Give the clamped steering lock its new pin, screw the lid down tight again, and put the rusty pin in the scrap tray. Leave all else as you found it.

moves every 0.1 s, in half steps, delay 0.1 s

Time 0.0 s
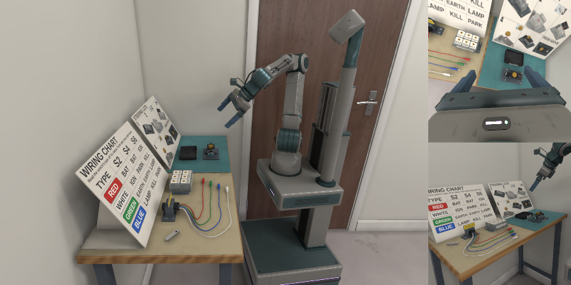C523 R509580511434574511476465591110e604531572

hold
B495500497
B482500489
B466501479
B454501471
B449501469
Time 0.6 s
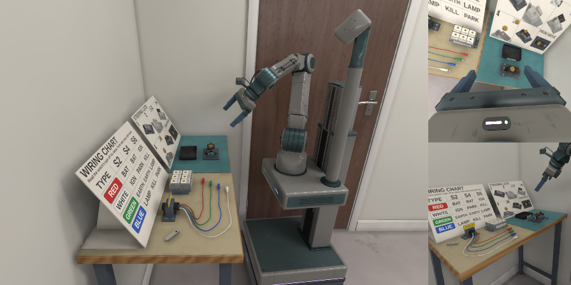C523 R518581516434574514480465592110e612531573

B452501471
B463501476
B479501486
hold
hold
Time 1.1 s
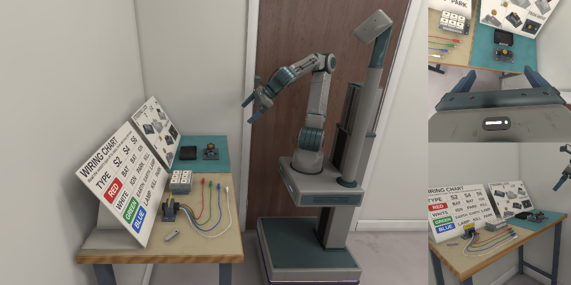C523 R537580526435574519488465593110e637531574

hold
hold
hold
hold
hold
R500500500498502500500
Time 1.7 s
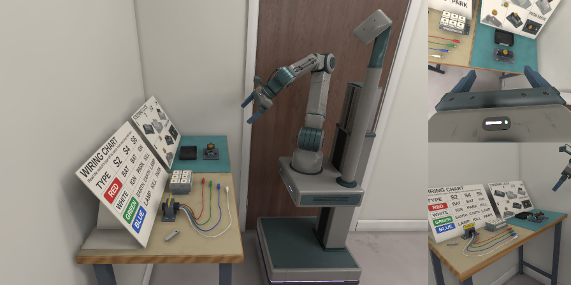C523 R536580525435574519487465593110e637531574

R500500500496506501500
R498500502494510501500
R498500502492514501500
R498500502488518502500
R498500500485522504500
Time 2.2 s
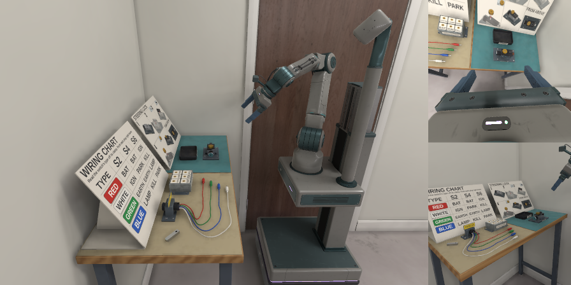C523 R535580525437575520496471596110e637530573

R498500502481528503500
R496502501479532503500
R495502503477534504500
R494502501477538504500
R494500501475542506500
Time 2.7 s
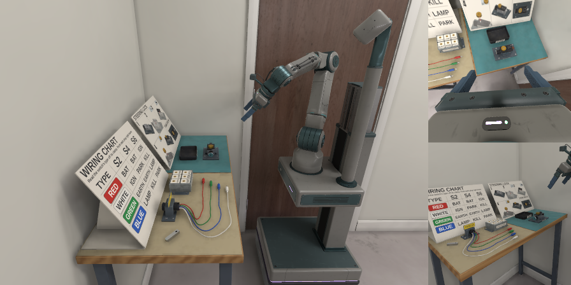C523 R534581526440577523524490597110e638528567

R492502501472546508500
R491504505470550507500
R489506502468554507500
R490506500466558509500
R488506502466560511500
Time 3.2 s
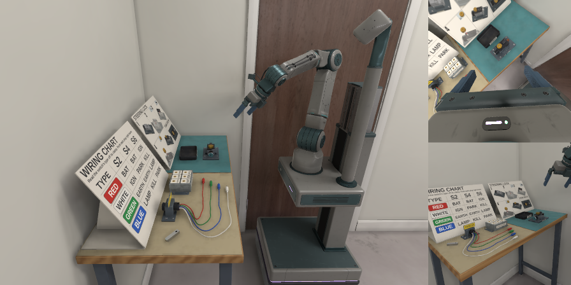C523 R532582526447580528565517574110e636525558

R487510504466564513500
R485510504466568513500
R484512501466570513500
R481514503466572513500
R481516503465574515500
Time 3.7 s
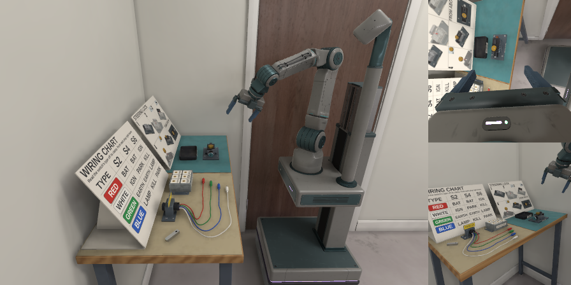C523 R528584527456585531590541514110e632522548

R479516505467576515500
R479518505467578515500
R477520506467580515500
R476520508469582517500
R474522508469584515500
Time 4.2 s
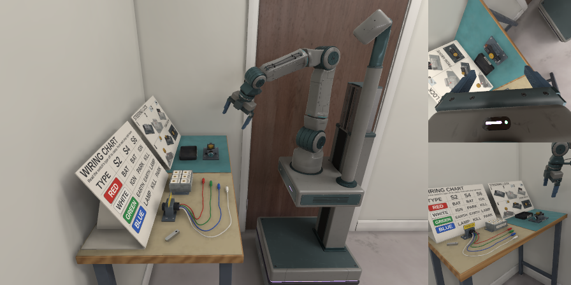C523 R522589528468589531565545439110e623520539

R474524508471584516500
R474526510471584516500
R474528510473584514500
R474528512475584514500
R473528514476584512500
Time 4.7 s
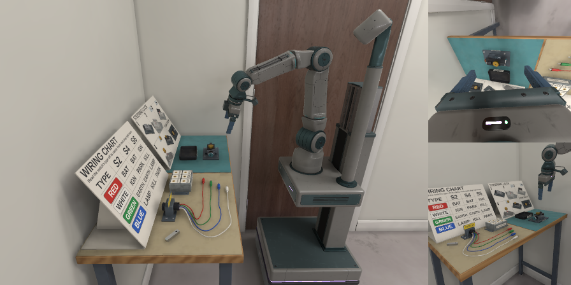C523 R515596530479594528494527404110e612521532

R475528516478584513500e457506493
R475530516480582511500e456508499
R475530516480582511500e457508501
R475530514480578509500e457510501
R477528517483576507500e459510503
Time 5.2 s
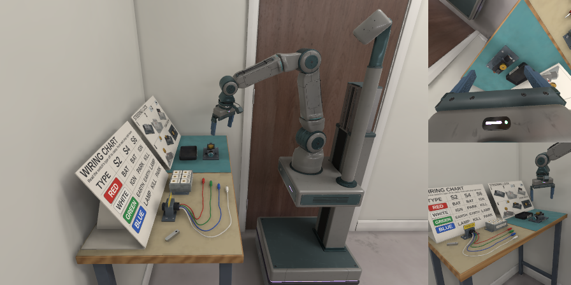C523 R508604534488597521425506434110e600522530

R477528517485574508500e461510504
R479526517487572506500e463510506
R479526517487568504500e464512508
R481526517487564504500e466512511
R483524518487560504500e470510511
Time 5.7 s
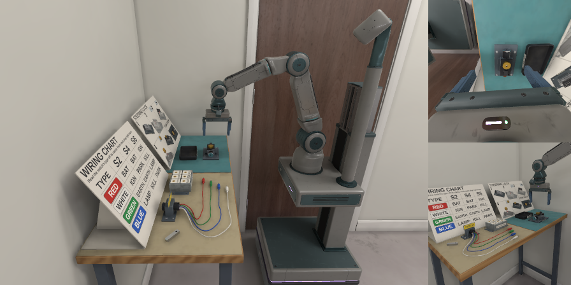C523 R502611539495599513400496495110e589525532

R485522518489558502500e472510512
R485522516492554501500e474512512
R486520514492548501500e476510512
R488518512492542501500e480510511
R490514513494538501500e482508509
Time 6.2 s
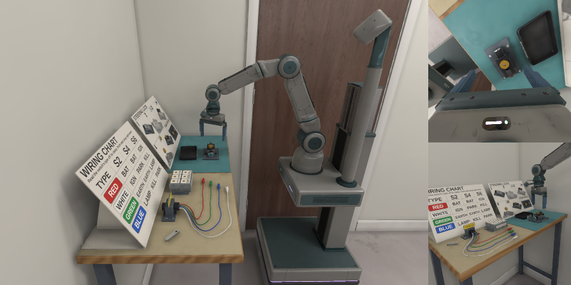C523 R498617543499600505410497544110e581528535

R490514511494534499500e484508510
R492510509496528499500e487506508
R494510509496522499500e491506507
R495506507498518500500e493504505
R495504505498512500500
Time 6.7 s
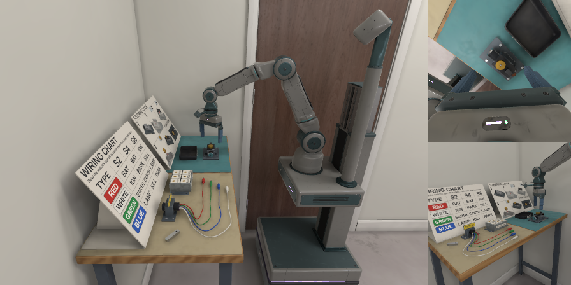C523 R496621546500600501426500567110e578530537

R498502502498506500500
hold
hold
R502524500502500500460
R502546498502500500460
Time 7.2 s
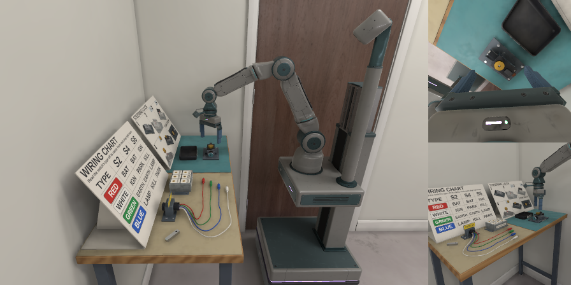C523 R495621546500600500429500570110e577531537

R500544498500500500460
R500528500500500502460
R500512500
R500506500
hold
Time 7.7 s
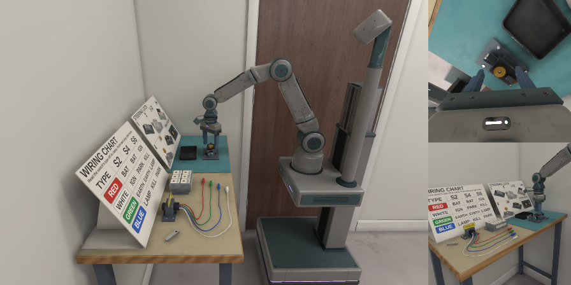C523 R496630546499600500429499570069e574532537

hold
R500498500500500500463
hold
hold
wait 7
R500498500500456500500
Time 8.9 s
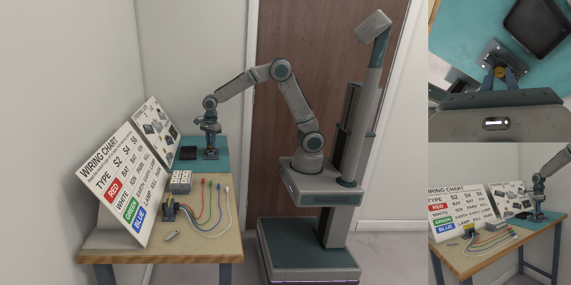C523 R496630546499600500429499570025e574532537

R500498500500412500500
R500498500500396500500
R500498500500396500500
R500498500500396500500
R500498500500396500500
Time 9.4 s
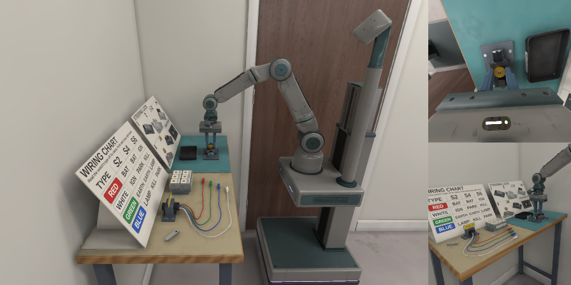C523 R496630546499600500400499498025e574532541

R500498500500396498500
R500498500500394498500e500504526
R498498500500394500500
R498498500500396500500
R498498500500396500500
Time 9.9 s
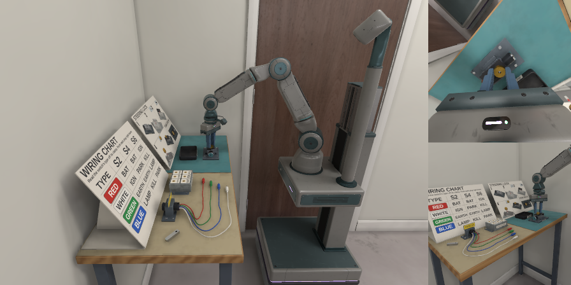C523 R496630546499600501446500416025e575533547

R498498500500396500500
R498498500500394500500
R498498498500394500500
R498498498500396500500
R498498498498396500500
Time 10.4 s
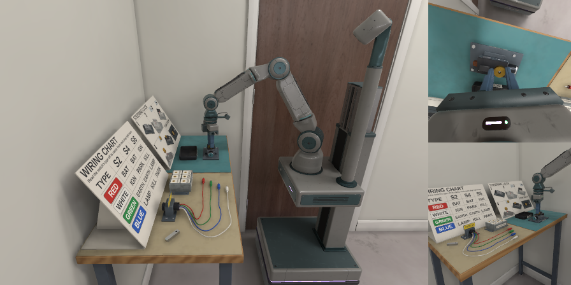C523 R496630546500600501530501405025e575534552

R498498498498394500500e499508532
R500498498498394500500
R500498498498396500500
R500498498498396500500
R500496498498394500500
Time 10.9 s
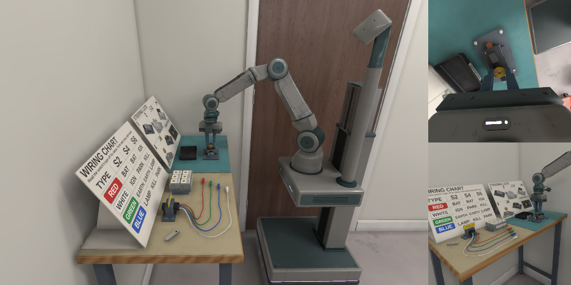C523 R496630546500600501598500481025e575536559

R500496498500394500500e498514536
R500496498500396500500
R500494498498404500512
R500494498498438500500
hold
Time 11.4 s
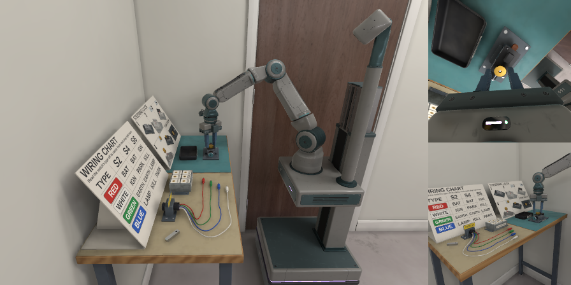C523 R496629546500600500575500567037e574539568

hold
R500502500
hold
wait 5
R502502500
hold
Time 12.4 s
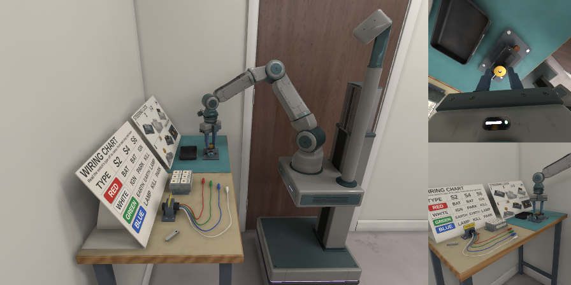C523 R496629546500600500572500569037e574540569

R500500500
hold
R500500500500506500500
R500498500500544500500
R500496500500584500500
R500494500500602500500
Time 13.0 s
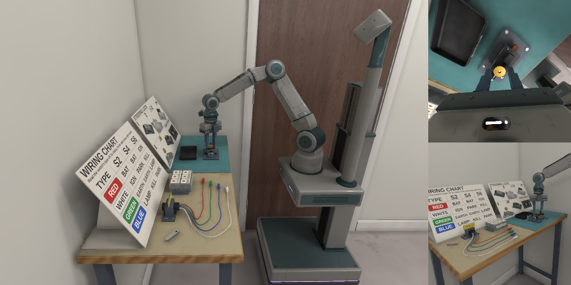C523 R496629546500600500581500559037e575539568

R500496500500604500500
R500496500500606498500
R500498500500606498500
R500500500502606500500e500494476
R500500500502606500500
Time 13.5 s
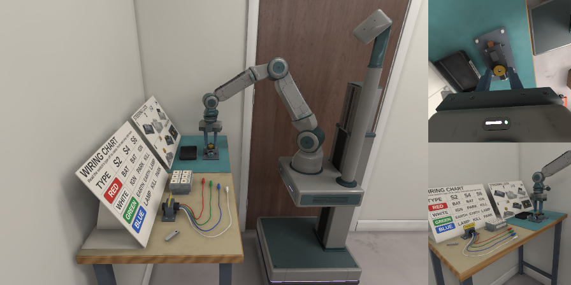C523 R496628546500600500594500467037e575535558

R500500500500604500500
R500498500500604500500
R500500500500606500500
R500500500500606500500
R500500500500606500500
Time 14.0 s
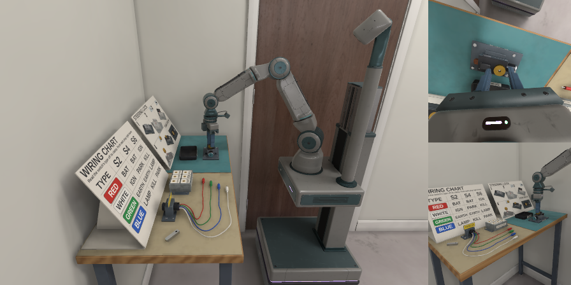C523 R496628546499600500524501403037e575533552

R500500500500606500500
R500500500500606500500
R500500500500606500500
R500500500500606500500e498498488
R500500500500604500500
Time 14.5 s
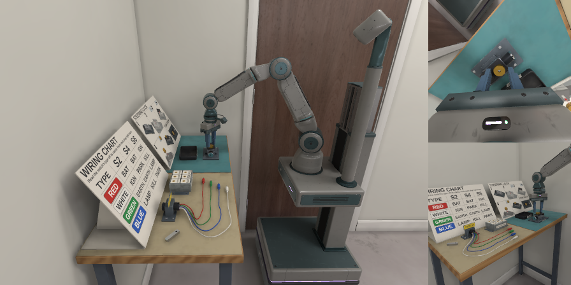C523 R496628546500600500432500426037e575532545

R500500502500604500500
R500500500500606500500
R500498500500606500500
R500498500500606500500
R500500500500606500500
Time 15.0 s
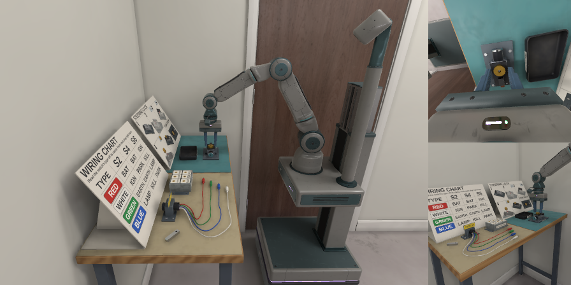C523 R496628546500600500401500516037e575532541

R500500500500606500500
R500500500502606500500
R500500500502606500500
R500502500500604500500e498502488
R500502500500600500500e496502477
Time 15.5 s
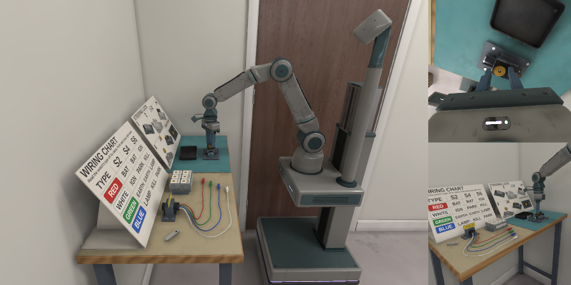C523 R496628546500600500459499591037e574532535

R500502502500578500500e491506446
R500502498500552500500e487514419
R500500500502540500500e484522410
R500498502502538500500e480528408
R500498502502536500500e477538407
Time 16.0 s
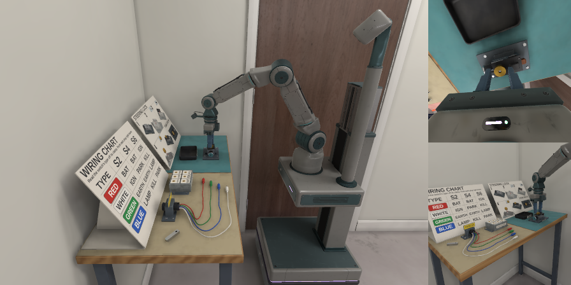C523 R496629546500600500524500597037e571535520

R500498502500530500500e479540420
R500498502500520500500e484530449
R502500502500512500500e490518472
hold
Re496508489
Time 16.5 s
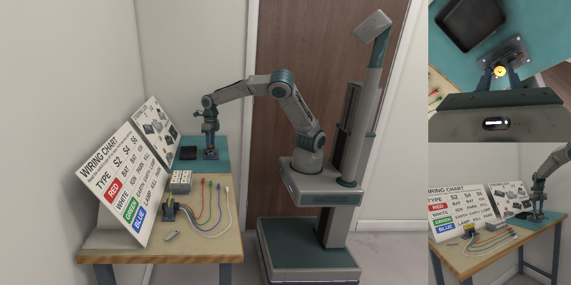C523 R496629546500600500545500589037e567543502

hold
hold
R500500502
hold
R500502500
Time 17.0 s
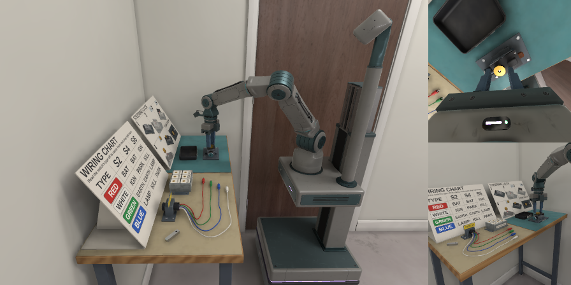C523 R496629546500600500546500589037e567544501

R500504500e495508491
R500506500502500500483e494510487
hold
R500500500500500500500
hold
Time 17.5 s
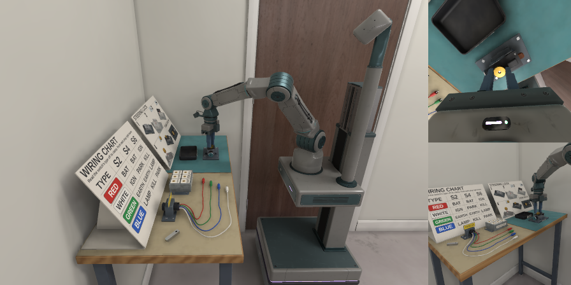C523 R496630546500600501546499589026e566545499

R500500500500478500492
R500500500500436500500
R500500500500402500500
R500500500498390498500
R500502500498390498500
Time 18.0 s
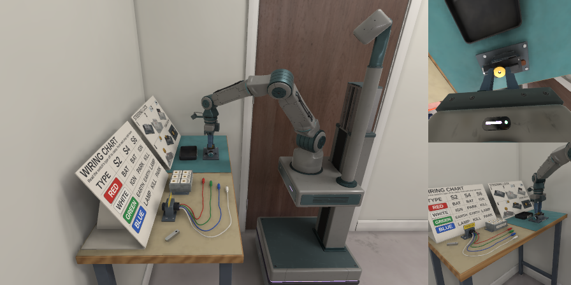C523 R496630546500600501506499600025e567542504

R502502500498390500500
R502502500498388500500
R502502502500388498500
R500502502500388498500
R500502502498390498500
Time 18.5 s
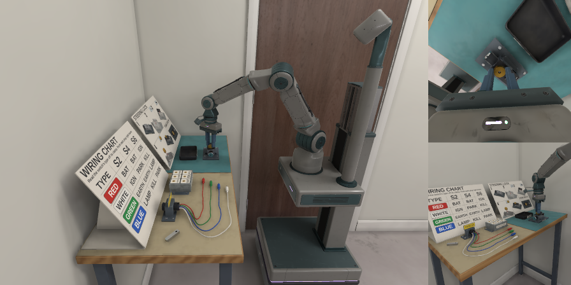C523 R496630546500600501417499556025e570537514

R500502502498390498500e504494527
R500502502498388500500
R500502502500388500500
R500502502500390500500
R500502502500390500500
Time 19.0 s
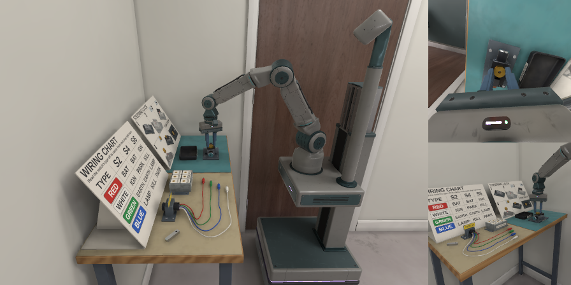C523 R496629546500600500410500457025e572534522

R500502502500388498500
R498502502500388498500
R498502502500388500500
R498502502500390500500
R498502502500390500500
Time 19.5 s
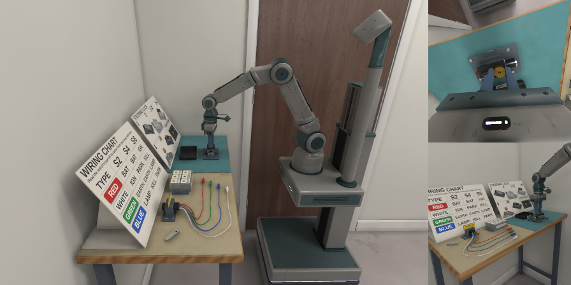C523 R496629546500600500492500400025e573533529

R498502502500388500500e499498516
R498502502498388500500
R498502502498390500500
R498502502500390500500
R500502500500388500500
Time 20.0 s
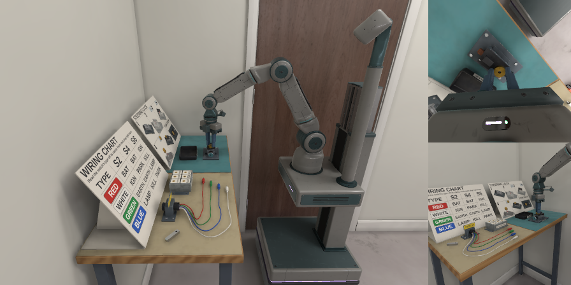C523 R496629546500600500581500442025e574532535

R500502500500388500500
R500502500498388500500
R500502500498388500500
R500502500500390500500
R500502500500390500500
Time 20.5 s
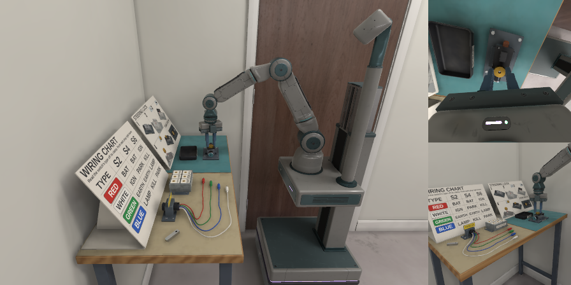C523 R496629546500600500591500541025e574532541

R502502502498388500500e500502514
R502502502498388500500
R502502500500402498500e502506541
R502504500500430498500e502514573
R502504500498454500500e501520591
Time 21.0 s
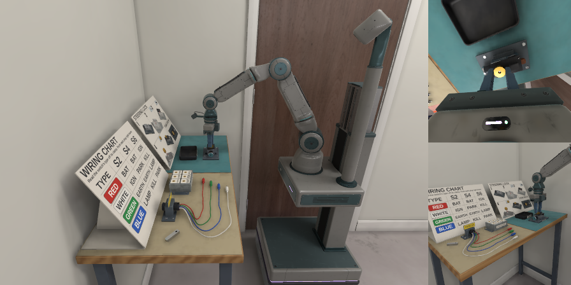C523 R496629546500600501514499599025e575533547

R502502500498462500500e500528597
R502502500498462500500e496538601
R502502500498462500512e493550604
R502500500498472500500e493544580
hold
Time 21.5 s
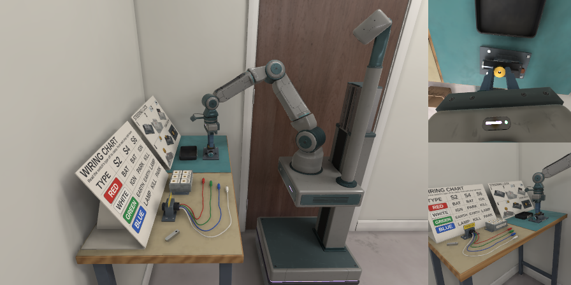C523 R496629546500600501475499597031e574541572

hold
R500500500
hold
hold
R500500498500508500500e499504504
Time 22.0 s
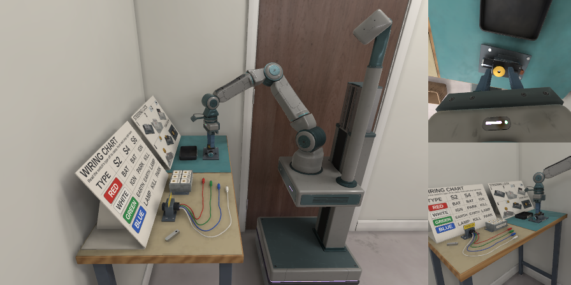C523 R496629546500600500470500595037e574544576

R500500500500546500500e499504504
R500498500500586500500
R500498500500606500500
R500498498500610500500
R500500500500612500500
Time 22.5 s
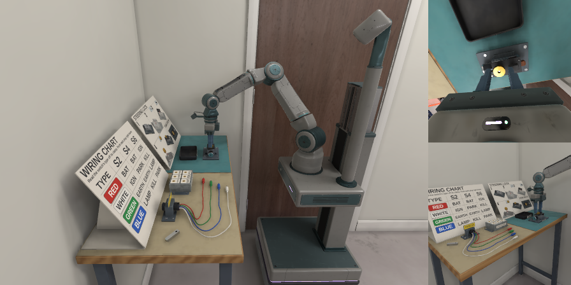C523 R496629546500600500522500597037e574542573

R500500500500612498500
R500500500500610498500
R500500500502610500500
R500500500502610500500
R500498500500610500500
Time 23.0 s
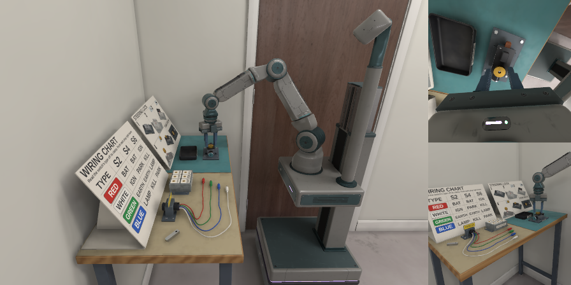C523 R496629546500600500595500530037e575537563

R500500500500612500500
R500500500500612500500
R500500500500610498500
R500500500500610498500
R500500500500610500500
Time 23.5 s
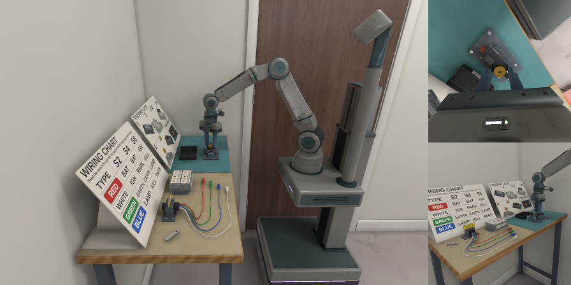C523 R496629546500600500575500433037e575534554

R500500500502610500500
R500500500502610500500
R500500498500610500500e499498484
R500500500500612500500
R500500502500612500500
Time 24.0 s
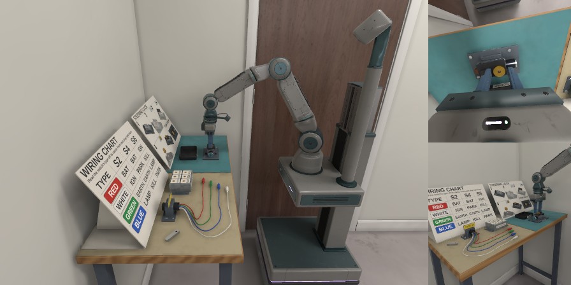C523 R496629546500600500481500402037e575533547

R500500498500610500500
R502500500500610500500
R500500500500610500500
R500500500500610500500
R500498500500612500500
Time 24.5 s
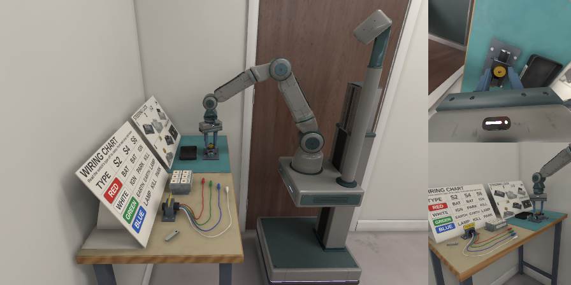C523 R496629546500600500406500466037e574532542

R500498500500612500500
R500500500502610500500
R500500500502610500500e498500486
R500500500500610500500
R500500500500610500500
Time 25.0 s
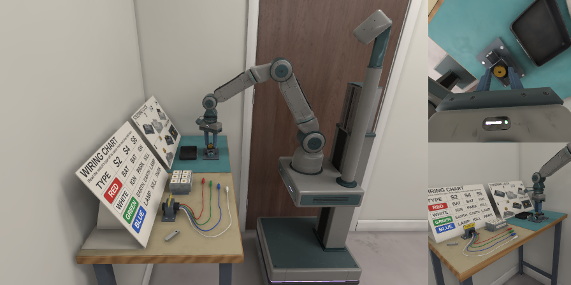C523 R496629546500600501423499564037e574532536

R500502498500610500500
R500502498500606500500
R500502502502582500500e494504461
R500502502502556500500e489512433
R500502498500542500500e484520412
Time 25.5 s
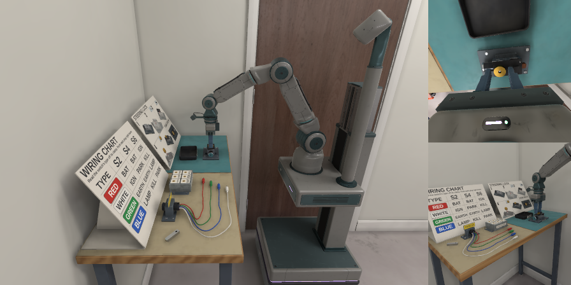C523 R496629546500600500507500600037e573533529

R500500500500538500500e479530403
R500500502502538500500e476538401
R500498502502534500500e477540415
R500498502500522500500e484530447
R500498502500510500500e490520472
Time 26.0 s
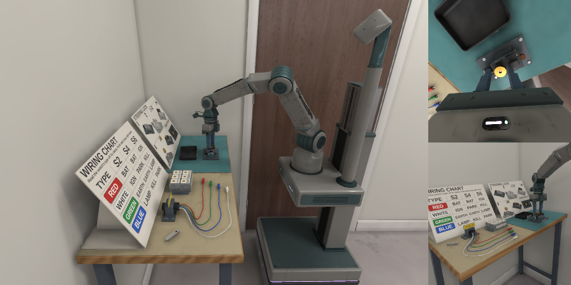C523 R496630545500600500542500591037e568541505

Re495512483
hold
hold
R502502502e495508491
R502502502500502500483e494512487
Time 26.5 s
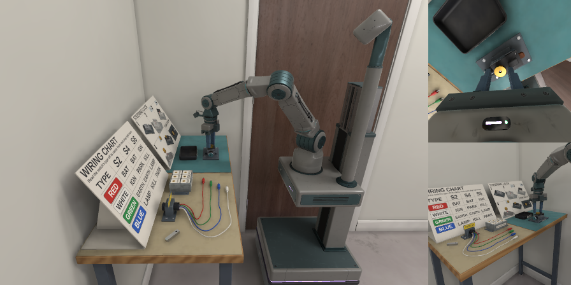C523 R496629546500600500546500589037e567544501

hold
hold
hold
R500500500500492500500
R500500500500454500491
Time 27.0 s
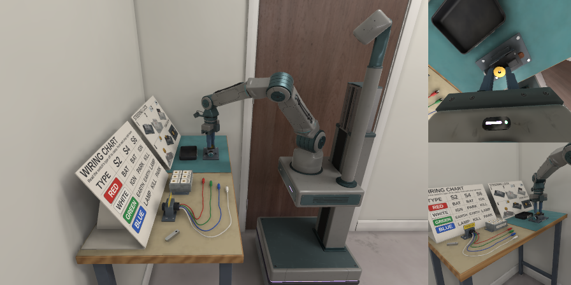C523 R496630546500600500547500589026e566545499

R500500500500412498500
R500500502500392498500
R500500502498388500500
R500500502498388500500
R500500502498390500500
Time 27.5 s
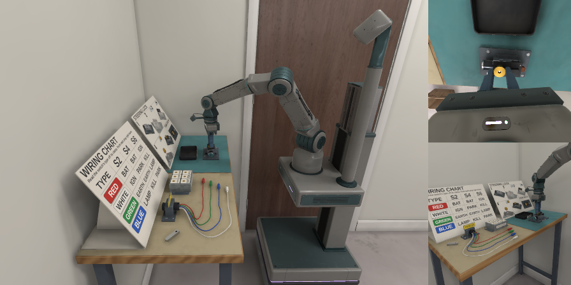C523 R496630546500600500473500596026e568540507

R500500502498390500500
R500500502498388500500
R500500502498388500500
R500500502498390498500
R500500502500390498500
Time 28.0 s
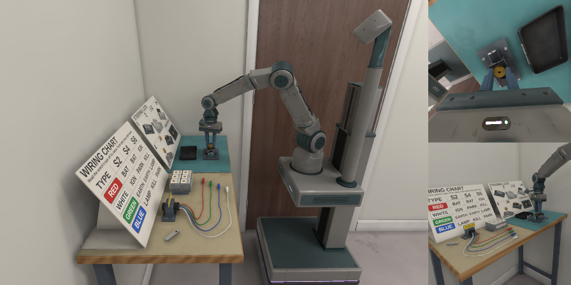C523 R496629546500600500403500526026e571536517

R500500502500388500500e503494521
R500500502498388500500
R500500502500390498500
R500500502500390500500
R500500502500388500500
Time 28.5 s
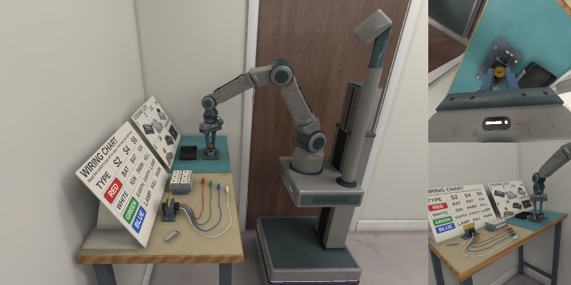C523 R496629546500600500428500430026e572534524

R500500502500388500500
R500500502500388500500
R499502504500390500500
R499502504498390500500
R499502504498388500500
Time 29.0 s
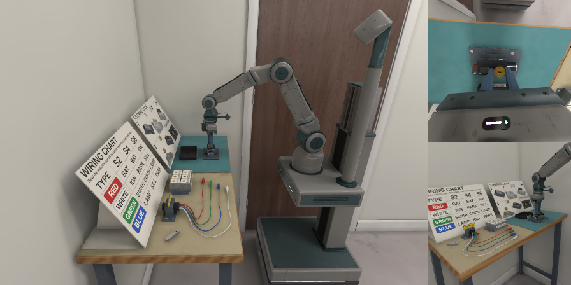C523 R496629546500600500524500403026e573533531

R499502504500388500500
R499502504500390500500
R499502504500390500500
R499500504500388500500e500500514
R499500504500388500500
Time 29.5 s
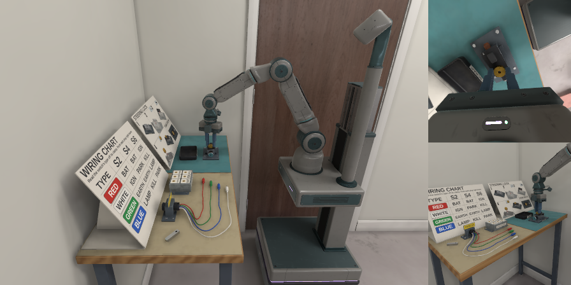C523 R496629546500600500596500471026e574532537

R499500504500388500500
R499500504500390500500
R499502504500390500500
R499500504500390500500
R499500504500390500500
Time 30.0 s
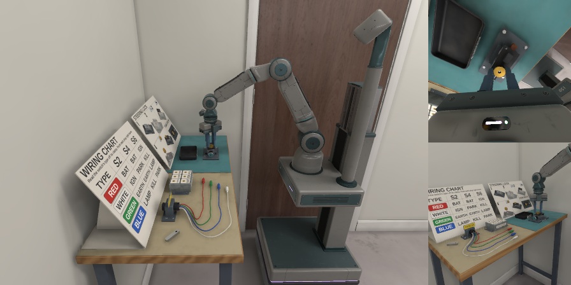C523 R496629546500600500573500568026e574532542

R499500504498396500500
R499502504498420500500e501508555
R499502504500446500500e502516585
R499502504498458500500e502526598
R499500504498462500500e500534599
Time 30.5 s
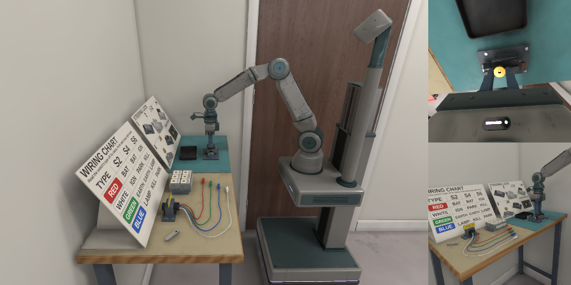C523 R496629546501600501500499600026e575534554

R500500502498462500500e498544603
R499498504498466502511e495548594
R499498504498480502500e497534558
hold
hold
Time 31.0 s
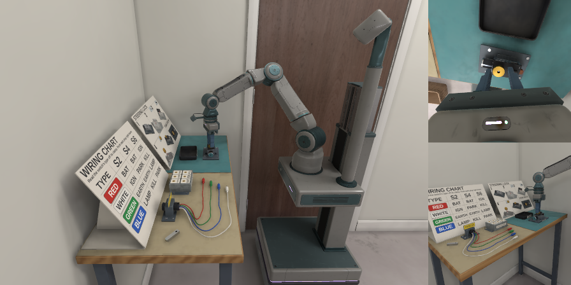C523 R496629547500600500470500595037e574544576

hold
hold
R500500498
hold
hold
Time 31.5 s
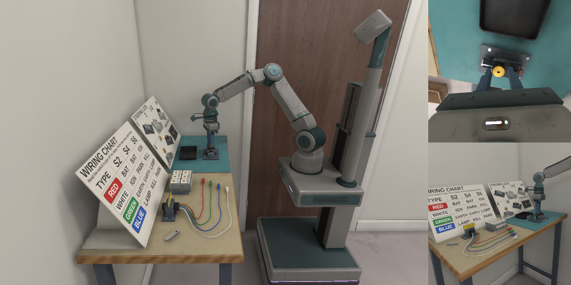C523 R496629547500600500470500595037e574544577

hold
R500500500500546500500e499502504
R500498498502592500500
R500500500502610498500
R500498498500610498500
R500500500500612500500
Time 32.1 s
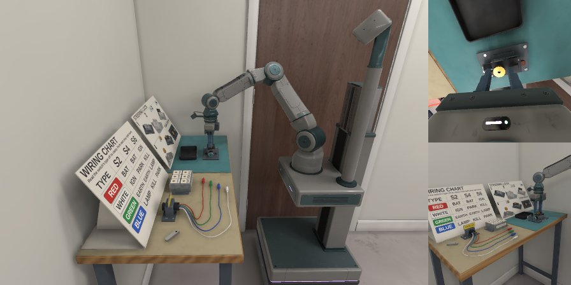C523 R496629546500600500523500597037e574542573

R500500500502612500500
R500500498502610500500
R500498500500610500500
R502498500500610498500
R500500500500610498500
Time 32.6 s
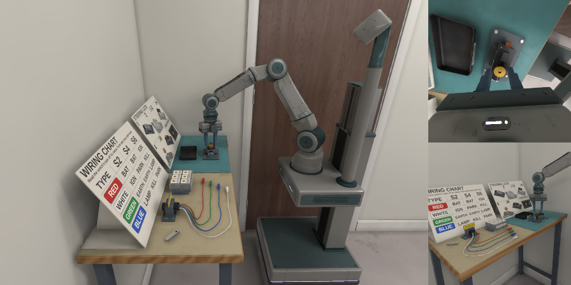C523 R496629546500600500595500530037e575537562

R500500500502610498500
R500500500502612500500
R500500500502612500500
R500500500500610500500
R500500500500610500500
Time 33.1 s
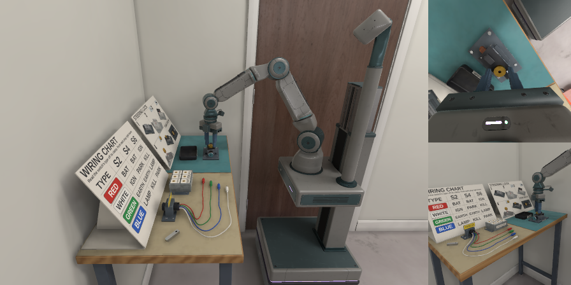C523 R496629546500600500574500433037e575534554

R500500500500610498500e499498482
R500500500500610498500
R500500500502610500500
R500498498502610500500
R500500498500612500500
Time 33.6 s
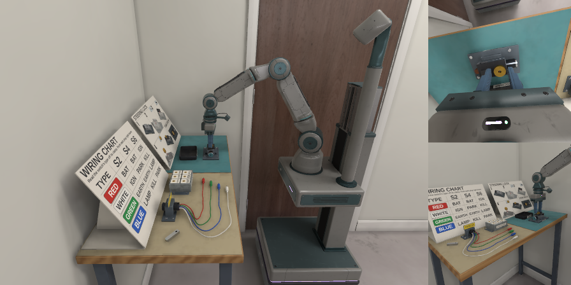C523 R496629546500600500481500402037e575533547

R500502502500612500500
R500500500500610500500
R500498500500610500500
R500500500502610500500e498498486
R500500500502610498500
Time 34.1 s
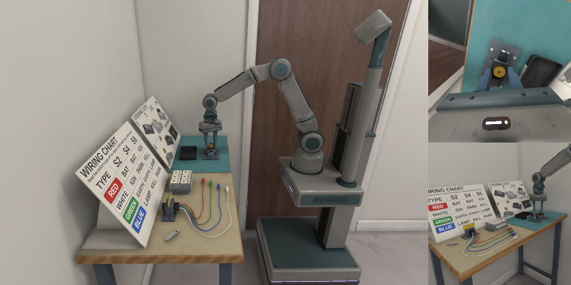C523 R496629546500600500406500467037e574532541

R500500500500612500500
R500500498500612500500
R500500500502610500500
R500500500502610500500
R500500500500610500500
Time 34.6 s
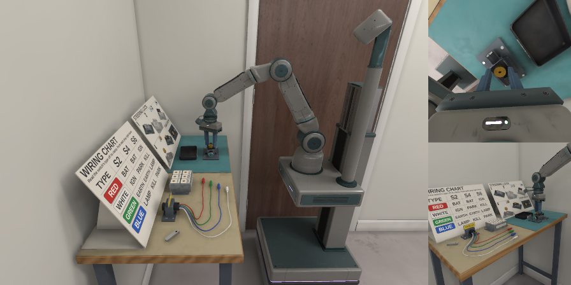C523 R496629546500600500423500564037e574532536

R500500500500610500500
R500502500502606500500
R500502500502582500500e494506463
R502502500500556500500e489512433
R500502498500542500500e482520412
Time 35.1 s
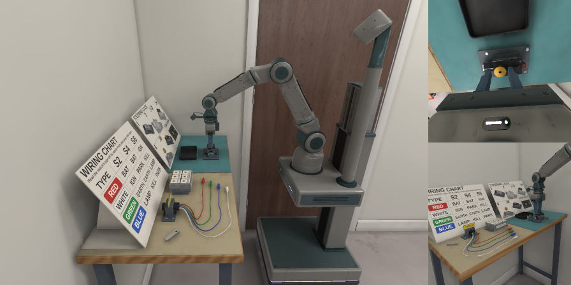C523 R496629546500600500507500600037e573533529

R500500498502538500500e479530403
R499498504502538500500e475540403
R500496502502534500500e477542415
R500498502502522500500e485532445
R500500502500510500500e491520470
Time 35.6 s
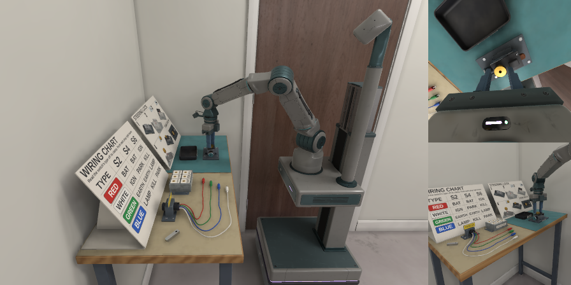C523 R496629545500600500542500591037e568541505

Re493512483
hold
hold
hold
hold
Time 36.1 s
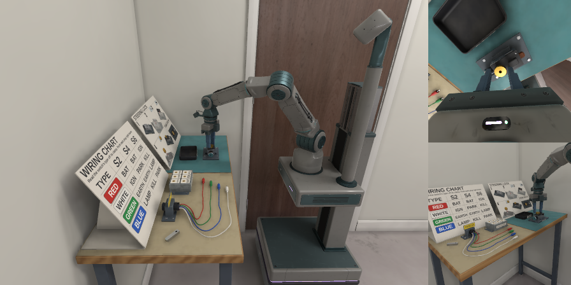C523 R496629545500600500546500589037e566544501

hold
R500500502
hold
R500500502
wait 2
Re497506491
R502502502500500500483
hold
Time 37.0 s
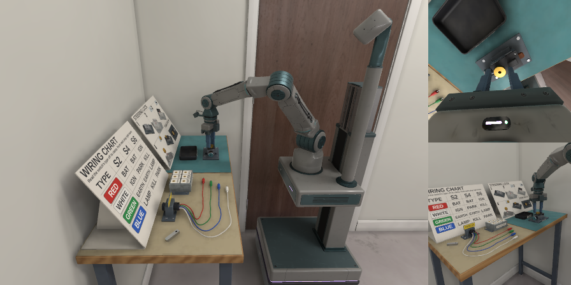C523 R496629546500600500546500589037e566545500

hold
hold
R500502500500494500492
R502502500500454500500
R502502500500412500500e510482524
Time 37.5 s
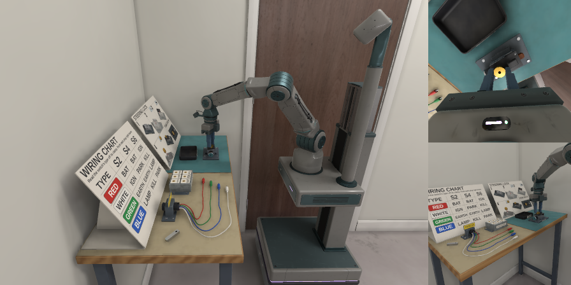C523 R496629546500600500541500591026e566545500

R502502500500392500500
R502502500500388498500
R502502500500388498500
R502502502500388498500
R502502502498388498500
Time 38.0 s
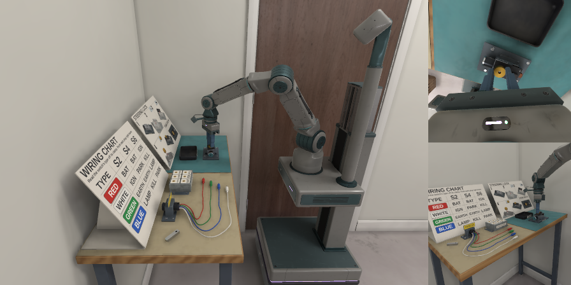C523 R496629546500600501446499584026e569539508

R502502502498388498500
R502502502500388500500
R500502502500388500500
R500502502500388498500
R500502502500388498500
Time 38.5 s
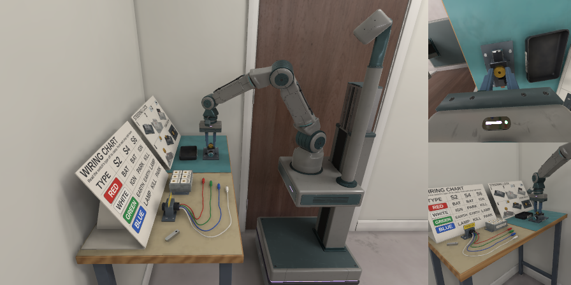C523 R496629546500600500400500496026e571535518

R500502502498388498500
R500502502498388500500e502496523
R500502502500388500500
R498502502500388500500
R498502502500388500500
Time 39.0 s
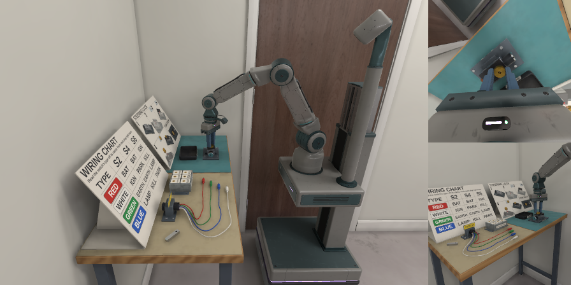C523 R496629546500600500453500412026e572533525

R498502502500388500500
R498502502500388500500
R498502500498388500500
R498502500498388500500
R498502500498388500500
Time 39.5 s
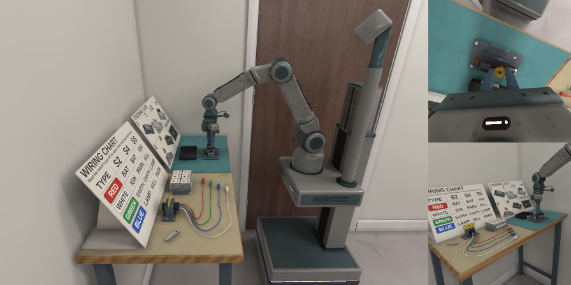C523 R496629546500600500552500415026e573533532

R498502500498388500500
R498502500498388500500
R498502500498388500500e502500514
R498502500498388500500
R500502498500388500500
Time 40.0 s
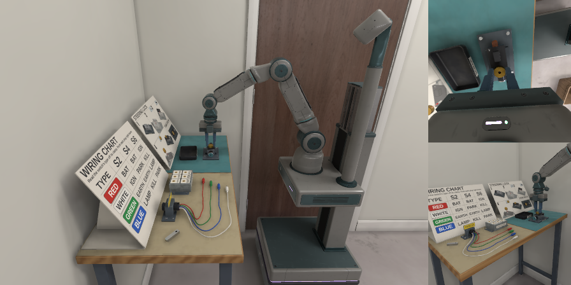C523 R496629546500600500600500502025e574532537

R500502498500388500500
R500502498498388500500
R500502498498388500500
R500500498498388500500
R500498498498394500500
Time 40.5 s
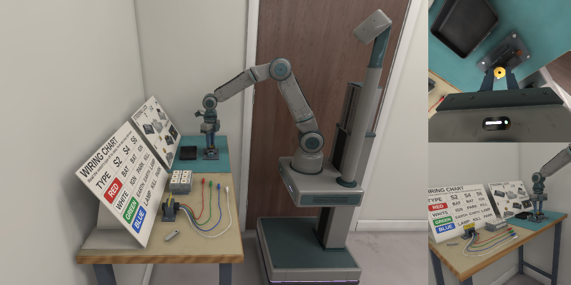C523 R496629546500600501548499587025e574532543

R502500498498420500500e503508555
R502498498498446500500e504516586
R502498498498460500500e502524598
R502498498498464500500e498532597
R502498498498464500500e494542598
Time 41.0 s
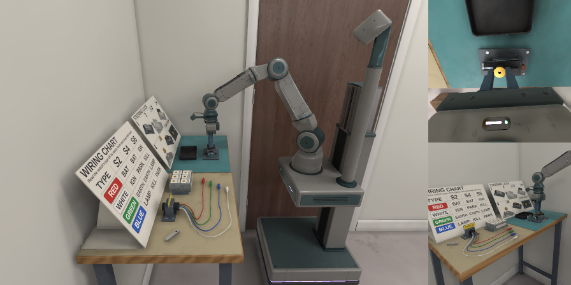C523 R496629546500600501489499599025e575535559

R500496498498466500500e491548592
R500496500498480500500
hold
R500500498
hold
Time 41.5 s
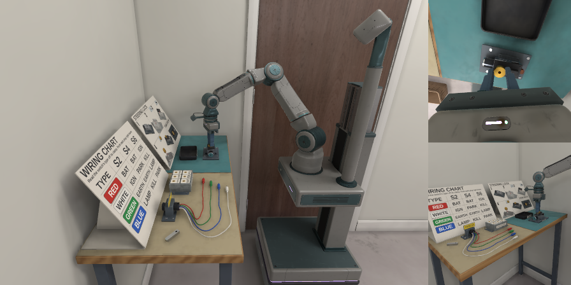C523 R496628546500600500470500595025e574543576

R500498500
R500494500e499504506
R500486500e501502506
R500480500e503500505
R503476494e503500505
R506480475e499506508
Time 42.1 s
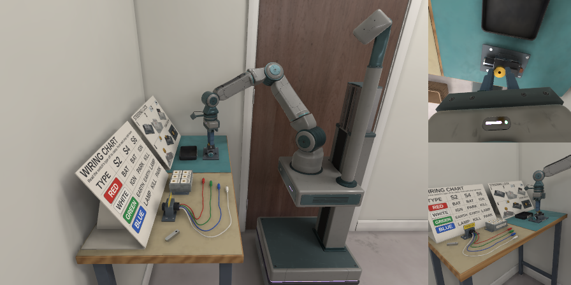C523 R496626546500600500470500595025e575543576

R510488451500502498500e492506499
R513504429500504498500e485500481
R515520421500504500500
R516540426498504500500
R512552439498504500500
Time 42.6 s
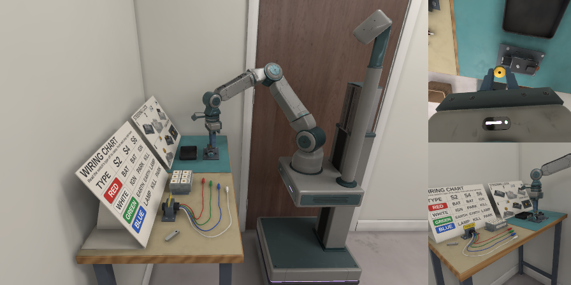C523 R498625532500600500472500596025e572544574

R508554463
R505548481500502500500
R501538494
R500530500
R500522500
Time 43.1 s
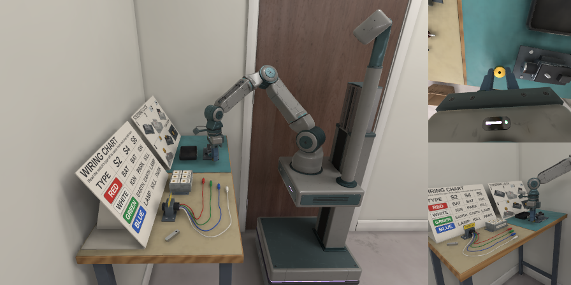C523 R500638523501600500475500597025e566546571

R500512500
R500504500
hold
hold
R500504500500500500517
hold
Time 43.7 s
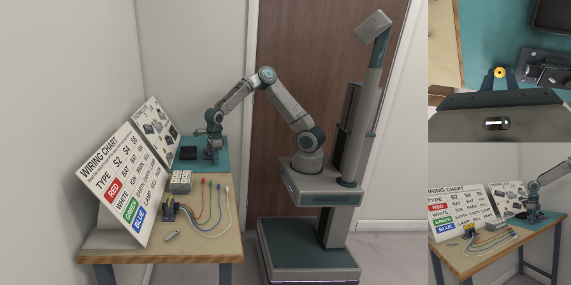C523 R500641523500600500475500597025e565547571

hold
hold
hold
hold
R500486500500500500492
R500470502500502502500
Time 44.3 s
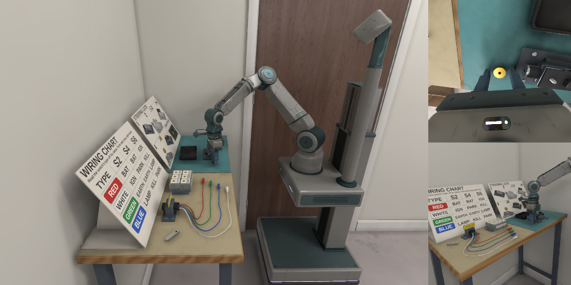C523 R500641523501600500475500597042e565548571

R496452514498508514500
R491440533496516528500
R488438561497518534500
R486446585497518534500
R486462601497518534500
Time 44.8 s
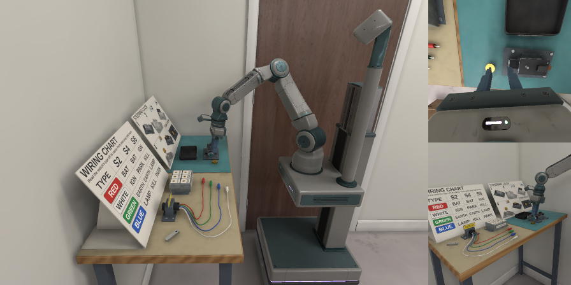C523 R498627532480598499486499599034e579538572

R487476603497518534500
R488494585497516530500
R490506561498514524500
R495514532498508514500
R498514510
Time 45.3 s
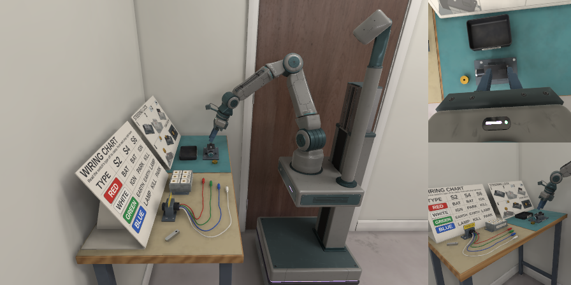C523 R495624554456590500500500600034e597532573

hold
R500504500
hold
hold
hold
R502510500
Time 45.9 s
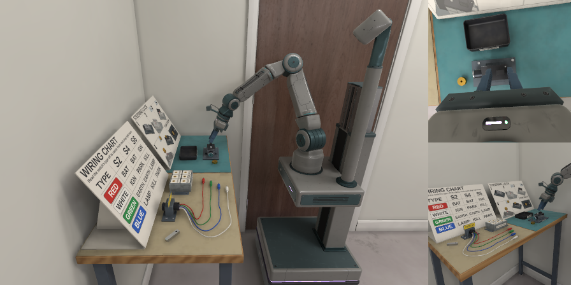C523 R495626555455589500501500600034e597532574

R502520502502498500500
R500522502
R500518500
R500512500
R500506500
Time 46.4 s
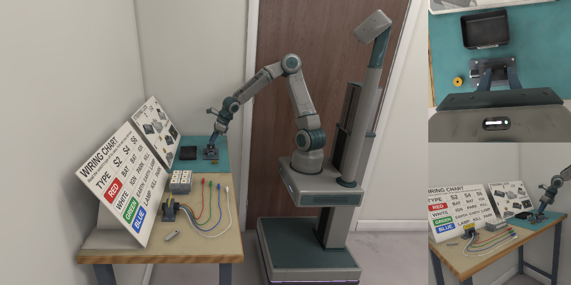C523 R495630555455589500500500600034e595533574

hold
hold
R500500500500500500466
hold
hold
hold
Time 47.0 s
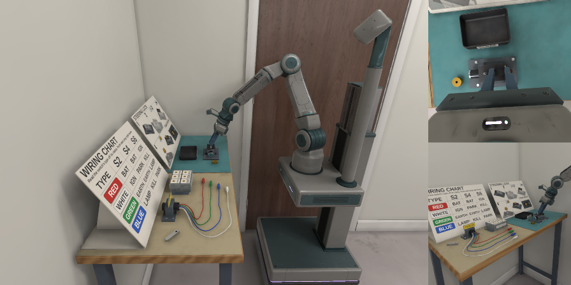C523 R495631555455589500500500600021e594533574

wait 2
R500494500
R500484500
R500472500
R498464498500502500500
R493470483500514500500
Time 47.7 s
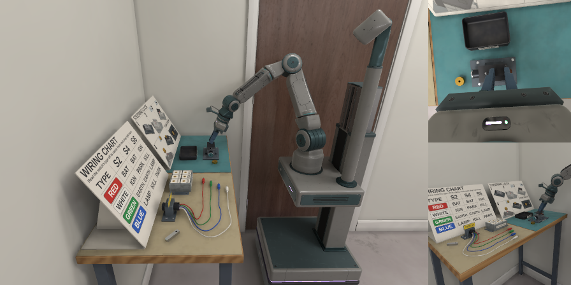C523 R495627555455589500500500600021e596532574

R484484463500526500500
R477494444500532500500
R474500435500534500500
R475506431502532500500e449502453
R475510431502532500500
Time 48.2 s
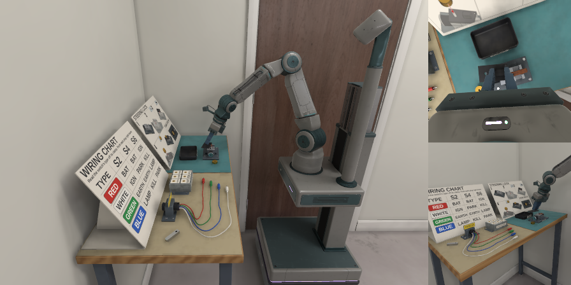C523 R490624542456589511525500597021e590529561

R474518433500534500500
R474524433500534500500
R478532438500534500500
R480540446500532500500
R488544464500528500500
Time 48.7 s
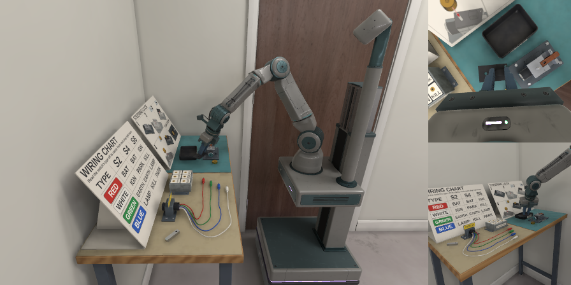C523 R484630525462589524554500584021e573534551

R495542483500524500500
R499534494500514500500
R500530498
R500522500
R502514500
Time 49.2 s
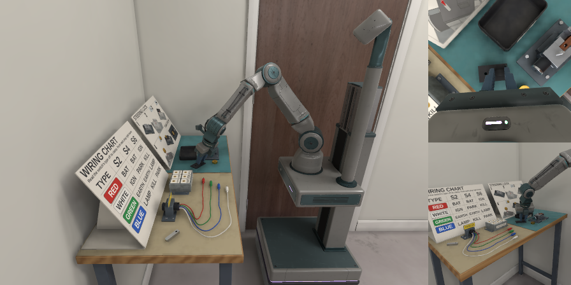C523 R482640521466589530565500576021e563540546

R502508500
hold
hold
R500508500500500500513
hold
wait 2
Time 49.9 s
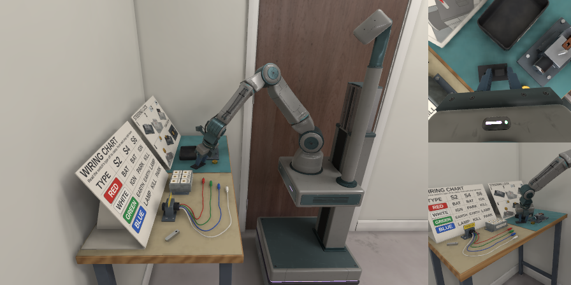C523 R482641521465589530565500576034e562541545

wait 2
R500488500500500500494
R502472502500502500500
R505460509502514500500
R507462519504526501500
R509466532506534501500e509494497
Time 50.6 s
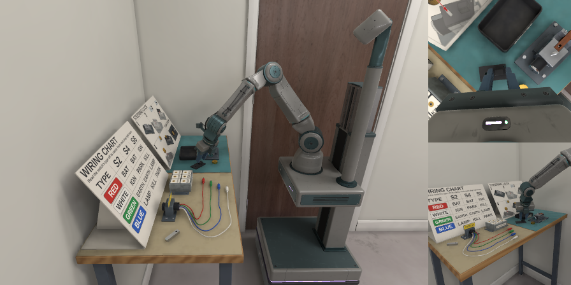C523 R483636522466589532568499573028e565539545

R515468547506536503500
R518472554506534503500
R521478556506534503500
R521484556506534501500
R523488558506534501500
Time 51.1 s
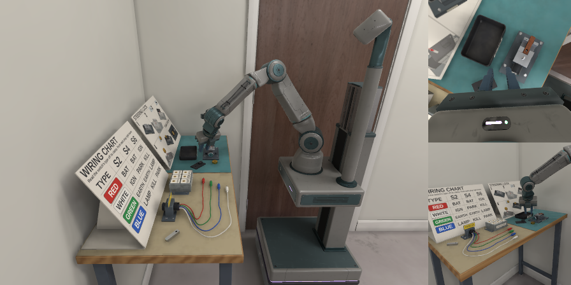C523 R487628534477586545588499548028e568536544

R523490558506534503500
R523492558508534503500
R523498558508536501500
R522502554506534501500
R517508543504530501500
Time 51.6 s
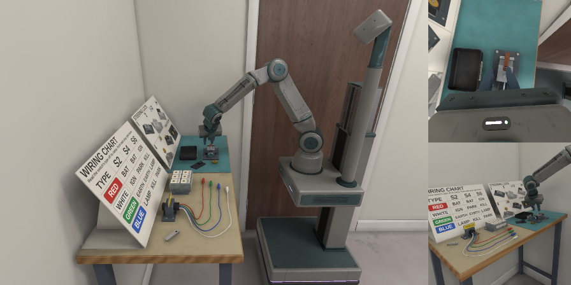C523 R493626549491583555598499518028e570535545

R513512531504524501500
R506514515504514501500
R503512505
R500508500
hold
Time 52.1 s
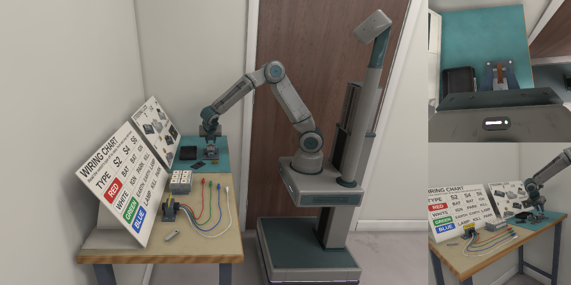C523 R496628556501581558600500500028e567537546

R500502500
hold
hold
hold
R498506498
R498514498500500502500
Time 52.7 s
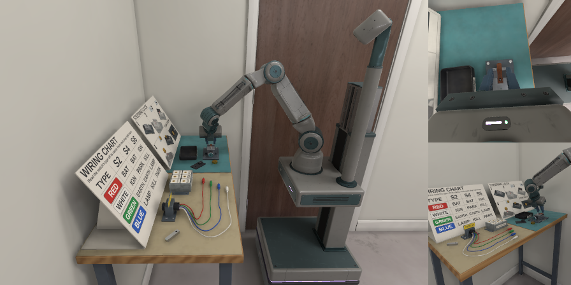C523 R496629556500581558600499500028e567537546

R498518498
R500516500
R500512500
R502506500e495504507
R502502500
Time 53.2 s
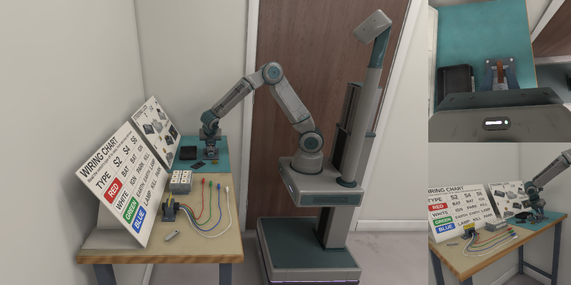C523 R495633556500581558600500500028e565539546

hold
hold
R500500500500500500472
hold
hold
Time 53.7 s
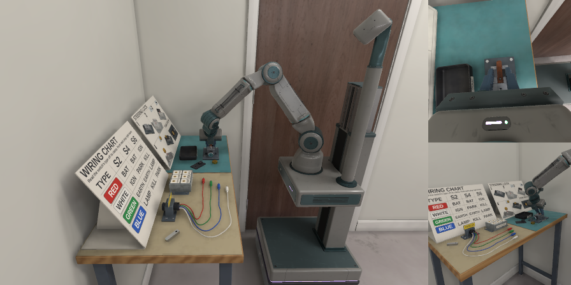C523 R496633556500581558600500500012e565539547

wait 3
R500494500
R500486500
R500476500
R496468499500498500500
R482464497500488500500
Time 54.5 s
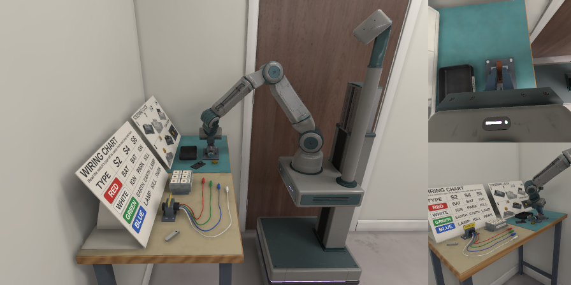C523 R496631556500581558600500500011e566538547

R467468493500476500500
R446482485500470500500
R430496481500468500500
R424510480500468500500
R426518482500468502500
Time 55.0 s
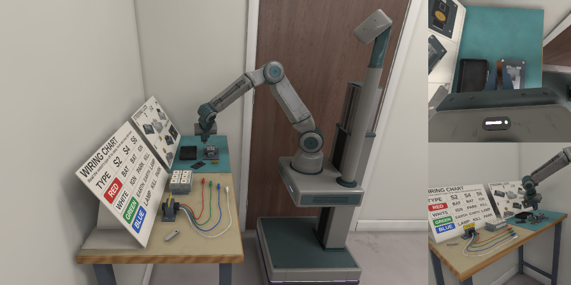C523 R487624553490581557598500518011e565538547

R430528481498468502500
R438538482498468500500
R458542487500472500500
R477540492500478502500e486516512
R490534496500486502500e490512513
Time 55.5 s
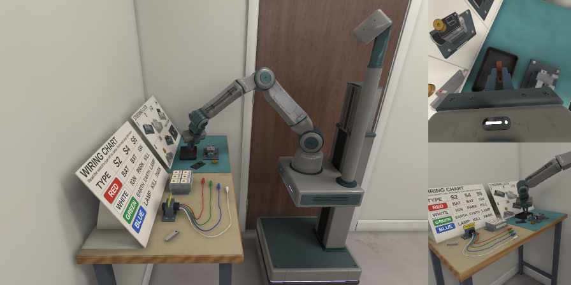C523 R468633548473582551588499547011e556546548

R498530500
R500522498
R500514498
hold
hold
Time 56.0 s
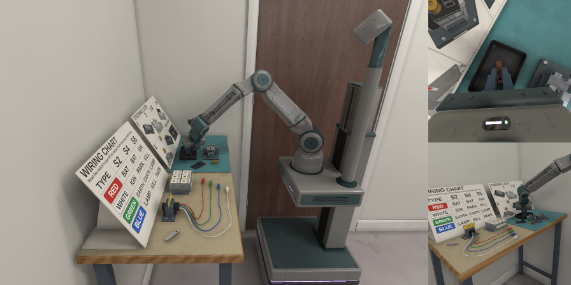C523 R466639548469581549585500552011e554548549

R500506500498500500517
hold
hold
hold
hold
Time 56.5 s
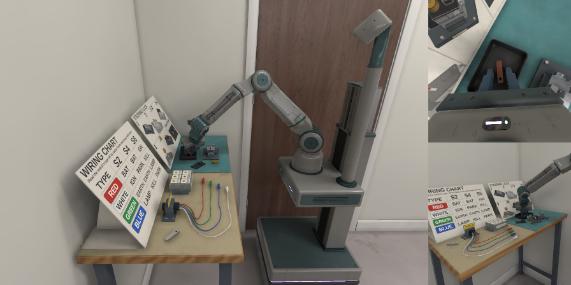C523 R466640548470582549585501552028e554549549

hold
R500478500
R500456498500498500500
R505444481500486500500
R507446457500472500500
R511452429500464500500
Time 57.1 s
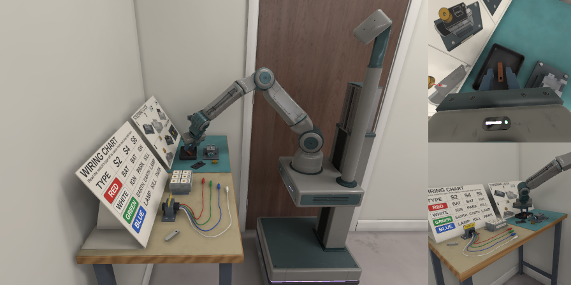C523 R467633546468582547583501556028e558545549

R511458409500462500500
R511466396500462500500
R511474394500464500500e515488482
R511480392500464500500e507494483
R509484392500464500500e503496482
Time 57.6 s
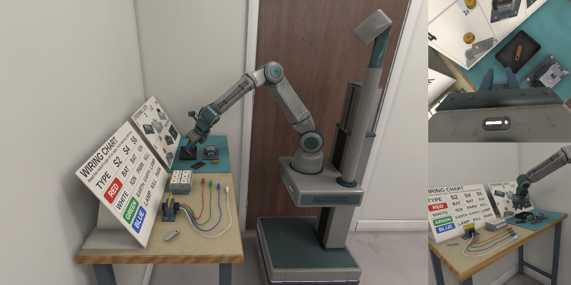C523 R470622522453582534559500581028e565538544

R508488390500462500500
R508490388500462500500
R508492390498464500500
R506494389498464500500
R506496389498462502500
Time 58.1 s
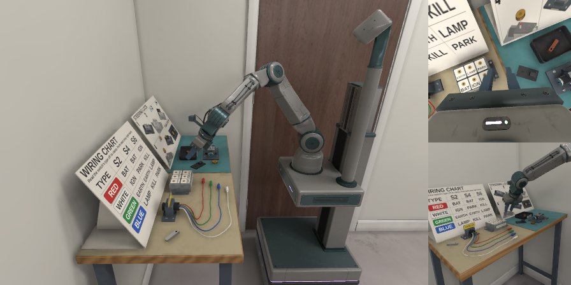C523 R472619492445582517529500596028e564538538

R506498388500462502500e475520480
R506500388500464500500
R504502389500464500500
R504504387498462500500
R502506389498462500500
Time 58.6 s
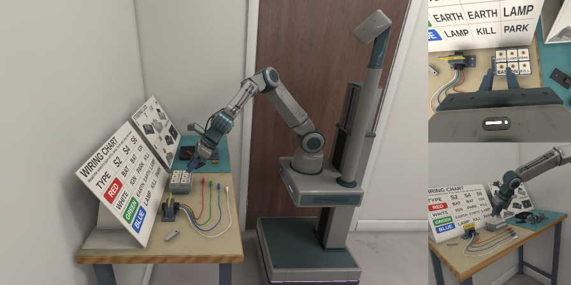C523 R474618462442582497495500600028e557544531

R500508389500464502500
R500510389500464502500e460546459
R500512389498462500500e458554459
R495516392498462500500e461558453
R493520392500464502500e464566446
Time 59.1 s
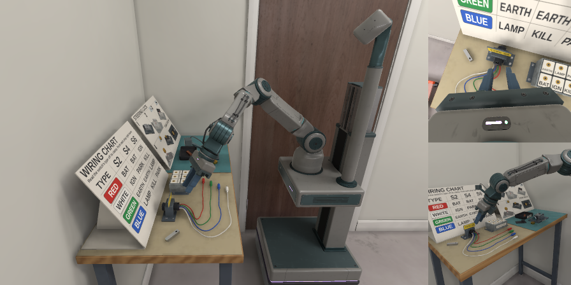C523 R474621432447582477461500592028e547556520

R487526393500464502500
R478536399498464500500
R470540410498464500500
R466542438498468502500
R467538464498474502500
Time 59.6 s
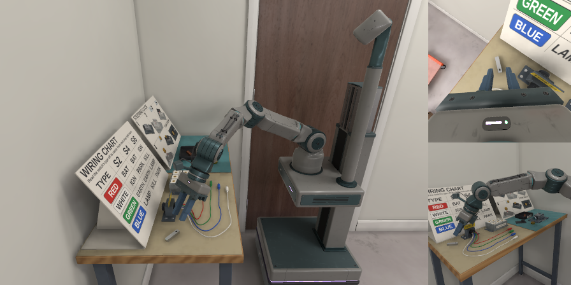C523 R470629404458582461432500574028e539577503

R480528487498484502500
R493518495
R500508500
hold
hold
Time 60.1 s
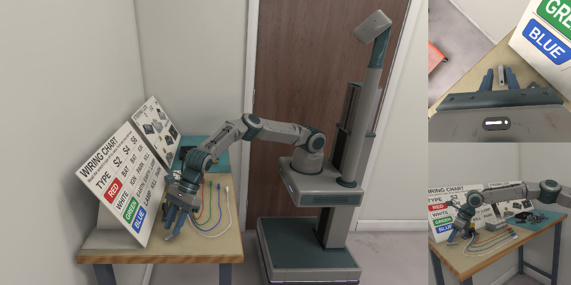C523 R466636399463581455423500564028e537587498

hold
hold
R501508508
R502514512
R502516511
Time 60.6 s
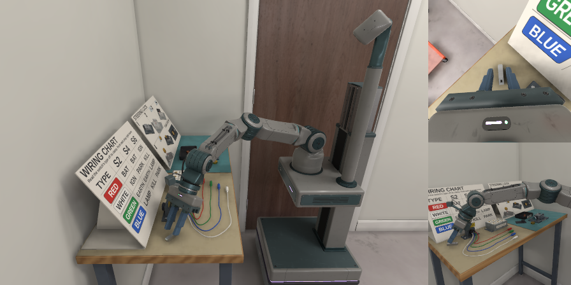C523 R466637400463581455423500564028e536586499

R501514504
R500510500
R500506500
hold
hold
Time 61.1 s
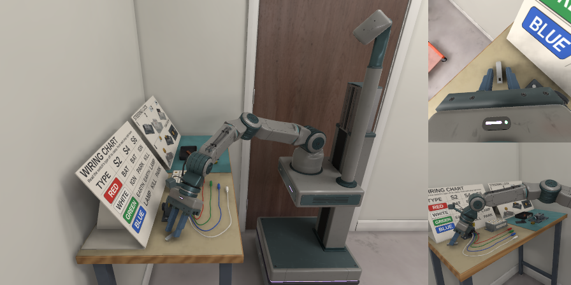C523 R466640401463581455424500564028e535587501

R500500500502500500472
hold
R500500500500500500500
hold
hold
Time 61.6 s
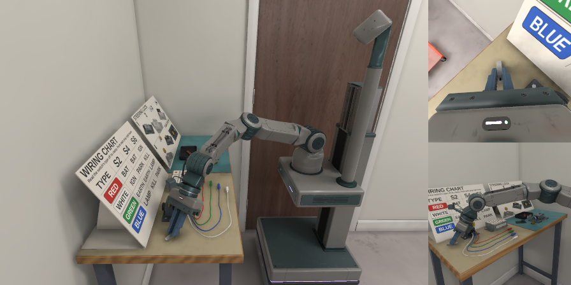C523 R466640401462581456424500564011e536587501

hold
R500488500
R504474503500502500500
R516462511500516500500
R528460525500532500500
R535458548500538500500e523422532
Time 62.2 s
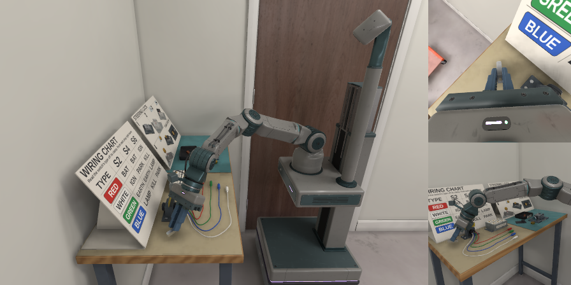C523 R468634403459581459429500570011e537583502

R533460570502540500500e527418545
R527466585502540500500
R526472587500540498500
R522476591500540498500
R520478592500540498500
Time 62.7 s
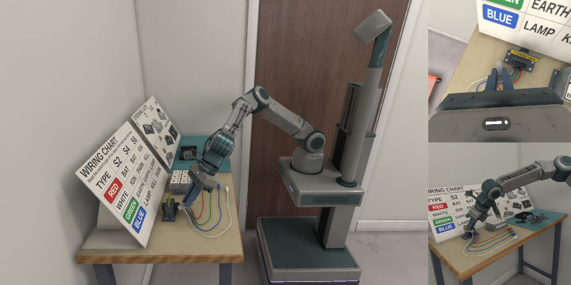C523 R476625422447581476459500591011e545561512

R517480594502540500500
R517484594502540500500e536454530
R517486594502540498500
R515486596500540498500
R515486594500538500500
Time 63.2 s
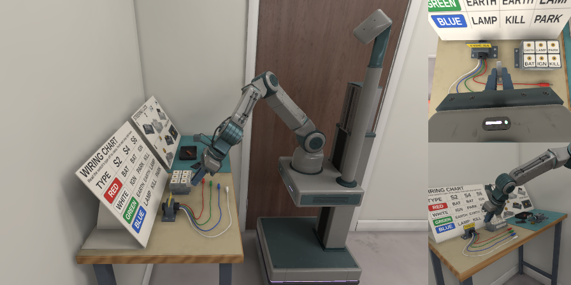C523 R481621448442581497495500600011e555547521

R513488595502538500500
R513492595502540498500
R515492596500540498500
R515492596500540500500e526480525
R513494595502540500500
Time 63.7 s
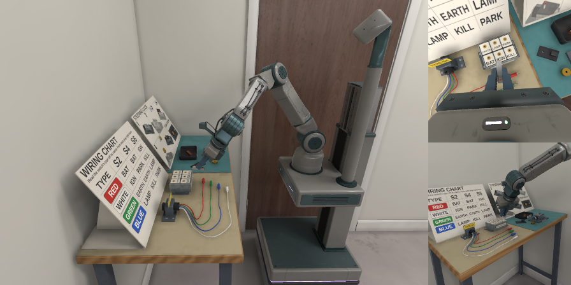C523 R484618473444581518531500595011e565538527

R513496595502540498500
R513494593500540500500
R513496593500538500500
R513498595500538500500
R513500595500540500500
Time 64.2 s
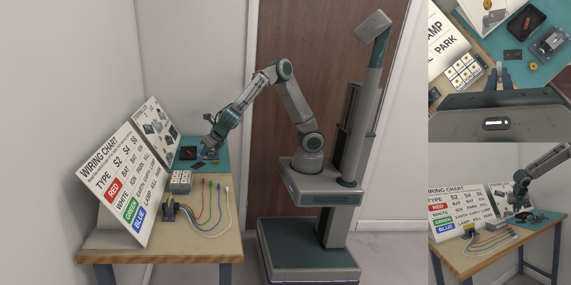C523 R488617499454581536563500578011e571534532

R515500596502540500500
R513502593502540498500
R514504591500540498500e500500522
R512506591500538500500e498502524
R513508593500538500500
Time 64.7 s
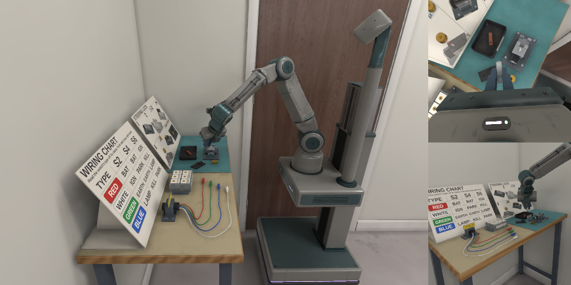C523 R491617522469581550585500552011e574532537

R514510591500540500500
R512512591502540500500
R512520589502538500500
R513526583500538500500
R510532562500534500500
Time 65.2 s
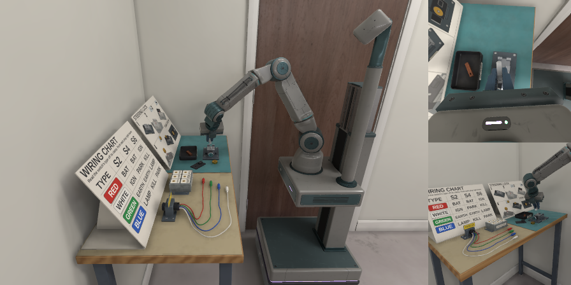C523 R494622549491581558599500515011e573533542

R506534537500528500500
R503526517502516500500
R501518504
R500508500500500500500
R500504500
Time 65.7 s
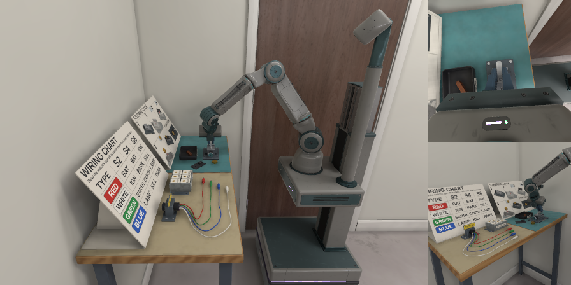C523 R496629556501581559600500498011e567537545

hold
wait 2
R500502500
R500504500
R502508500
R502510500
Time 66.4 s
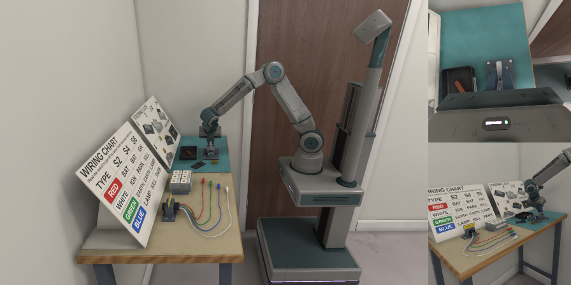C523 R496630556501581559600500498011e567537545

R500512500
R498512500
R500510500
R500508500
hold
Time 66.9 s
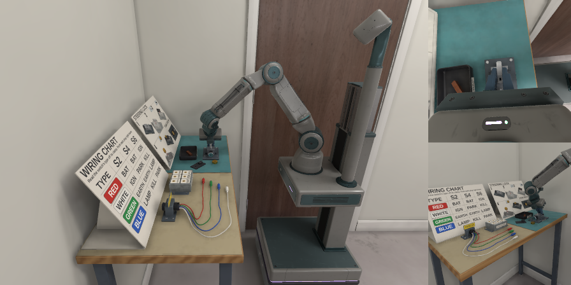C523 R496633556501581559600500499011e565538545

hold
R500500500498500500514
hold
R500500500500500500500
hold
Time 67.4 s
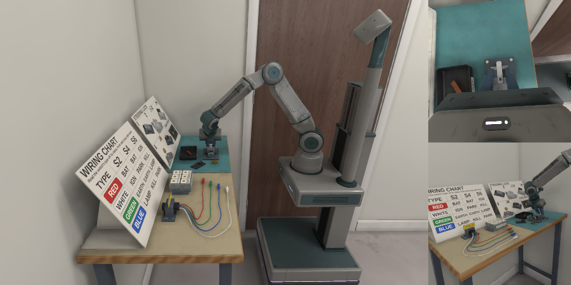C523 R496633556501581558600500499025e565538546

hold
hold
R500482500500500500509
R500466498500498500500
R496462489498486500500
R487472478496472497500e524486504
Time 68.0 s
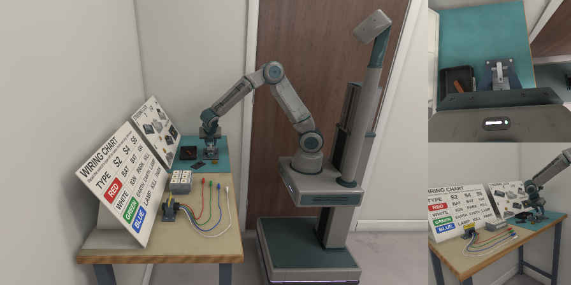C523 R496629556500581558600500499034e567537545

R482482463494466497500
R480488450494464497500
R479496444494464497500
R477500442494466497500
R477506442492466497500
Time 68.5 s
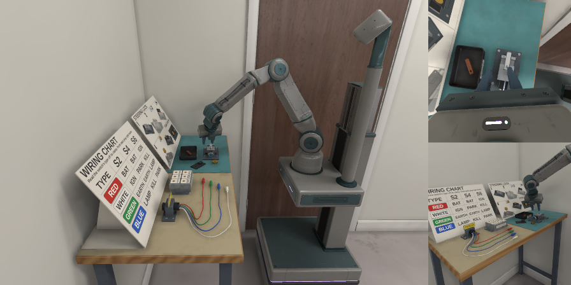C523 R491625545486584553596498529034e571535544

R479508442492464499500
R479512444494464499500
R479514444494464497500
R479520444494466497500
R482524450492466499500
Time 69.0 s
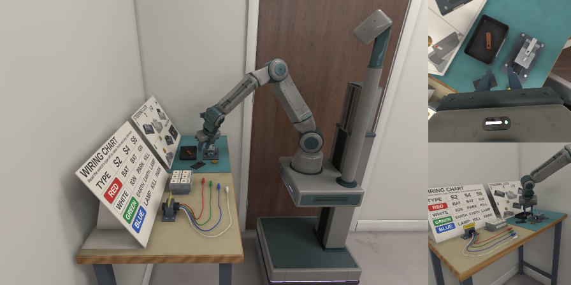C523 R485627530473587541581498558034e569536543

R488528462494470499500
R491526478496476499500
R496522489496486499500
R500516498498494500500e492506511
hold
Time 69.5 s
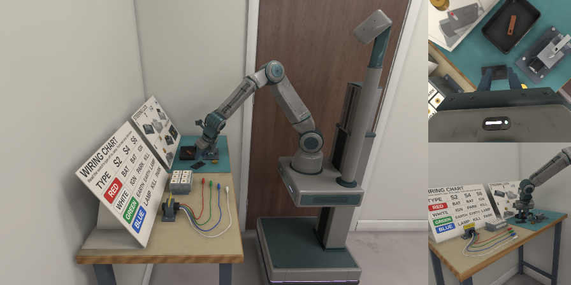C523 R482633521465589530565500576034e566538544

R500504500
hold
hold
hold
R500510500
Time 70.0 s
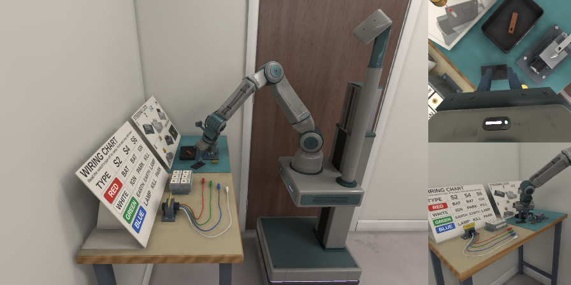C523 R482635521465589529564500577034e565538545

R500520500
R500524500
R500518500
R500512500
R500506500
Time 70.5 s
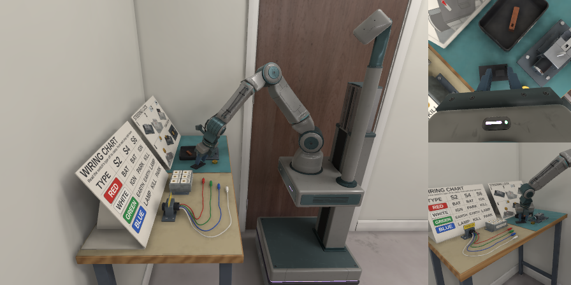C523 R482640521465589529564500576034e563540545

hold
hold
R500500500500500500466
hold
hold
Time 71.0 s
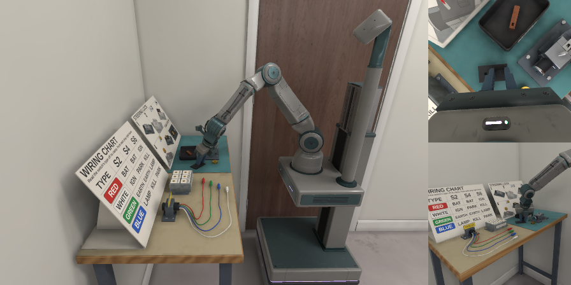C523 R482640521465589529564500577021e563540545

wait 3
R500488500
R502474502500496500500
R504458511500482500500
R508448524500470500500
R517446547500464500500
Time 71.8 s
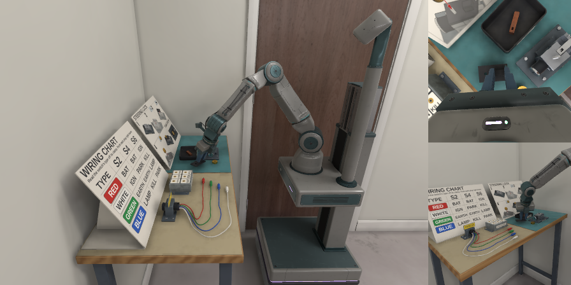C523 R482635522464589527560500580021e567538546

R526452567500462500500
R530462580500460500500
R531472582500460500500
R533482584500460500500
R533490582500462500500e563498561
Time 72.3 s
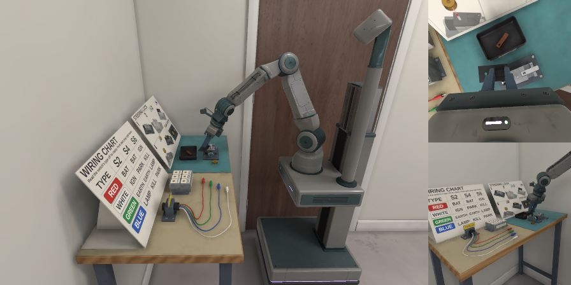C523 R489624539456589514528499596021e587529556

R527502569500466500500e544508566
R520512552500472500500
R510514526500484500500
R503514509
R500510500
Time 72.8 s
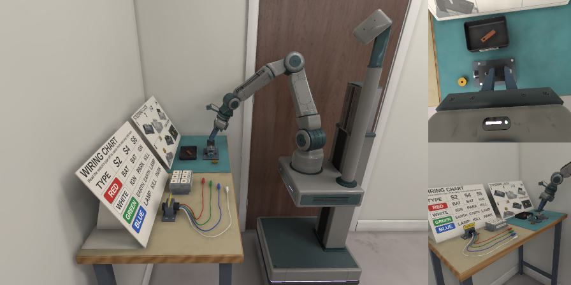C523 R495625555454589501501499600021e597530570

hold
hold
hold
hold
R500502500
R500506500
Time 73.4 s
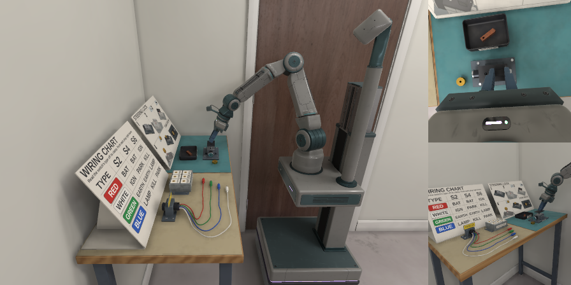C523 R495626555454589501501499600021e596530570

R500510500
R500512500
R500514500
R500514500
R500514500
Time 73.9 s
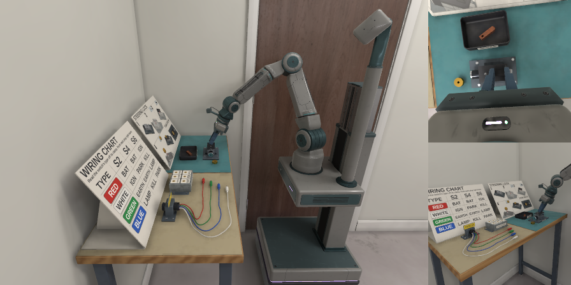C523 R495629555455589501501499600021e595531570

R500512500
hold
hold
R500504500498500500510
hold
R500502500500500500500
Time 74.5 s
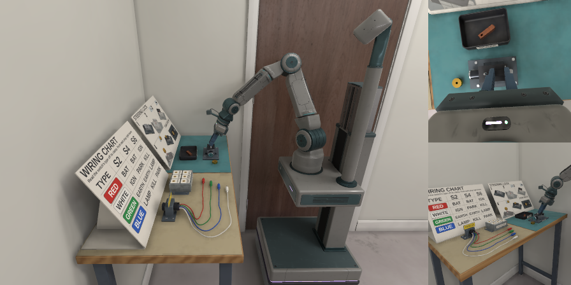C523 R495631555454589501501499600023e594531571

hold
hold
hold
R500484500500500500511
R501470496500498498500
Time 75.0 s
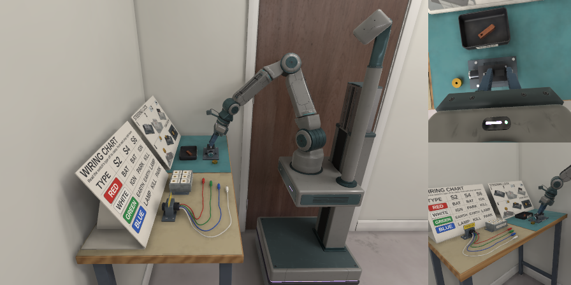C523 R495631555454589501501499600034e594531570

R503470480502492490500
R507482459503486480500
R510494439502484474500
R512500427502482472500
R510506423504482472500
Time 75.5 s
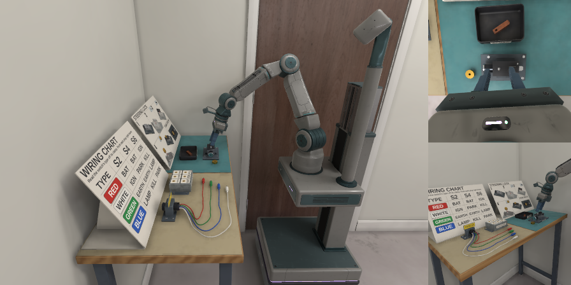C523 R497626545468595499491498600042e592533572

R510512423504482472500
R512518425502482472500
R511526433502482474500
R508532451504484476500
R507534471503488480500
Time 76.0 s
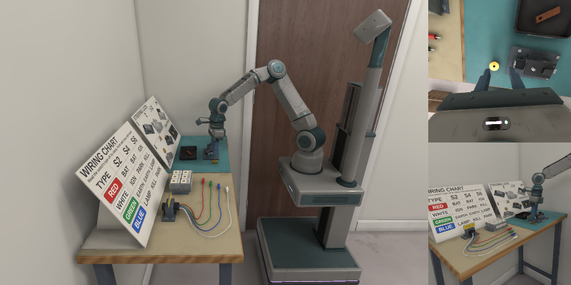C523 R500631525493600499474499596042e575539570

R504526488
R502516498501498496500
R502508500
hold
R500502500
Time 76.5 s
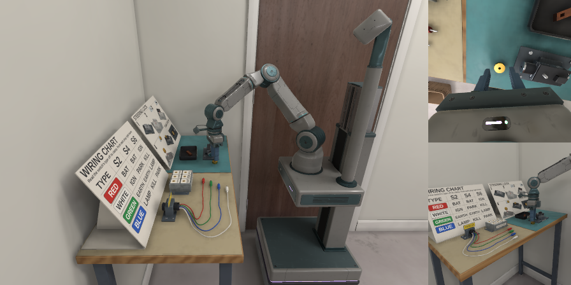C523 R501636523500600500470500595042e567544569

hold
hold
hold
R500508500
R500518500
R500522500
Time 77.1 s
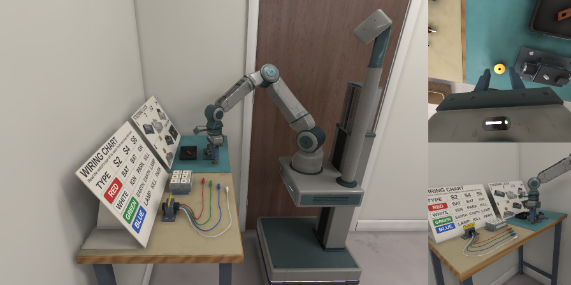C523 R501637523500600500470500595042e567545569

R500518500
R500510500
R500506500
R500502500
hold
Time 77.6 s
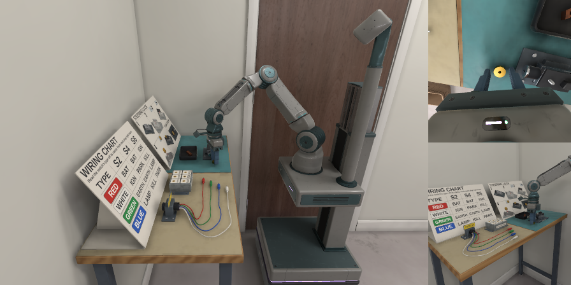C523 R501641523500600500470500595042e565546569

R500500500498500502460
R500500500498500502460
R500500500500500500464
hold
hold
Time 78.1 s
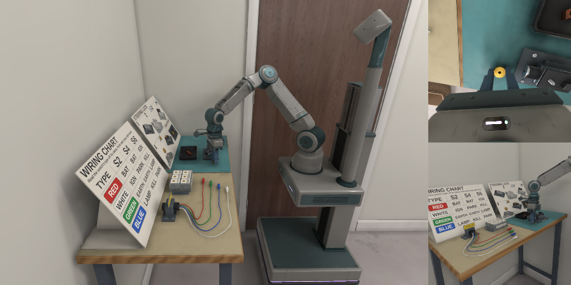C523 R500641523500600500470500595025e566546570

hold
R500488500
R500474502
R499456508
R497446520
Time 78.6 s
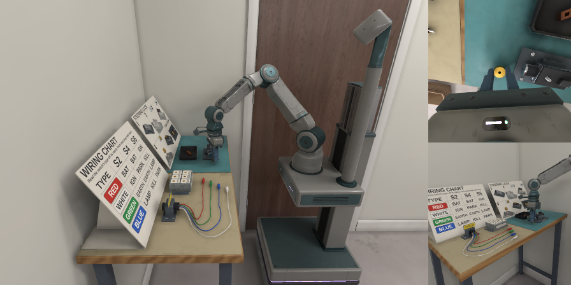C523 R500637523500600500470500595026e567545569

R492442539
R486446561e526496525
R484458574e519514546
R483474578e511528558
R485494566e501532555
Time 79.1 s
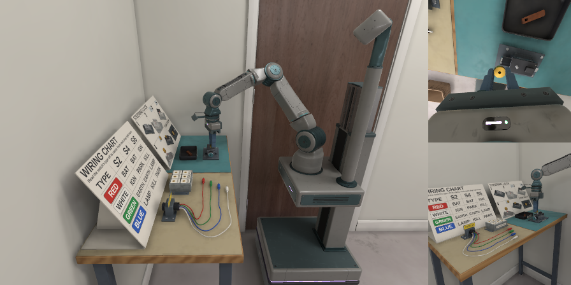C523 R497624537500600500470500595026e573544575

R490508547e498526536
R496516526
R499514508
R500508500
R500504498
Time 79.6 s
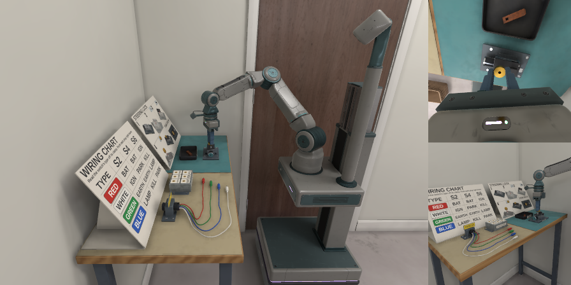C523 R496626546500600500470500595025e573549583

hold
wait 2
R500502500
R500506502
R500508502
R500510500
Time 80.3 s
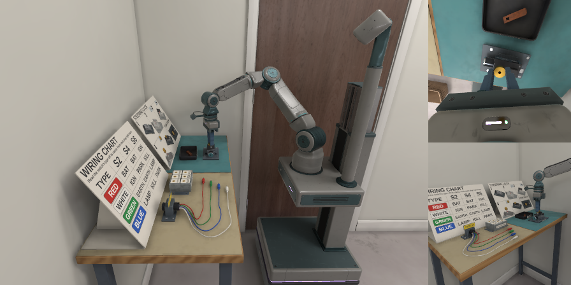C523 R496627546500600500470500595025e573549584

R500510500
R500510500
R502506500
hold
R500502500
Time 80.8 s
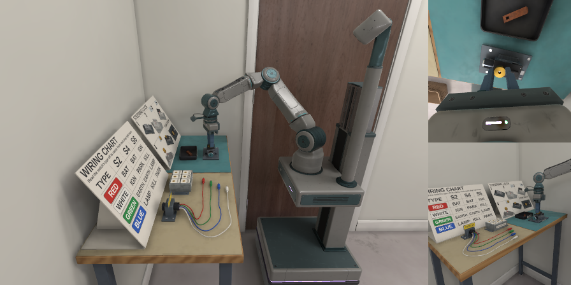C523 R496629546500600500470500595026e572550584

hold
R500502500500508500500
R500502500500546500500
R500502500500588500500
R500502500500608498500
R500502500500612498500
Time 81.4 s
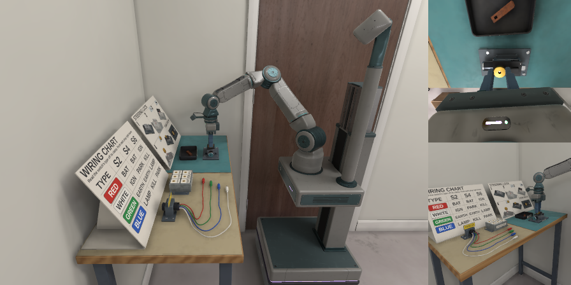C523 R496629546499600500503500600026e573547580

R500502498500612498500
R500502498500612500500e504478464
R500502498500612498500
R500502498500610498500
R500502498500610498500
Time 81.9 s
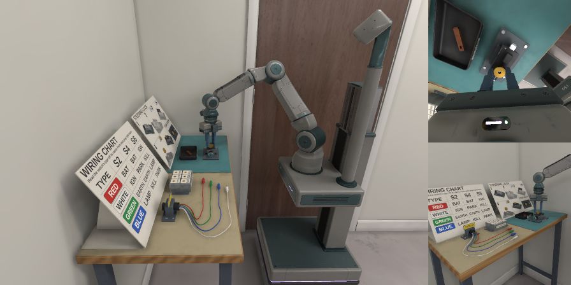C523 R496629546500600499588501548026e575540570

R500502498500612498500
R500502498500612498500
R500502498500610498500
R498502498500610498500e496494473
R498502498500612498500
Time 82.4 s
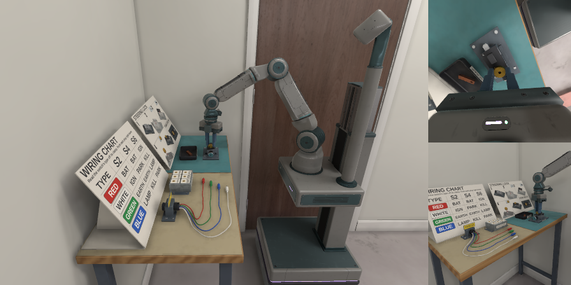C523 R496629546499600500586501449025e575535559

R498502498500612498500
R498502500500612498500
R498502500498612500500
R498502500500610500500
R498502500500610500500
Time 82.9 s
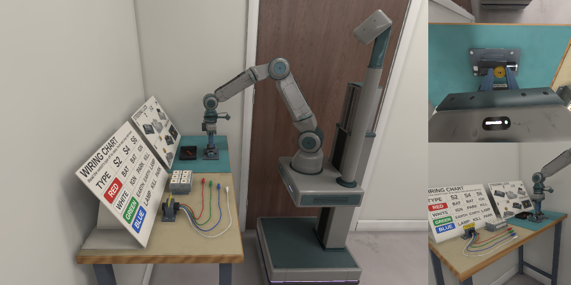C523 R496629546500600500499500400025e575534552

R498502500500612500500e497498483
R498502500500612500500
R498502500500612500500
R498502500500612500500
R498502500500610500500
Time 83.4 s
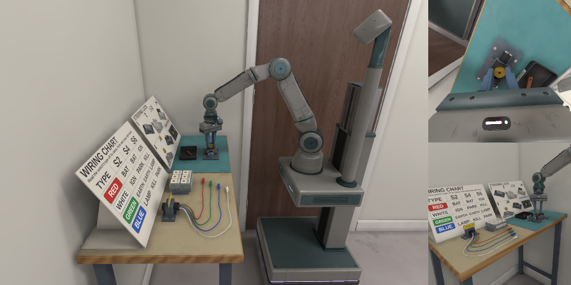C523 R496629546500600500413500450025e575533546

R500502500500610498500
R500502502500612498500
R500502502502612498500
R500502500502612498500e496500485
R500502500500612500500
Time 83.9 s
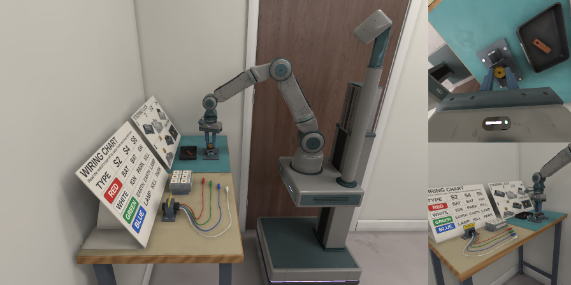C523 R496629546500600500413500549026e574532540

R500502500500606500500
R500502500500586498500
R500502500500564498500
R500500500500552500500
R502502500500550500500e497502479
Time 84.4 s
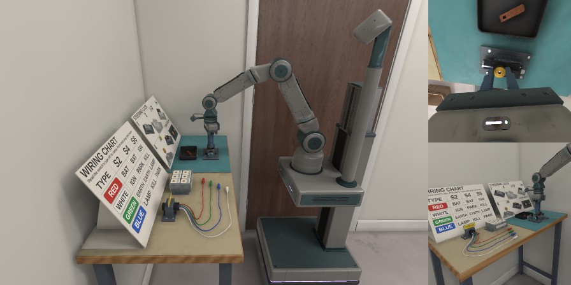C523 R496629546500600500480500598025e574532536

R502502500500548500500e492506448
R502502500500542498500e486512421
R502502500502538498500e482520408
R502500500502538498500e479528405
R502500502502538500500e477538403
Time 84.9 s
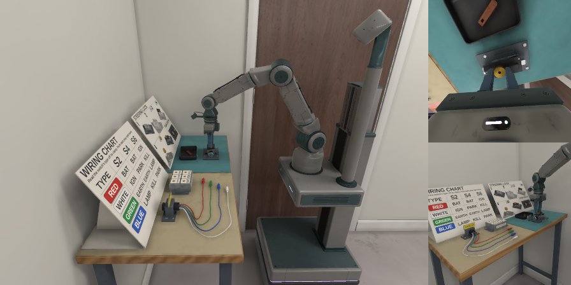C523 R496629546500600499522501597025e571535521

R502500502502536500512e473548404
R500498500502524500500e481538432
hold
hold
hold
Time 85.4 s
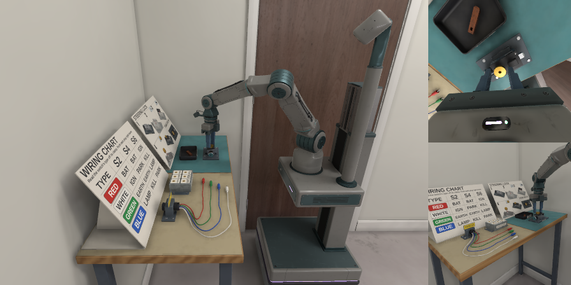C523 R496629546499600500546501589037e567543502

hold
R500498500500456500500e499502496
R500496500500412500500
R500496500500394500500
R502498502500392500500
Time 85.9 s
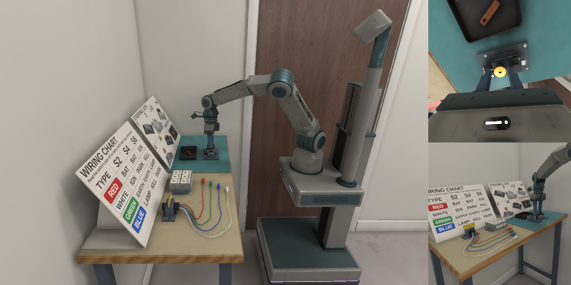C523 R496629546500600500506500600037e567542503

R500500500500392500500
R500500500500394500500
R500500502500394500500
R500500500500392500500
R500500500500392500500
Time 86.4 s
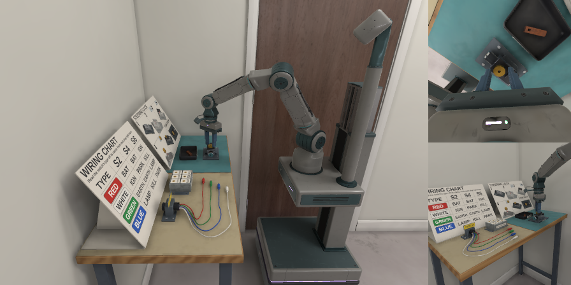C523 R496629546500600500419500559037e570537513

R500500500500394500500
R500500500500394500500
R500500500500392498500
R500500500500392498500
R500500500498392500500
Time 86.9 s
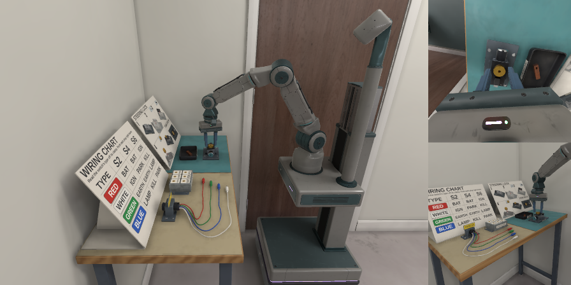C523 R496629546500600500407500463037e572534521

R502500500498394500500
R502500500500394500500
R500498500500392500500
R500498500500392500500
R500500500500394500500
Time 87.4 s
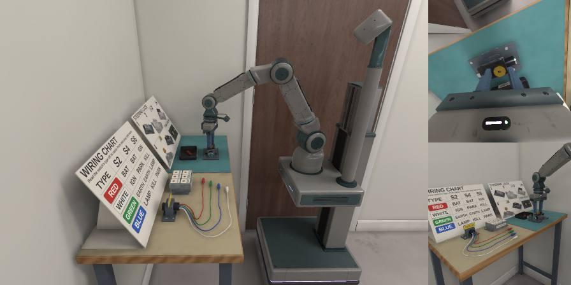C523 R496629546500600500481500402037e573533528

R500502500498394500500
R500500500498392500500
R500500500500392500500
R500500500500394502500e502500512
R500500500500394500500
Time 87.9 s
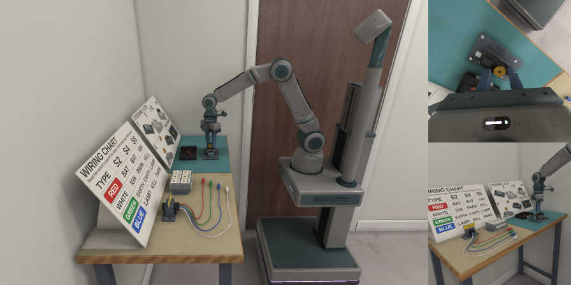C523 R496629546500600500572500431037e574532534

R500500500500392500500
R500500500500392500500
R500500500500394500500
R500498500500394502500
R500500500498392502500
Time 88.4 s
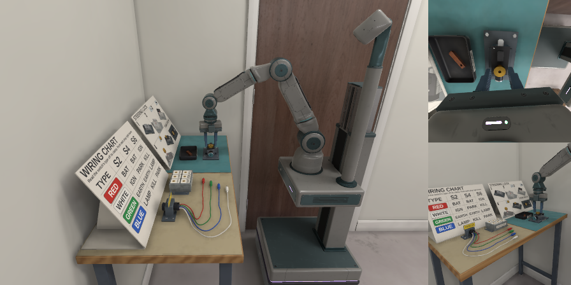C523 R496629546500600500597500523037e574532539

R500500500498392500500
R500502500500392500500
R500500500500398500500
R500500500500422500500
R500502500500446500500
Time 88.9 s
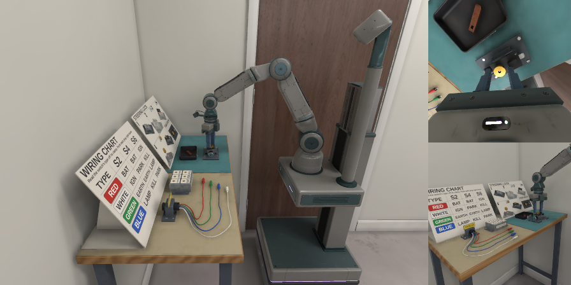C523 R496629546500600500536500593037e575533545

R500502500500458500500
R500502500498462500500e502506537
R500502498498462500500e502514573
R502500502500470500500e502516573
R500498502500480500500e503512547
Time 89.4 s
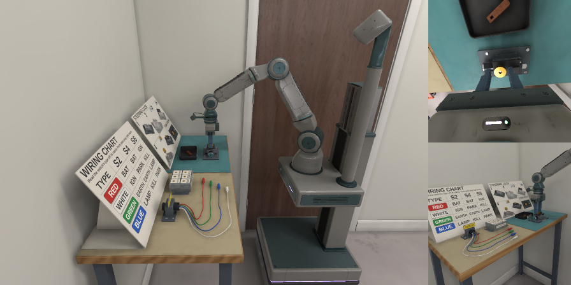C523 R496629546500600500498500600037e575534554

hold
Re499504516
R500500498500500500500
R500500500
hold
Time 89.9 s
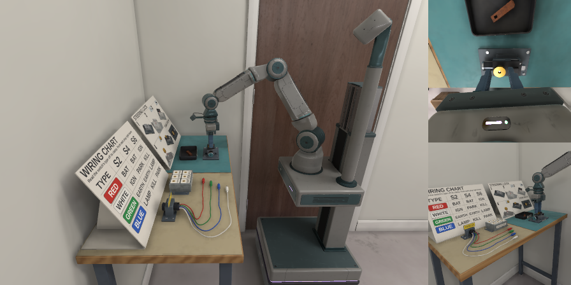C523 R496629546500600500492500600037e575536561

hold
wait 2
R500500500500500500483e502504511
Re502504512
hold
hold
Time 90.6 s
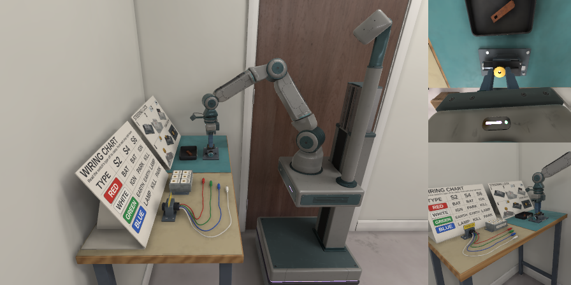C523 R496629546500600500492500600026e575537562

R500500500500506500500
R500500500500544500492
R500500500500586500500
R500500500500604500500
R500500500500606500500
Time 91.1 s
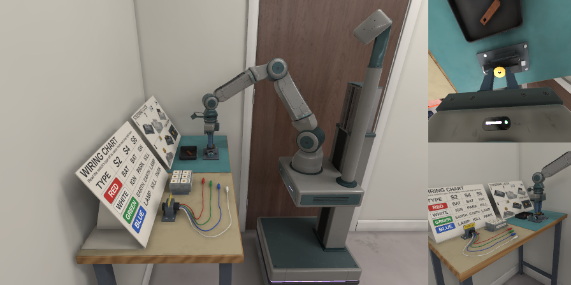C523 R496629546500600500514500599025e575536560

R500500500500608500500
R500500500500608500500
R500500498500608498500
R500500498500608498500
R500500498500608498500
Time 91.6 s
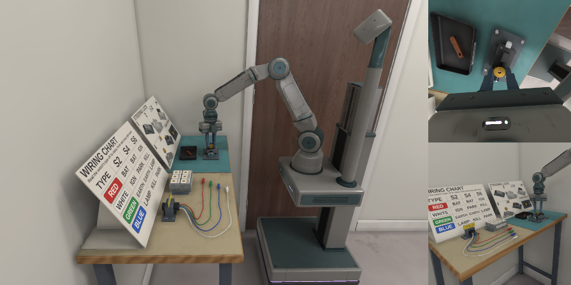C523 R496629546500600500595500532025e575534552

R500500498502608498500
R500500500500608498500
R498500500500608498500
R498500500500608498500
R498500500500608500500
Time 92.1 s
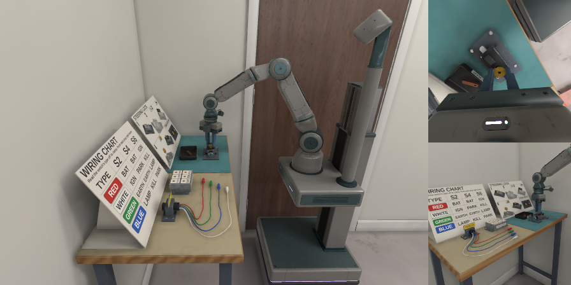C523 R496629546500600500578500437025e575533546

R498500500500608500500
R498500500500608500500
R498500500500608500500
R498500500502608500500
R498500500502608500500
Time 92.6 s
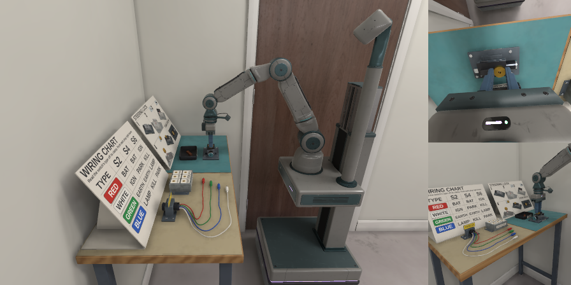C523 R496629546500600500498500400025e574532540

R498500500500606500500
R498500500500606500500
R498500500502608500500
R498500500502608500500
R500500500500608500500
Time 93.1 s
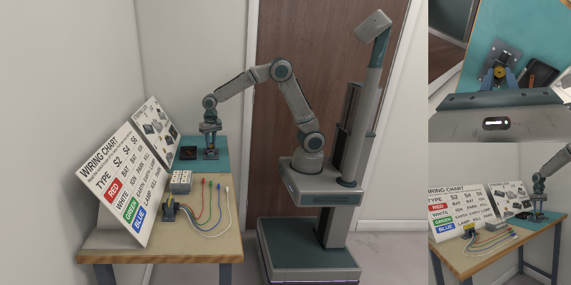C523 R496629546500600500410500457025e574532535

R500500502500608500500
R500500502500608498500
R500500502500608498500e496504485
R500500500502608498500
R500500500502608500500
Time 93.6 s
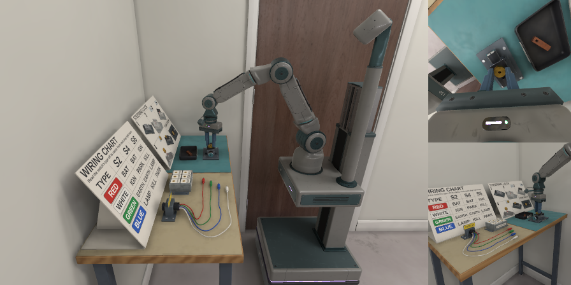C523 R496629546500600499415500553025e573533530

R500500500502608500500
R500500500500608500500
R500500500500604500500
R500500500500582500500
R502500500500558500500e492508464
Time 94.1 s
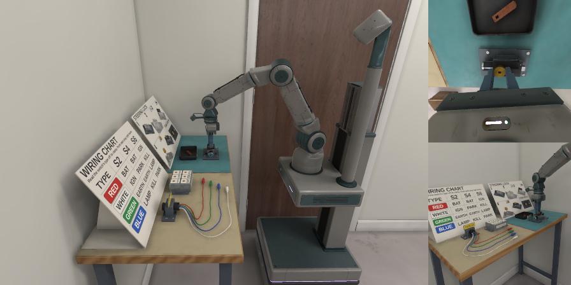C523 R496629546500600500499500600025e572534524

R502500500500546498500e483522428
R502500502502544498500e475540403
R502498500502538500512e474550400
R500498500502522500500
hold
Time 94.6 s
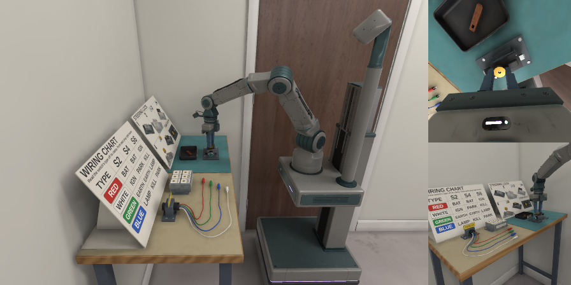C523 R496630546500600499543501590025e568541505

hold
R500498500502500500500
hold
hold
hold
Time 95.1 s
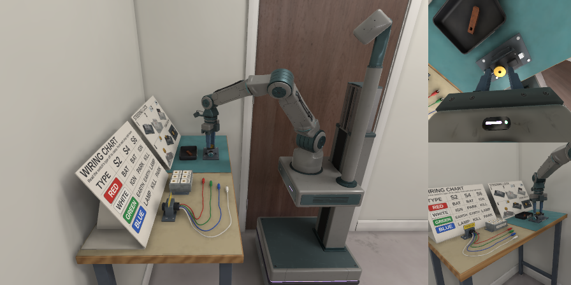C523 R496629546499600500546500589037e567542503

R500498500500456500500e497506491
R500496500500410498500
R500496500500394498500
R501496504498394500500
R500498502498392500500
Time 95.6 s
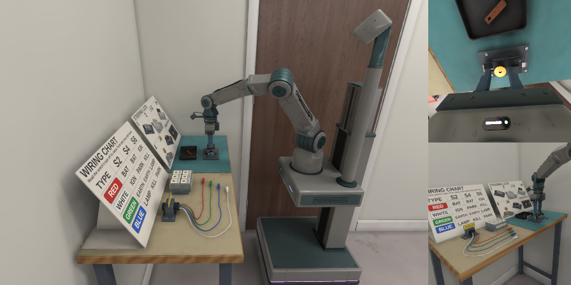C523 R496629545500600500506500600037e568541505

R500500500500392500500
R500500500500392500500
R500500498500394500500
R500500500498394500500
R500500500498392500500
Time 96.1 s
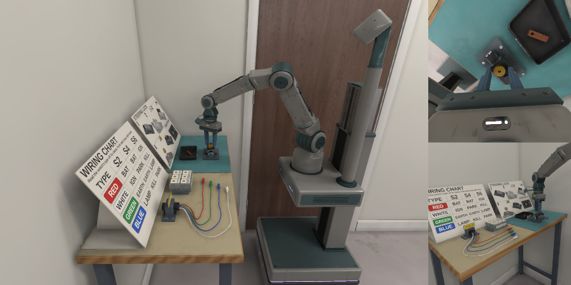C523 R496629546500600500414500550037e571536515

R500500500498392500500
R500500500500394500500
R500500500500394500500
R500500500500392500500
R500500500498392500500
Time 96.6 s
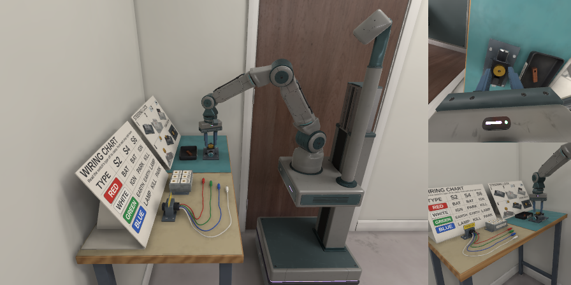C523 R496629546500600500411500455037e572534523

R500500500498394500500
R500500502500394500500
R502500500500392500500
R500500500500392500500
R500500500500394500500
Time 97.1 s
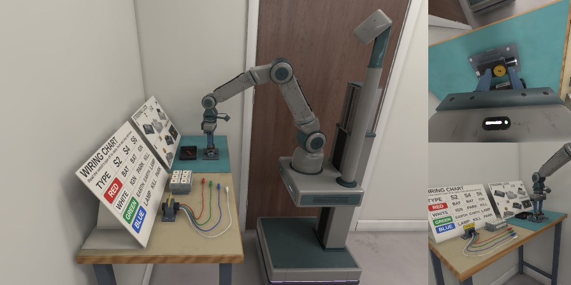C523 R496629546500600500491500400037e573533530

R500500500500394500500
R500500500498392500500e502498514
R500500500498392500500
R500500500500392500500
R500498502500394500500
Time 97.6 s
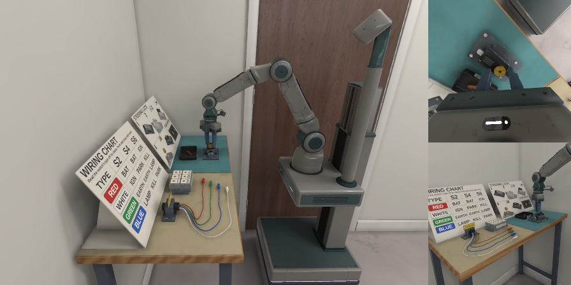C523 R496629546500600500579500439037e574532535

R500498500500394500500
R500500500498392502500
R500500500498392502500
R500500500500394500500
R500500500500394500500
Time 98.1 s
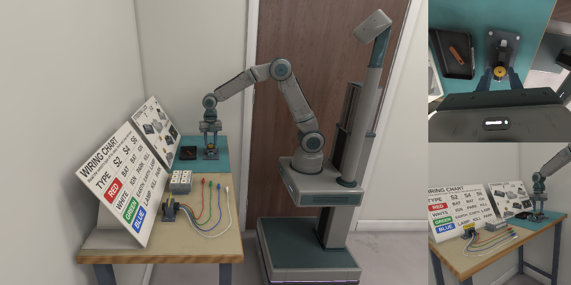C523 R496629546500600500597500524037e574532540

R500502500500392500500
R500502500500398502500
R500502500498422500500
R500500500498446500500e499502504
R500500500500458500500e501502508
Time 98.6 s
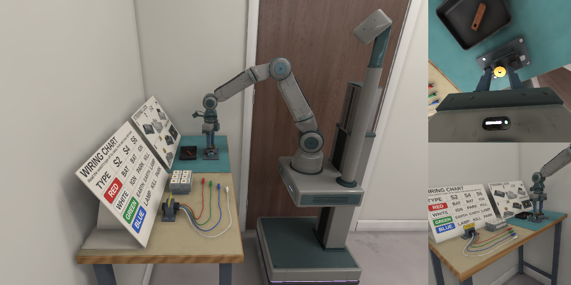C523 R496629546500600500531500595037e575533546

R502502498500460500500e502506541
R502502502500462500500e502514575
R500500502498470500500e502518573
R500498500498482500500e501514547
R498498498500490500500e500508526
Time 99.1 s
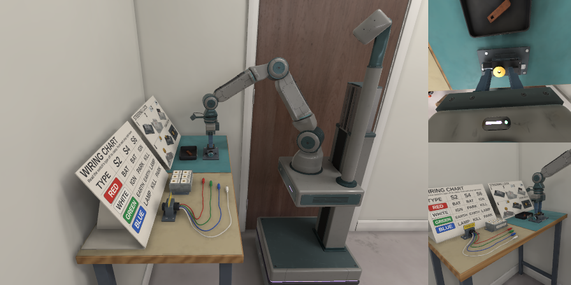C523 R496629546500600500498500600037e575535557

Re499504516
R500500500
hold
hold
hold
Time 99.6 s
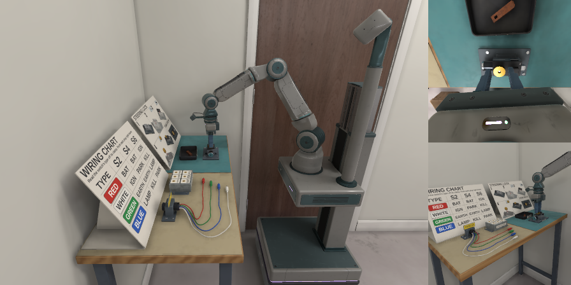C523 R496629546500600500492500600037e575536561

R500502500
R502502500500500502483e502504512
hold
hold
hold
R502500500500508498492
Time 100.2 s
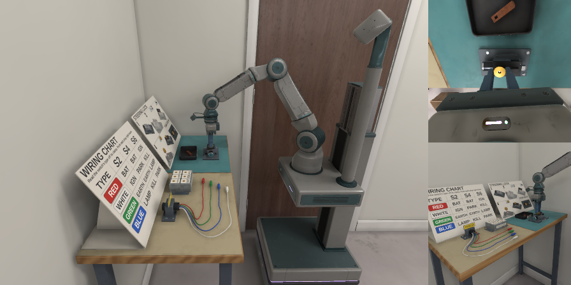C523 R496629546499600500492500600026e575537563

R502500500500544498500
R502500500500584498500
R502500500500604500500
R502500500500610500500
R502500500500610498500
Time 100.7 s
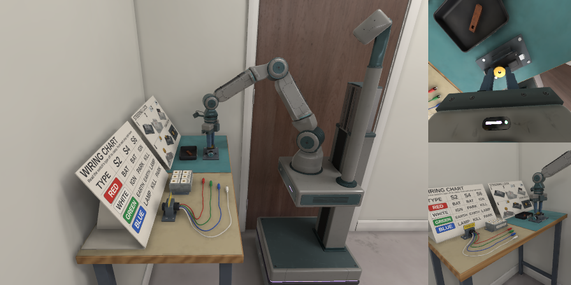C523 R496629546499600500551501586025e575535559

R500500500500608498500
R500502500500608498500
R500502500502608498500
R500502500502608498500
R500502500500608498500
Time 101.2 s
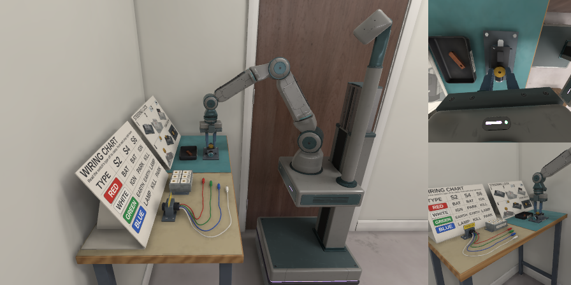C523 R496629546500600500600500502025e575533551

R500502498500608498500
R500502498500608498500
R500502500500608498500
R500502500500608500500
R500502500500608500500
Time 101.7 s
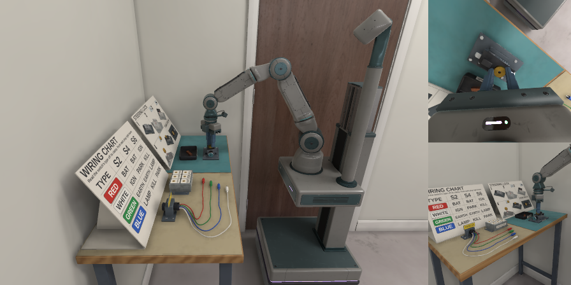C523 R496629546500600500555500417025e575532545

R498502500500608500500
R498502500500608498500
R498502500500608498500
R498502500500608500500
R498502500502608500500
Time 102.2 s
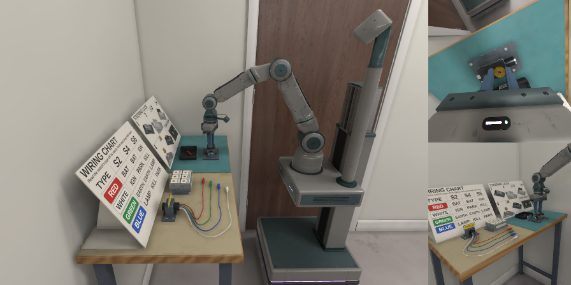C523 R496629546500600500459500409025e574532539

R500502500502608500500
R500502500502608500500
R500500500500608500500
R500500500500608500500
R500500500500608500500
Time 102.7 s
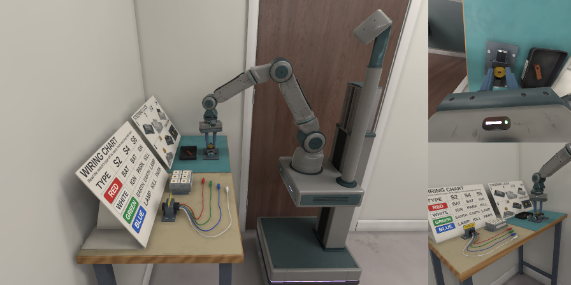C523 R496629546500600500401500486025e574532534

R500500500502608500500e496502485
R500500500502608498500
R500500500500606500500
R500500500500606500500
R500500500500608500500
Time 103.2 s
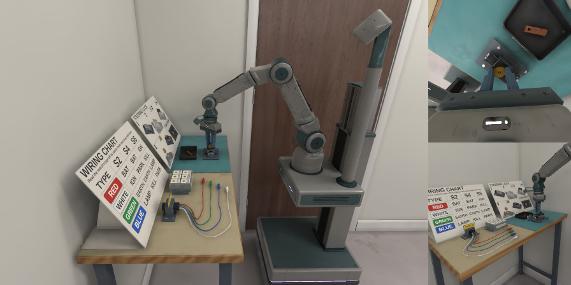C523 R496630546500600500435500576025e573533529

R502500500500608500500
R502500500500604500500
R502500500500582498500
R502500500500558498500e492512462
R502500500500546498500e484524426
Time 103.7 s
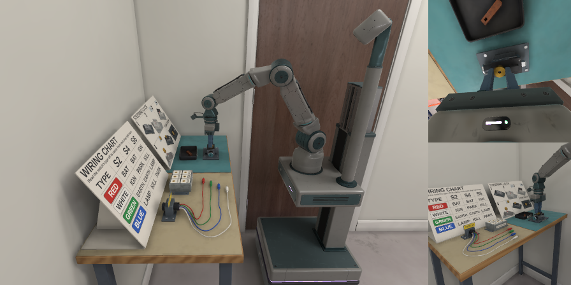C523 R496630546500600500512500599025e572534523

R502500500500544498500e476540401
R502498500502540500512e474548400
R500498500502524500500e484534435
R500498500
hold
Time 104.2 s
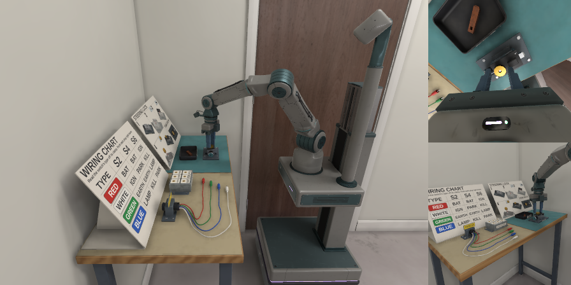C523 R496629546500600500547501588037e567543503

hold
hold
hold
R500498500500456500500e501502496
R500496500500410500500
R500496500500392500500
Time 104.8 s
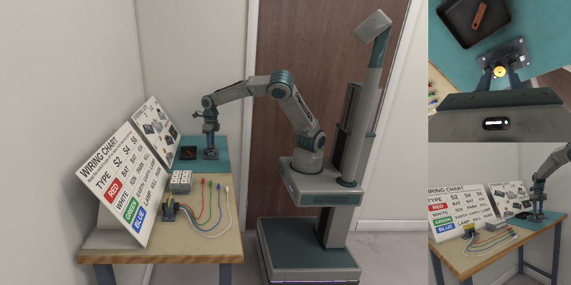C523 R496629546500600500526500597037e567543502

R502498502500392500500
R500500500500394500500
R500500500500394500500
R500500500500392500500
R500500500498392500500
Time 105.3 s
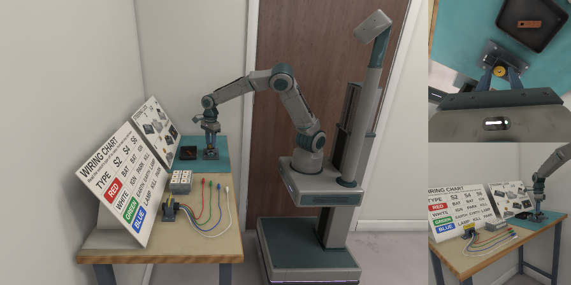C523 R496629546500600500432500574037e570538511

R500500500498394500500
R500500500500394500500
R500500500500392500500
R500500500500392500500
R500500500500394500500
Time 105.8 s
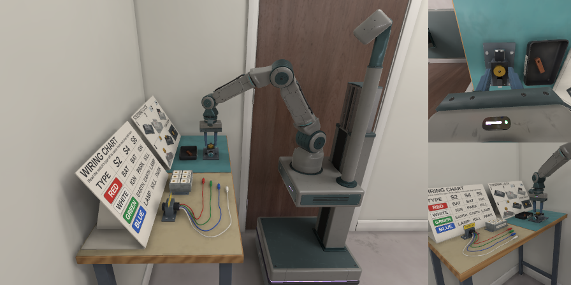C523 R496629546500600500402500482037e572535520

R502498500500394500500
R502500500500392498500
R500500502498392500500
R500500500498394500500
R500500500500394500500
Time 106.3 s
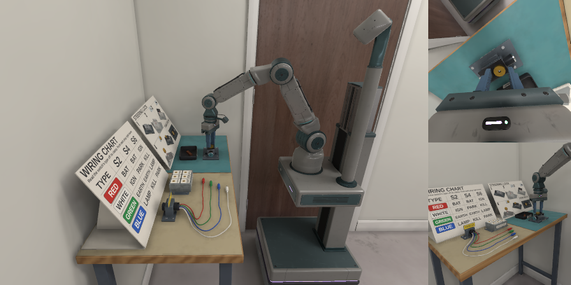C523 R496629546500600500462500408037e573533527

R500500500500392500500
R500500500500392500500
R500500502500394500500
R500500500500394500500e502500512
R500500500498392500500
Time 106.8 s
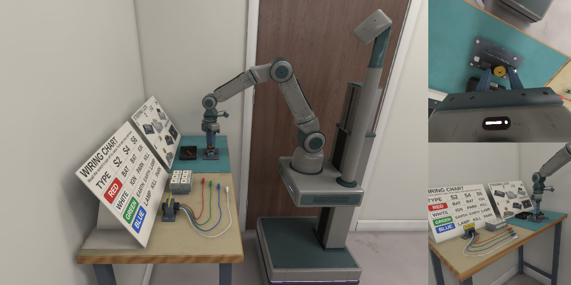C523 R496629546500600500557500418037e574532533

R500500498498392500500
R500500500500394500500
R500500500500394502500
R500498500500392502500
R500498502500392500500
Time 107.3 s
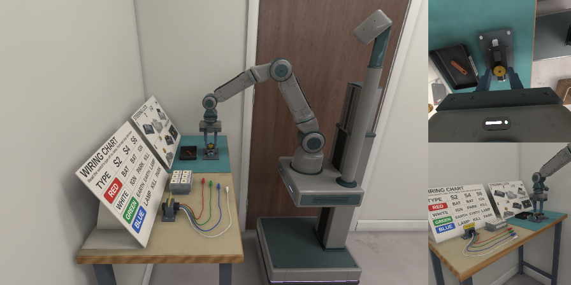C523 R496629546500600500600500493037e574532538

R500500500500394500500
R500502500498394500500
R500502500498392500500
R500502500500396500500
R500500500500420502500
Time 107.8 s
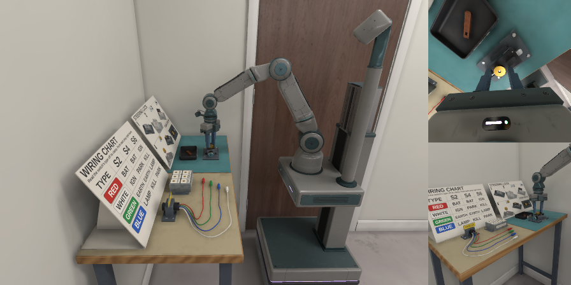C523 R496629546500600500551500586037e575533544

R500500500500446502500
R500502500500460500500
R502502500500462498500e498506536
R502502500498460500500e500514573
R499500504498470500500e502516575
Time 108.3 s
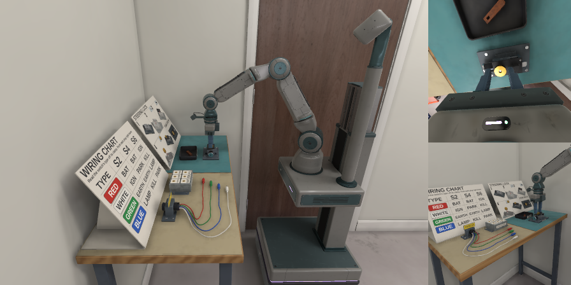C523 R496629546500600501504499600037e575533549

R500498500500482500500e501514547
R499498496500492500500
R500500500500496500500e501506516
hold
hold
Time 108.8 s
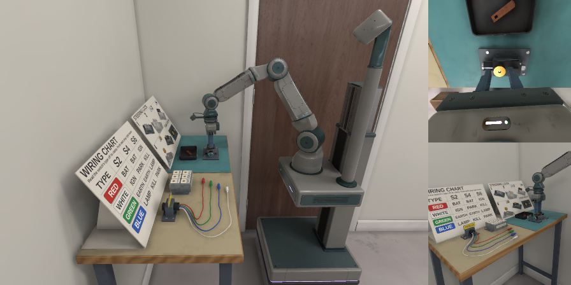C523 R496629546500600500491500600037e575536561

R500500498
hold
hold
R500500498
R500502498500500500463e500502510
R500502498
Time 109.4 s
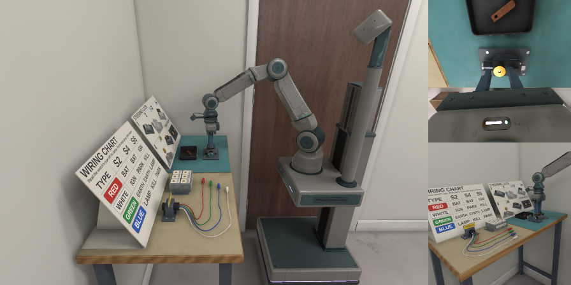C523 R496629546500600500491500600036e575536561

R500502498498502500500
hold
hold
R500502498500528500500
R500502498500572500500
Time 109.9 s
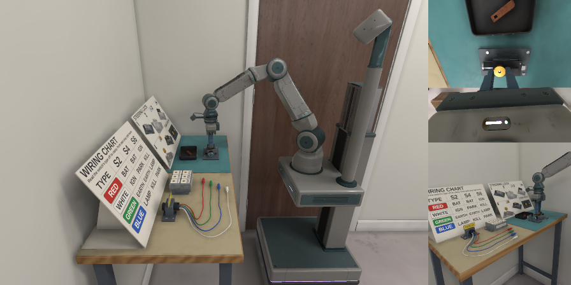C523 R496629546500600500494500600025e575537563

R500502498500600500500
R500502498500610500500
R500502498500610498500
R500502498500610498500
R500502498500610498500
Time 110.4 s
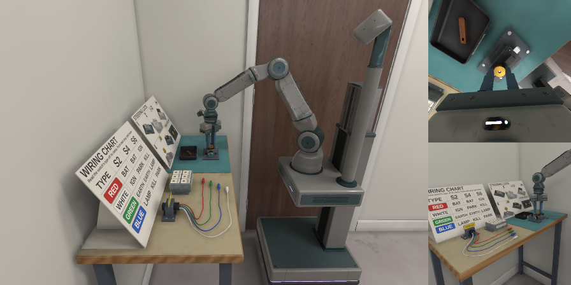C523 R496629546500600500577500564025e575534556

R500502498500610500500
R500502498500610500500
R500502498500610498500
R500502498500610498500
R500502498500610498500
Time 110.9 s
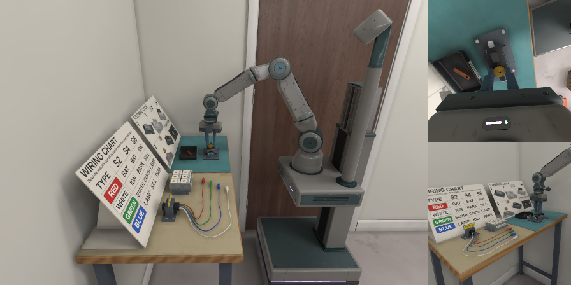C523 R496629546500600500595500468025e575533549

R500502498500610498500
R500502498500610498500
R500502500500610500500
R500502500500610500500
R500502500500610500500
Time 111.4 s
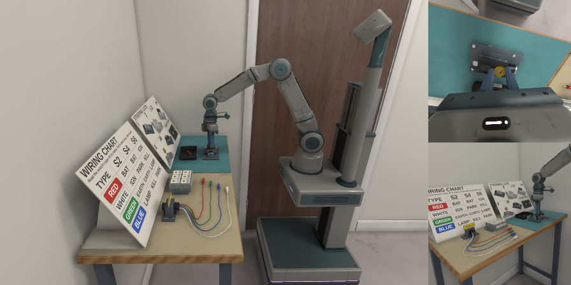C523 R496629546500600500521500402025e574532543

R500502500500610500500
R500502500500610500500
R500502500500610498500
R500500500500610498500
R500500500500610500500
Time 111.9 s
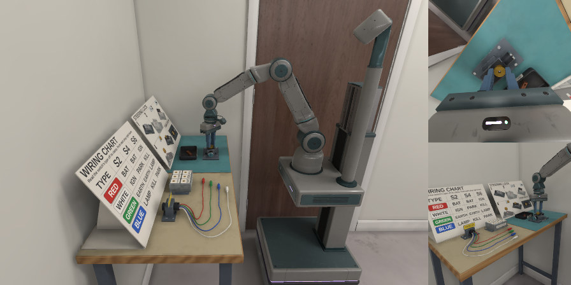C523 R496629546500600500428500431025e574532537

R500500500502610500500
R500500500502610500500e498502486
R500500500500610500500
R500500500500610500500
R500500500500584500500
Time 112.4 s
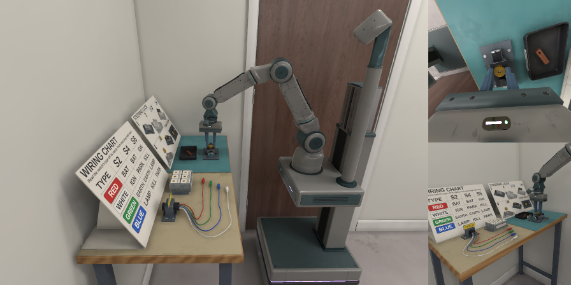C523 R496629546500600500403500525025e574532532

R500500500500540500500
hold
hold
R500500500500518500500
R500500500500534500500
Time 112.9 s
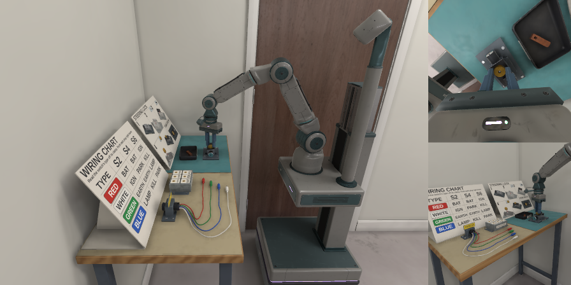C523 R496629546500600500414500552026e573533530

R500500500500526500500
hold
hold
hold
R500498500500500498512
hold
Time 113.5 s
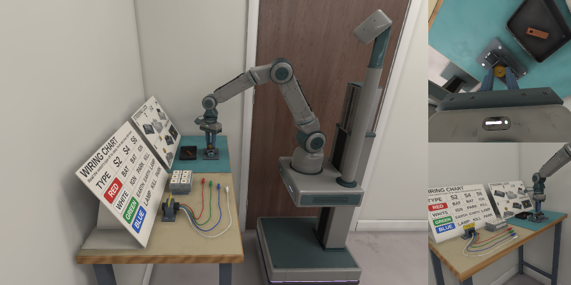C523 R496629546500600500423500564026e573533529

hold
hold
R500496500500500500506
R500486500
R500472500499500504527
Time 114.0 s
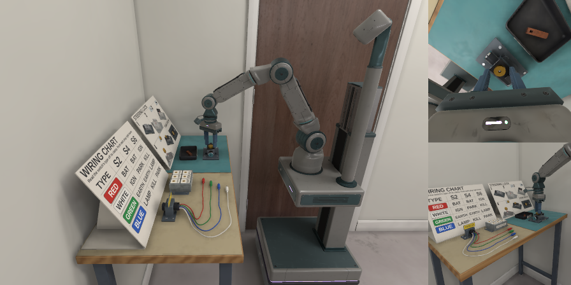C523 R496629546500600500423500564044e573533529

R502460500501500516500
R506452499504500527500
R521448497503500533500
R535446498504498535500
R547448497504500535500
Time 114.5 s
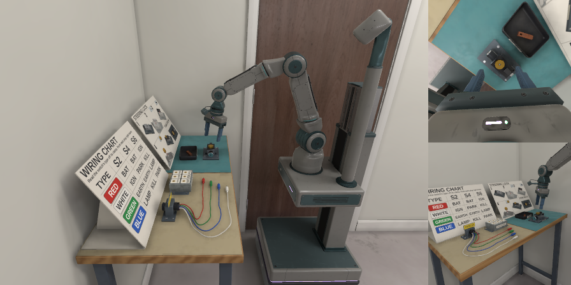C523 R499617545480598502425483564071e587526530

R550454494502500535500
R541468495503500531500
R533476497502500525500
R517488497502500512500
hold
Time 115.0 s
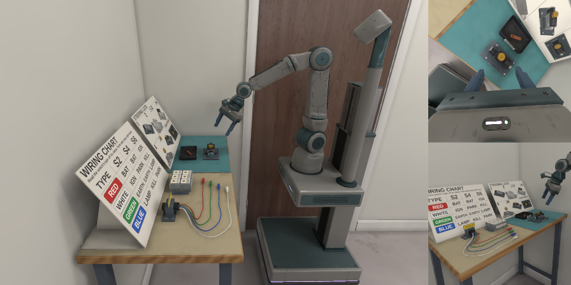C523 R510607544454588504433462563071e615520536

R498502500500500500500
hold
hold
hold
hold
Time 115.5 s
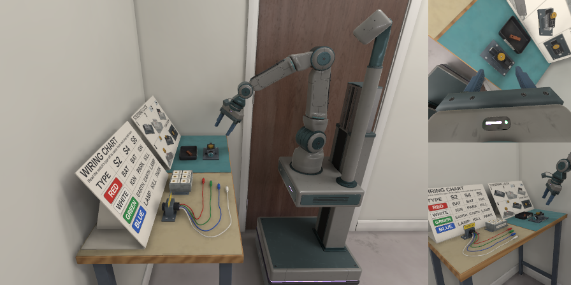C523 R510608544453588504433461563071e617520536

hold
hold
hold
hold
hold
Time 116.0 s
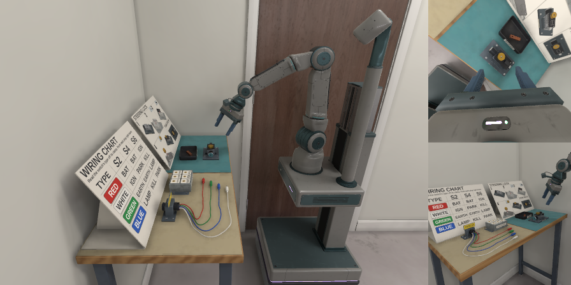C523 R510608544453588504433461563071e617520536

done
